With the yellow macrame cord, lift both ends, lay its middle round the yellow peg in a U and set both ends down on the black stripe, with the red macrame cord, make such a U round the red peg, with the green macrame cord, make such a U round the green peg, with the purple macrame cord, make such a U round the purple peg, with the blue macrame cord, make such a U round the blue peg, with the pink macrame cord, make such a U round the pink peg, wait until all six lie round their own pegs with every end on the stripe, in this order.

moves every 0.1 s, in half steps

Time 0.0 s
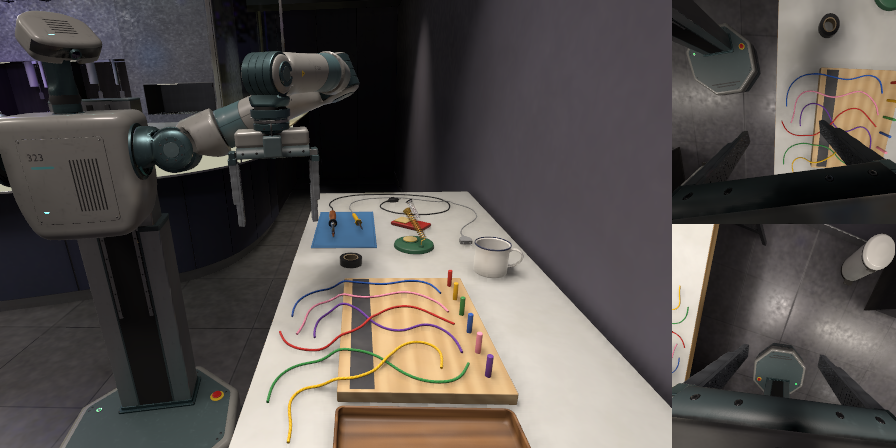C520 R366548374500600500401500487128e283494393 L472568436500600500599500513128e500502516

R496498503 L498498502
L498498500
L503498494498500498500
R498498502 L510498483494502497500
L520500467487502496500e499498494
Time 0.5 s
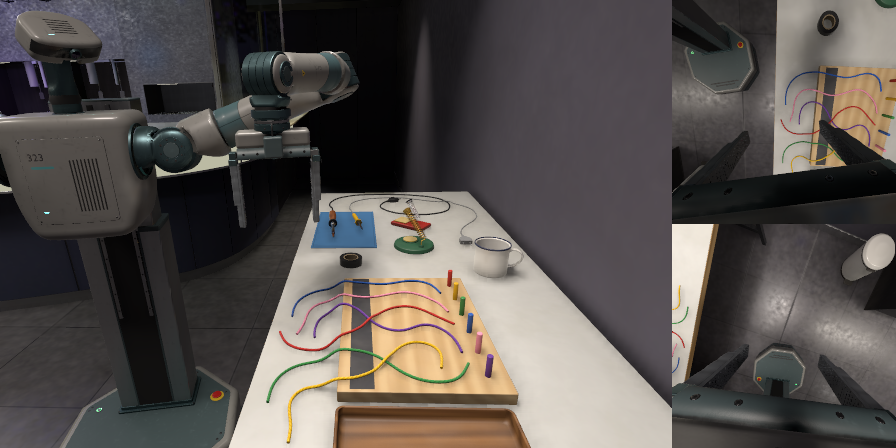C520 R366548374500600500401500487128e283494393 L473568434501600499599500513128e500502516

L530500452483504494500e499496492
L542500434477506491500e497490490
L556498418472508486500e498492486
L570496404467512482500e498492484
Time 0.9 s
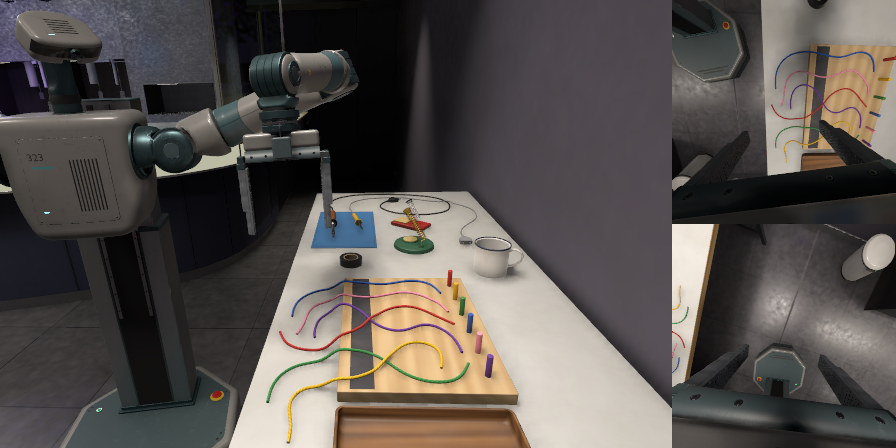C520 R366548374500600500401500487128e284494393 L480568424505599487599496510128e500501515

L584492392465514477500e500494482
L601484379460518471500e498492482
L614476372457522465500e497492480
L625464366456528458500e497492478
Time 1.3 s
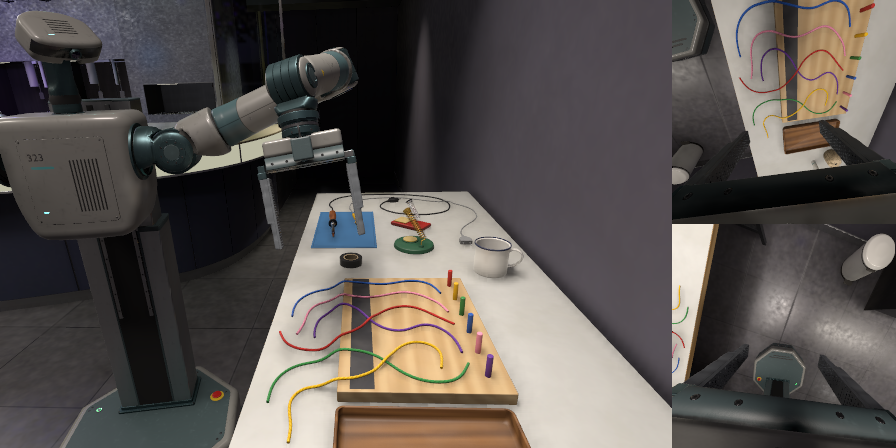C520 R366548374500600500401500487128e283494393 L496567406517593467599483502128e500500512

L633452365455532450500e497490476
L637440366456538441500e497490474
L640430370459542435500e498492472
L635422377464548426500e498492470
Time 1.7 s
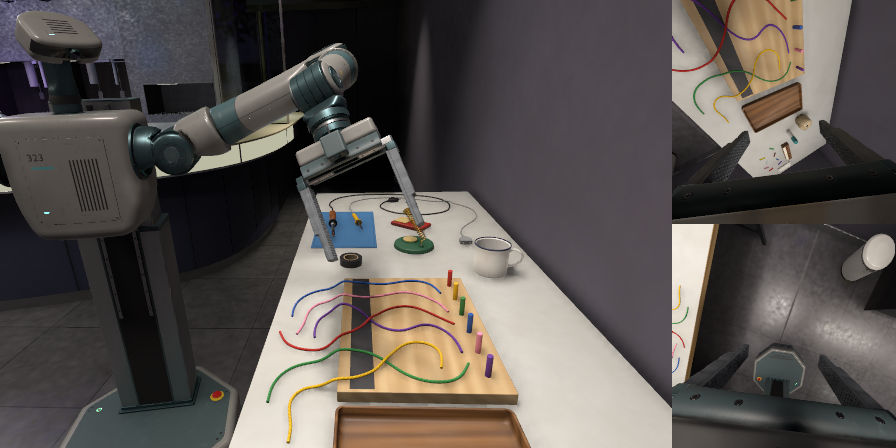C520 R366548374500600500401500487128e283494393 L517558385533576444588454490128e499498508

L627414382469552419500e497492466
L612410390474558413500e497494464
L595412398480562408500e497496464
L575418409487566403500e497498462
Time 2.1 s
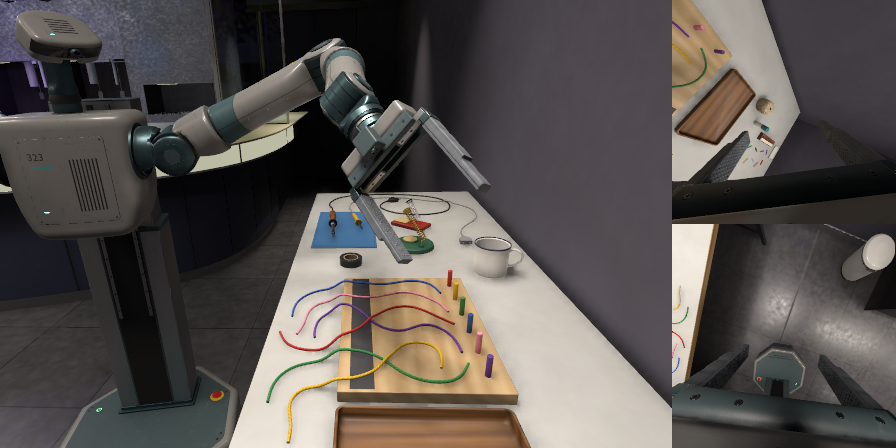C520 R366548374500600500401500487128e283494393 L535546368541551424554420476128e498496503

L552430420495570400500e497500460
L531446433502572397500e499502460
L513468444510574398500e499506462
L496492458519576399500
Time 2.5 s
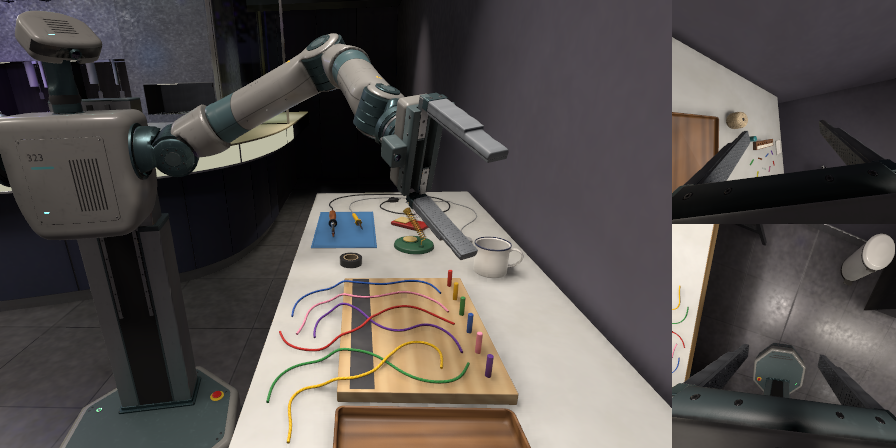C520 R366548374500600500401500487128e283494393 L541538358533533412502406465128e497494498

L484520472525578402500
L478542489530578405500
L475564505534578411500
L477582523539576416500e498510458
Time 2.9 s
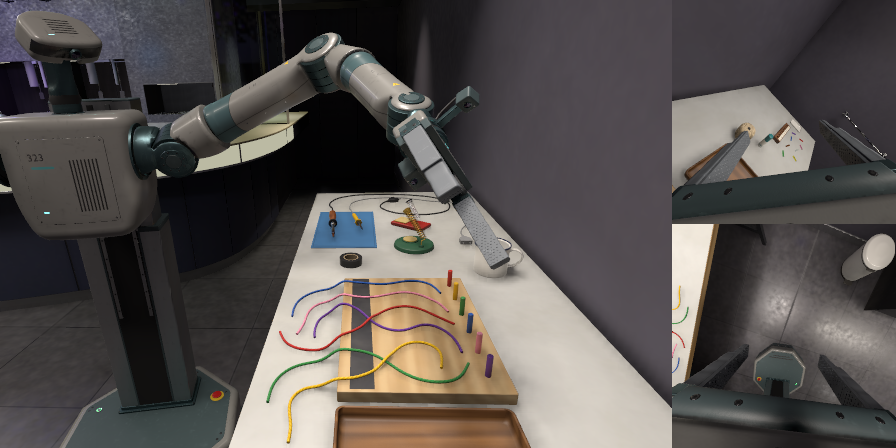C520 R366548374500600500401500487128e283494393 L538545354510537408436431465128e497495492

L481596541544574423500e496510458
L490602558547570431500e496510458
L497604571550566437500e494508458
L505602582551562445500e494508458
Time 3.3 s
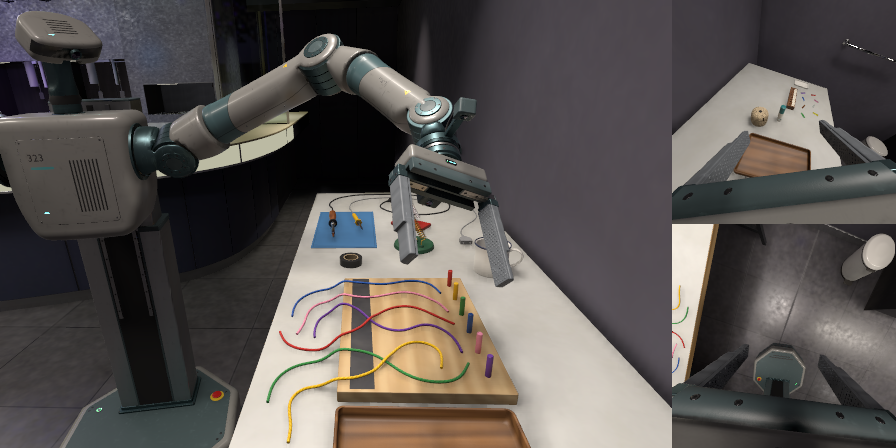C520 R366548374500600500401500487128e283494393 L537558361496555417409464480128e496496487

L510594589550558451500
L515584593549552459500
L519574592546546466500
L520562588543540472500
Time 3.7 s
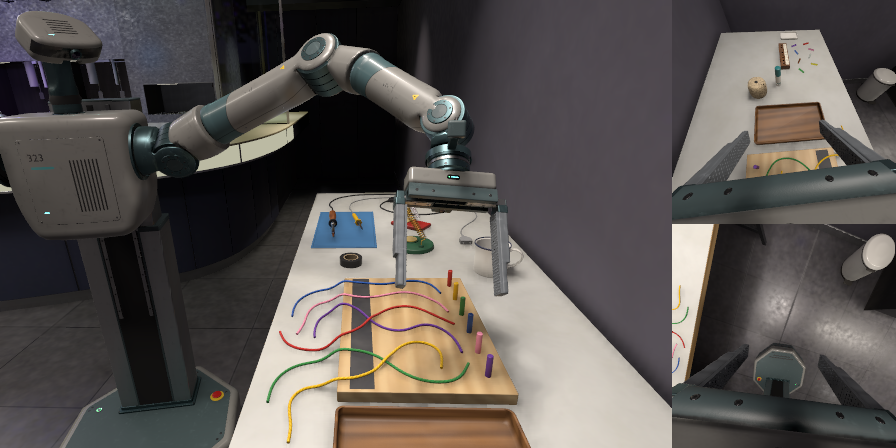C520 R366548374500600500401500487128e283494393 L539574376490578439401491505128e495496482

L521550582537534477500e498512472
L518538572532528482500e499510476
L516528560526522486500e499512480
L510518547521516489500e500508482
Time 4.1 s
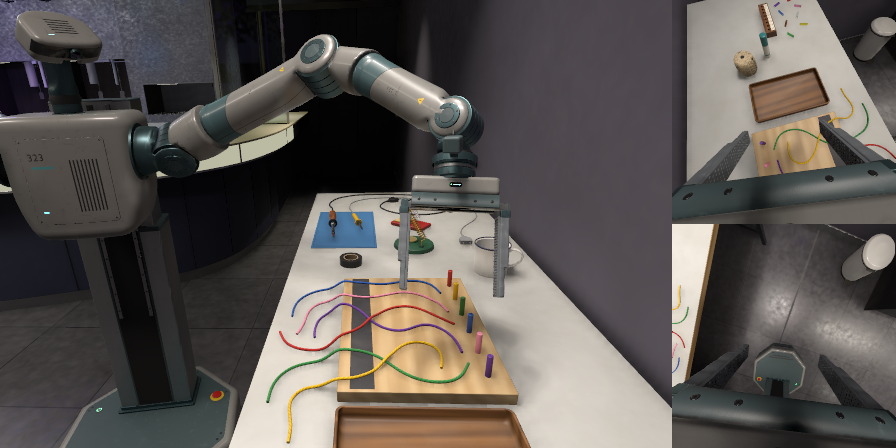C520 R366548374500600500401500487128e283494393 L542580385490588453402498519128e495497480

L506510531513510492500e500508484
hold
L499500510504502497500
hold
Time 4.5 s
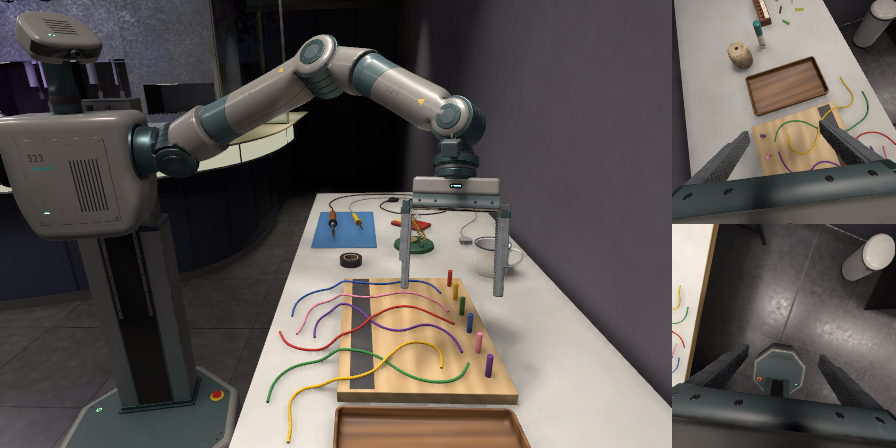C520 R366548374500600500401500487128e283494393 L543582389490590458403500523128e495497479

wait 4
L496496503
L495494505
hold
L495494505
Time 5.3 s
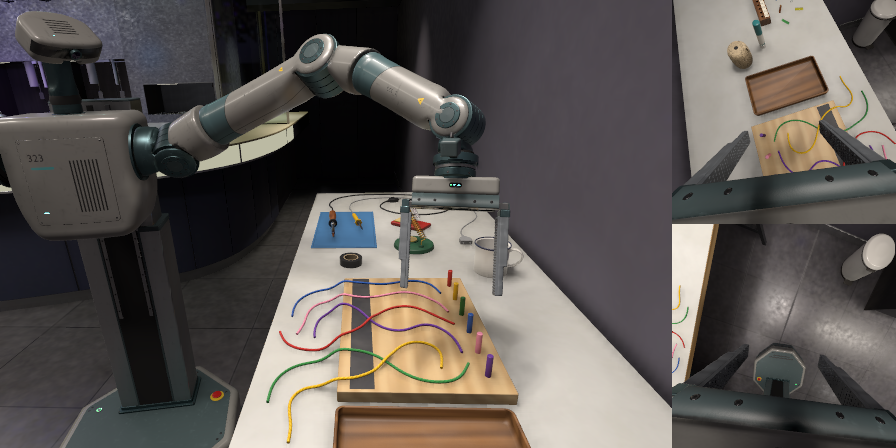C520 R366548374500600500401500487128e283494393 L543582389490591459403500523128e495496479

hold
hold
L498526500500502500460
L498560498500502500460
L498604498500504500460
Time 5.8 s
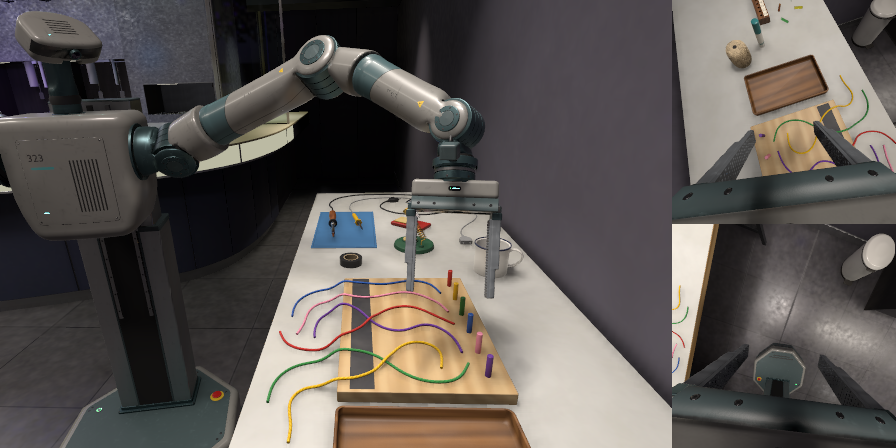C520 R366548374500600500401500487128e283494393 L543585389490591459403500524092e495498478

L496630497500504500460
L496630499500504500460
L496610501500502500469
L496568503
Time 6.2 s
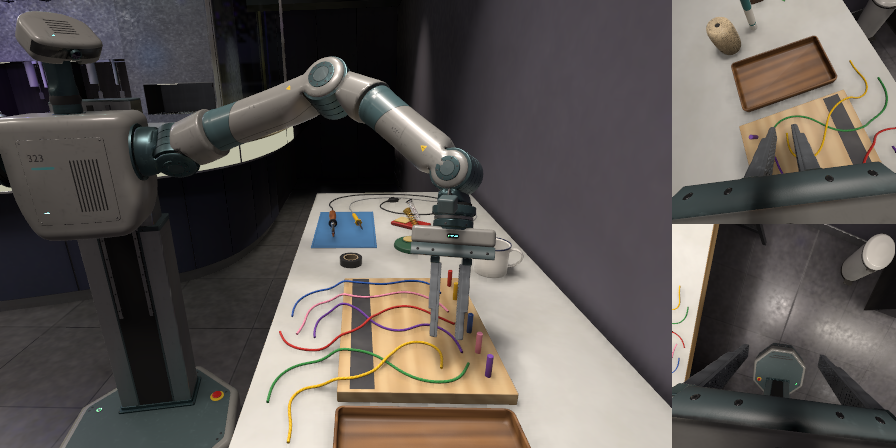C520 R366548374500600500401500487128e283494393 L543604388489591460403500526022e499508475

L494534503
hold
L496500503
hold
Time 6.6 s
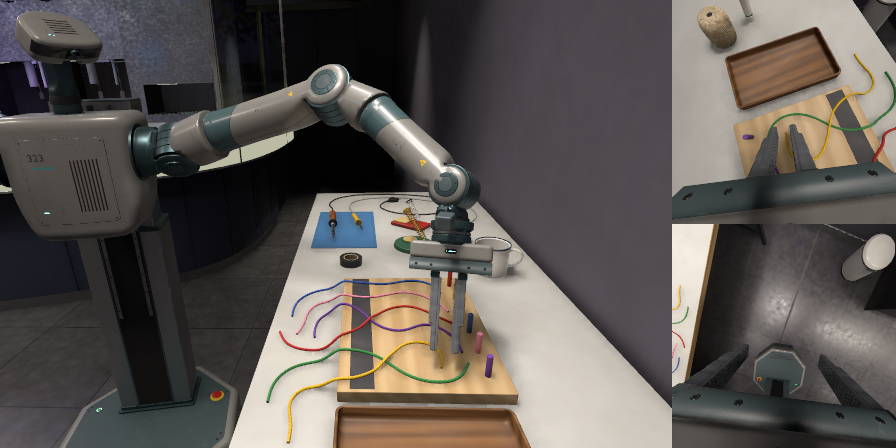C520 R366548374500600500401500487128e283494393 L543609389489591460403500526022e499511475

hold
hold
hold
L494516501498502500500
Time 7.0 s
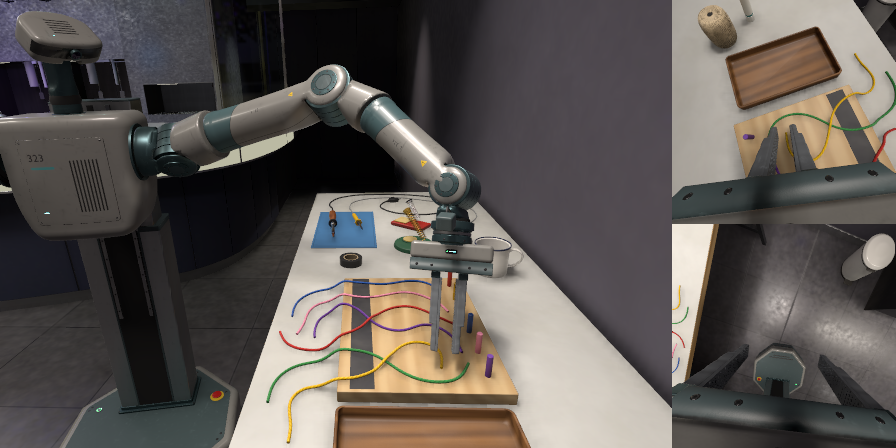C520 R366548374500600500401500487128e283494393 L543609389489591460403500526022e499511475

L490534501498504500500
L492548501
L494544501
L496530503
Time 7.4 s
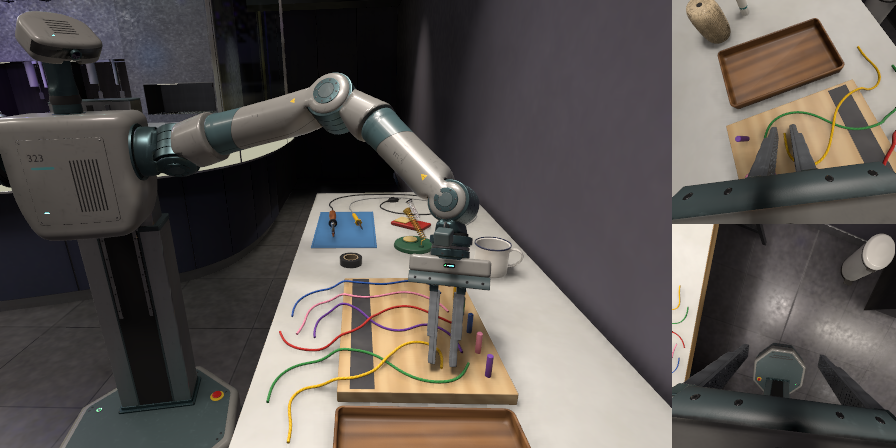C520 R366548374500600500401500487128e283494393 L542616388488591459404499527022e500515474

hold
hold
hold
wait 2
L496504503
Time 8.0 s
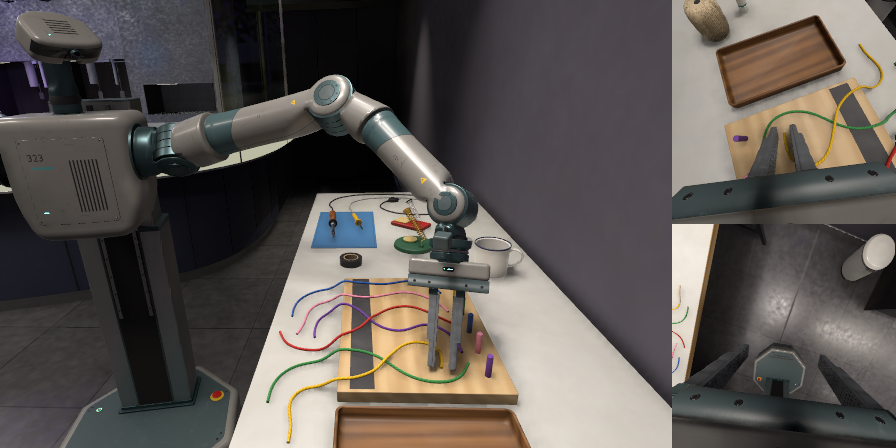C520 R366548374500600500401500487128e283494393 L542617388488590459404500527022e501516474

hold
L496506503
hold
hold
L496506503502500500478
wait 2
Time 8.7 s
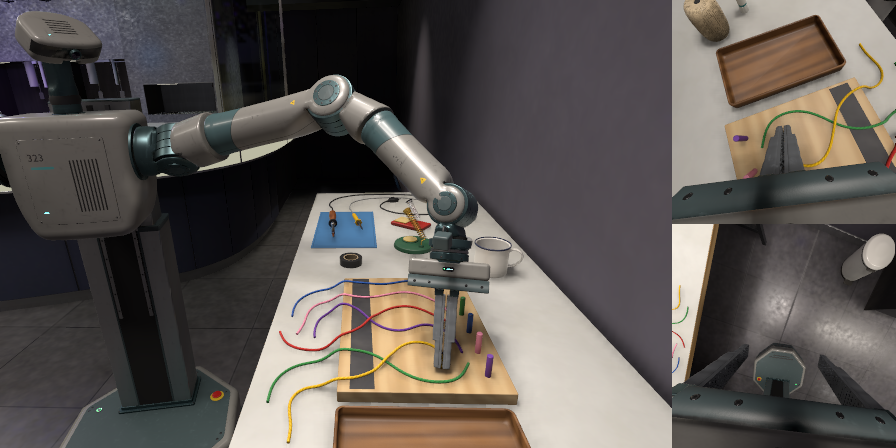C520 R366548374500600500401500487128e284494393 L542617388489590459404500527002e500516474

hold
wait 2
L496480503
L495454505
L487428510e490452513
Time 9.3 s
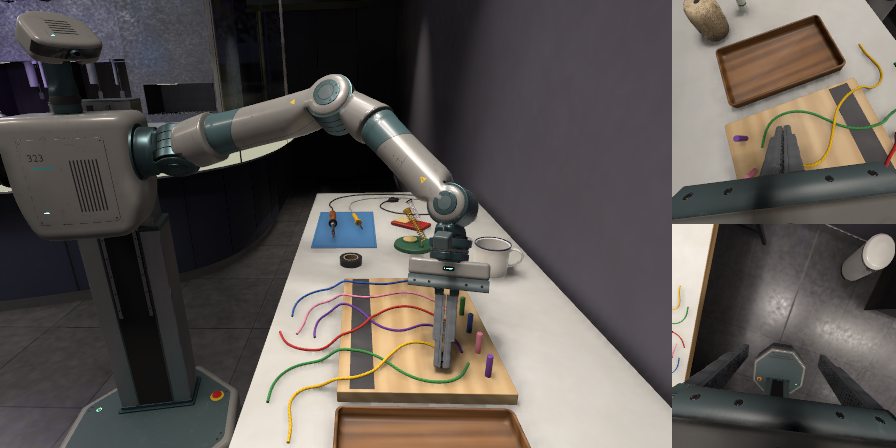C520 R366548374500600500401500487128e283494393 L542616388488591460404500527002e500515474

L478408519e487434524
L470402530
L463402537
L459400542
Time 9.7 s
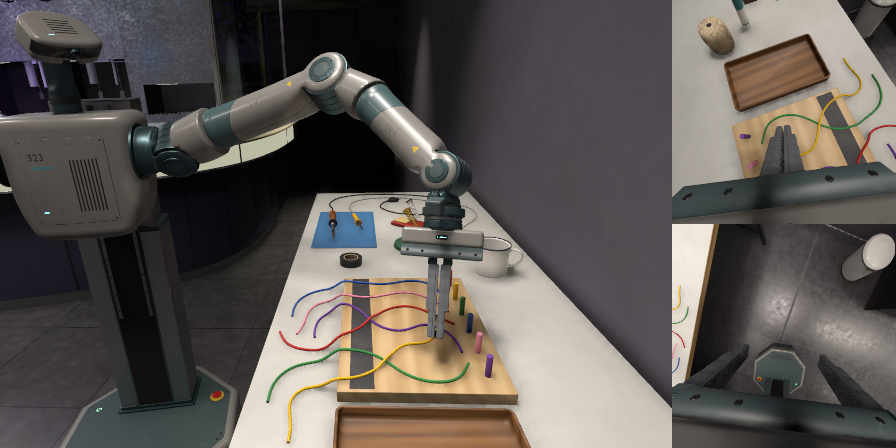C520 R365548374500600500401500487128e283494393 L539602391489591459404500527002e498503480

L454398547
L450392551500498500500
L447386554
L443378558e454406561
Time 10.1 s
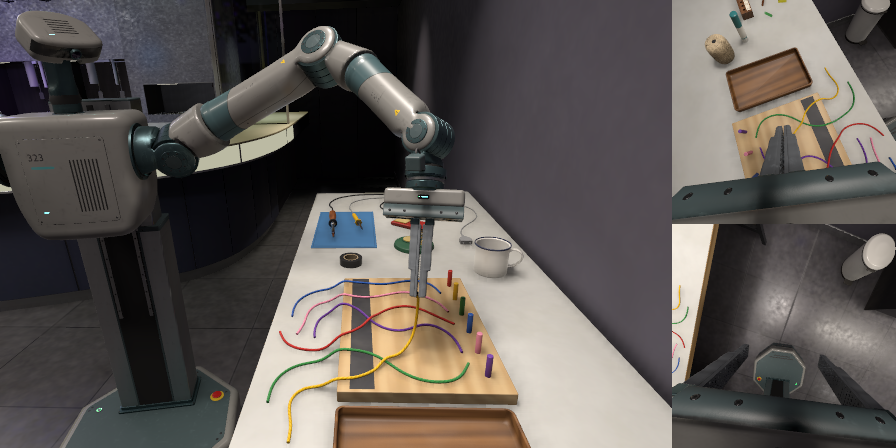C520 R366548374500600500401500487128e283494393 L532586398489590459403501526002e494490491

L440370561
L436364563502498502500
L434356563
L433344555
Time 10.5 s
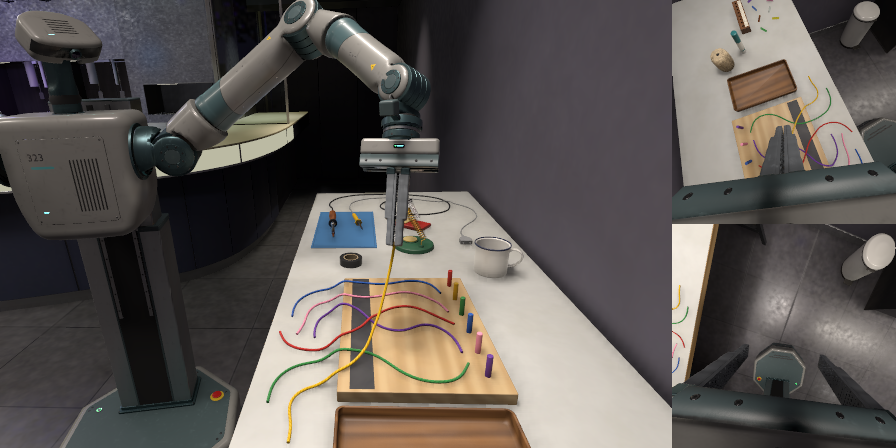C520 R366548374500600500401500487128e283494393 L523566407490590458403501525002e485475502

L433332543502498502500e445440568
L435322527e467466567
L435318515e488492562
L441316508500498500500e502508548
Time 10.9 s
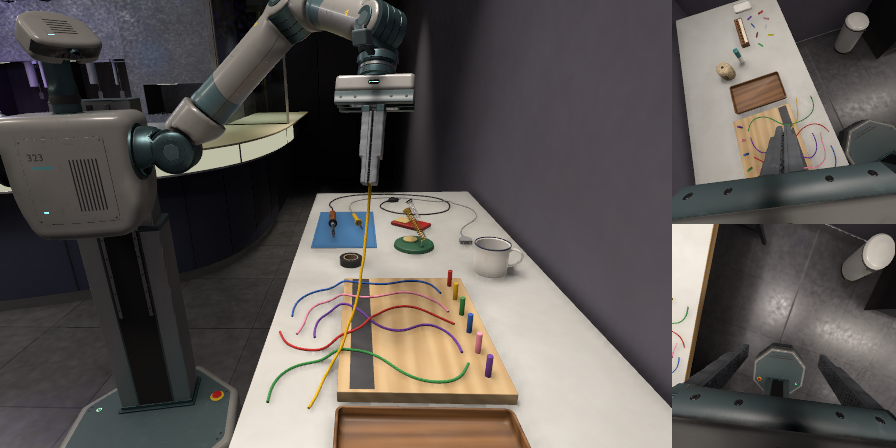C520 R366548374500600500401500487128e283494393 L513540412490591459403500524002e477467513

L442314504500496500500e504508528
L442314504e501502508
L439318510500496500500e497496496
L437346545e493496521
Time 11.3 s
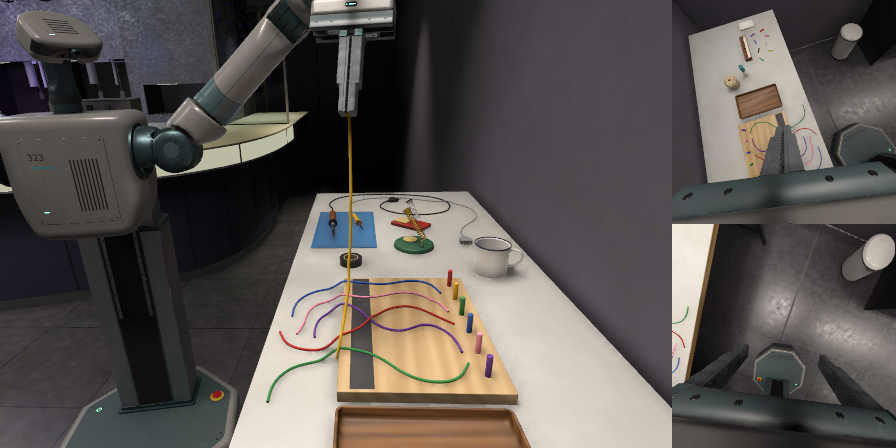C520 R366548374500600500401500487128e284494393 L505516412491591459403500523003e477467518

L439384585e502514558
L447436628e510536602
L459488647500502502500e516556621
L491554610500504502500e531572599
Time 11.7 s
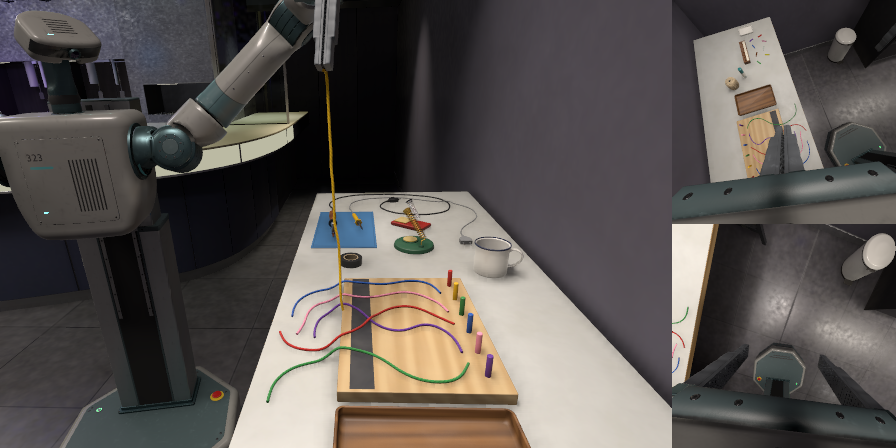C520 R366548374500600500401500487128e284494393 L496499428491590458402501521003e477471531

L526608557
L570628511
L608620492504500499500
L643586495502496500500
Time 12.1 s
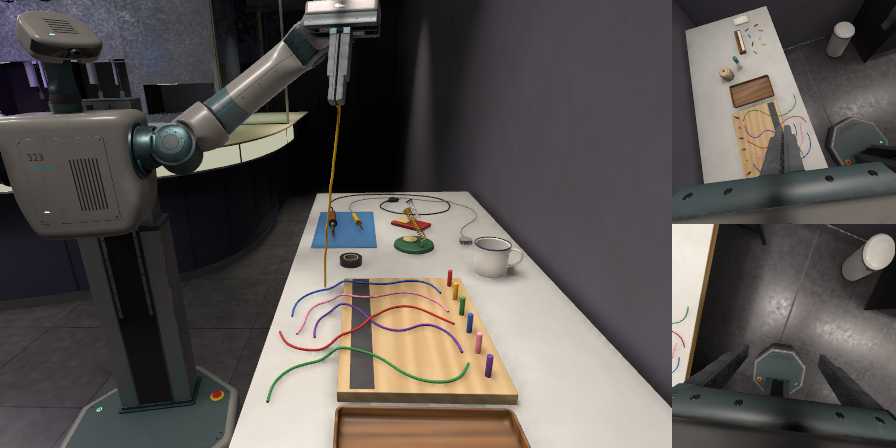C520 R366548374500600500401500487128e284494393 L504515434489590459403499523003e485483538

L664556506502494498500
L673548511500492498500
L673558509499492496500
L668580504
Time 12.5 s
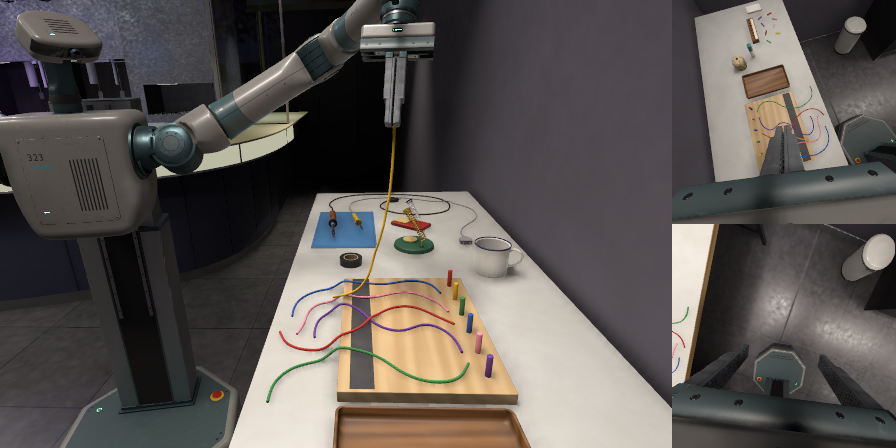C520 R366548374500600500401500487128e283494393 L526523435490590459402499521003e492491531

L662596500499494496500
L651604498500494498500e540554420
L641604499e533548413
L625616499498494498500
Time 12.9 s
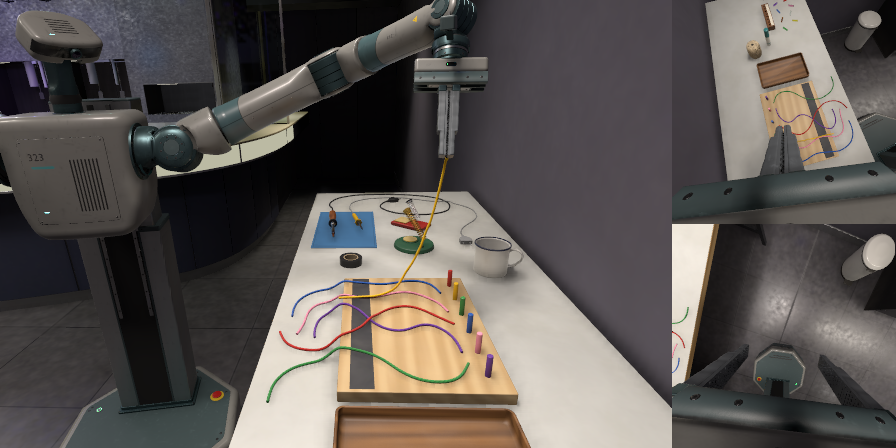C520 R366548374500600500401500487128e283494393 L553540434491590458402498518003e499500519

L609632499496492497500
L594650506494492497500
L581660515494494497500
L554646539498504498500e524586495
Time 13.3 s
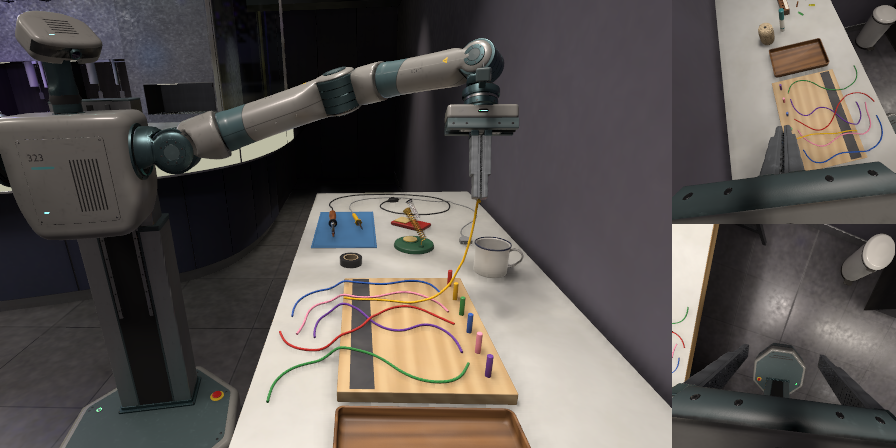C520 R366548374500600500401500487128e283494393 L569561435493589456401499515003e504512512

L523620564504514497500e510552517
L488588576506524497500e497508537
L451562567506530497500e487472550
L420550553504532497500e484458559
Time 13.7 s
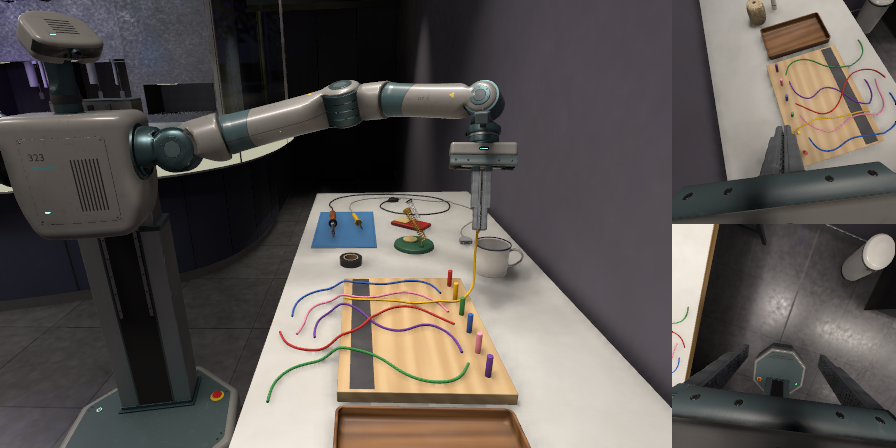C520 R366548374500600500401500487128e283494393 L571578444490590458403500524003e505517517

L398556538504532499500e480460561
L380570526502530500500
L369584520502528502500
L359594515500526502500
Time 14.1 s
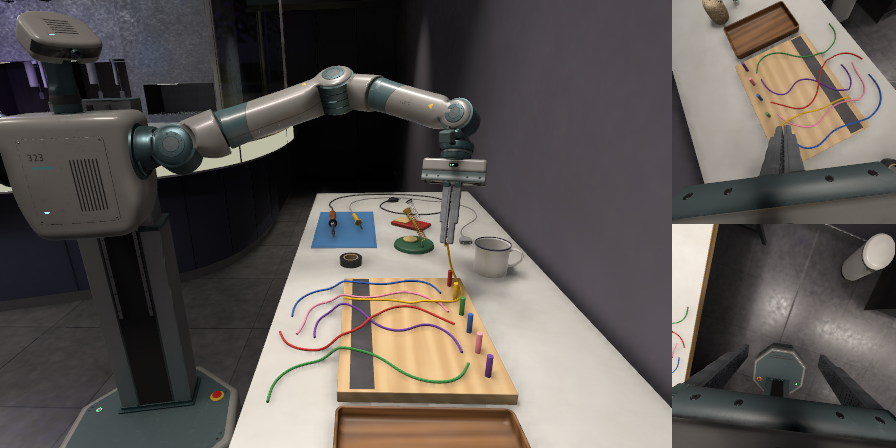C520 R366548374500600500401500487128e283494393 L555588448484591461408501540003e501509527

L353598514500526502500
L348602512500526502500
L349596514500522502500
L353588516
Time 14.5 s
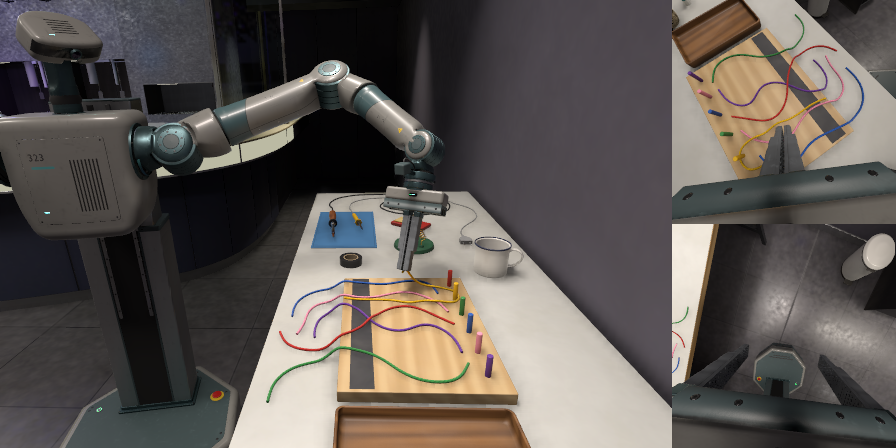C520 R366548374500600500401500487128e283494393 L536602449479591464414501550003e498507534

L369572516500508502500
L393560512
L425542510
L456526506
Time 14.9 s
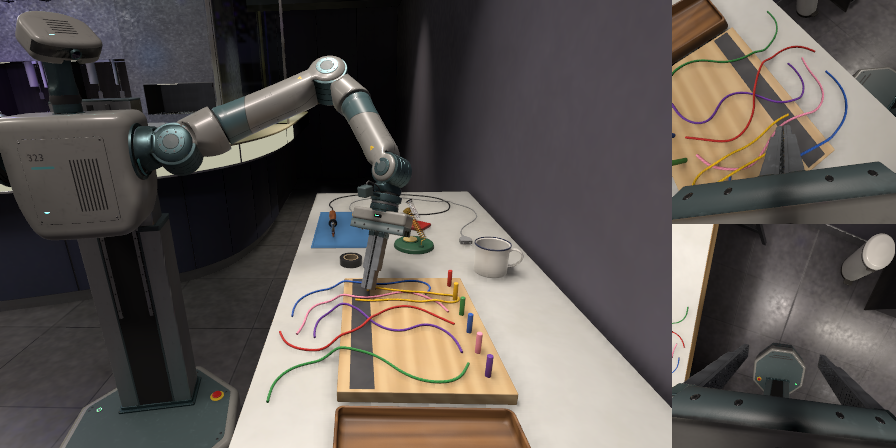C520 R366548374500600500401500487128e283494393 L515615451477591465416500554003e497504536

hold
hold
hold
hold
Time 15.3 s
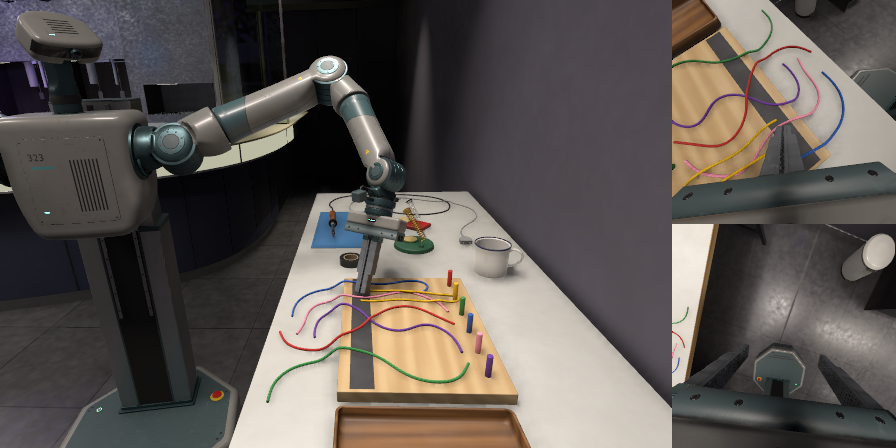C520 R366548374500600500401500487128e283494393 L513616451477591465416500555003e497504536

L496496503500500500512
hold
hold
hold
L500494500
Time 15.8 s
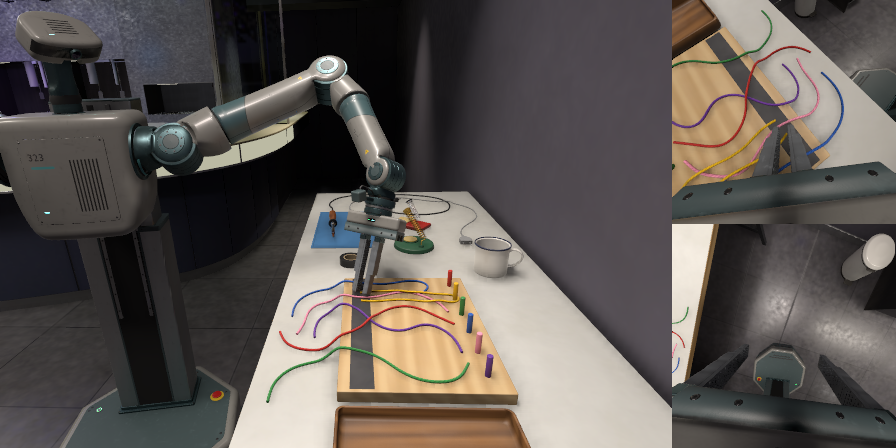C520 R366548374500600500401500487128e283494393 L513616451477591465416499555015e497504536

L507474495498494500500
L518452487500486500500
L538440471500466498500
L557440456500448498507
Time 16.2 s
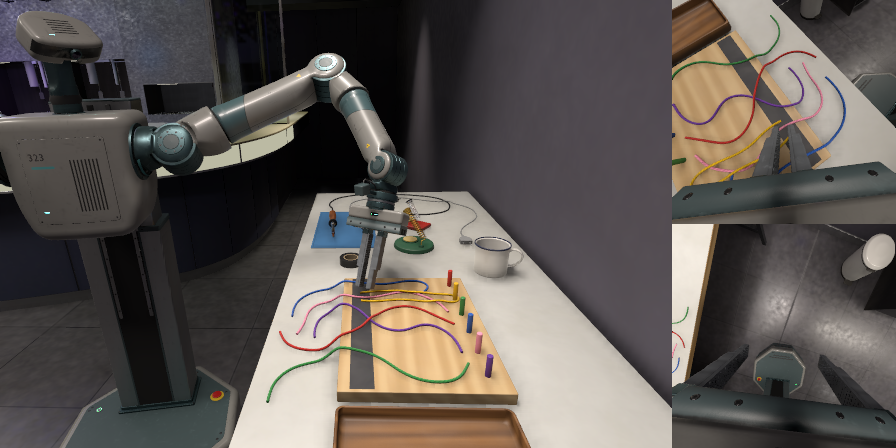C520 R366548374500600500401500487128e283494393 L515611449479591463413500549015e496502536

L573446442500432500500
L584452434498424500500e495452434
L593458429498416500500e494446412
L601464426498410498500e492444392
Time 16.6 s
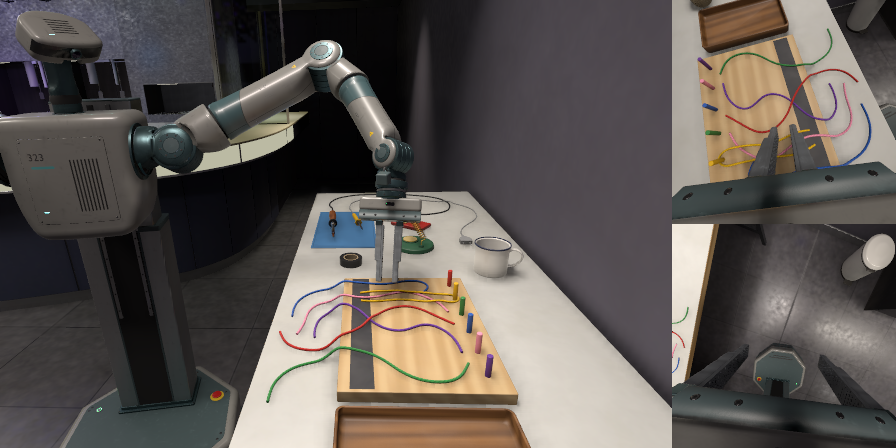C520 R366548374500600500401500487128e283494393 L528604440494591459401499513022e494494528

L604478421500406498500e496458377
L606492421500404498500e500476367
L603504424500406498500e502492365
L596512431498412498500e502502365
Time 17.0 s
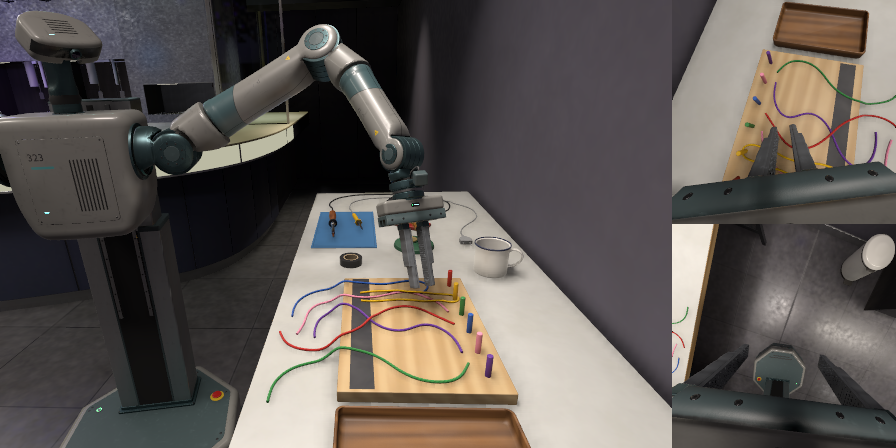C520 R366548374500600500401500487128e283494393 L544602428514591462407500464022e494489509

L581512443498426498500e497506375
L563508455497442496500e493504390
L539504473497462496500
hold
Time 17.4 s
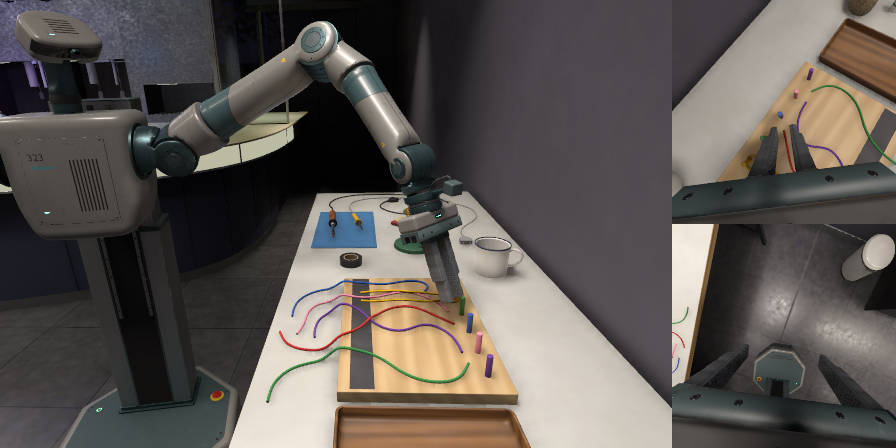C520 R366548374500600500401500487128e283494393 L556604420527591469425500434022e494489492

hold
hold
hold
hold
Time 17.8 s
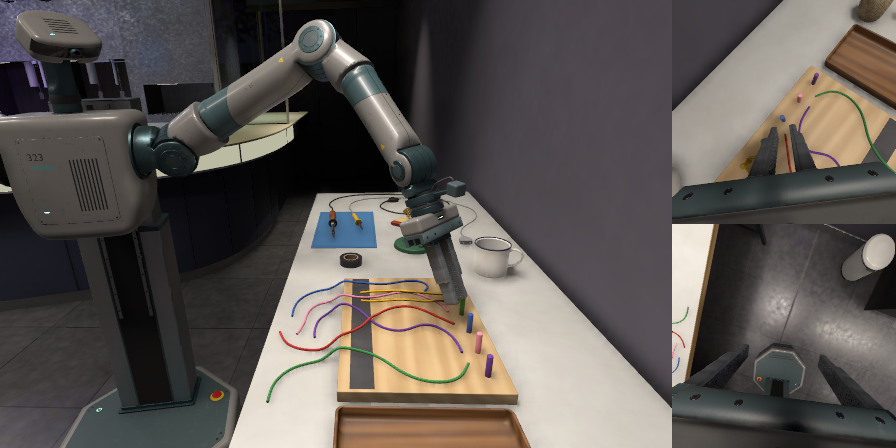C520 R366548374500600500401500487128e283494393 L556604419529591469427500432022e493488490

L496518503500498500500
L495538505500494500500
L495554505
L497560504
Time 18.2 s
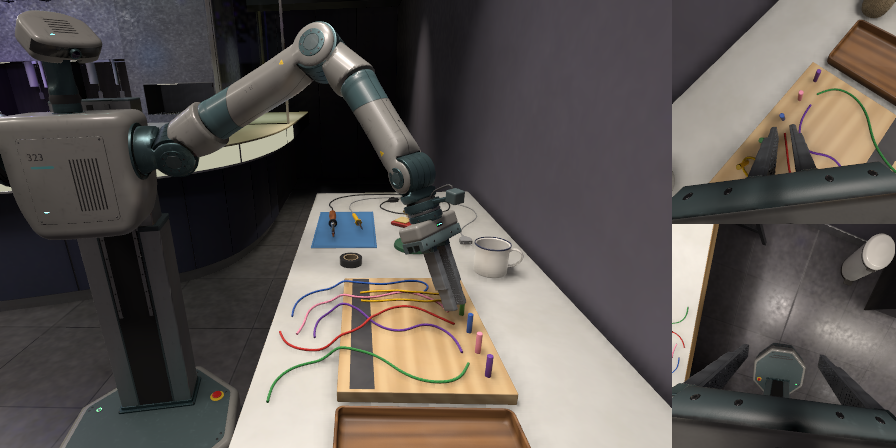C520 R366548374500600500401500487128e283494393 L556609420530591470429500430022e494490487

L498554502
L498544502
L498526502
L496512503500500500478
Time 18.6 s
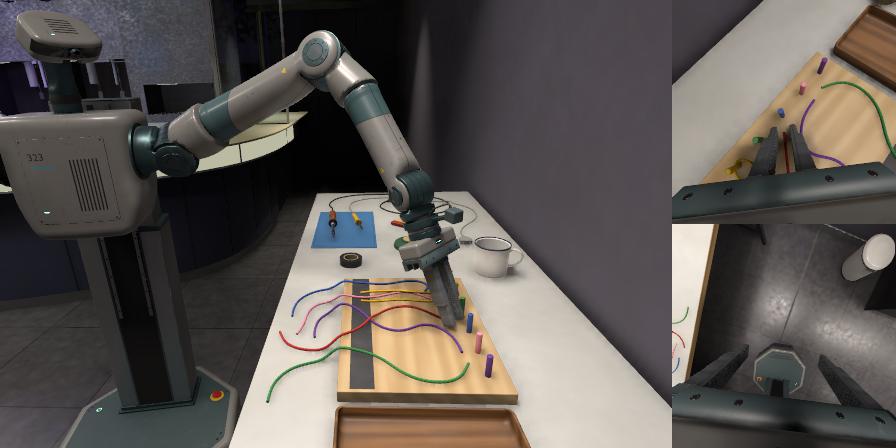C520 R366548374500600500401500487128e283494393 L556616420530591470429500430022e495494484

hold
hold
hold
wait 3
L496476503
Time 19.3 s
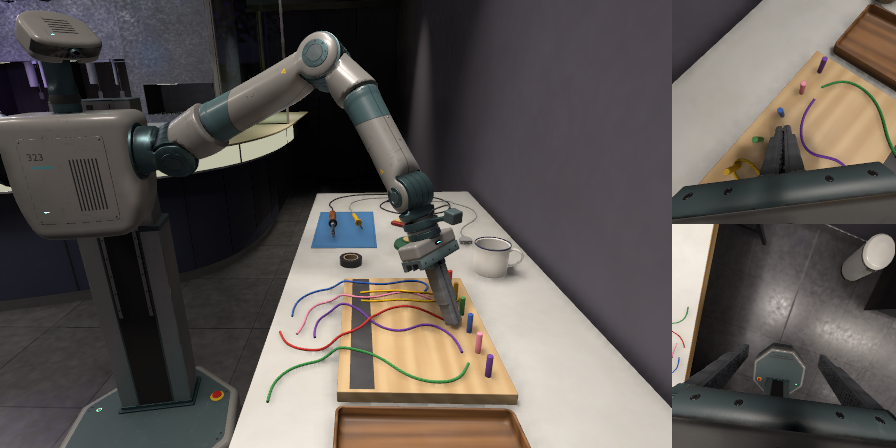C520 R366548374500600500401500487128e283494393 L556617420530591470429500430003e495494484

L494450503
L487424508500502500500
L476408513500504500500
L465402523500506500500
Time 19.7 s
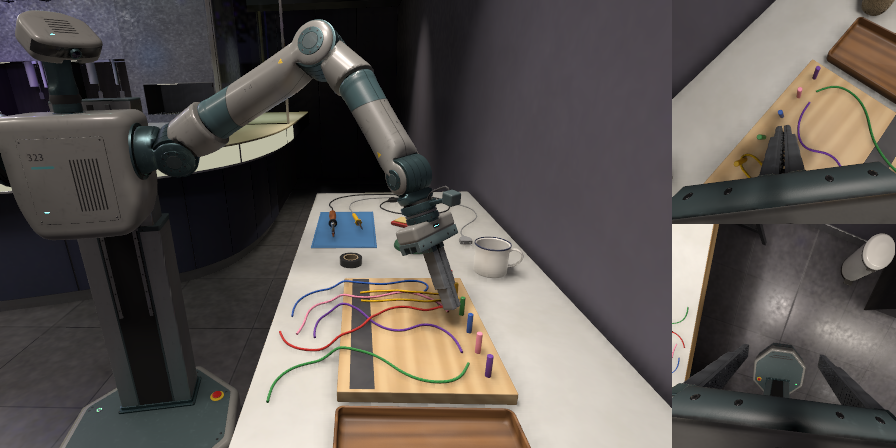C520 R366548374500600500401500487128e283494393 L555609420529591470428500430003e493489488

L455400528500506500500
L450398531500508500500
L444394534500508500500
L438388537500508500500
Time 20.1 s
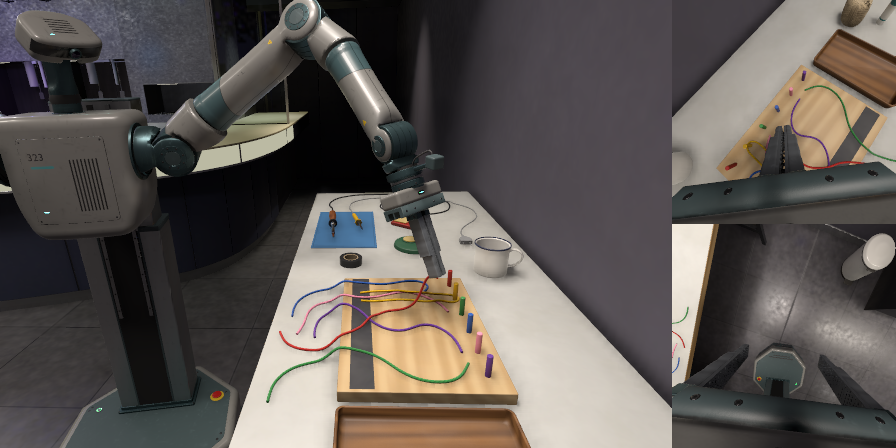C520 R366548374500600500401500487128e283494393 L547591425529590468425500433003e486477496

L435382541502508500500
L431374542502510500500
L427366544502512502500
L423358545500512502500e446460620
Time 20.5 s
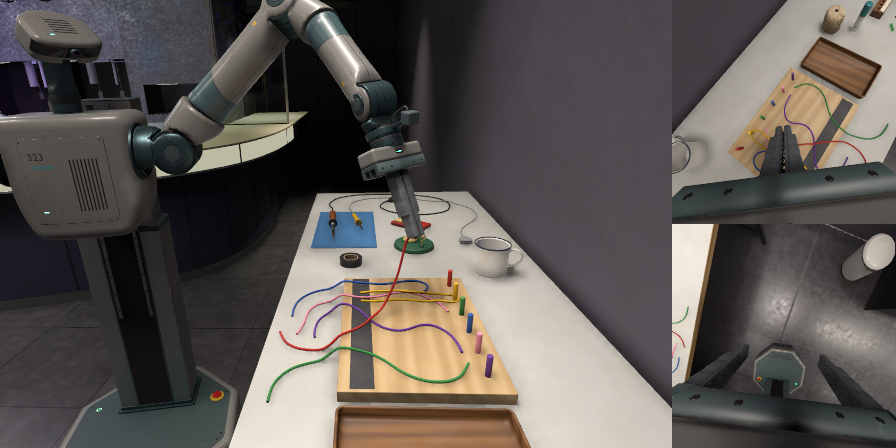C520 R366548374500600500401500487128e283494393 L537572431527590467422501437003e476465508

L419350545500512502500e461486643
L418340535500512502500e480512648
L421330527500510502500e498534635
L423322514500510500500e514550607
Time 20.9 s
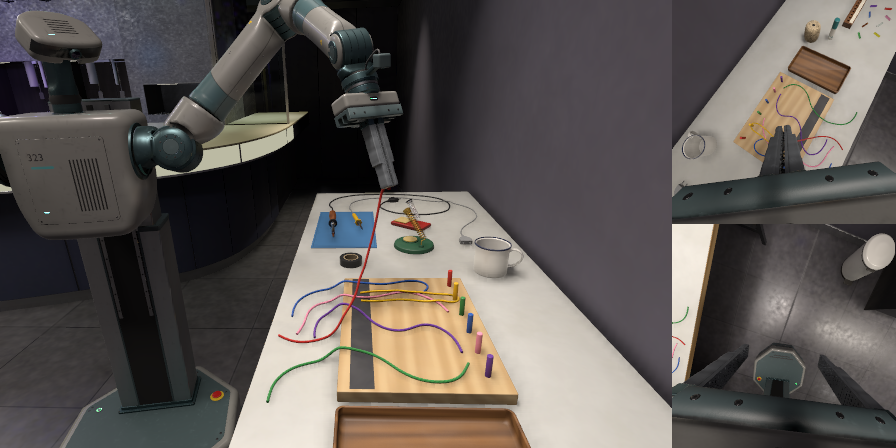C520 R366548375500600500401500487128e284494393 L524548436524591465418500442003e470463530

L426318506500510500500e529558577
L426316502502510500500e540560545
L425314500500508500500e542550514
L424314502500508500500e529524490
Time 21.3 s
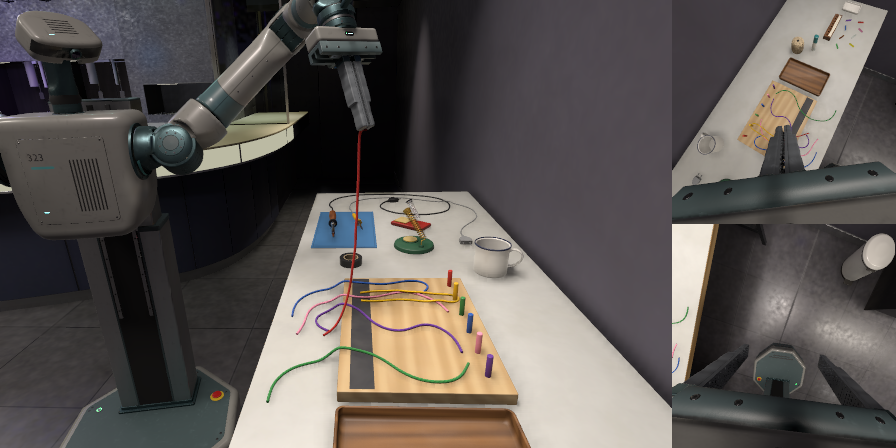C520 R366548374500600500401500487128e284494393 L514524435523591465416500446003e474472541

L423322512500508500500e511504480
L416356548500512500500e494500513
L416408584500514502500
L449496586500516502500
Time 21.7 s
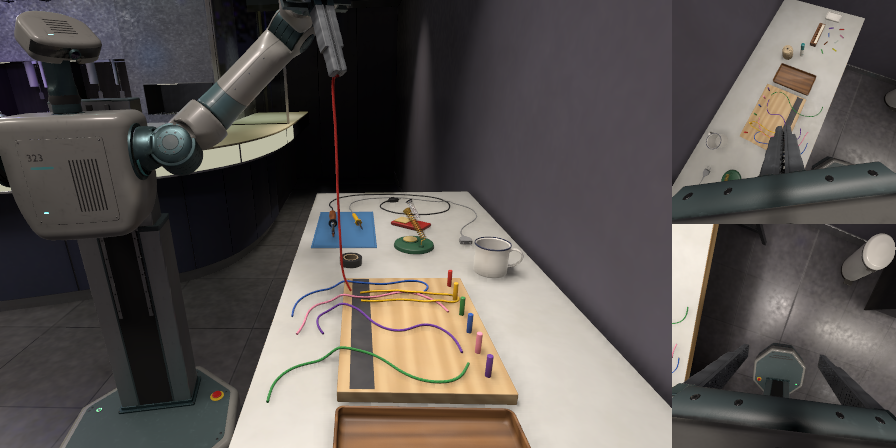C520 R366548374500600500401500487128e284494393 L503501440522590463413501450003e474473543

L494574563500516502500
L550620530500516502500
L594628506502516502500
L630596503502514500500
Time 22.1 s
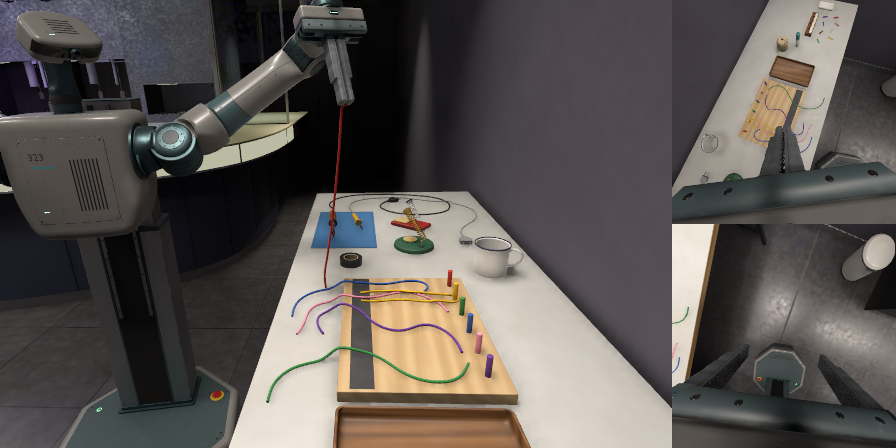C520 R366548374500600500401500487128e284494393 L509516448516591461409499459003e481487551

L655562511502512498500
L668546518500512498500
L674552517500514498500
L671574511500516498500
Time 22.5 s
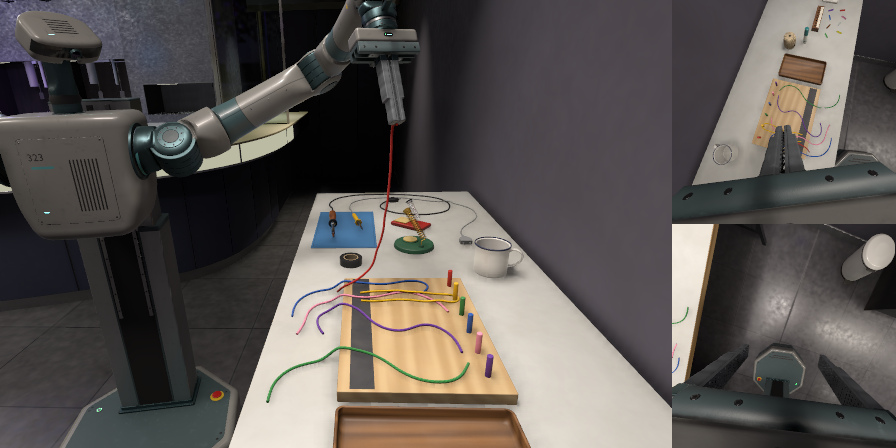C520 R365548374500600500401500487128e283494393 L534525450513591460406498466003e490498547

L666594504501516496500
L659608499501516496500
L651614498501516496500
L633630498500516498500
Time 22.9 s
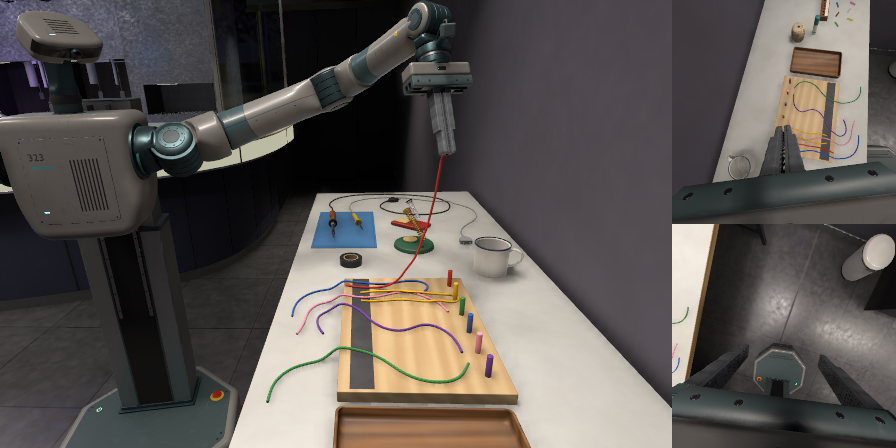C520 R366548374500600500401500487128e283494393 L556539449510591459403499474003e498509538

L615644499500518498500
L596660505499518496500
L577664518501518496500
L547646550501520496500
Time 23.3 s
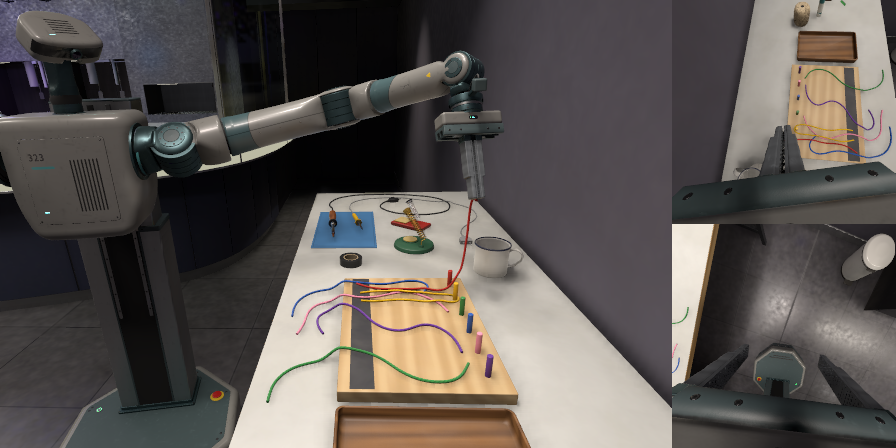C520 R366548374500600500401500487128e283494393 L573566450505591458401499485003e503521530

L511620579502522498500
L459592584500522498500
L413576570500524500500
L379576545500524500500
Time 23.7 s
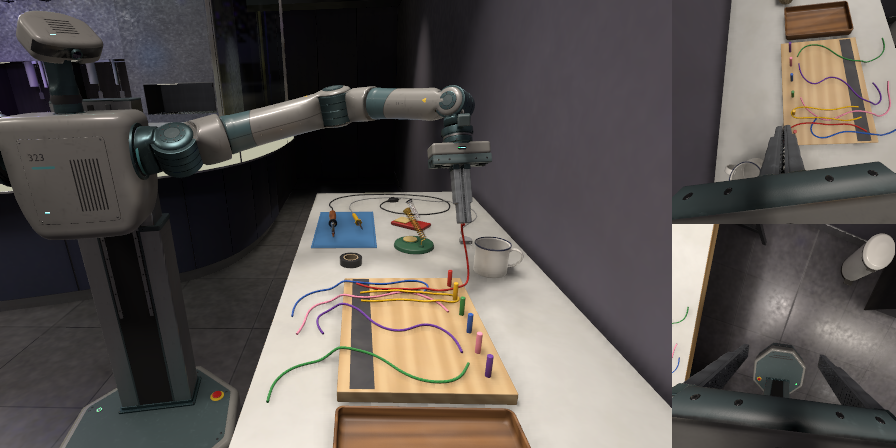C520 R366548374500600500401500487128e283494393 L570580460502591458400501496003e500521540

L362584525500526502500
L354594512500526502500
L349598506501528504500
L346602507500528502500
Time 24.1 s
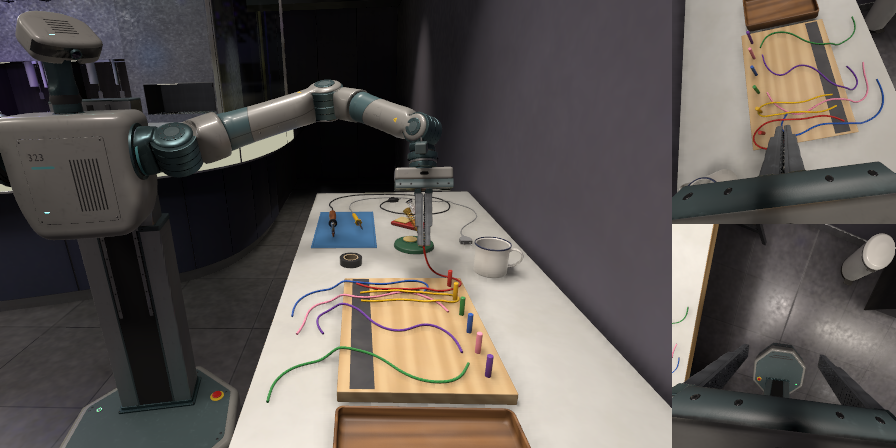C520 R366548374500600500401500487128e283495393 L546596463496591458401501511003e494518553

L344600507500528502500
R496498503 L346592509500522502500
L354580512
L379566512
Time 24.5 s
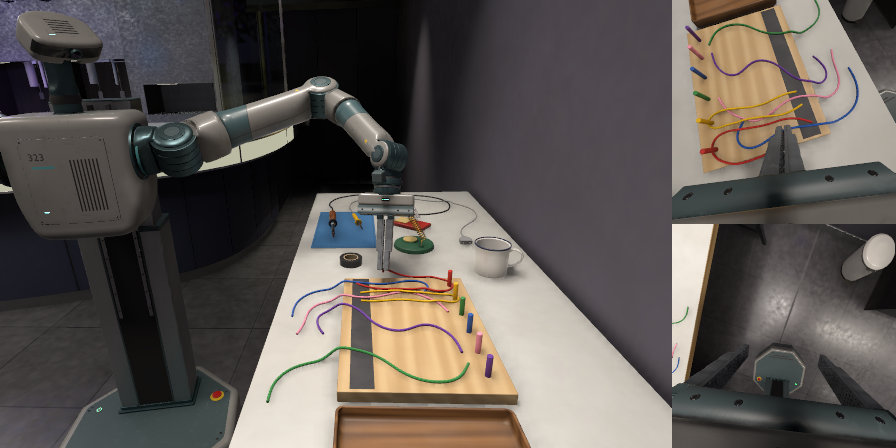C520 R366548374500600500401500487128e283494393 L524611464491591459402500522003e490516559

L405552511
L439534508
hold
hold
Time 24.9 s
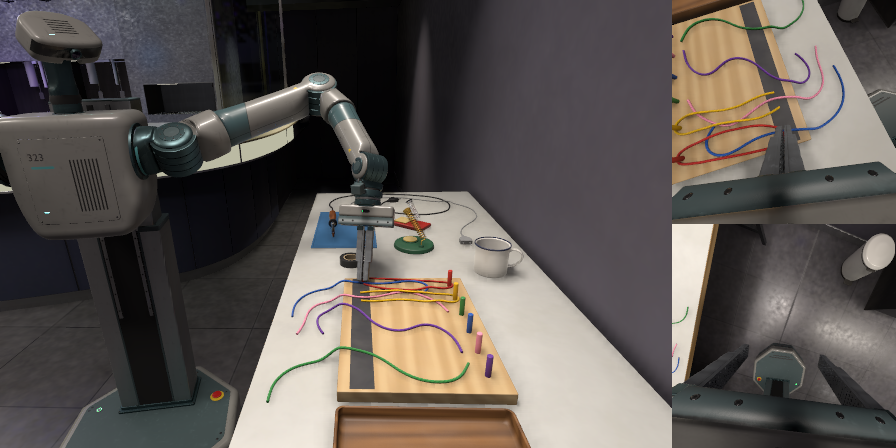C520 R366548374500600500401500487128e283494393 L514616464491591459403500523003e489514560

hold
hold
hold
L498498500500500500512
hold
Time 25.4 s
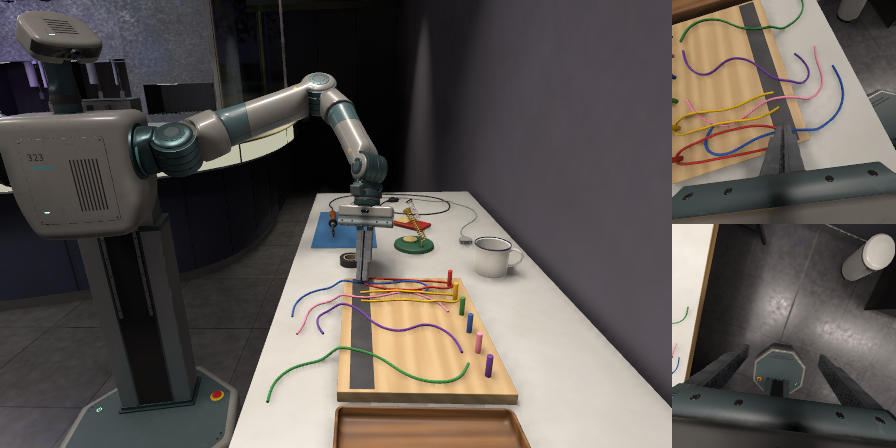C520 R366548374500600500401500487128e283495393 L514616465490591459403500522015e489514560

hold
hold
L497486496e502506500
L492464487
L481450464
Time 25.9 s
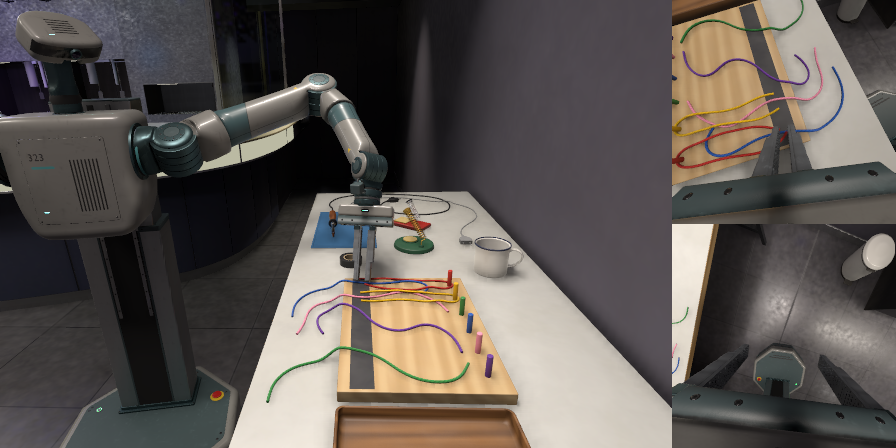C520 R366548374500600500401500487128e283494393 L514615464490591459403500523015e489514560

L463452436500498500500
L449464406500496500507
L438476387500494500500
L431482374500492500500e547512413
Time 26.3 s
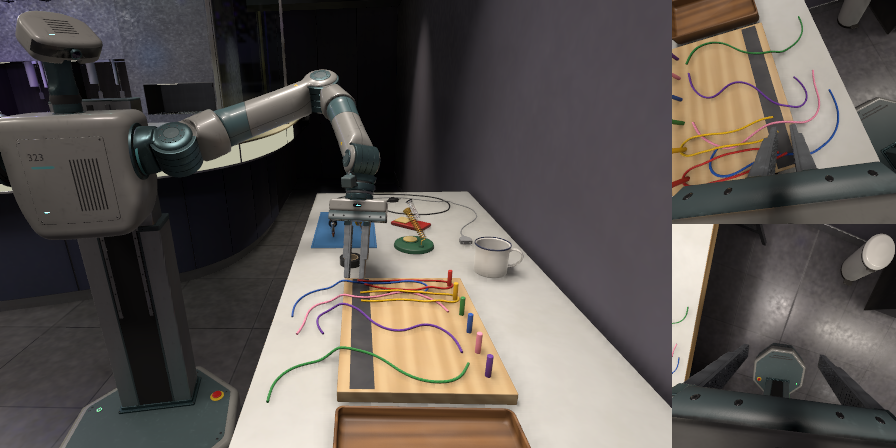C520 R365548374500600500401500487128e283494393 L509609454491591459402500521022e492511553

L426482369498492500500
L423482361498492500500
L418484356498492500500
L415490348498492500500
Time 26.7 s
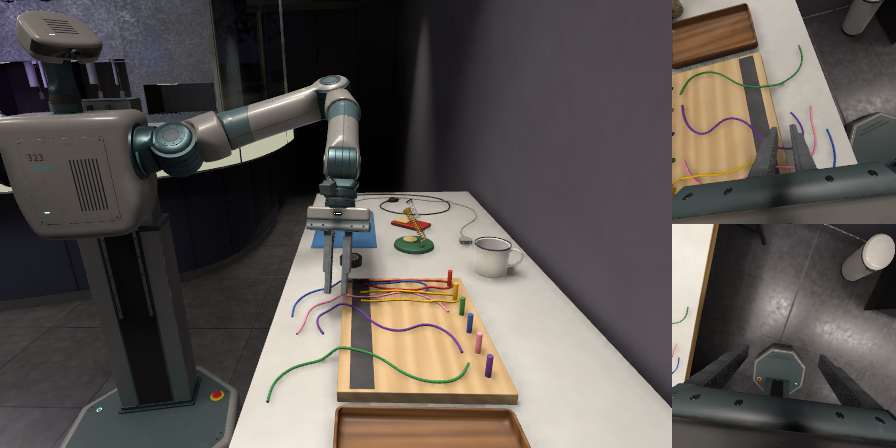C520 R366548374500600500401500487128e284494393 L497607431493591459401500517022e500516539

L412500344498492500500
L414508340498492500500
L414514340498490498500
L414516344498490498500
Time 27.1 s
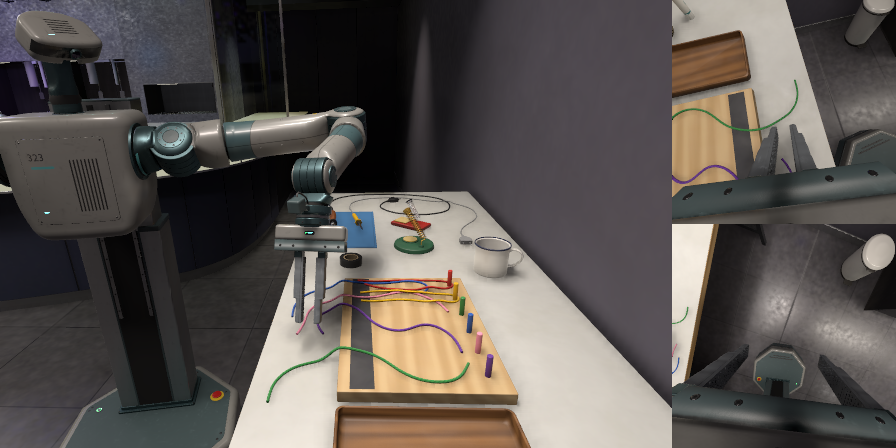C520 R366548374500600500401500487128e283494393 L484608406494591459401499513022e508537516

L417516350498490498500e492654323
L426514369498492498500e481620343
L439510391e474590366
L456506425498496498500
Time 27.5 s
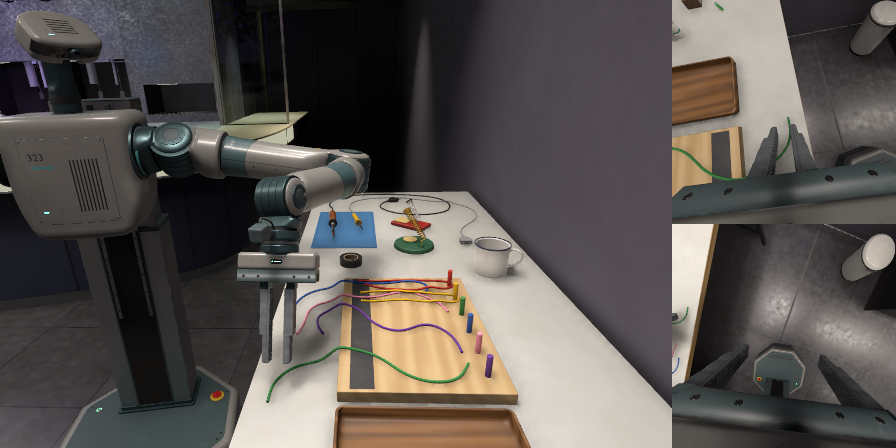C520 R366548374500600500401500487128e283494393 L474610386496591459400500509022e506558492

L472502457
hold
hold
hold
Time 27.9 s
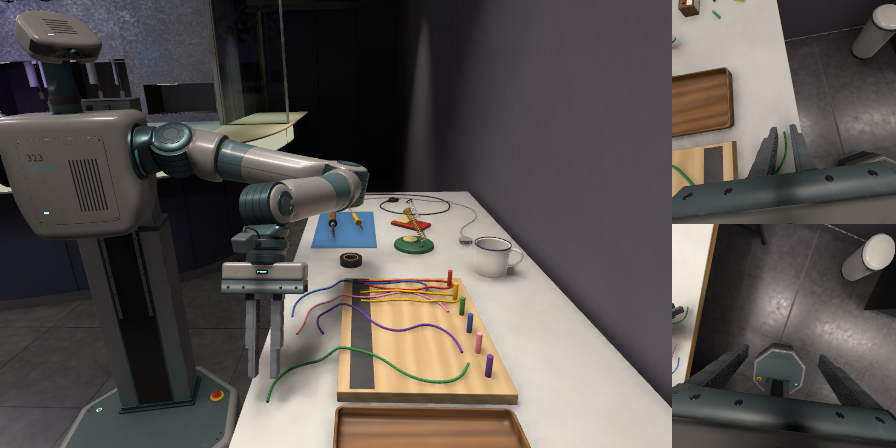C520 R366548374500600500401500487128e283494393 L470611379497591458400500508022e505562485

hold
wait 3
L500498502
hold
hold
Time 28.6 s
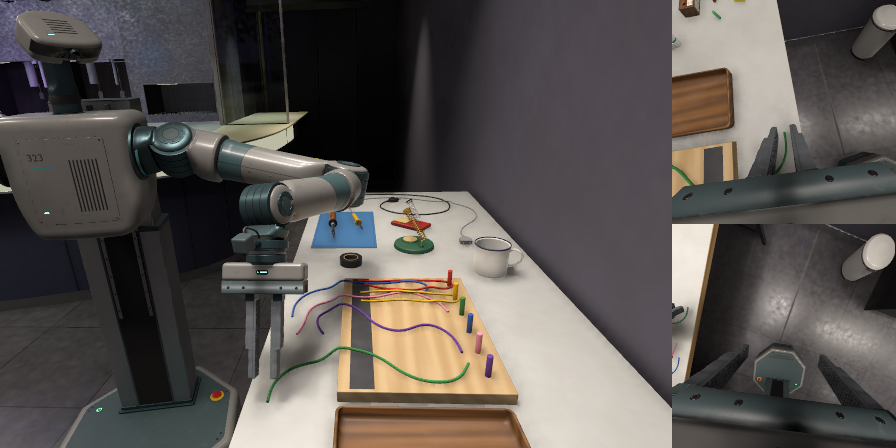C520 R366548374500600500401500487128e283494393 L470611379497591458400500508022e505562485

L500516502
L498534502
L498550502
L498554502
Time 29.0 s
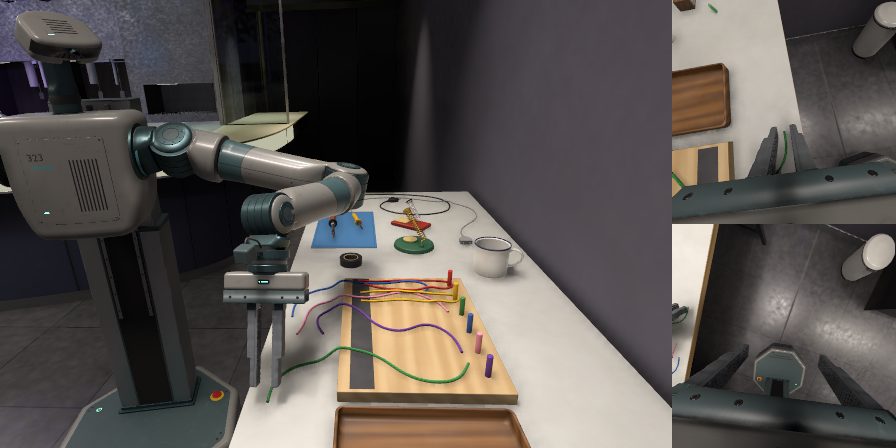C520 R366548374500600500401500487128e283494393 L470617379497591458400500508022e505563486

L498548500500498500500
L498538502
L496524503
L498512502500500500478
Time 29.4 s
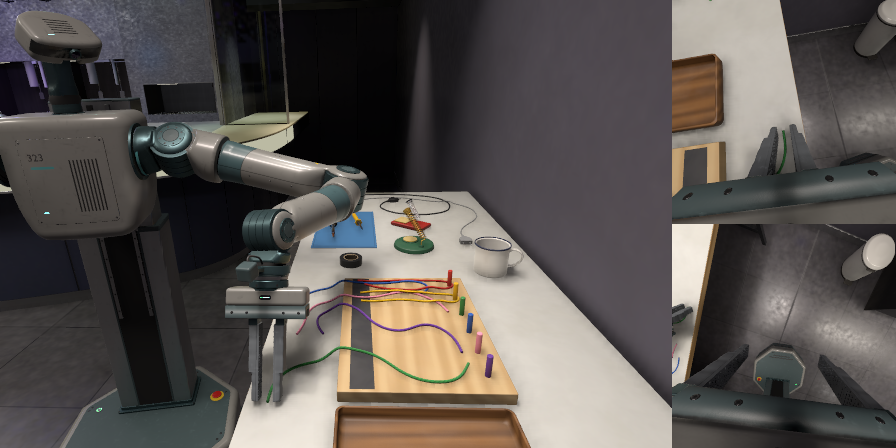C520 R366548374500600500401500487128e283494393 L470622379497591458400500507022e504565486

hold
hold
hold
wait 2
L498476500
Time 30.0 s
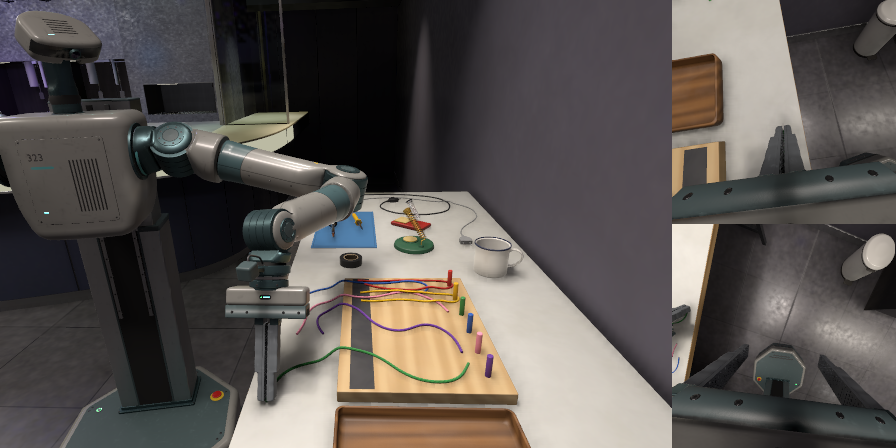C520 R366548374500600500401500487128e284494393 L470622379497591458400500507003e504565486

L498448500
L499416504
L498396512
L499386520
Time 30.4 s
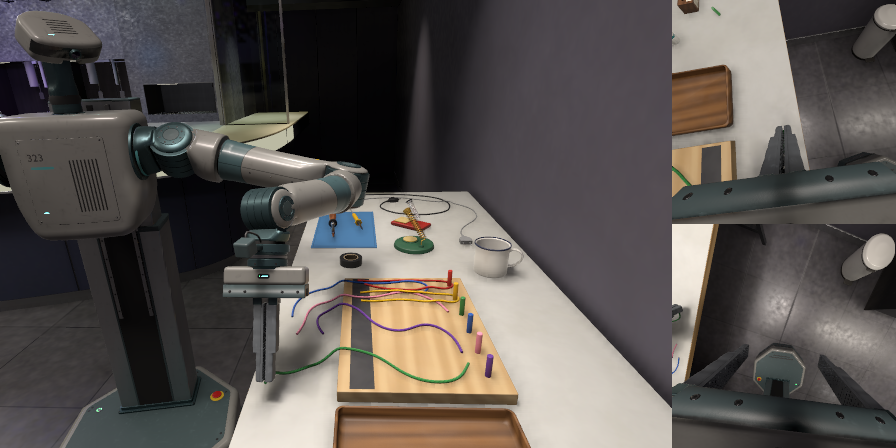C520 R366548374500600500401500487128e283494393 L470611379497591458400500507003e505562486

L498380529
L501372534500498500500
L501362540
L502350544
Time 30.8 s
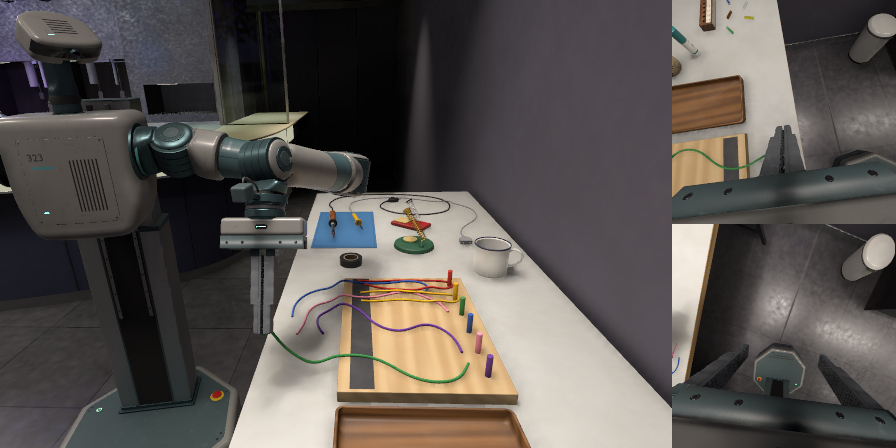C520 R366548374500600500401500487128e283494393 L471594383497590457400500506003e506556487

L505338550
L511328553
L516322556e500448482
L522320558502502500500
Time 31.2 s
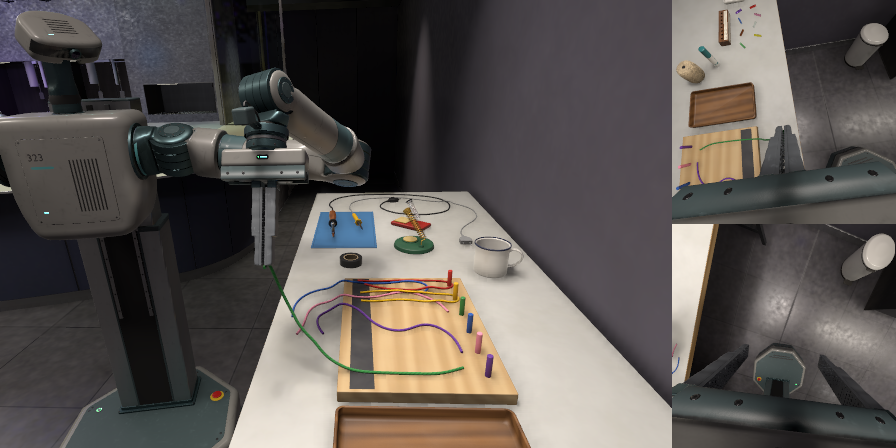C520 R366548374500600500401500487128e283494393 L473566392497590457400500506003e507549486

L524322559
L521342554
L518366546500502500500
L515384538e493454475
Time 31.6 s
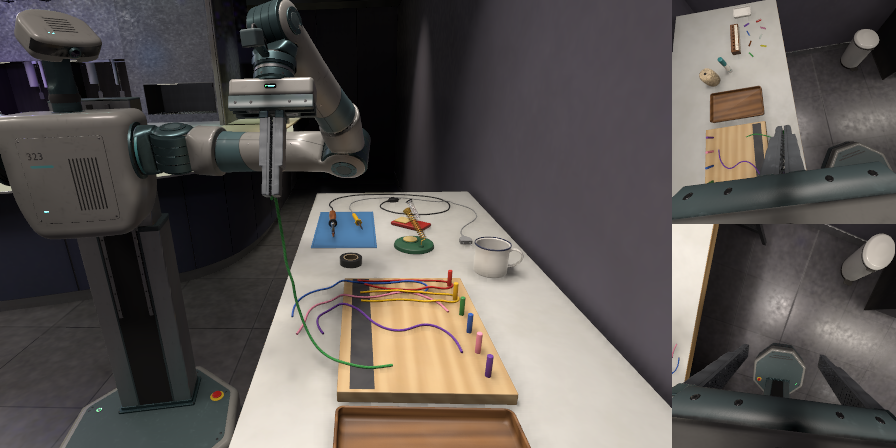C520 R366548374500600500401500487128e283494393 L476544399497591458400500507003e506541482

L515396534500502500500e495436493
L512402533e497426508
L512406531500502500500e496420519
L512408531e495420523
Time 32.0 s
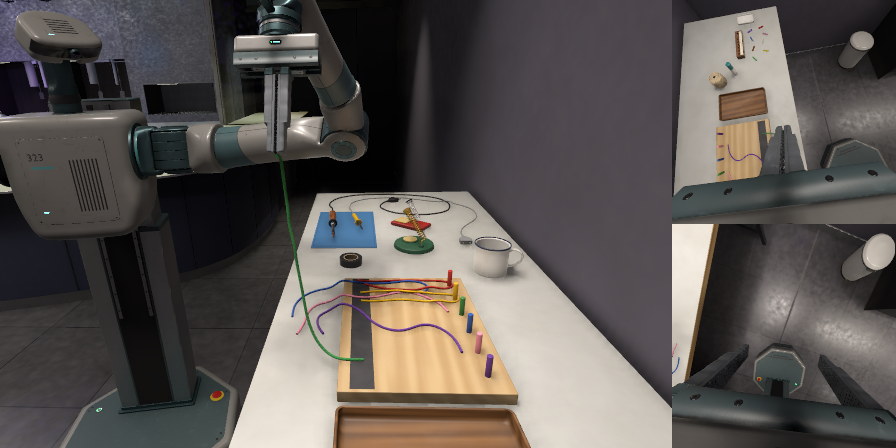C520 R366548374500600500401500487128e283494393 L478527404496591458400500508003e505531482

L512410531500502500500e494420527
L512412531e492422531
L512412531498502498500e490420534
L510412531e486418534
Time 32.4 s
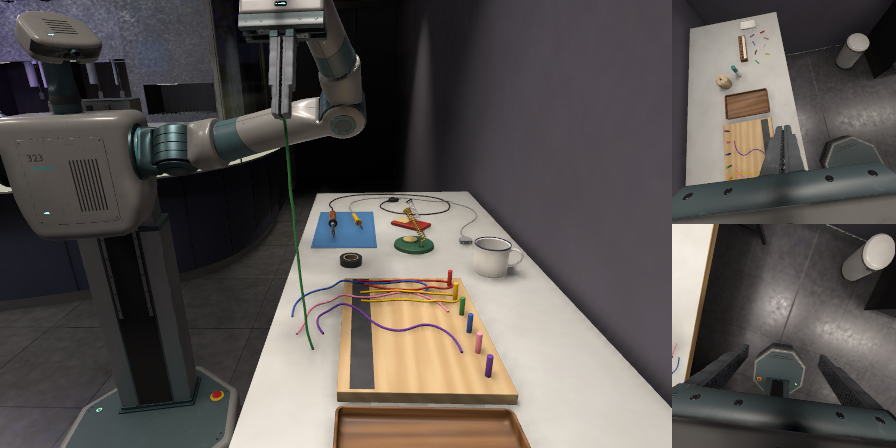C520 R366548374500600500401500487128e283494393 L481514409496591458400500509003e504519486

L514412532e485422536
L536422540498504500500e486430548
L559432551500506500500e490444558
L580472552500508500500e500480563
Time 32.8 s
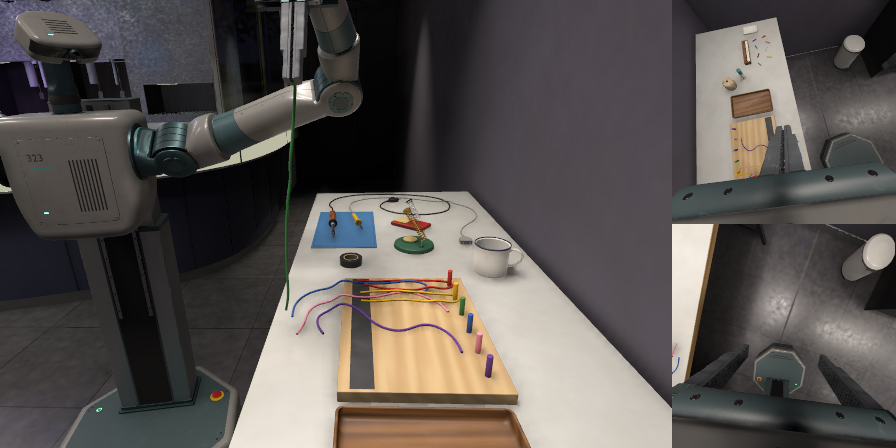C520 R365548374500600500401500487128e283494393 L486502414495591458401500512003e502508493

L586540541500508498500e516534558
L592596524500508498500e526576555
L603622512
L624608507
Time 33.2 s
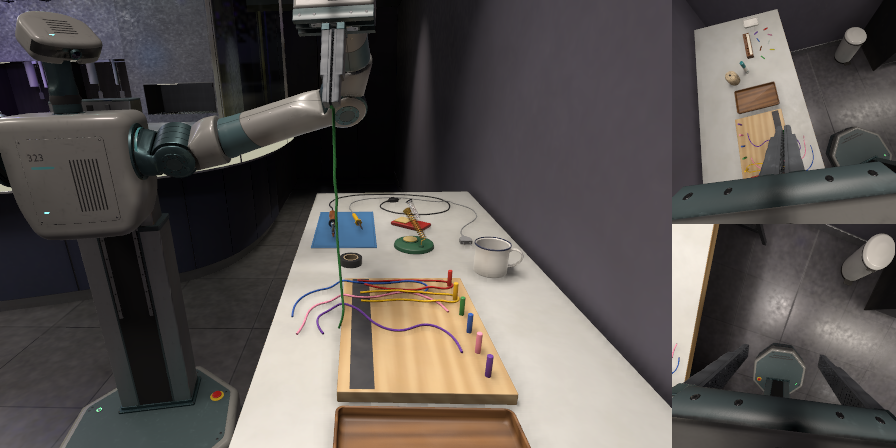C520 R366548374500600500401500487128e284494393 L502515418493591458401500516003e505515502

L648576508500500500500
L667552510
L675548509
L672562505
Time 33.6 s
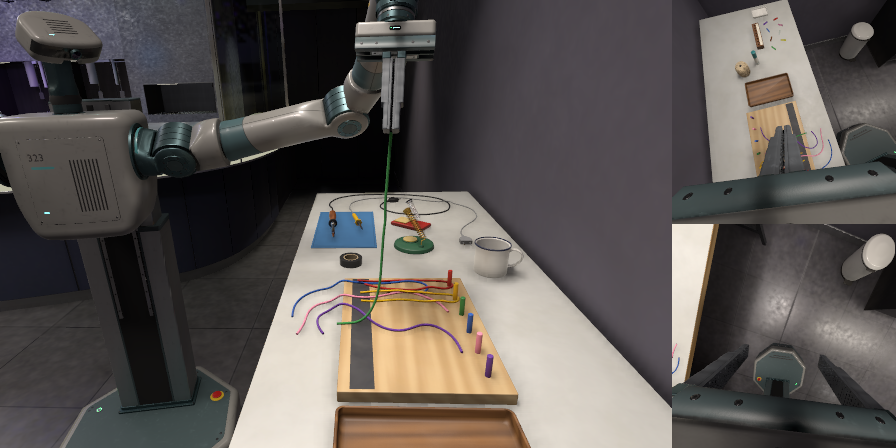C520 R366548374500600500401500487128e283494393 L527525420492591458401498517003e507522504

L666582502e500502486
L660598501
L655606499
L645616499496500497500
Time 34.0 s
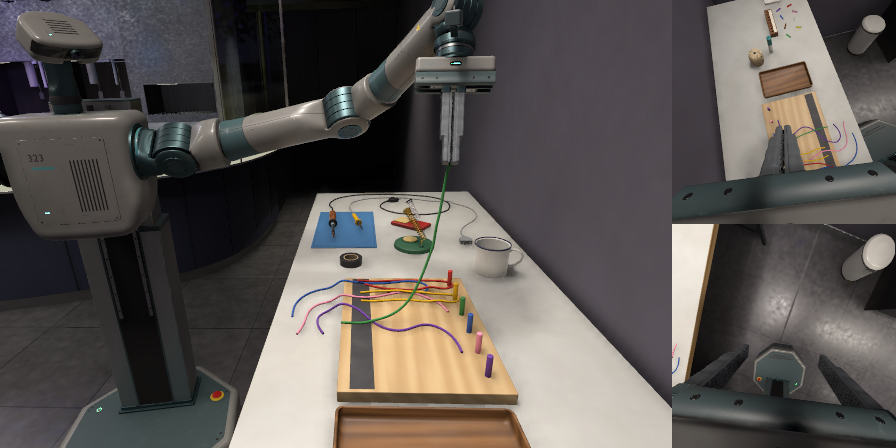C520 R366548374500600500401500487128e283494393 L549538419491591459401498517003e506522501

L629630499492500497500
L609646499486498498500
L592658506482498498500
L568654527488502500500
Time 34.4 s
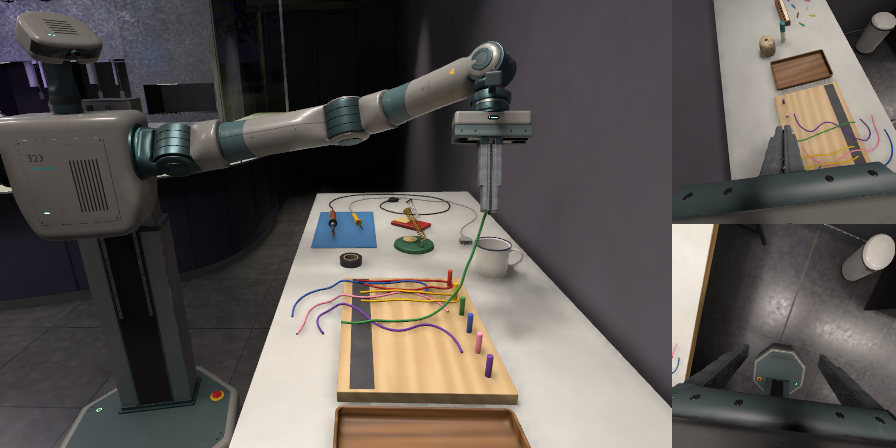C520 R366548374500600500401500487128e283494393 L569563419491588453401499517003e507527498

L541636563502508498500
L497608583511522494500
L444584580513542494500
L399572560509556495500
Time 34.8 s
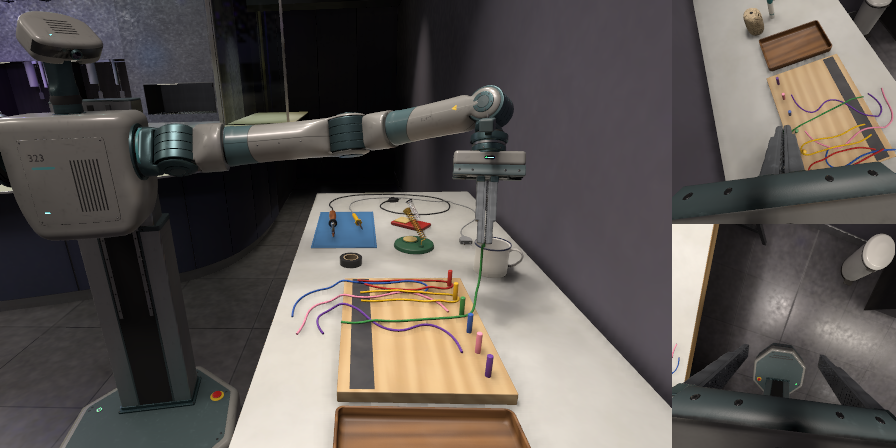C520 R366548374500600500401500487128e283494393 L569581430488590458404501529003e508536506

L372574539506556499500
L358584525504552501500
L353592518503544504500e490562574
L349596514501540504500e487564570
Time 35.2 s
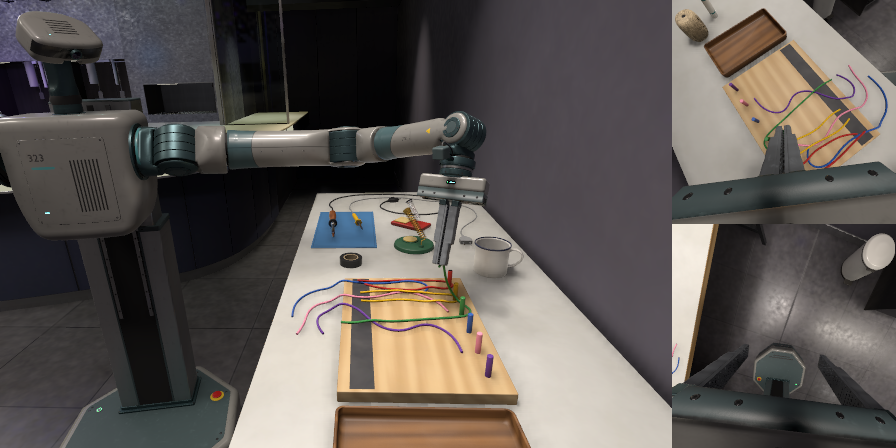C520 R366548374500600500401500487128e283495393 L548594434479591465416501554003e507546519

L344600513499538504500
L344598513498534502500
L349590514500524502500
L363576514500514502500e481540555
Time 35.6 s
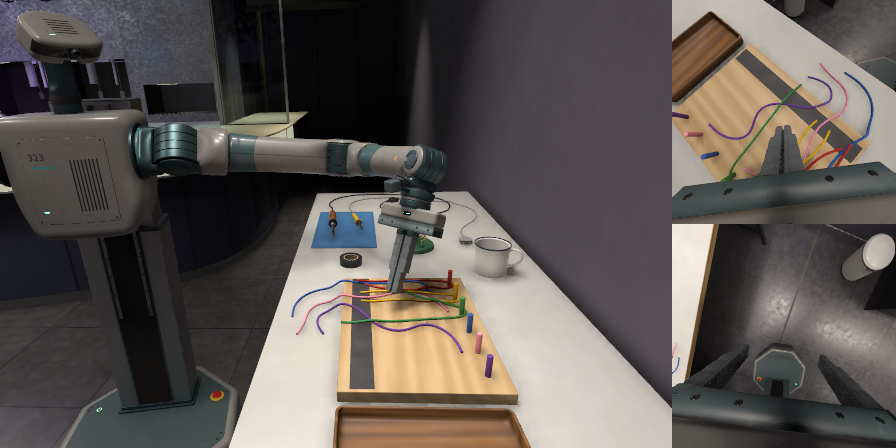C520 R366548374500600500401500487128e283494393 L526609435473591469426501567003e505555530

L387562513
L418546509
L452528506
L476512503
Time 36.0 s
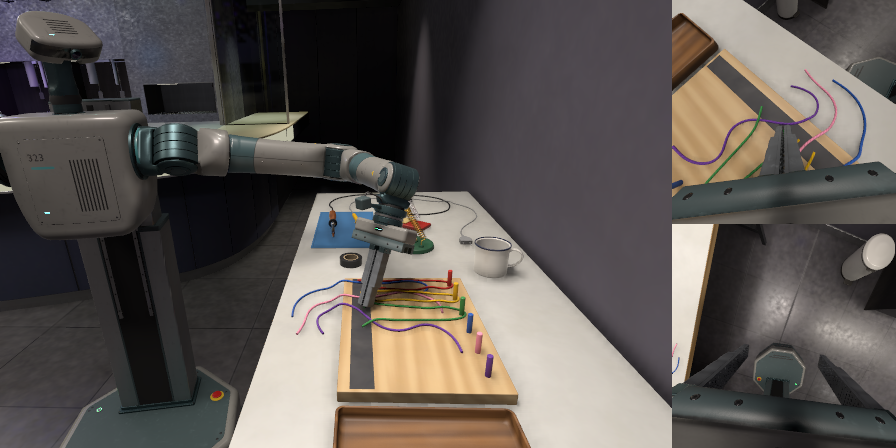C520 R366548374500600500401500487128e283494393 L514616436472591469427500568003e502559537

hold
hold
hold
hold
L498496500500500500512
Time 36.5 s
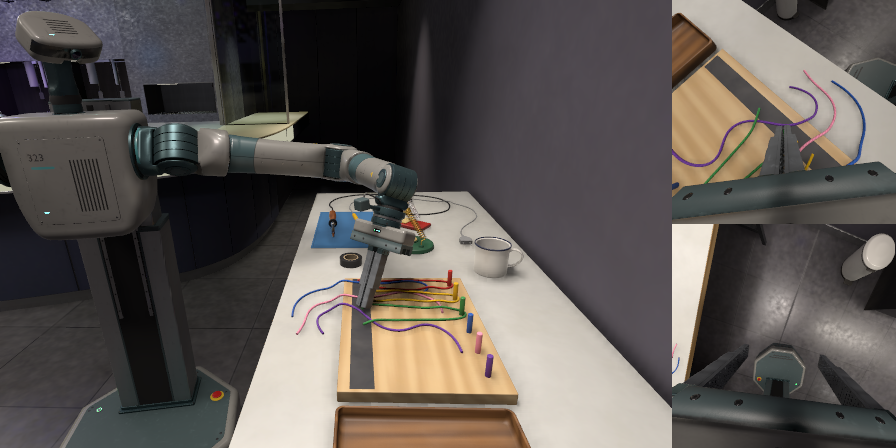C520 R366548374500600500401500487128e283494393 L513617436471591469427500568003e502559537

hold
hold
hold
L496488501500498500500
L492466497500490500500
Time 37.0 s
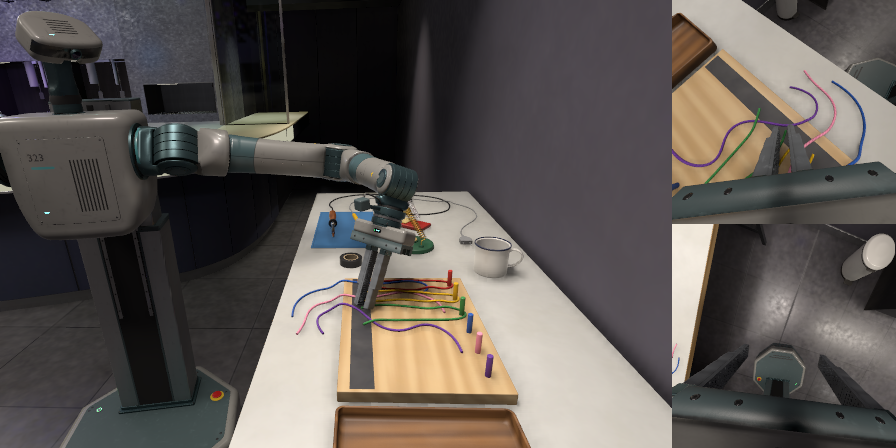C520 R366548374500600500401500487128e283494393 L513616436471591469427500568015e502559537

L481450492500476500500
L466446484500458500500e494512513
L453454478500442500507
L442464474498430500500
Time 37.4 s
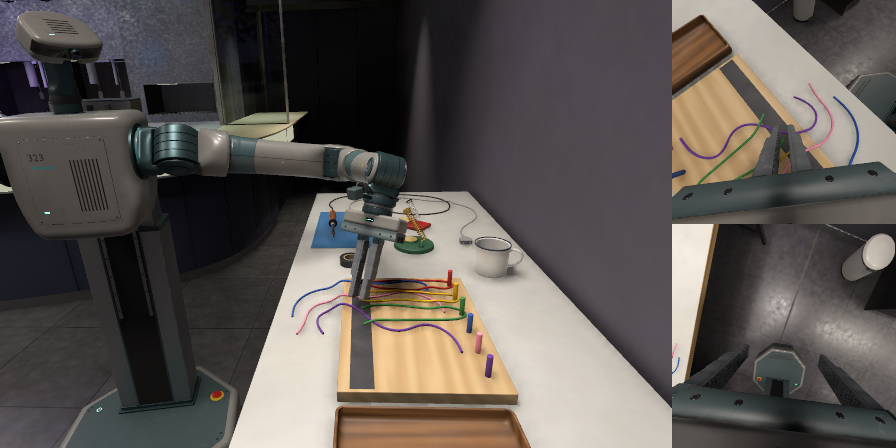C520 R366548374500600500401500487128e283494393 L509609434477591465416500554022e501560539

L435478470498422500500
L431492469498414500500e497502508
L429504469498412500500e505492489
L431514471498414502500e511486474
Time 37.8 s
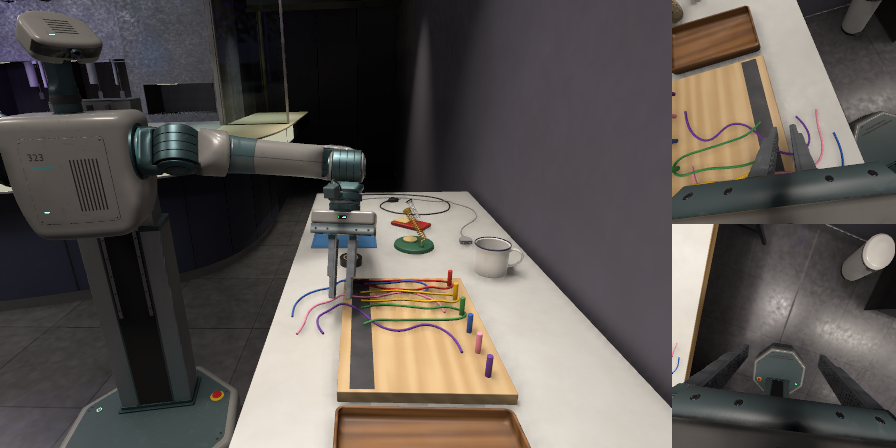C520 R366548374500600500401500487128e283494393 L499608429495591459401501514022e500561541

L438518474498424502500e516478466
L449518481498438502500e515480464
L464512487498454500500
L477506493
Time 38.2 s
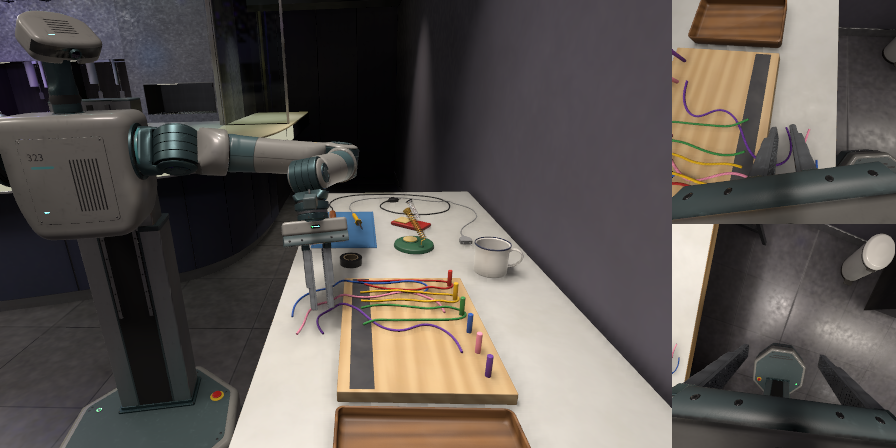C520 R366548374500600500401500487128e283494393 L491611425510591459403500477022e503558536

hold
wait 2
L498498502
hold
L498506502
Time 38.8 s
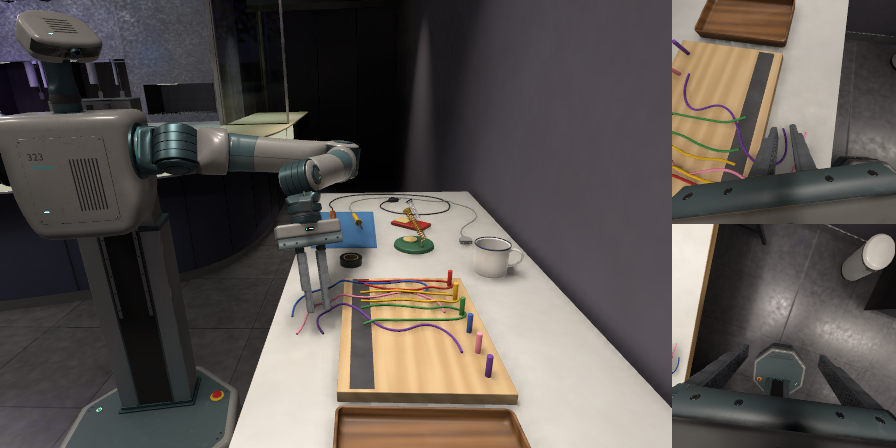C520 R366548374500600500401500487128e283494393 L490611425512591459404500472022e503557534

L498524502500502500500
L499540504
L498550502
L498550502
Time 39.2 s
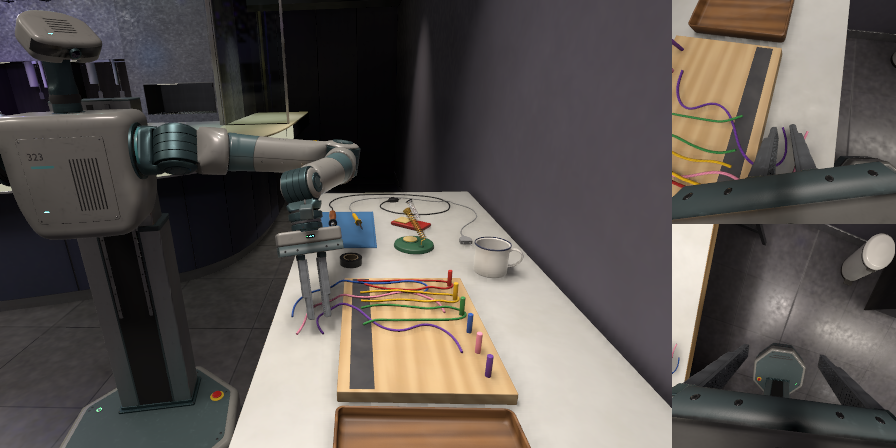C520 R366548374500600500401500487128e283494393 L490616425512591460404500473022e503557535

L496544503e503486496
L496534503e503486496
Le503486496
L498508502500500500478
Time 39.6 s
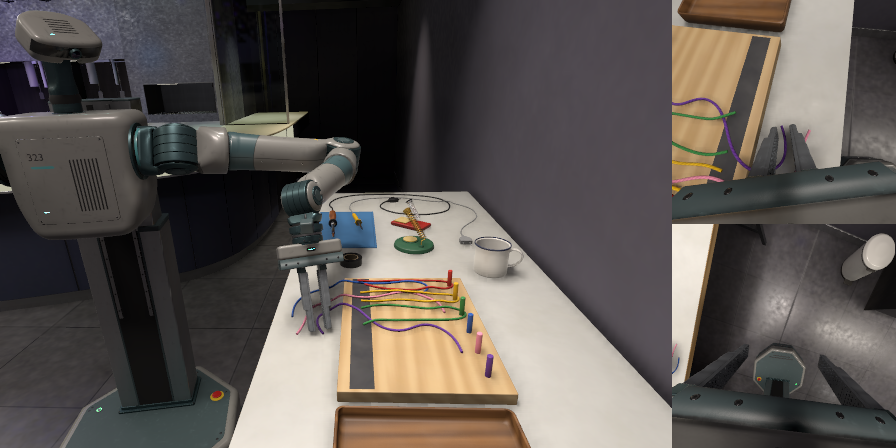C520 R366548374500600500401500487128e283494393 L490622425512591459404500473022e503555535

hold
hold
hold
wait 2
L498476500
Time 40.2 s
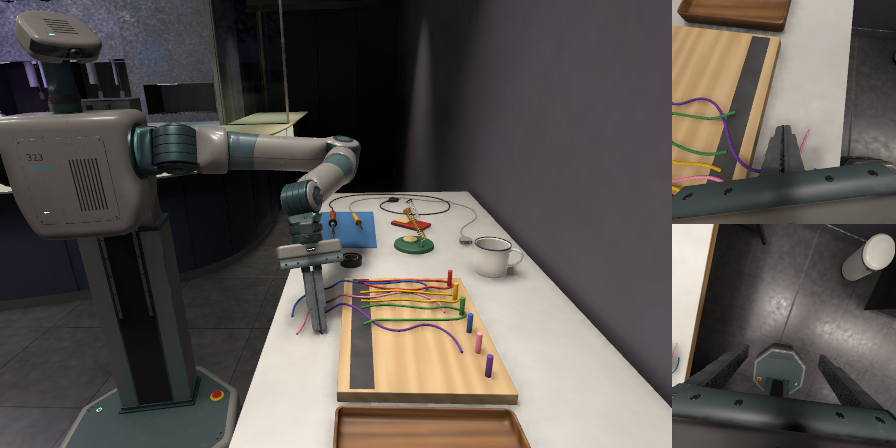C520 R366548374500600500401500487128e284494393 L490622425511591459404500473003e503555535

L498448500
L492418501
L485398506500502500500
L473390510e503500490
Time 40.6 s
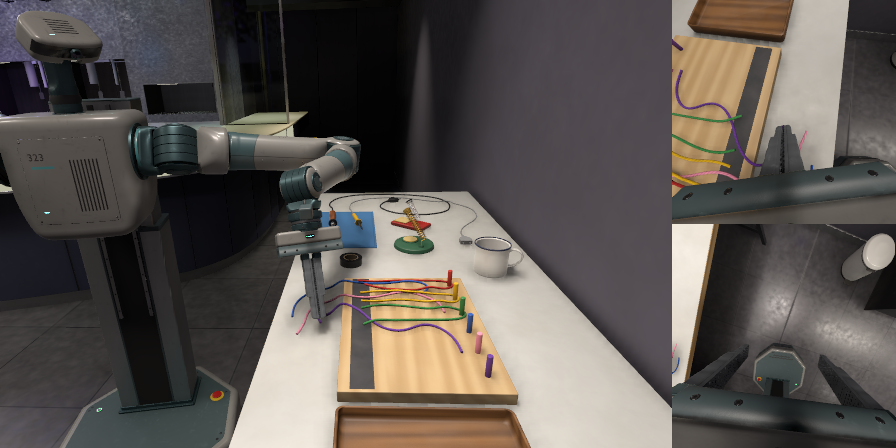C520 R366548374500600500401500487128e283494393 L490615425511591459404500473003e503554535

L461384511500504500500
L451376513
L446370515500504500500
L440358518500504500500
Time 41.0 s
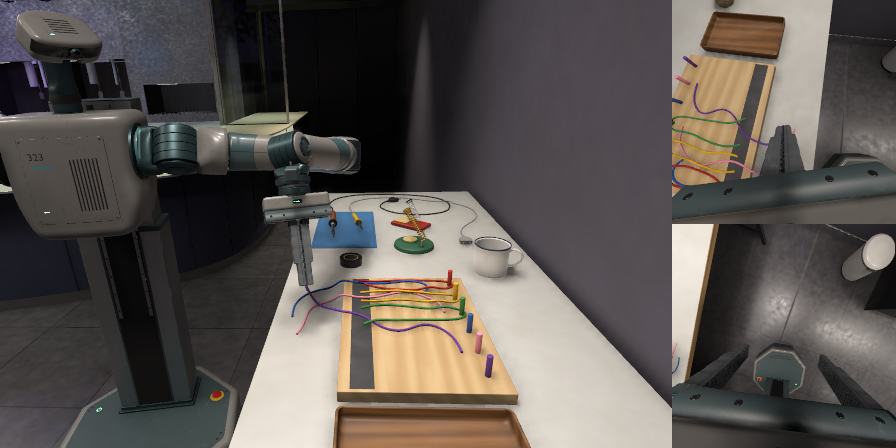C520 R366548374500600500401500487128e283494393 L483595427511591459403500475003e504553532

L438348518500506500500
L450332515
L465320511502506500500
L481312507
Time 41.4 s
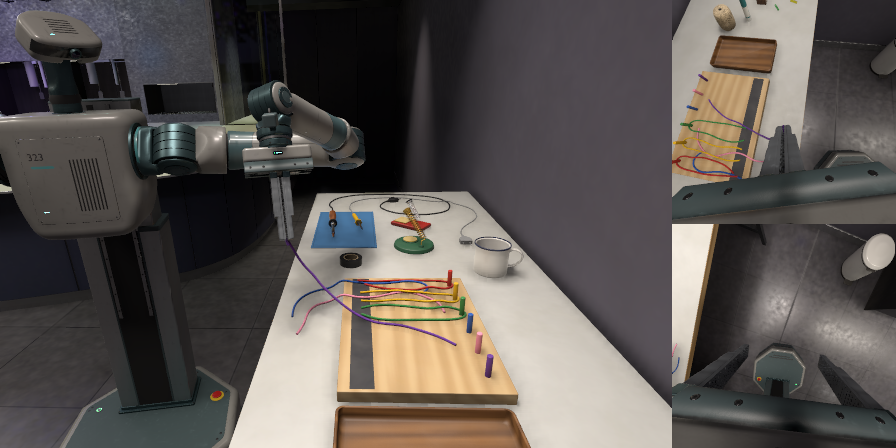C520 R366548374500600500401500487128e283494393 L476571429510590458403500477003e507546524

L492308499502504500500
L502310482502504500500
L511314460e497394404
L520320437
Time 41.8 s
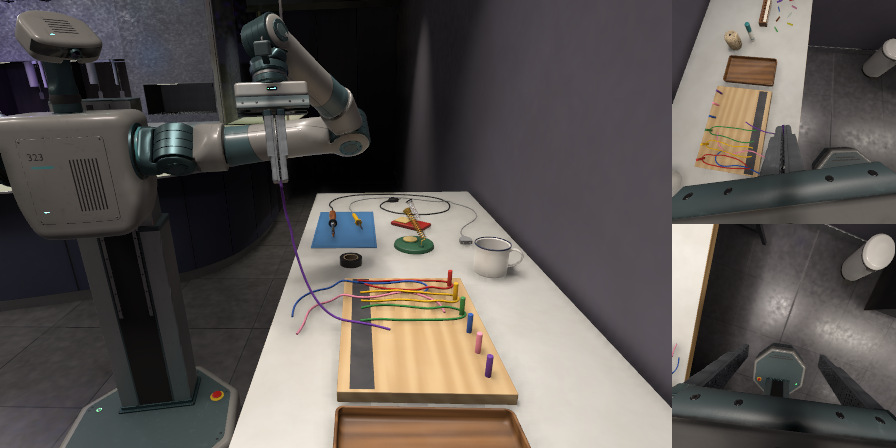C520 R366548374500600500401500487128e283494393 L476542427508591459402500479003e508533510

L526326420
L530328409
L534336405e459376407
L546354395e453380422
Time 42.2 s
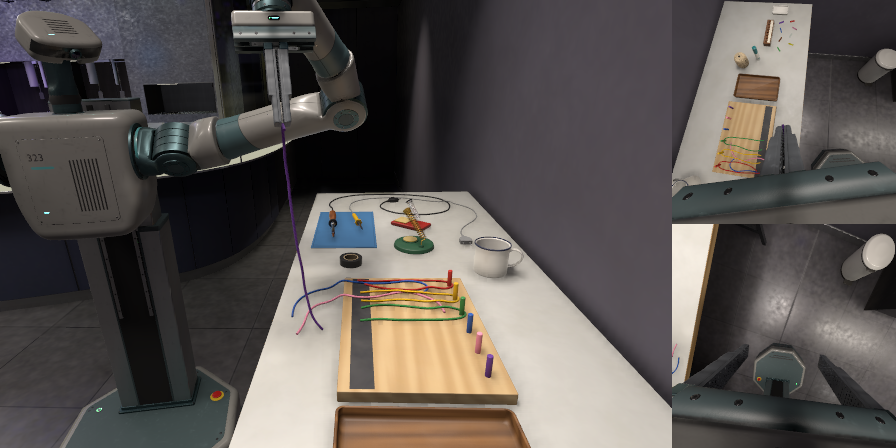C520 R366548374500600500401500487128e283494393 L480519416508591460402499480003e504514494

L564386390e453394438
L579460400e473444461
L592536421
L599602444
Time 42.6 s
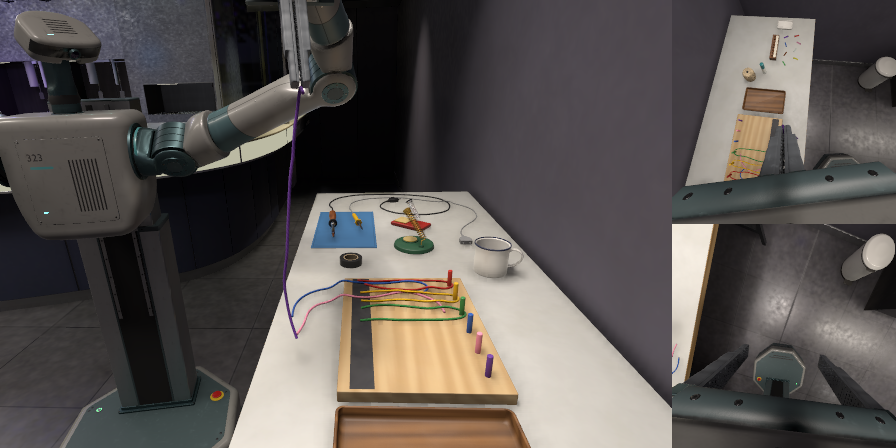C520 R365548374500600500401500487128e283494393 L491506398508591460402499480003e499502486

L608628461
L629610467498500498500
L649576466498502498500
L667550463
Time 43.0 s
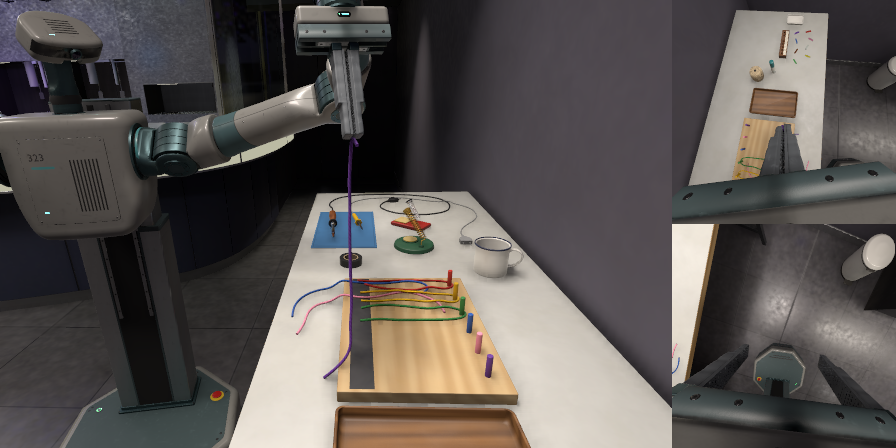C520 R366548374500600500401500487128e283494393 L507522393508591459402499480003e503512488

L675544462496502499500e495504464
L673562469494500497500e497512474
L668582477491498495500e501526478
L664598486489496493500
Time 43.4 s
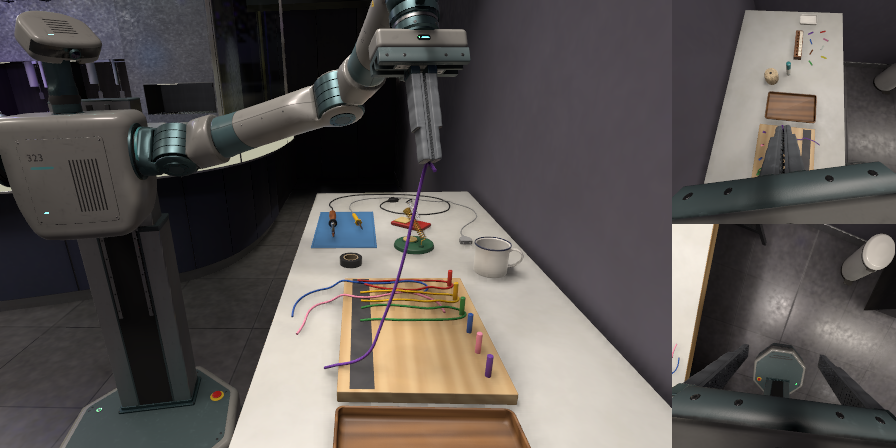C520 R365548374500600500401500487128e283494393 L536532387506590457402498482003e502514484

L658608489487494494500
L644620491485494494500
L630632493483494494500
L610648495481494492500
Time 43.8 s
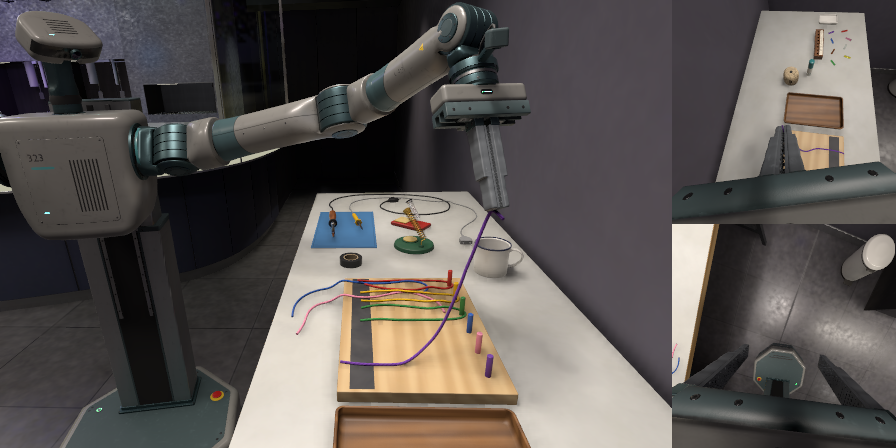C520 R366548374500600500401500487128e283494393 L559550385509587452402499480003e504521481

L592658492479496493500
L564652469475498493500
L534634441473504494500
L483608432479520495500
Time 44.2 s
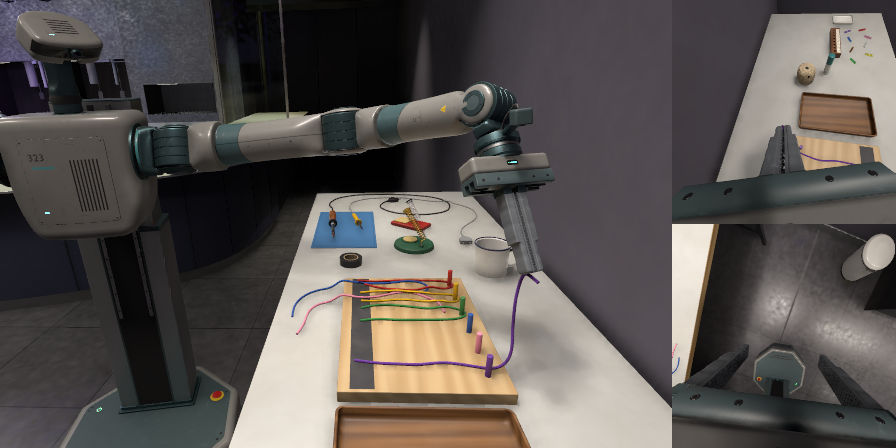C520 R366548374500600500401500487128e283494393 L571573381512581442402499479003e506532483

L437588438490538497500
L400572463502558498500
L384564489512572500500
L381564512518580498500
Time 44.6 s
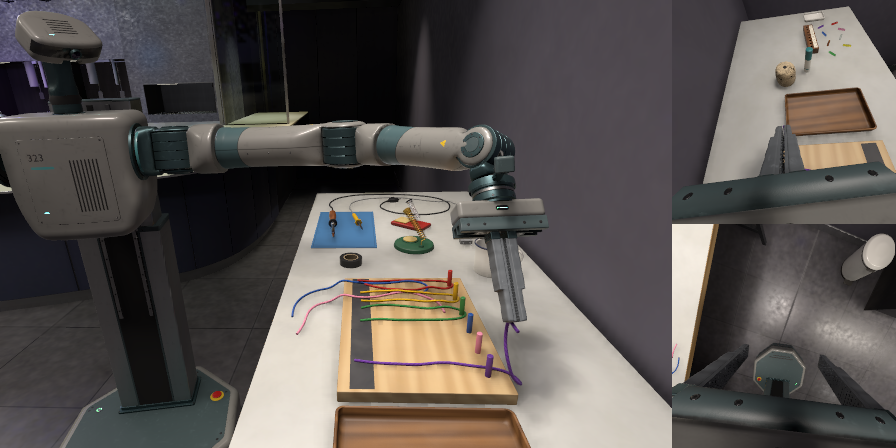C520 R366548374500600500401500487128e283494393 L560586373499579439400501503003e505537479

L384566524520586497500e482512438
L383570530521590493500
L383572534521592491500
L380572536519594489500
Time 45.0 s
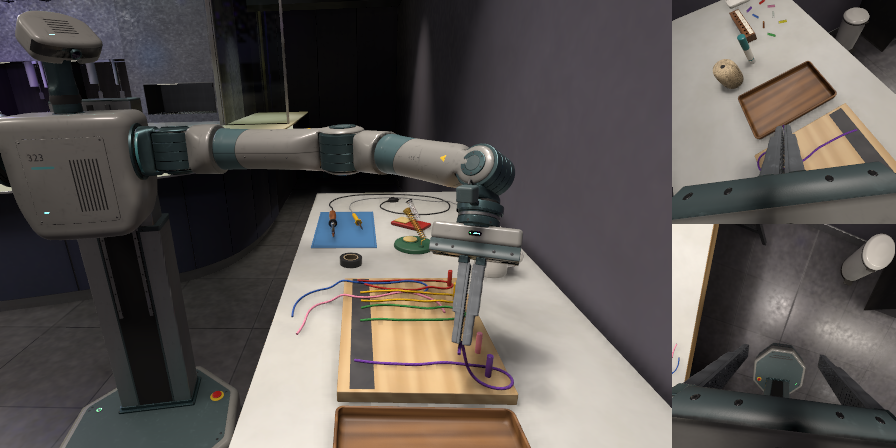C520 R366548374500600500401500487128e283494393 L543597376476585454412501548003e504539473

L376576541518594487500
L370574538513584490500
L369572532509570493500
L384562526503550496500
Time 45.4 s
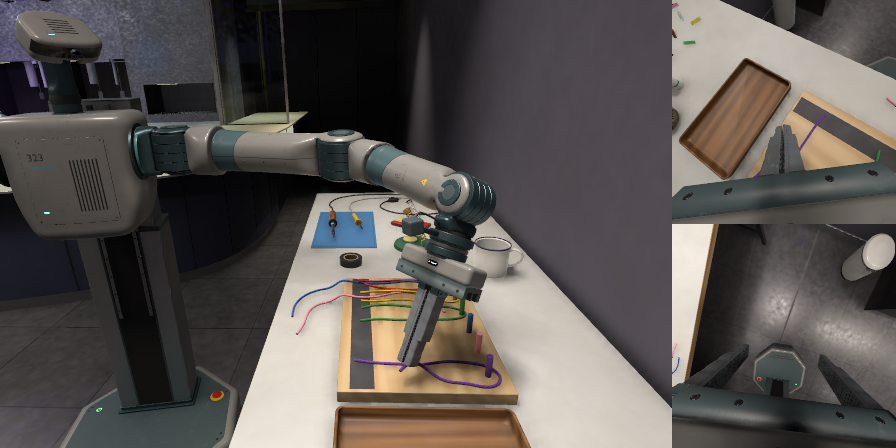C520 R366548374500600500401500487128e283494393 L524609381465590475443500582003e503542471

L408552519502532500500
L441534512
hold
L486504502500502500500
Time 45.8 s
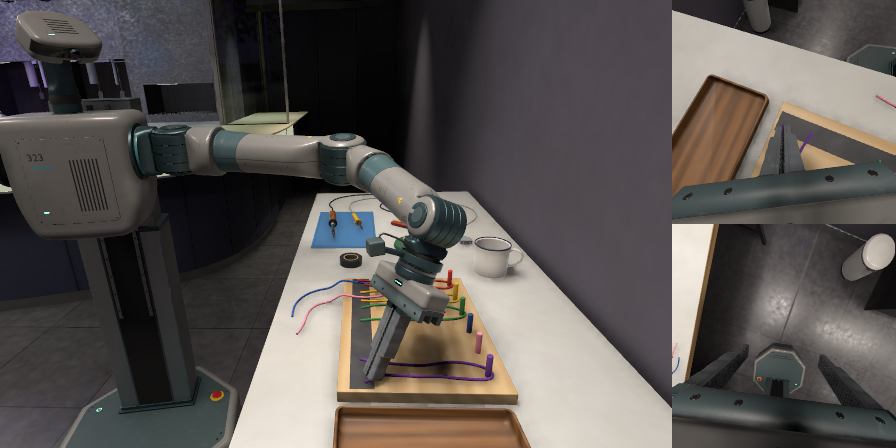C520 R366548374500600500401500487128e283494393 L513616383462591481454500589003e504544474

hold
hold
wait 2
L498498502
hold
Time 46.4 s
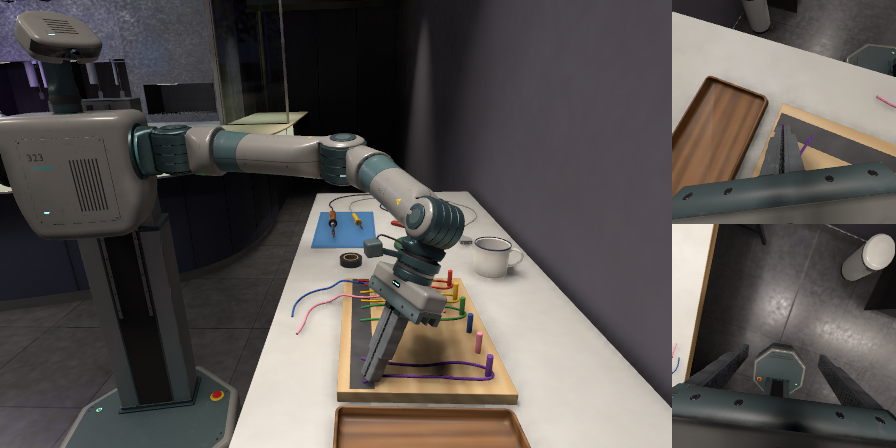C520 R366548374500600500401500487128e283494393 L512617383462591481455500589003e504544474

L498498502500500500512
hold
hold
hold
L495484507500498500500
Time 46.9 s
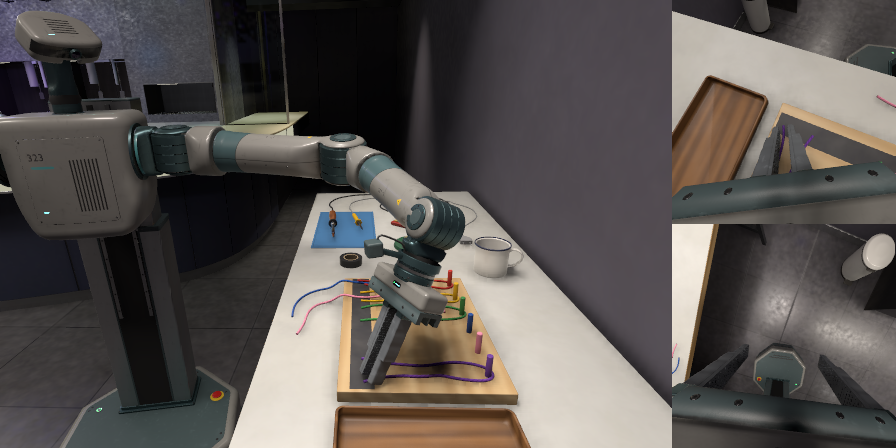C520 R366548374500600500401500487128e283494393 L512617383462591481455500589015e504544474

L490462513500492500500
L476448533500482500500
L460448560500466500500
L441458587500454500507
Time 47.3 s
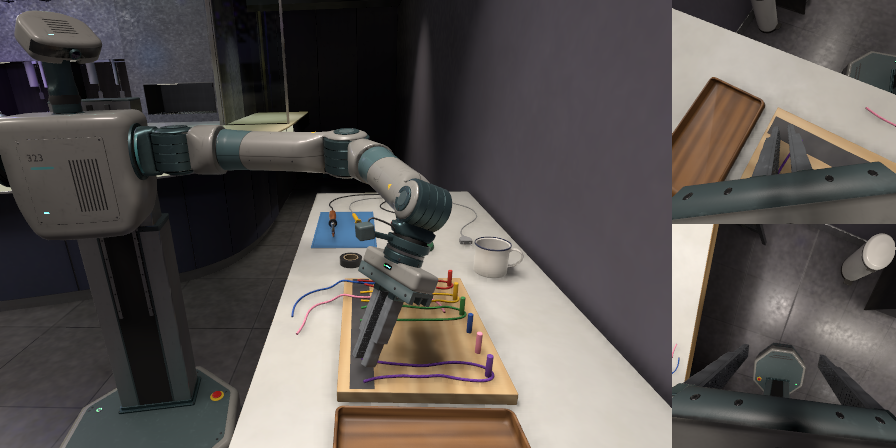C520 R366548374500600500401500487128e283494393 L509610388465591477446500584015e506542482

L428468607498442500500
L417474620498436500500
L411480631498428502500
Re506502499 L406488640500424502500e486514681
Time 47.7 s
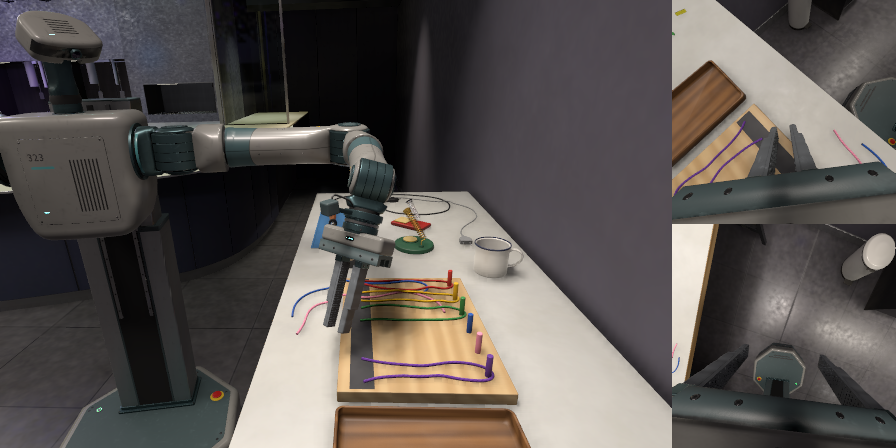C520 R366548374500600500401500487128e283494393 L498607403474591468424501565022e508542510

L402502644500422502500e475518675
L402512644498422502500
L404520642499424504500
L414522629499432504500
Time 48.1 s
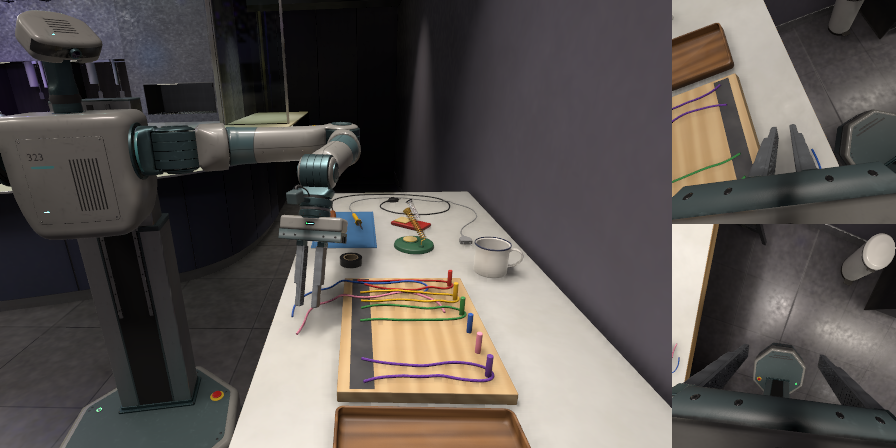C520 R366548374500600500401500487128e283494393 L482609427491591459403501523022e504545536

L430518606501444504500
L448512576500460502500e478504560
L468506545e488504532
Le496504513
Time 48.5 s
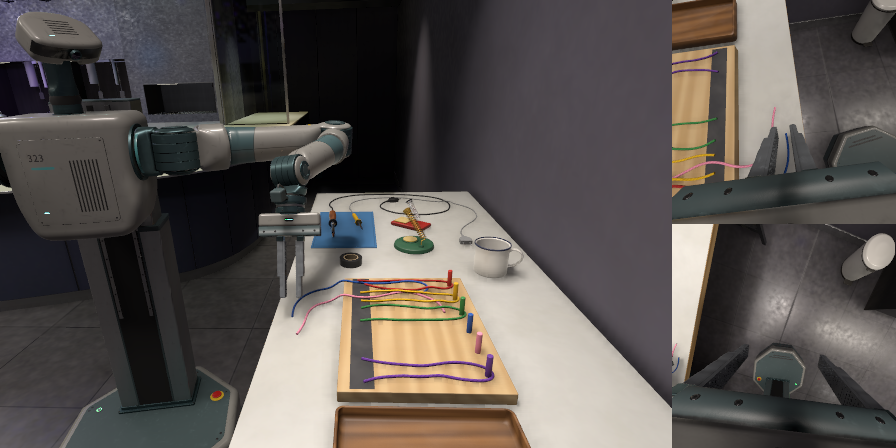C520 R366548374500600500401500487128e284495393 L475611439500590457400500502022e499545549

hold
L497498504
hold
hold
L498516502
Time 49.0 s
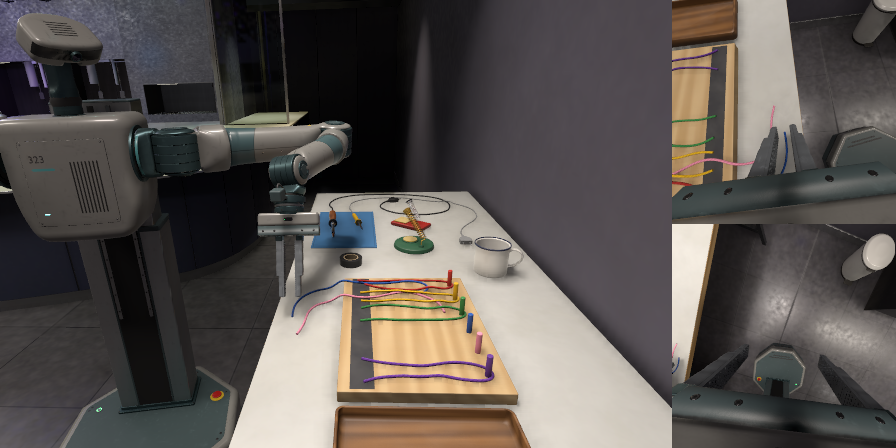C520 R366548374500600500401500487128e284495393 L474611439500591458400500501022e499545549

L498536502
L498550502
L498554502
L498548502
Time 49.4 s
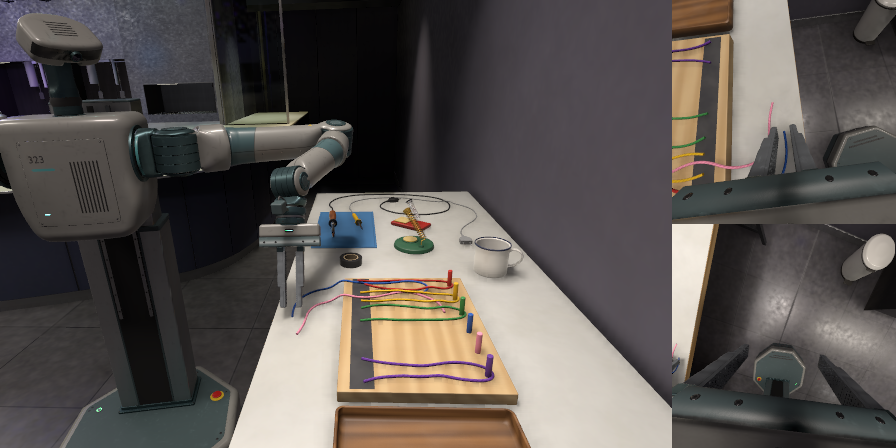C520 R366548374500600500401500487128e284495393 L474619439499591458400500501022e499545549

L499540504
L498524502
L496512503500500500478
hold
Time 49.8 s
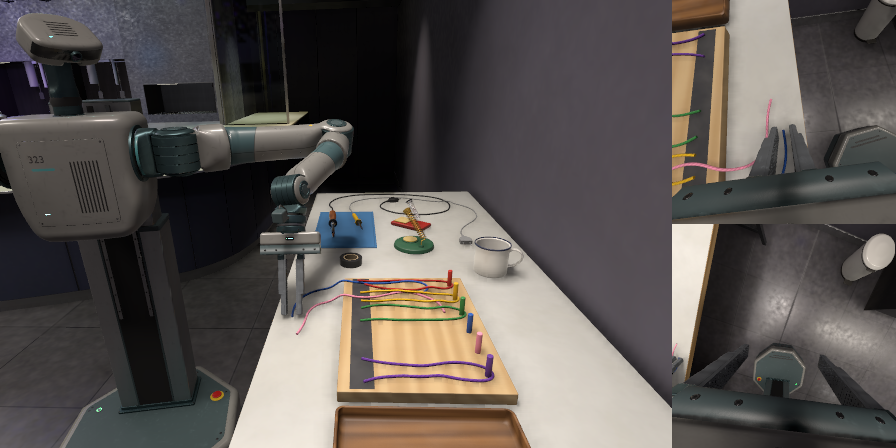C520 R366548374500600500401500487128e284495393 L474622440500591458400500501006e499545548

hold
hold
hold
hold
L498476500
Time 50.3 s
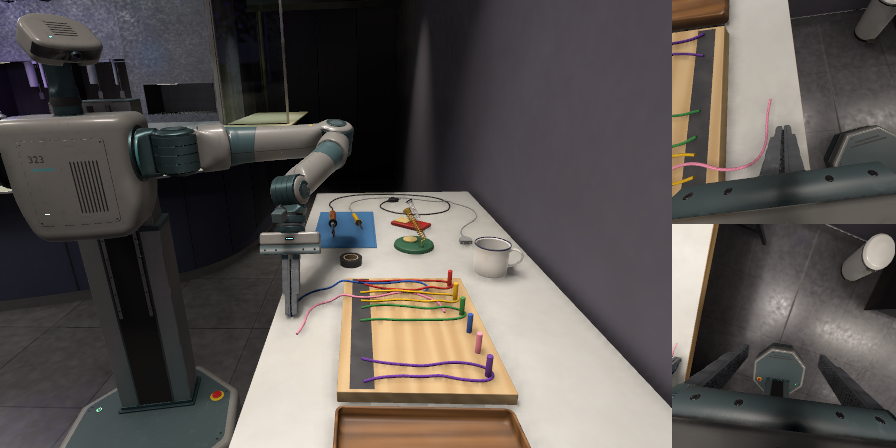C520 R366548374500600500401500487128e284495393 L474622440499591458400500501003e499545548

L498448502e497504506
L499416506e492506517
L498396512
L499384522
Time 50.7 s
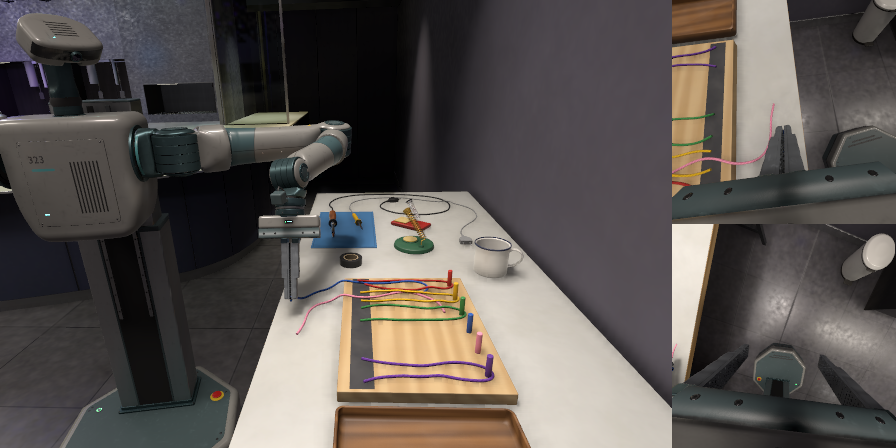C520 R366548374500600500401500487128e284495393 L474611440500591458400500501003e498545550

L500380530
L501372540e486506528
L500362544
L500348548
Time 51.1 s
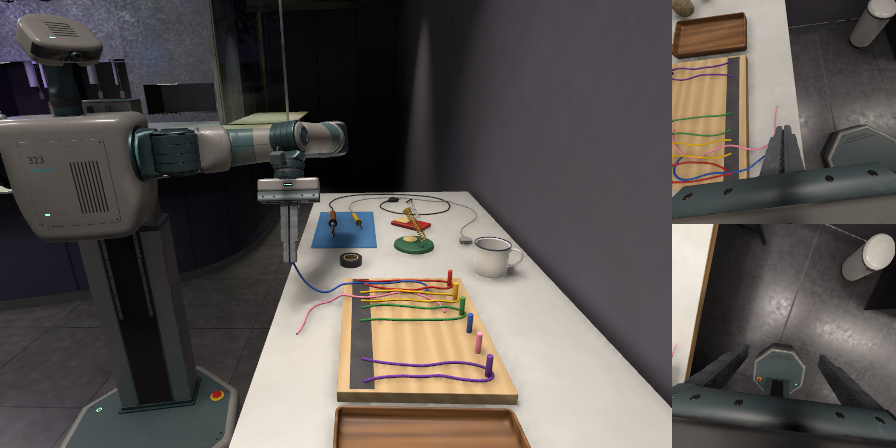C520 R366548374500600500401500487128e284495393 L475594445500591458400500501003e496546555

L501336550
L500322544e516492472
Re504498499 L499314536e530486437
Re504498499 L498308527e543478403
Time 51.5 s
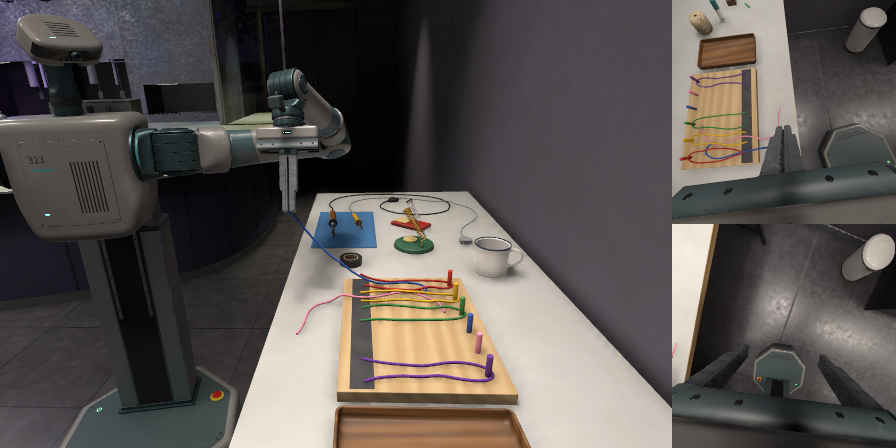C520 R366548374500600500401500487128e284495393 L475564452500590457400500501003e497545553

L499314520e546470381
L500354512
L501400504
L501440496
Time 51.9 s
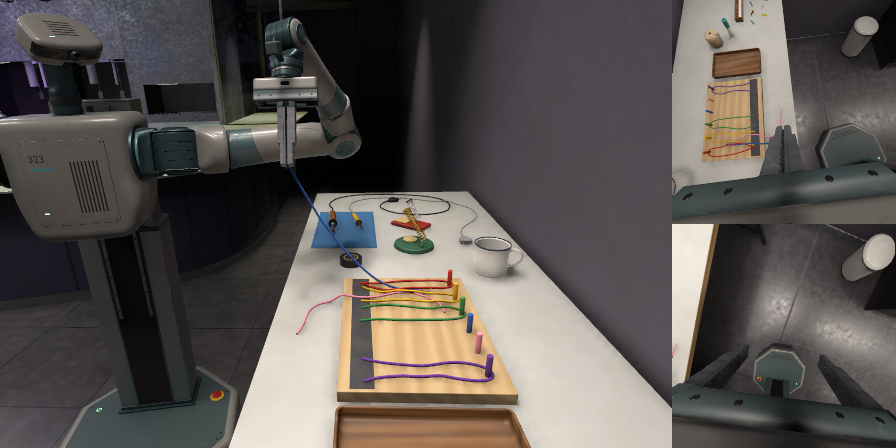C520 R366548374500600500401500487128e284495393 L476543454499591458400500501003e503541538

L501460494
L503466492
L503468490
L503468490
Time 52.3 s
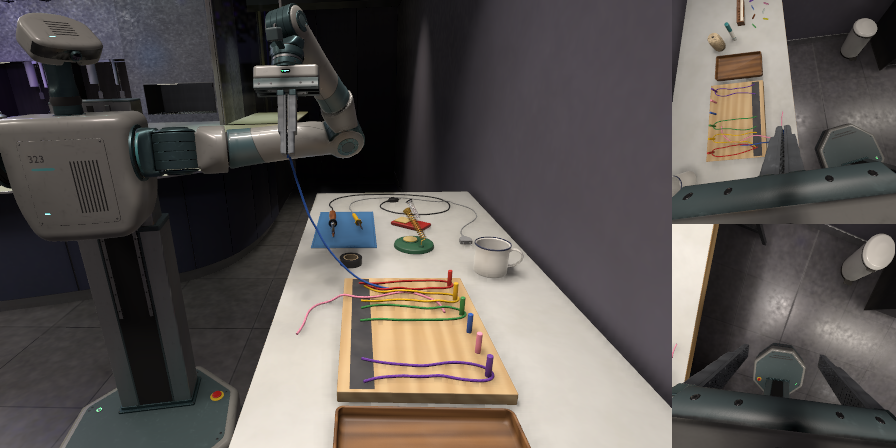C520 R366548374500600500401500487128e284495393 L477538452499591458400500501003e505539531

L501468490
Re504504499 L503468492e504484473
L503468492e502480482
L503470494e498474488
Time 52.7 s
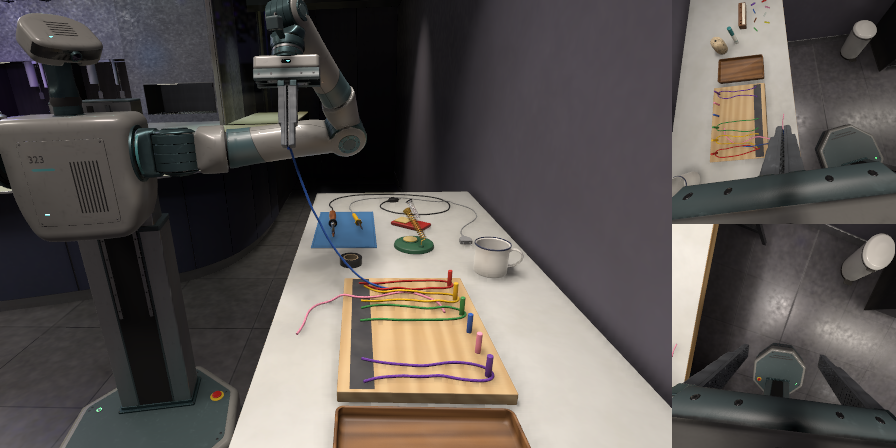C520 R366548374500600500401500487128e284495393 L477533451499591458400500501003e506537526

L503468492e499474490
L501468490e499474492
L503468490e497470494
L503470490e497472496
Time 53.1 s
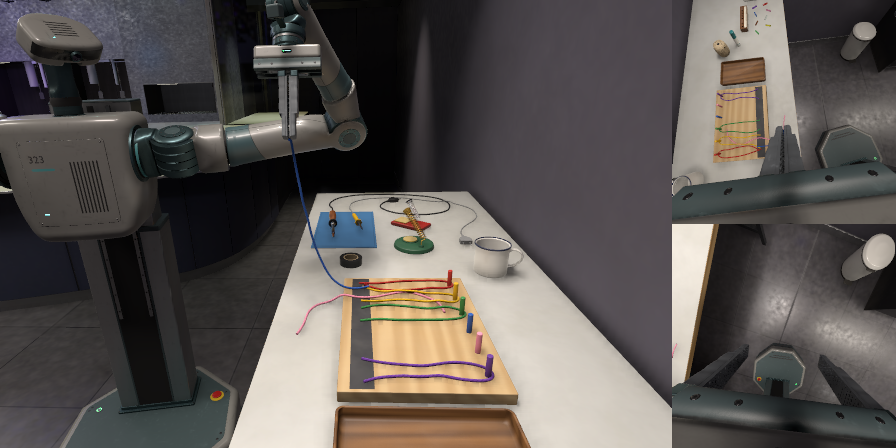C520 R366548374500600500401500487128e284495393 L478529449499591458400500501003e506533524

L503470490e493462511
L503470490
L503468490
L500468488
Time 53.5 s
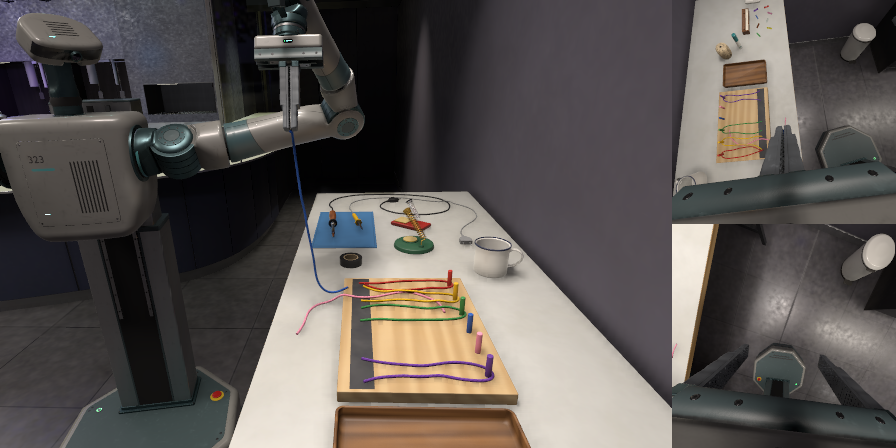C520 R366548374500600500401500487128e284495393 L479525447499591458400500501003e505526527

L500468488e482444529
L502468488498502500500e481446527
L504468487e481448525
L505468489e481450521
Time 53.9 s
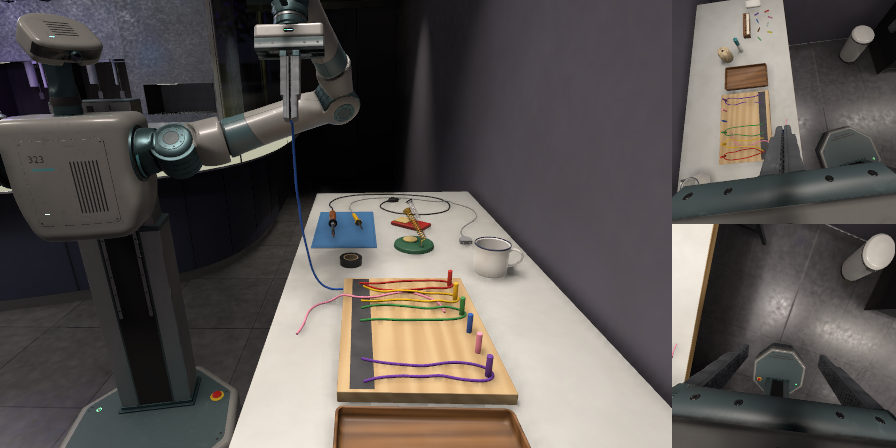C520 R366548374500600500401500487128e284495393 L480521445499591458400500502003e502517532

L503470490e480450517
L504462485e472436520
L510432472e452392521
L518398455e440362502
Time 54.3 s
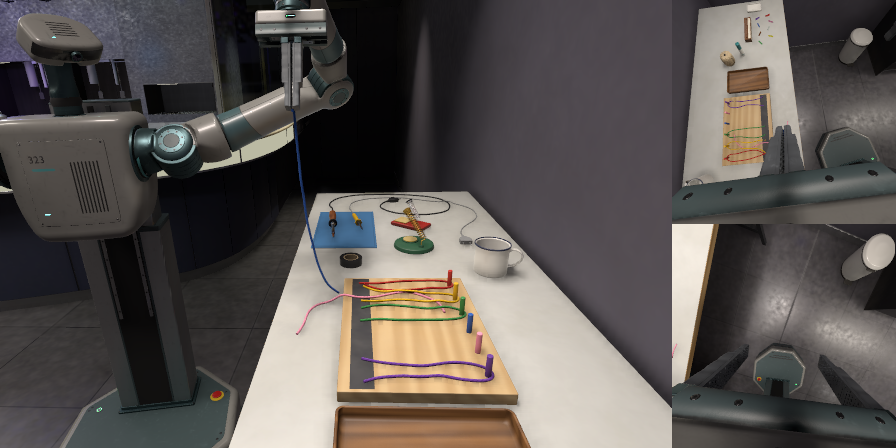C520 R366548374500600500401500487128e284495393 L482514442498591459400499502003e497507536

L539390430498504498500e443362467
L564410403498510498500
L582478404
L591558423
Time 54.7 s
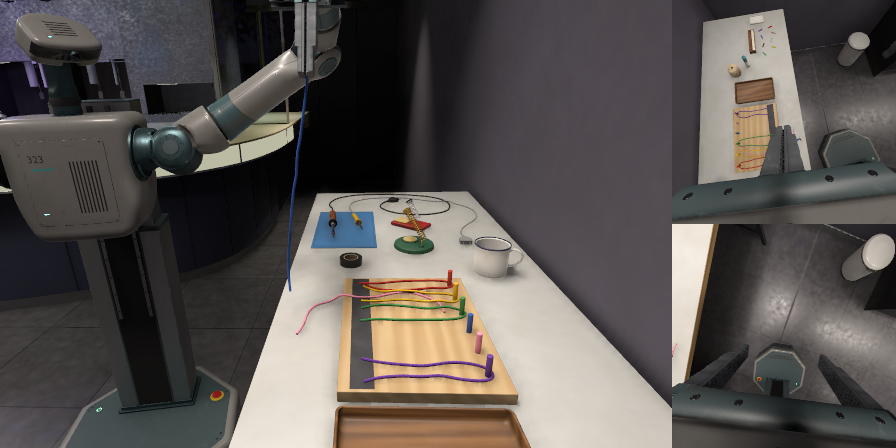C520 R365548374500600500401500487128e284495393 L491502429497591459400499506003e490488529

L600610450498500498500
L613626467
L631602470498496498500
L650568464
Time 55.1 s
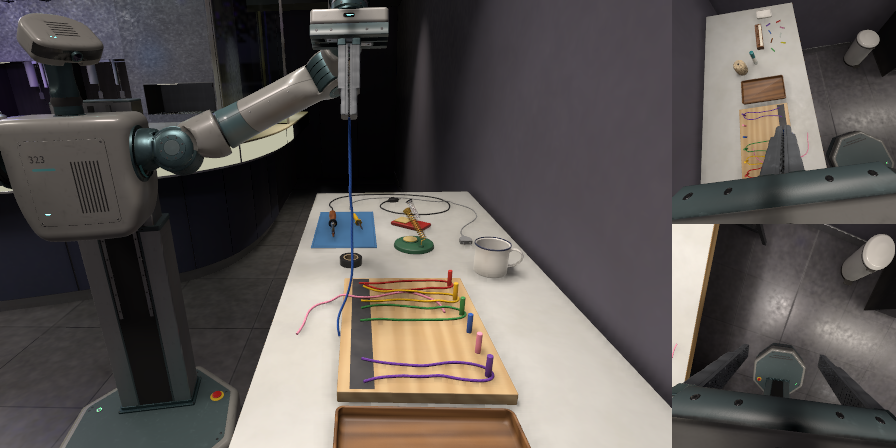C520 R366548375500600500401500487128e284495393 L509519423497590458400499506003e497500525

L666552461
L675552464
L674570471
L669590479499496496500
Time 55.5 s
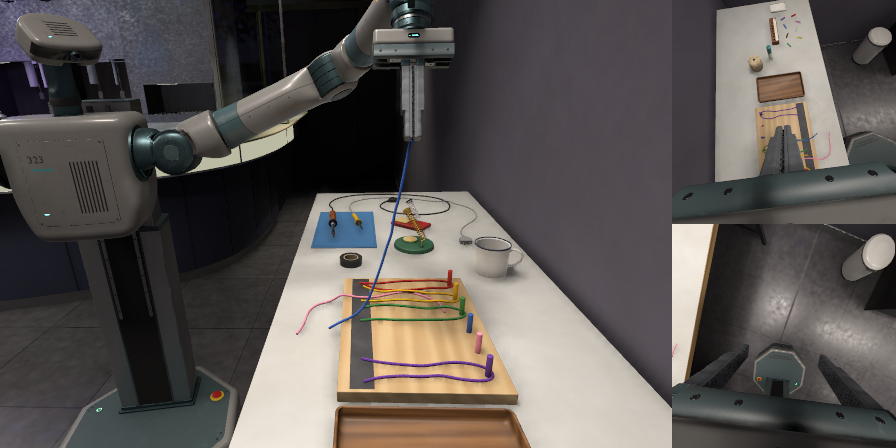C520 R365548374500600500401500487128e283495393 L535529417496591458400499505003e499501515

L662604486
L654610489500494498500
L640620491494496497500e514536425
L622634492486498498500
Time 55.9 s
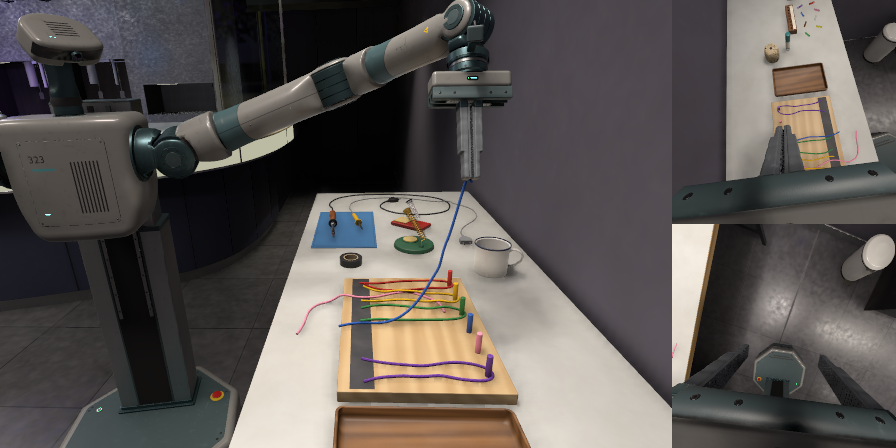C520 R366548374500600500401500487128e283495393 L559546415497590457400498504003e502505504

L602652490477498497500
L585662487471500498500
L556652466470502500500
L517630435474506500500
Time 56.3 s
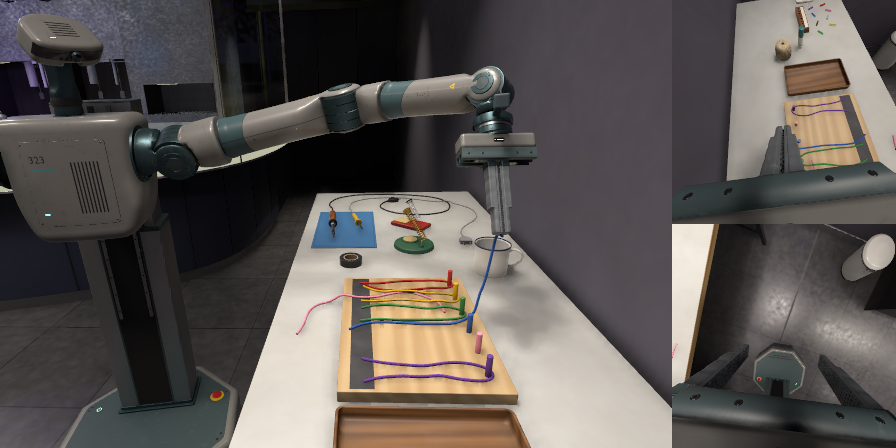C520 R366548374500600500401500487128e283495393 L571568413497585447400499505003e506519501

L472600427488520500500e501530445
L427574441506540497500
L391566470517558494500
L369570500521570493500
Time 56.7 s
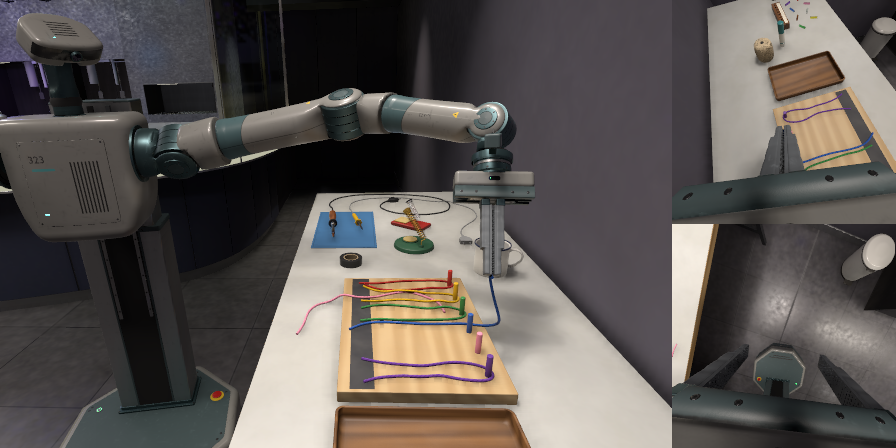C520 R365548374500600500401500487128e283495393 L562584402487585449403501525003e506522494

L357584519519574493500
L353592532513578494500
L348598539511578494500
L342602541509578495500
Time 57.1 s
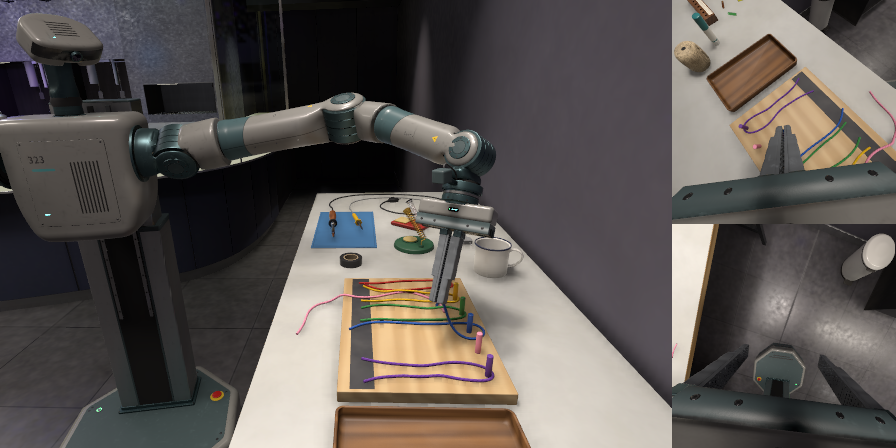C520 R366548374500600500401500487128e283495393 L540598406473589464421501561003e507525497

L344596537508566497500
L347586533506548497500
L366572526502528500500
L392560519
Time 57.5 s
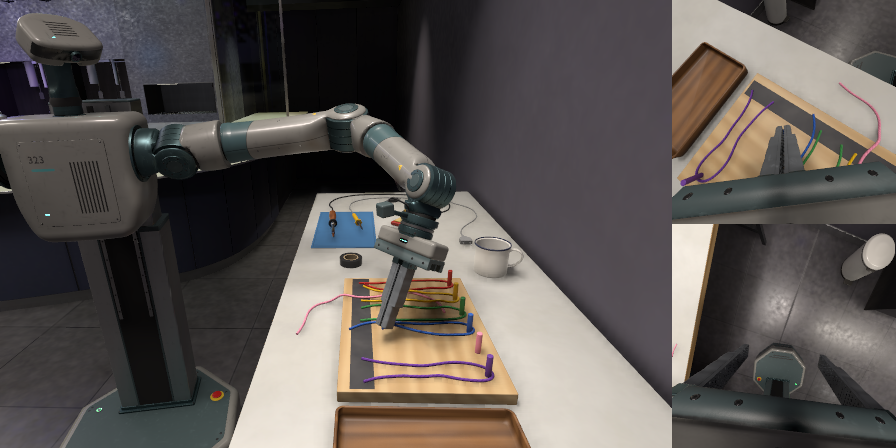C520 R366548374500600500401500487128e283495393 L518612410467591474439500579003e508531503

L423542512
hold
hold
L491500505
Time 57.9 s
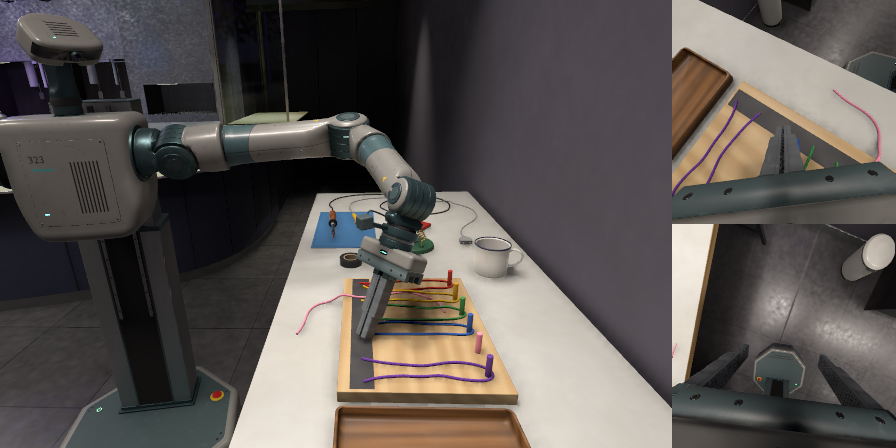C520 R366548374500600500401500487128e283495393 L511617411466591475440500580003e508536507

hold
hold
L497496504500500500512
hold
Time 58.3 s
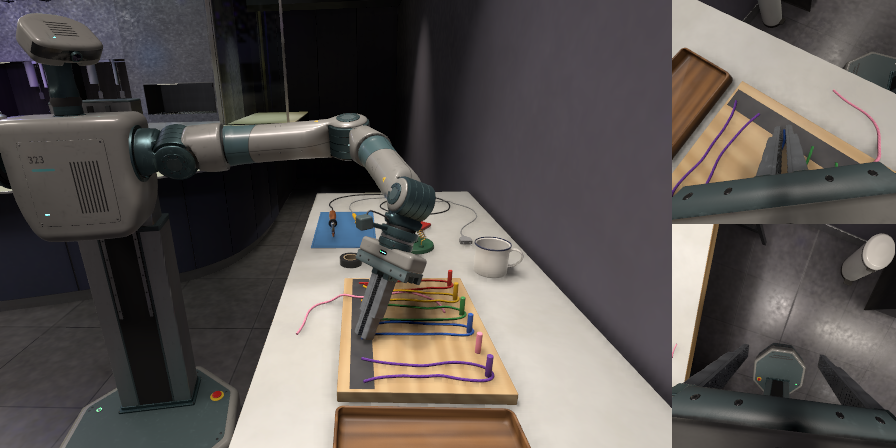C520 R366548374500600500401500487128e283495393 L511617411466590475440500580015e508537507

hold
hold
hold
L495482505500498500500
L489462508500494500500
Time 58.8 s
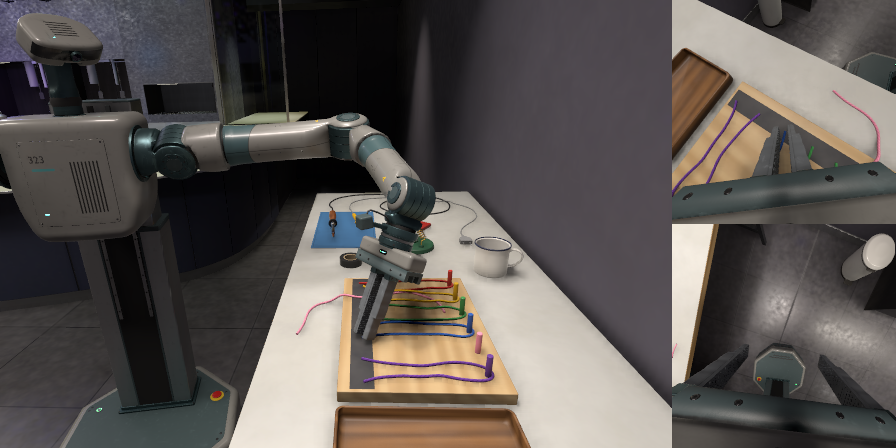C520 R366548374500600500401500487128e283495393 L511616411466591475440500580015e508537507

L473452512500488500500e501586536
L456454518500480500500e494634545
L445462526500472500500e488642544
L432470531500464500507
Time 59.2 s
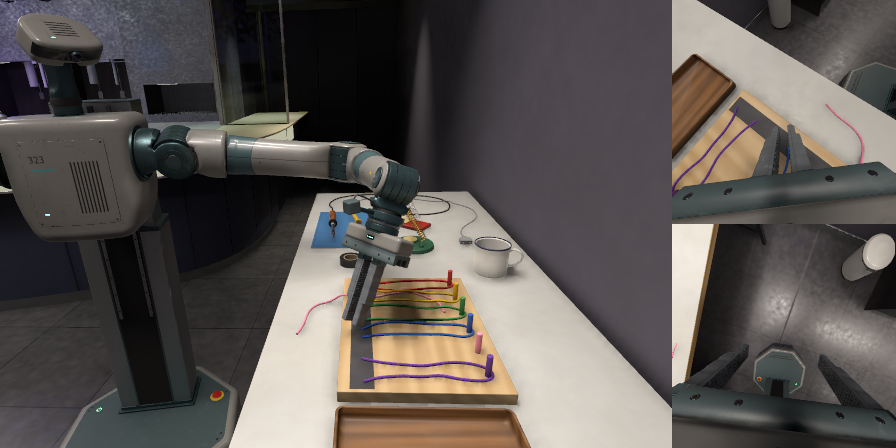C520 R366548374500600500401500487128e283495393 L505609413469590471432500573019e507554514

L411478540500450498500
L391488547500440500500
L384502550500436500500
L391514547500440500500
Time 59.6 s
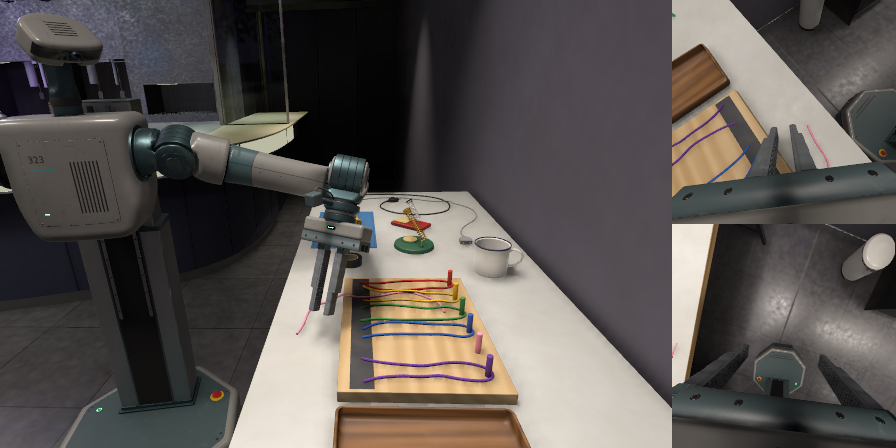C520 R365548374500600500401500487128e283495393 L489608419480591463413501550022e502573523

L408520539500450502500
L431518529500464502500
L458512518500478502500
hold
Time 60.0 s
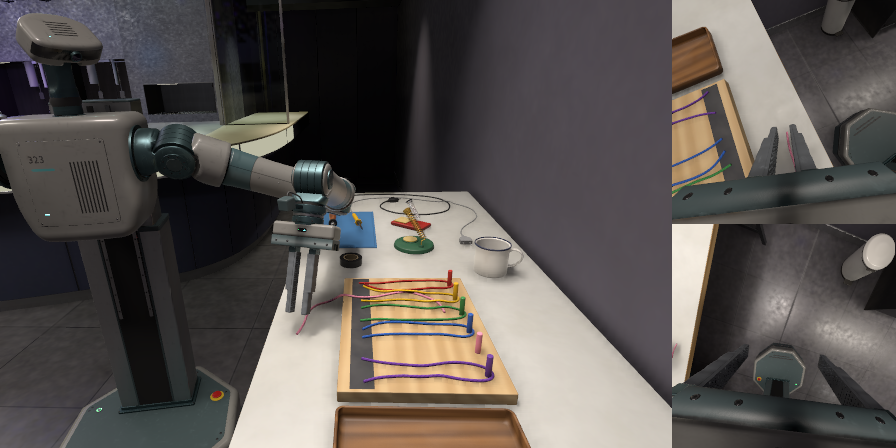C520 R366548374500600500401500487128e284495393 L479611423487591460405500531022e499582528

L491500505
hold
hold
hold
L498516502500502500500
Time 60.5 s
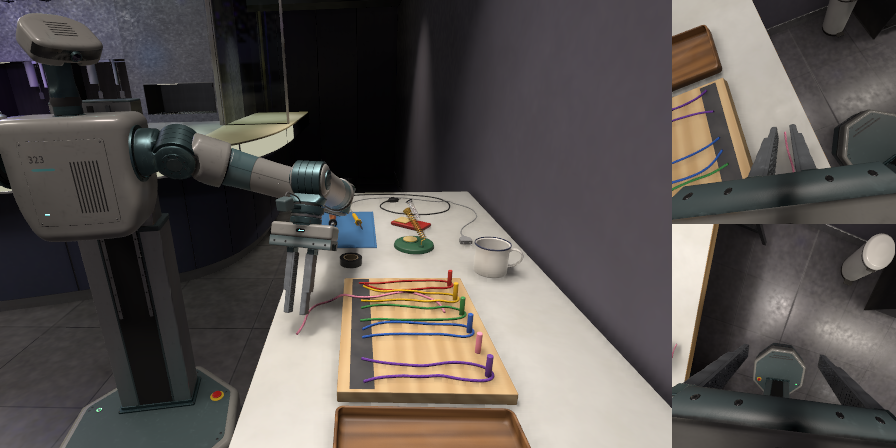C520 R366548374500600500401500487128e284495393 L479611423487591460405500531022e498582529

L498534502
L498550502
L498554502
L498548502
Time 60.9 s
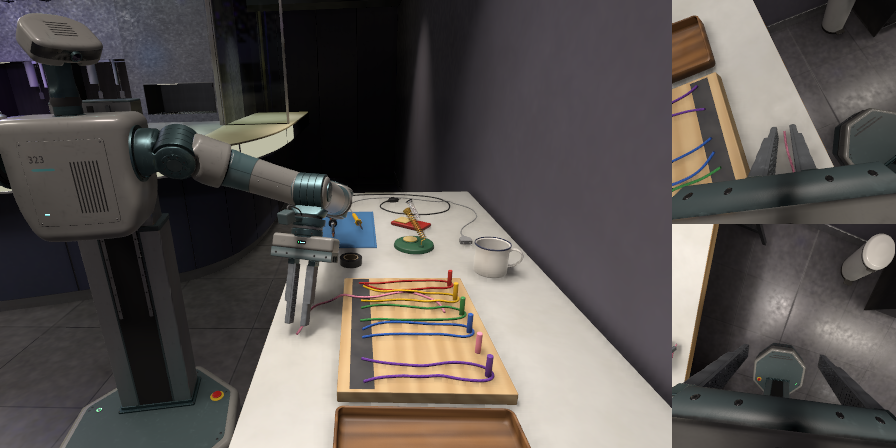C520 R366548374500600500401500487128e284495393 L479619423487591460405500531022e497585530

L498538502
L496524503
L498512500500500500478
hold
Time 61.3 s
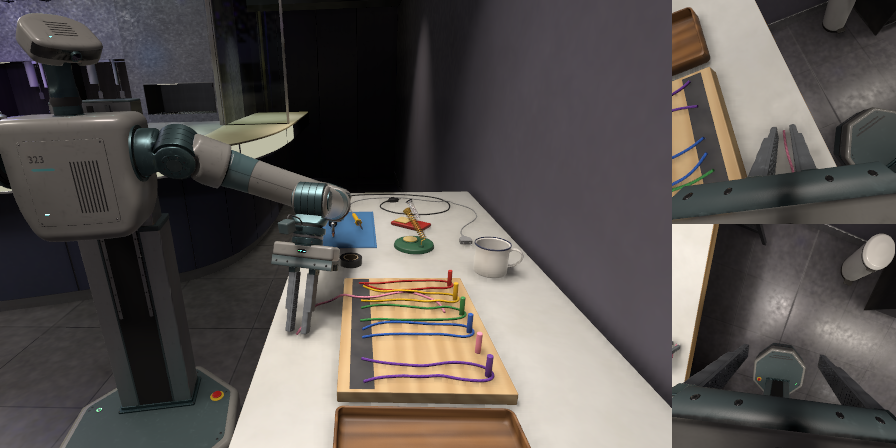C520 R366548374500600500401500487128e284495393 L479622423487591460405500531008e495587531

hold
hold
hold
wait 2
L498476500
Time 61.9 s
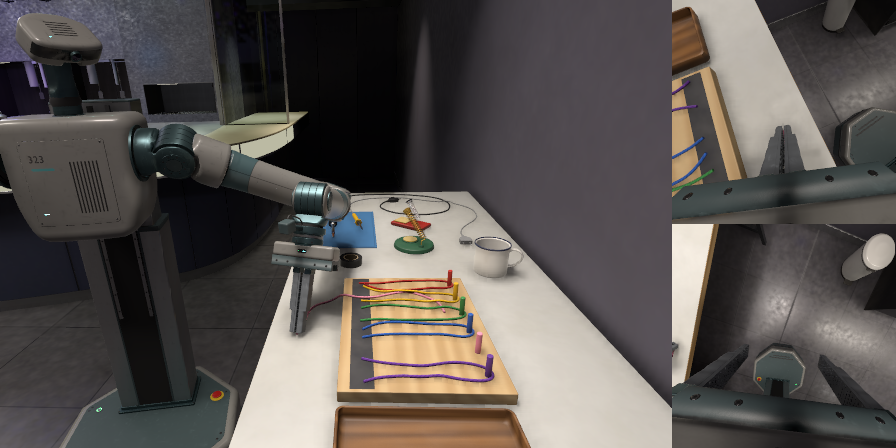C520 R366548374500600500401500487128e284495393 L479622424486591460405500531003e496587531

L498448502
L497416504
L492396513
L487386524
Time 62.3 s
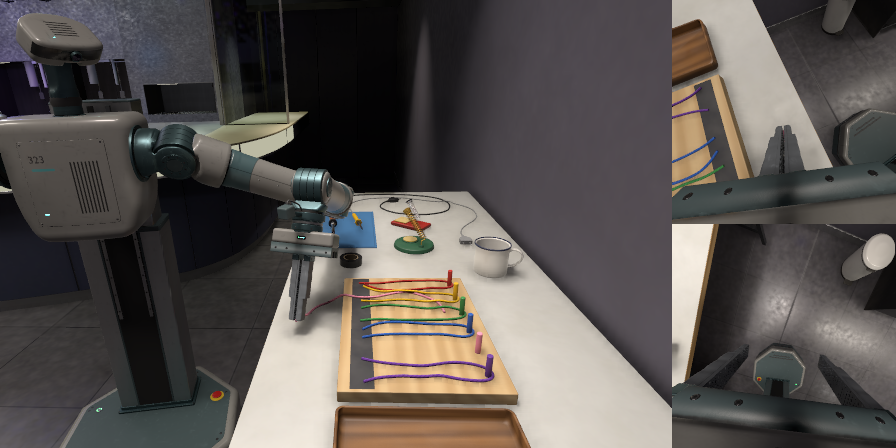C520 R366548374500600500401500487128e284495393 L479615424487591460405500531003e498584529

L484380532500498500500
L481372539
L480364543500496500500
L478350547e527432474
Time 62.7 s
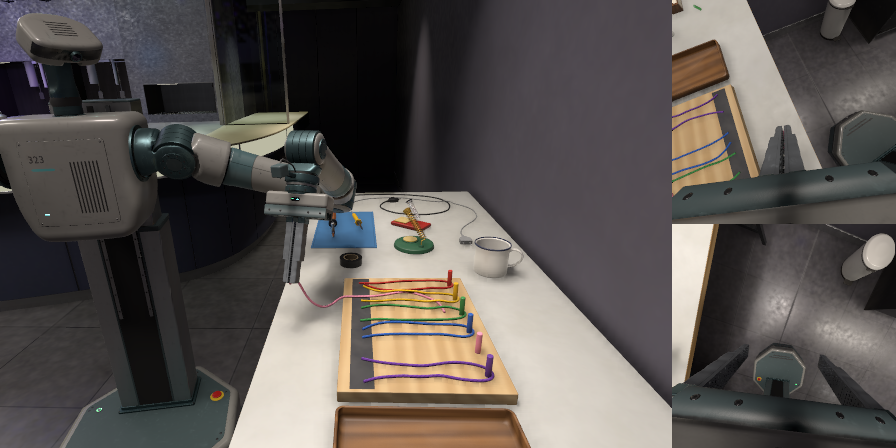C520 R366548374500600500401500487128e284495393 L476594429487590459405500530003e500578526

L478340549502496500500
L482326545502496500500
L487316536502494500500
L492308527500494500500
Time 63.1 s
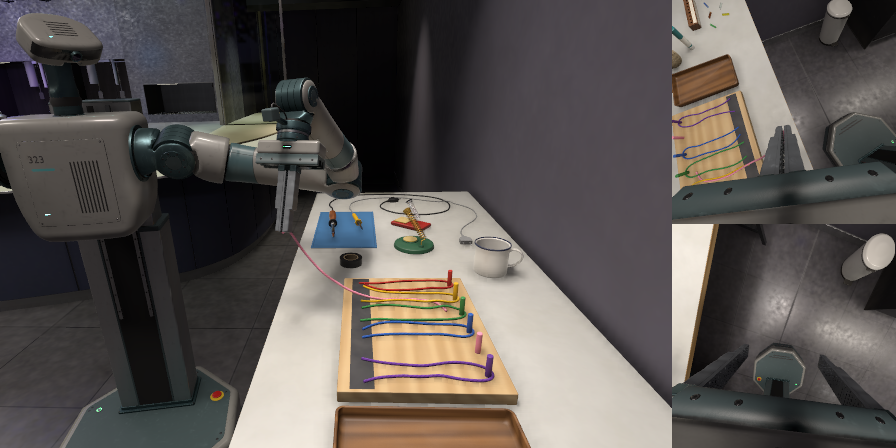C520 R366548374500600500401500487128e284495393 L474569435489591459404500528003e505564521

L496304519500494500500
L506306499500494500500
L515310476
L524314452500496500500
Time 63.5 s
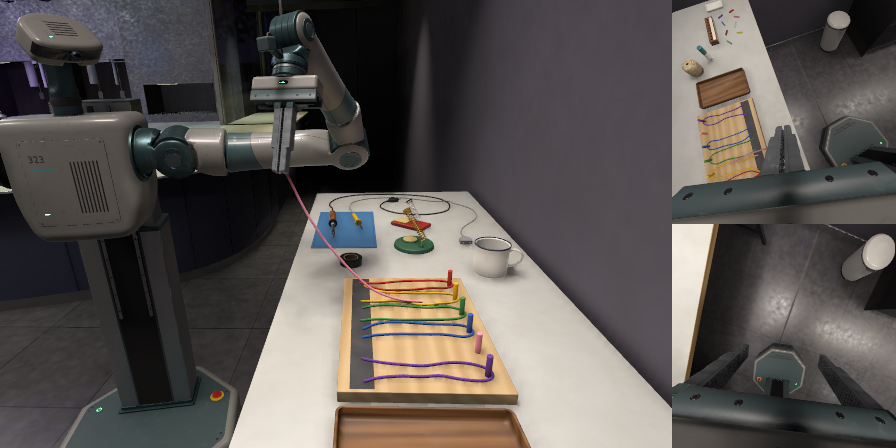C520 R366548374500600500401500487128e284495393 L475540436489591459403500525003e508540515

L530318435500496500500e479324452
L533320427
L536328421498496498500e455328454
L554358406498492498500e447338463
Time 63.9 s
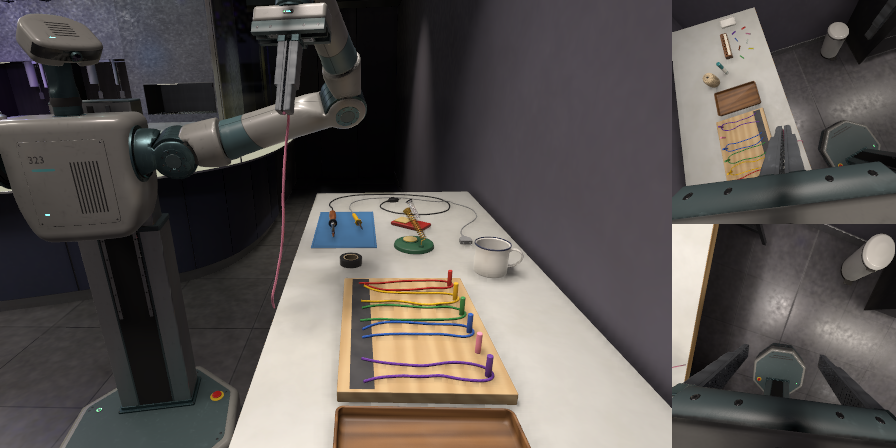C520 R366548374500600500401500487128e284495393 L479516427489591460403499524003e504513508

L577402399498488498500e447364469
L591486413498484498500
L598564434496484497500
L607616455496484497500
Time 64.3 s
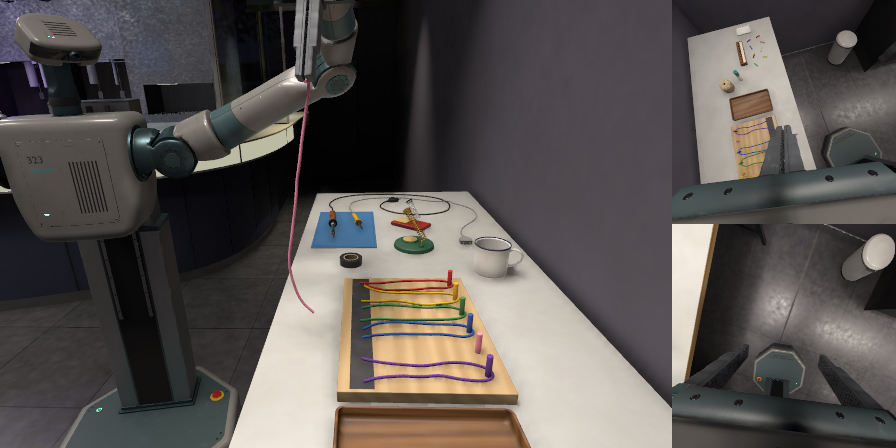C520 R365548374500600500401500487128e284495393 L490502413491591460402498519003e499498504

L620626466498486498500
L641598467498490498500
L659564464500490498500
L671550463498492498500e499502460
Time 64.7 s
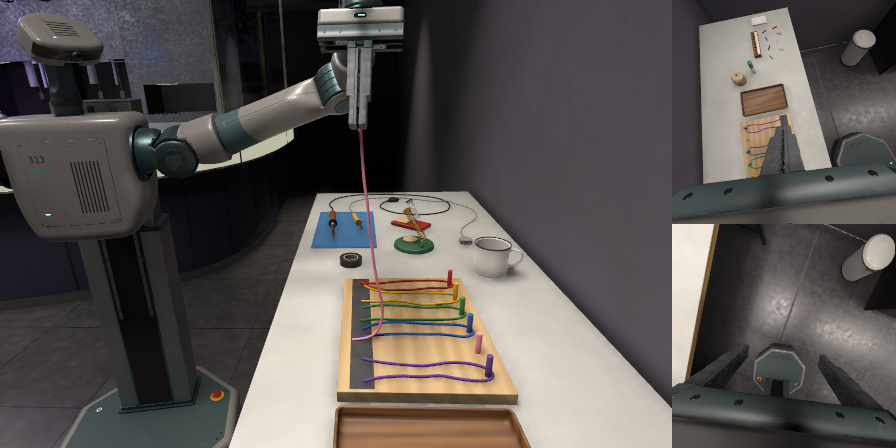C520 R366548374500600500401500487128e284495393 L509520407494591458401499512003e502508504

L675550466e495500448
L672572475494494497500
L667592482492494497500
L662606486490494497500
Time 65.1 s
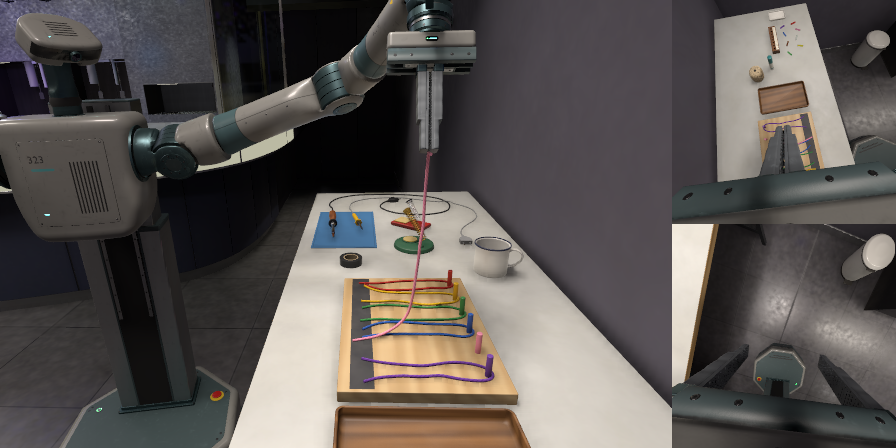C520 R365548374500600500401500487128e283495393 L535529402494590457400498509003e502509497

L656612489490496497500
L640626491486496498500
L622640492481494496500
L602656492475492497500
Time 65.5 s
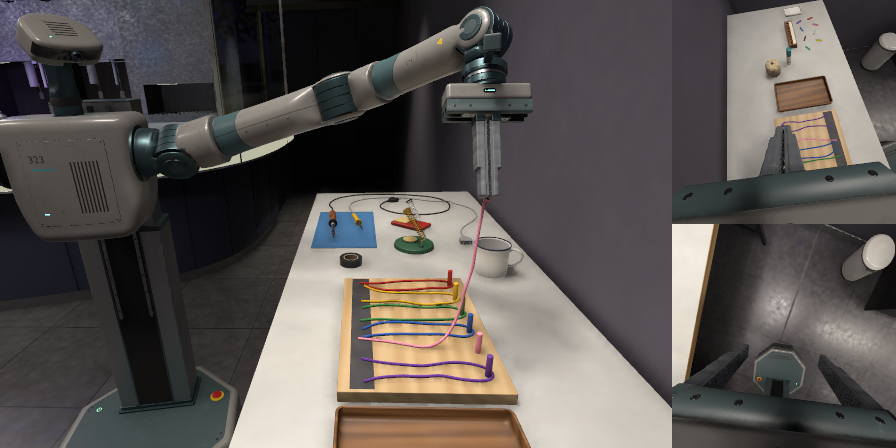C520 R366548374500600500401500487128e283495393 L559547400495587452400498508003e503514489

L583660487473492498500
L549646459476492499500
L511622430482498498500e502546457
L458596427498518498500e487516437
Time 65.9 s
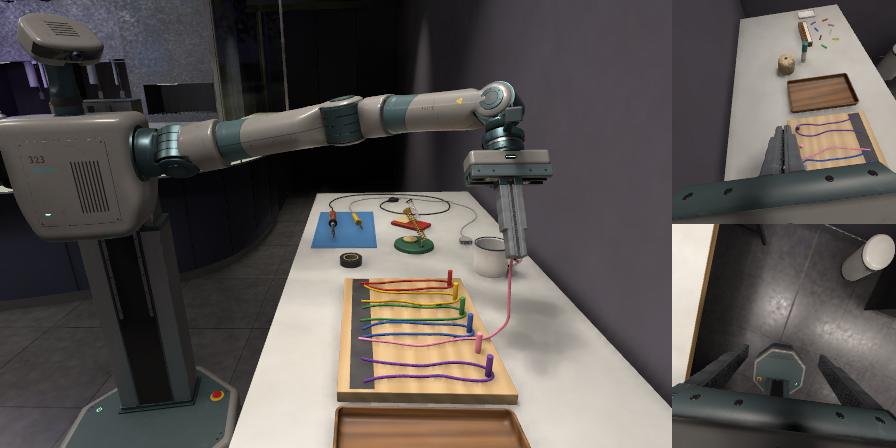C520 R366548375500600500401500487128e283495393 L571574395497580440400499504003e506526488

L410578446512540496500e486498437
L376576480520554495500
L362580511522562495500
L355588532520564495500
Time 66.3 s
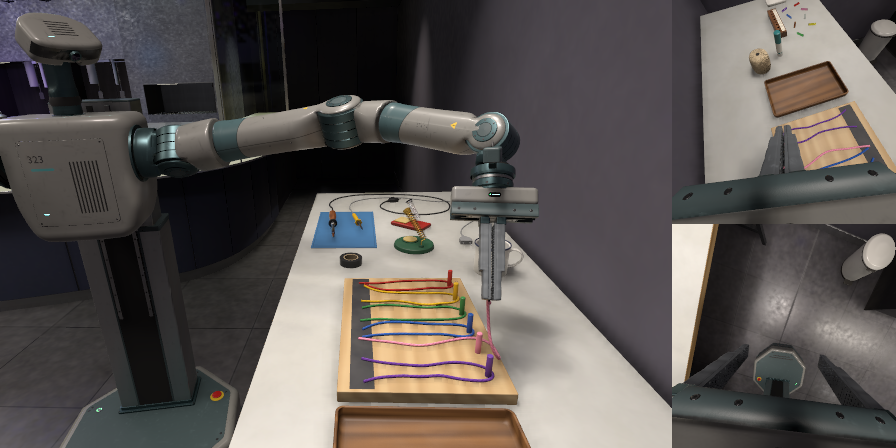C520 R365548374500600500401500487128e283495393 L556586388486584448404501527003e505525483

L352594540517564494500
L346600543515564494500
L344600541513562492500
L346594539511548494500
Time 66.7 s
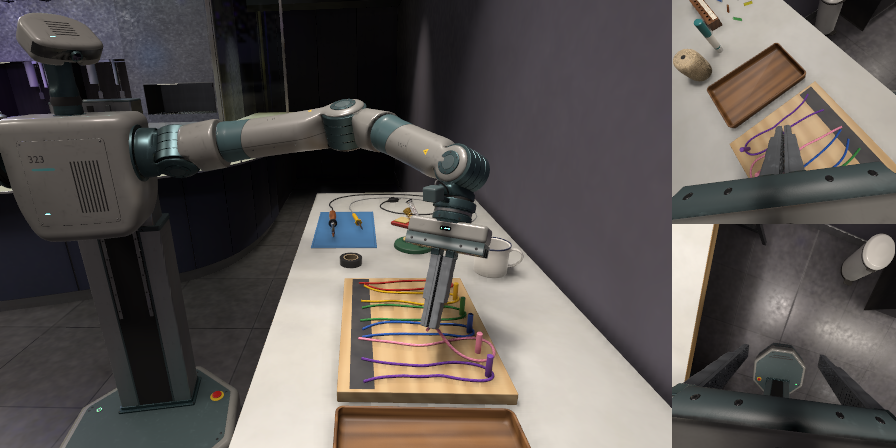C520 R366548374500600500401500487128e283495393 L537600392476589461416501554003e506528490

L355582534508532497500e509534537
L378568524e507530533
L405552517
L439534510
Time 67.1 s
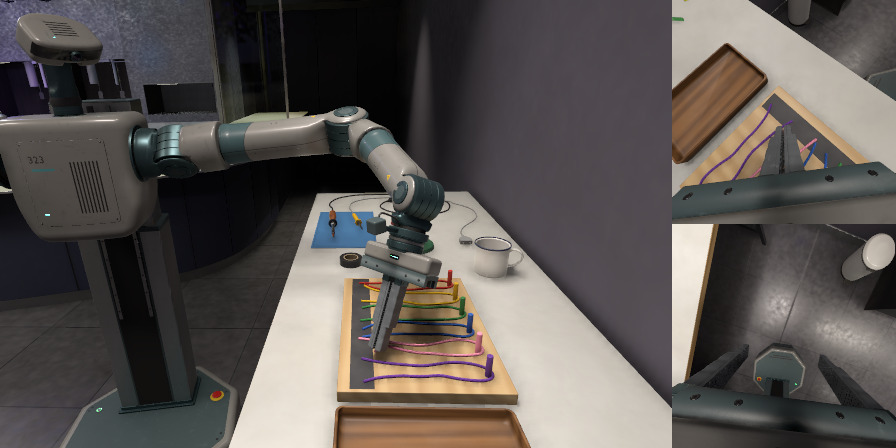C520 R366548374500600500401500487128e283495393 L515614397472591469427500568003e508533497

hold
hold
hold
hold
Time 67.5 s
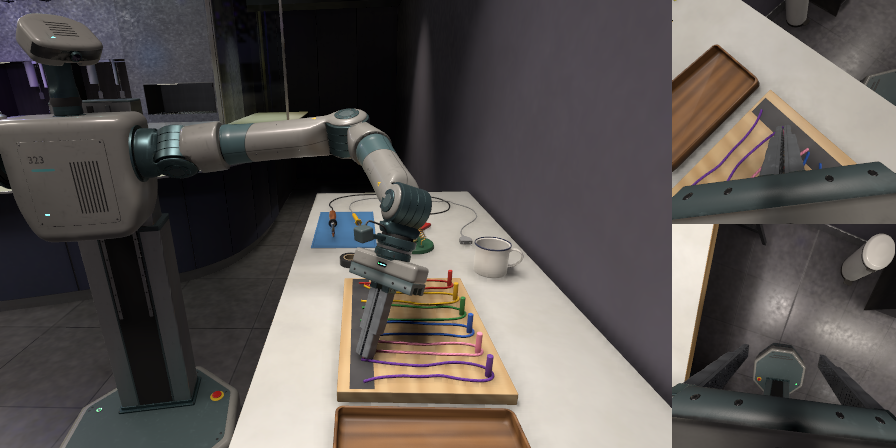C520 R366548374500600500401500487128e283495393 L511617397471591469427500568003e508534498

hold
L496496503500500500512
hold
hold
hold
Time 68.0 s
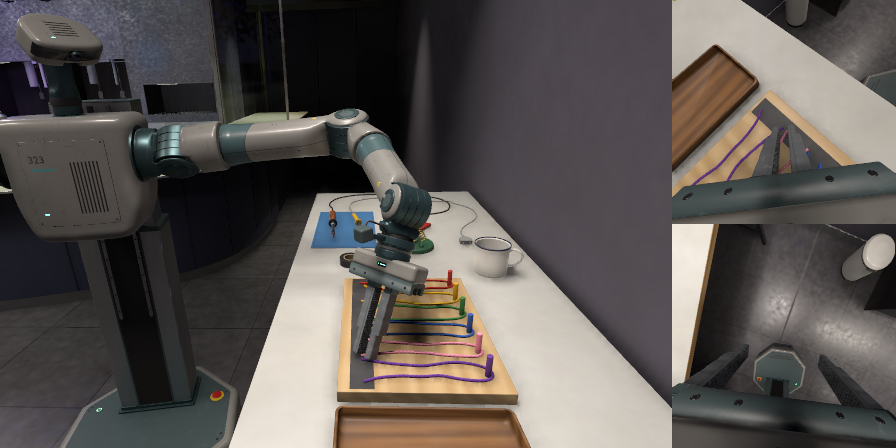C520 R366548374500600500401500487128e283495393 L511617397471591469427499568015e508534498

L499484506500496498500
L500464514500486498500
L502452528500470500500
L504454542500454500500
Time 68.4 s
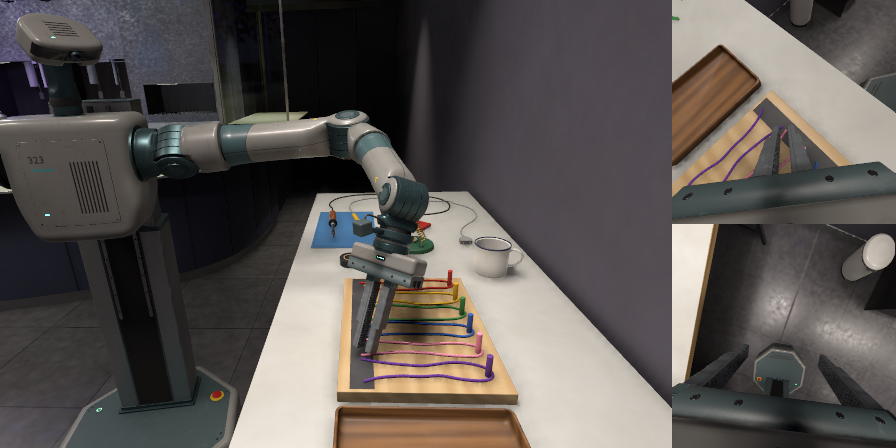C520 R366548374500600500401500487128e283495393 L511613398473591468423500564015e508535502

L505466554500438500500
L506476562500430500500
L507482566498422500500e484620591
L507484570498418500500
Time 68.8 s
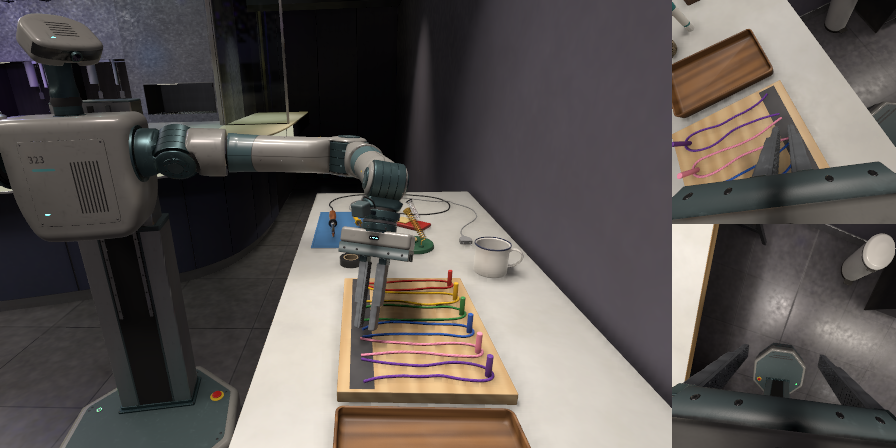C520 R366548374500600500401500487128e283495393 L512609407485591461406500534015e507553518

L508486576500414500500
L509484580500412500500
L509484584500408500500
L510488587500406500500
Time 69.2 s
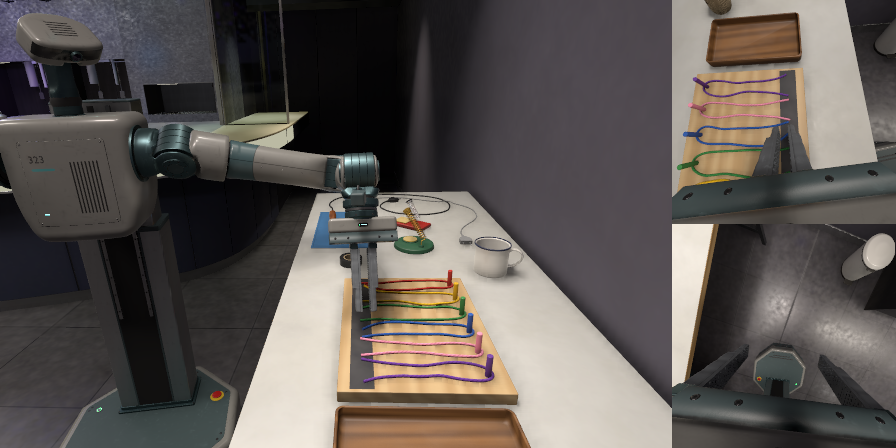C520 R366548374500600500401500487128e283495393 L513607419505590458401500489015e503567529

L510492591502402500500
L509496594502400500500
L507500596502398500500e487520526
L507504598500398500500
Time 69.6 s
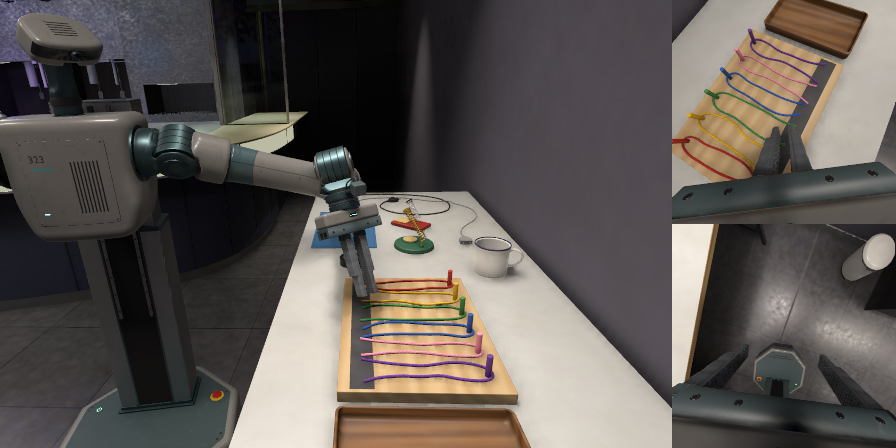C520 R366548374500600500401500487128e284495393 L515606431523591464416500446015e499575535

L505506600500398500500
L506508602502398500500e500486514
L503508600502400500500e505472509
L503508596502402500500e512454511
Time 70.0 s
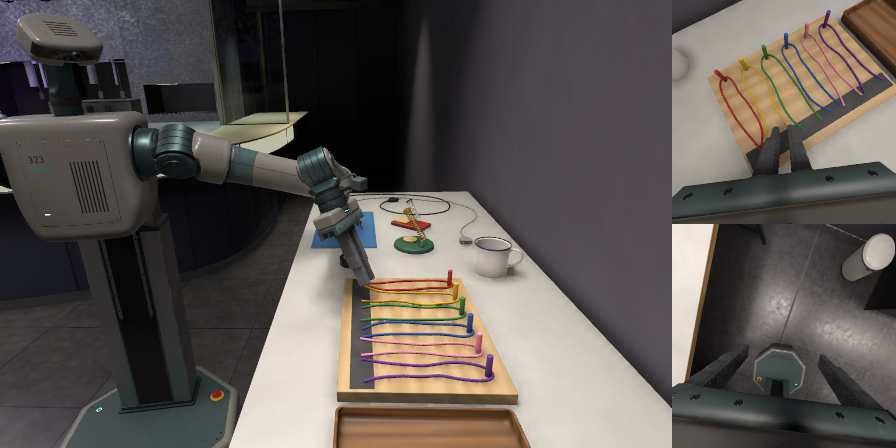C520 R366548374500600500401500487128e284495393 L516607446538590481456499410015e498575539

L502506587502414500500e509464505
L499504571502430500500e508472497
L499502551502450500500
hold
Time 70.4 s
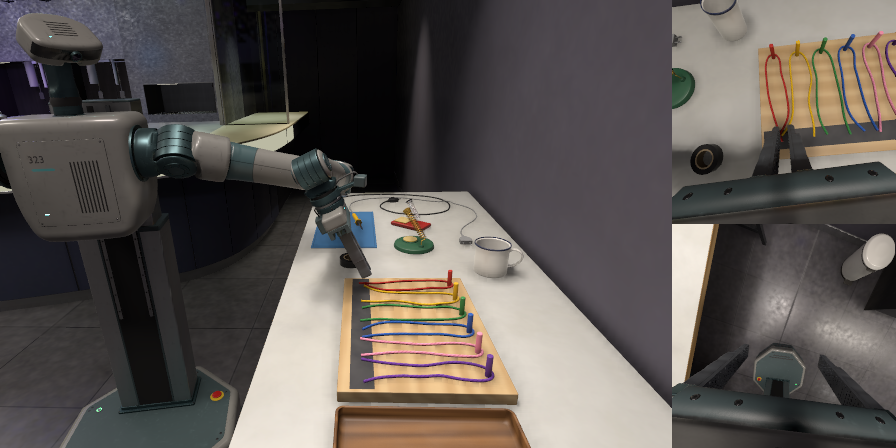C520 R366548374500600500401500487128e284495393 L516609459543590500502499400015e498571540

hold
hold
hold
hold
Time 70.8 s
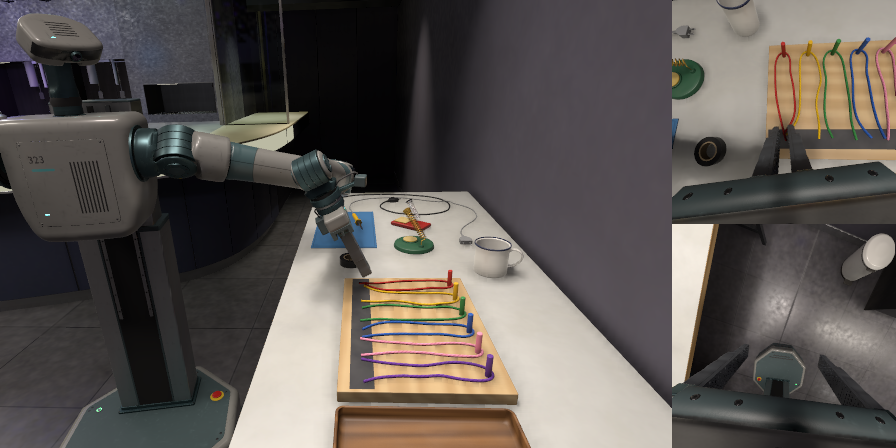C520 R366548374500600500401500487128e284495393 L516609461542590503508500400015e499571540

L494512503
L492526501
L490536501
L492536501
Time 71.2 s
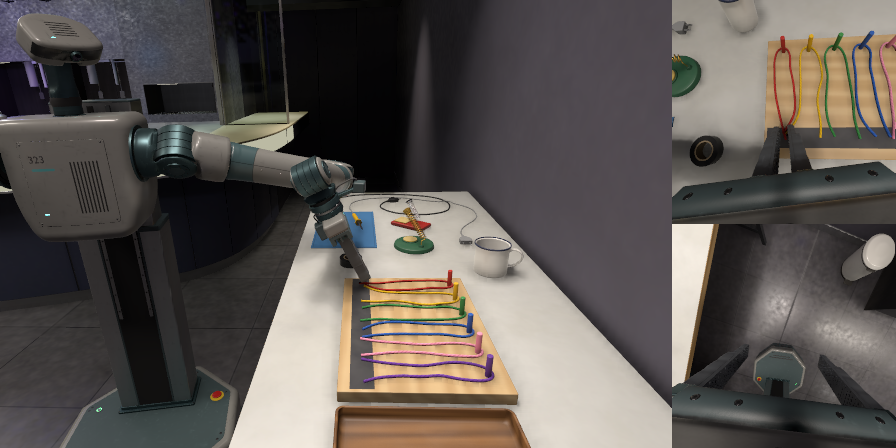C520 R366548374500600500401500487128e284495393 L516612461543590504508500400015e498572540

L494526503
L496514503500498500485
hold
hold
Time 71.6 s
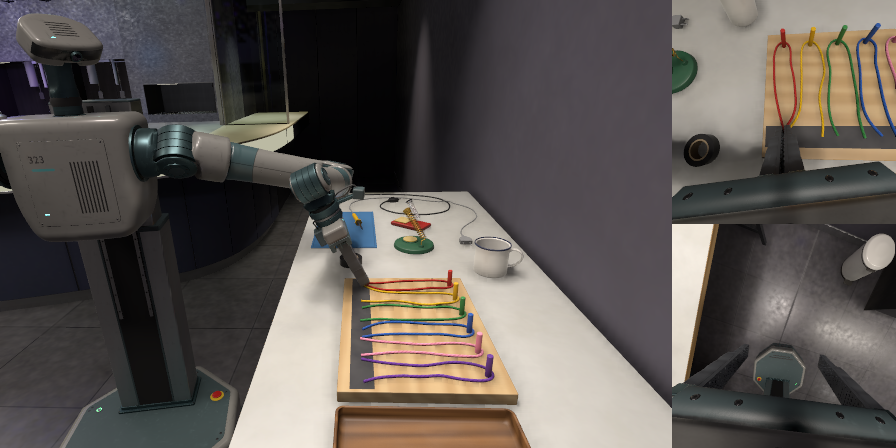C520 R366548374500600500401500487128e284495393 L515616461542590504508500400003e498573541

hold
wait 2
L501484506500504500500
L504472514500508500500
L504474528500514500500
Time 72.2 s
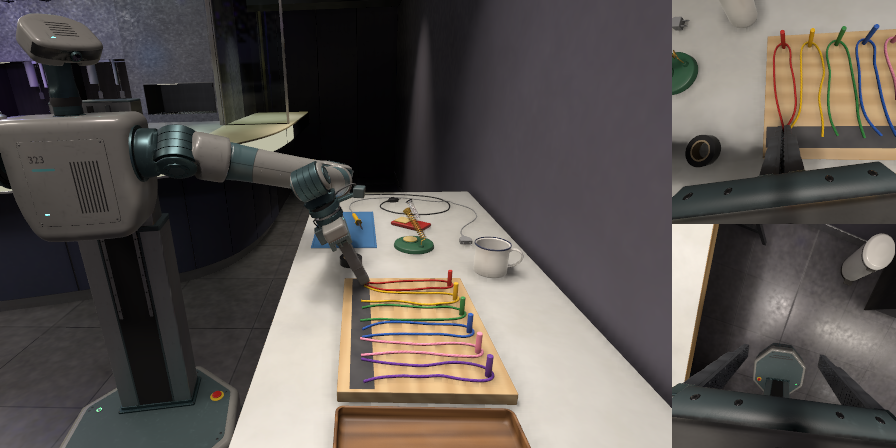C520 R366548374500600500401500487128e284495393 L515614461542591503507500400003e498573541

L501488540500520500500
L497510539500520500500
L496524529e474520544
L496524515
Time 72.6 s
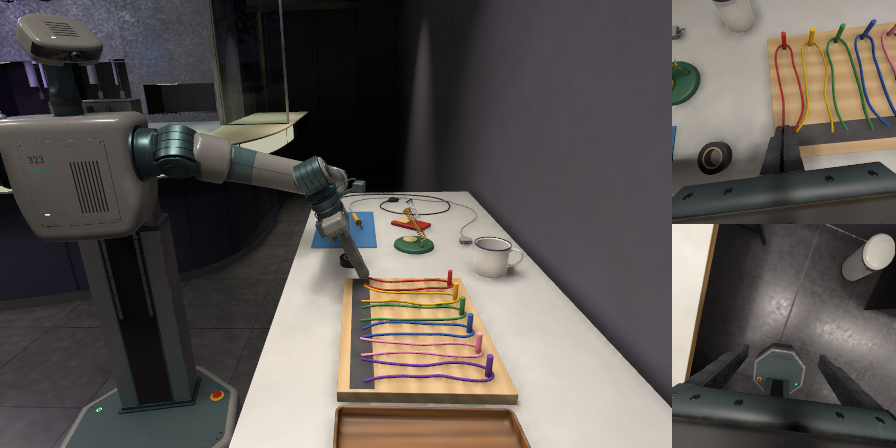C520 R366548374500600500401500487128e284495393 L516614467542591499498500400003e493577548

hold
hold
hold
L496498503
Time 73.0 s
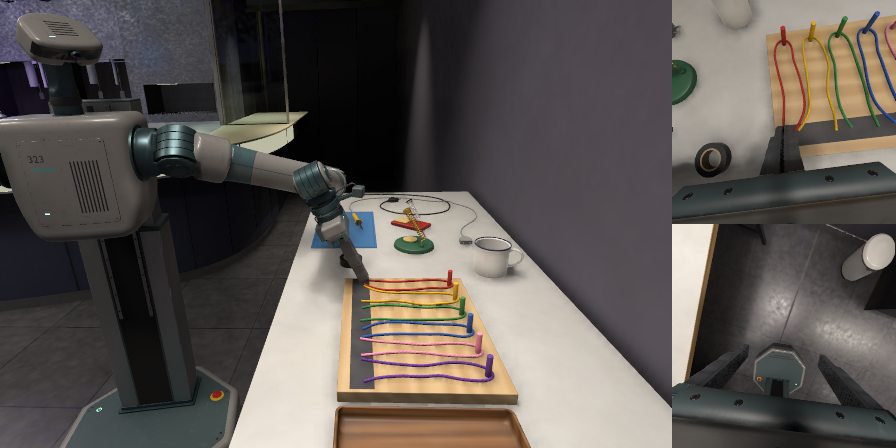C520 R366548374500600500401500487128e284495393 L515616467542591499496500400003e492578550

hold
hold
hold
L498498502500500500510
hold
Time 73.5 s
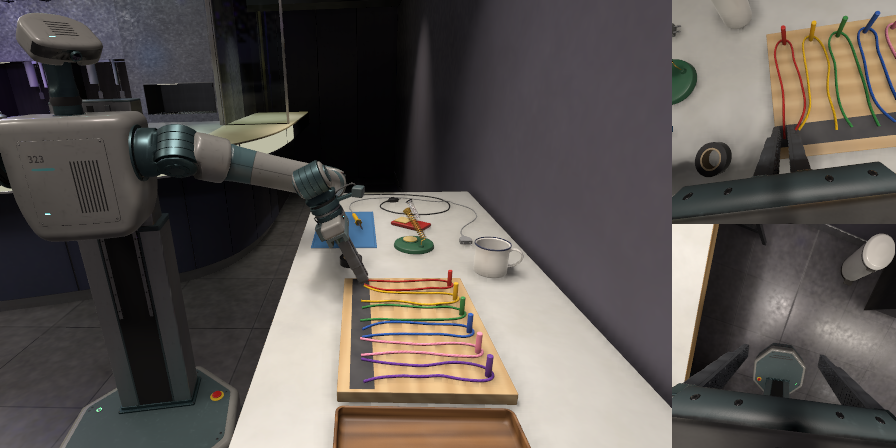C520 R366548374500600500401500487128e284495393 L515617467542591499497500400013e492578550

hold
hold
L498482500500502500500
L498454498500504500500
L497418494498512502500
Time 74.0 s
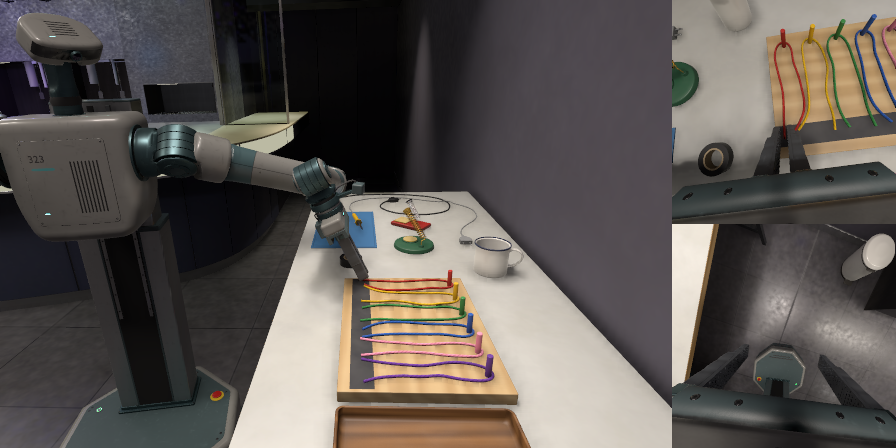C520 R366548374500600500401500487128e284495393 L515615467542591499496500400013e492577550

L495386491501522504500
L486362484501534508527e530450472
L475350477503544510500e538416471
L466356472504548512500e539400473
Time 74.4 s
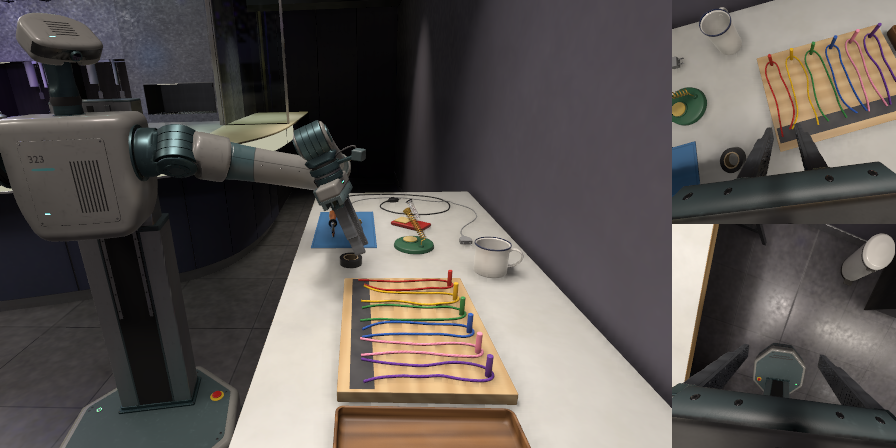C520 R366548374500600500401500487128e284495393 L514593464537592491478500402040e496571546

L464378473503544510500e533408473
L471412480503534508500e523434477
L480448489e513458488
Le505478495
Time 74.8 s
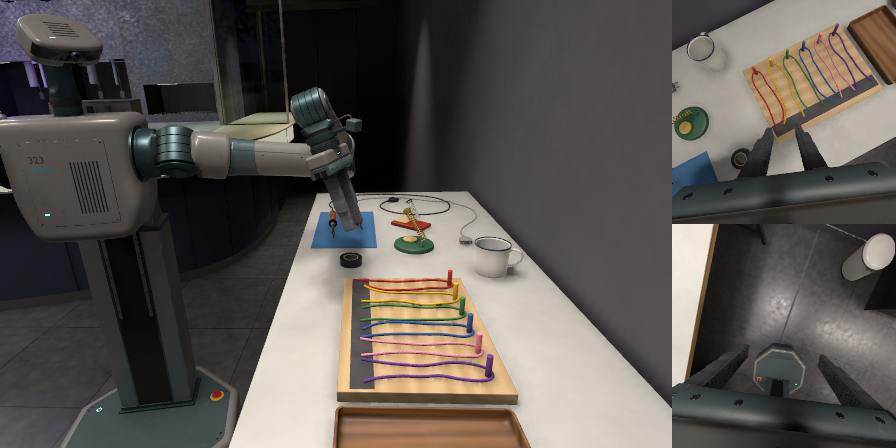C520 R366548374500600500401500487128e284495393 L510580461532594487461500408040e500560542

hold
hold
hold
hold
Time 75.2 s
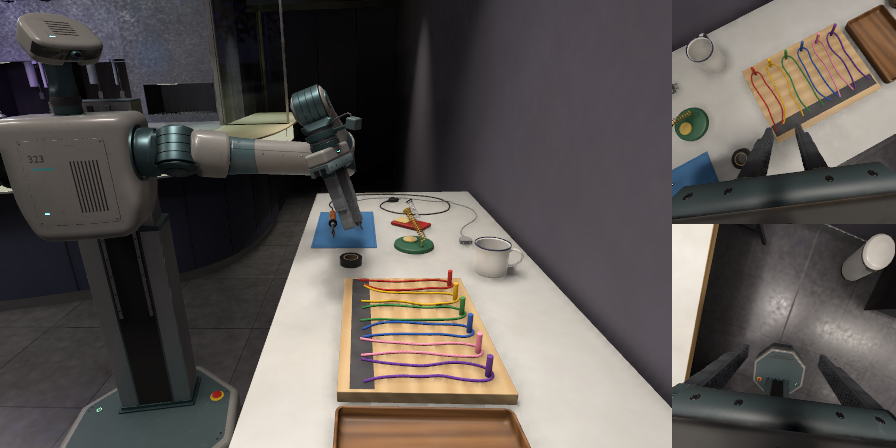C520 R366548374500600500401500487128e284495393 L509579461531594487460500408040e500558542

L498498500
hold
hold
hold
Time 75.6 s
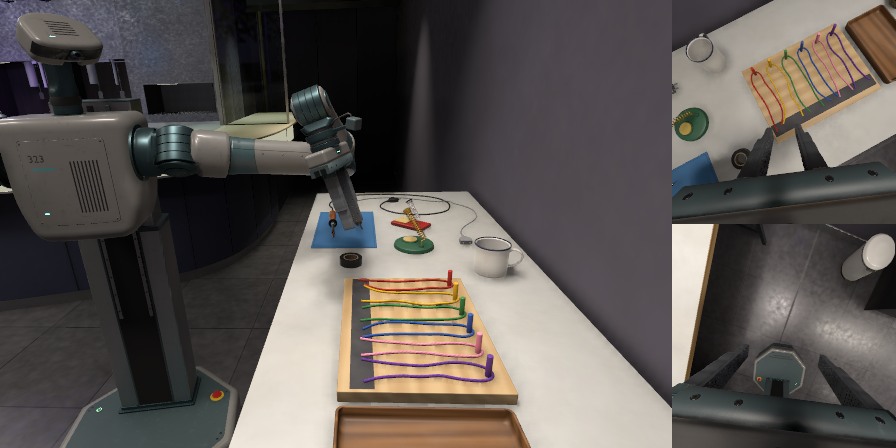C520 R366548374500600500401500487128e284495393 L510580461531594487461500408040e500558542

hold
hold
hold
hold
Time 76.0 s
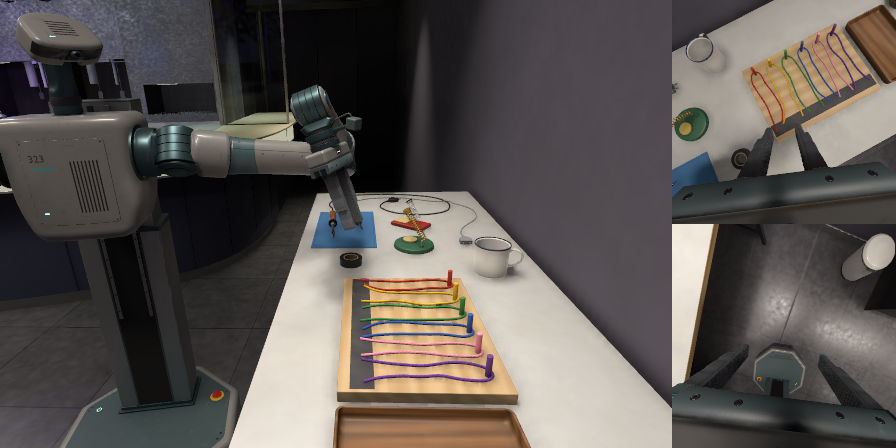C520 R366548374500600500401500487128e284495393 L510580461531594487461500408040e500558542

hold
hold
hold
hold
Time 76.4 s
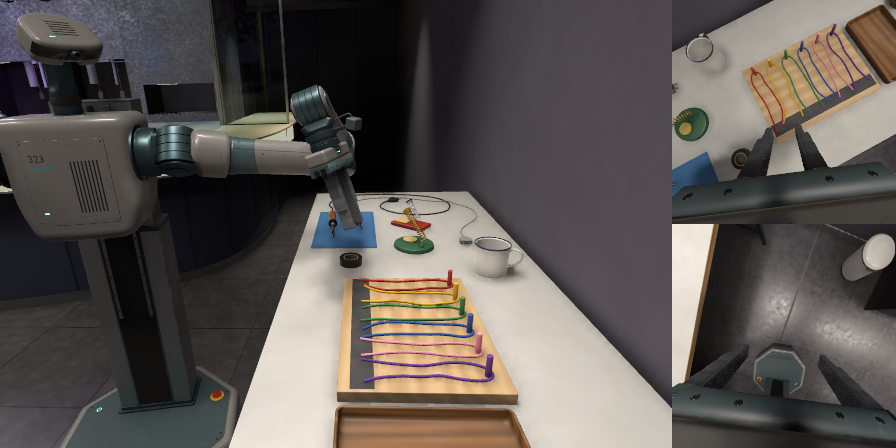C520 R366548374500600500401500487128e284495393 L510580461531594487461500408040e500558542

hold
hold
hold
hold
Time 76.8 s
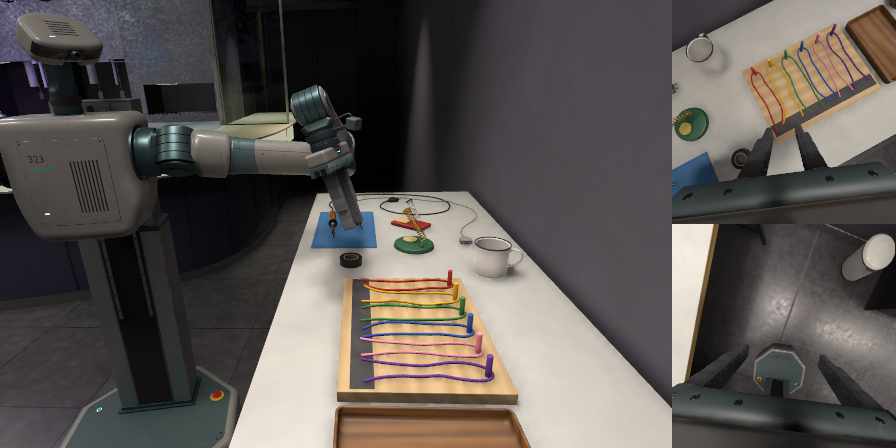C520 R366548374500600500401500487128e284495393 L510580461531594487461500408040e500558542

hold
hold
hold
hold
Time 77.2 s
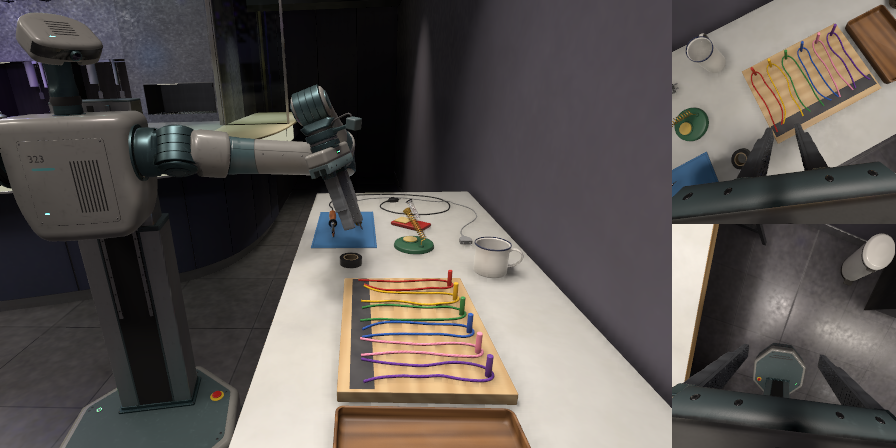C520 R366548374500600500401500487128e284495393 L510580461531594487461500408040e500558542

done
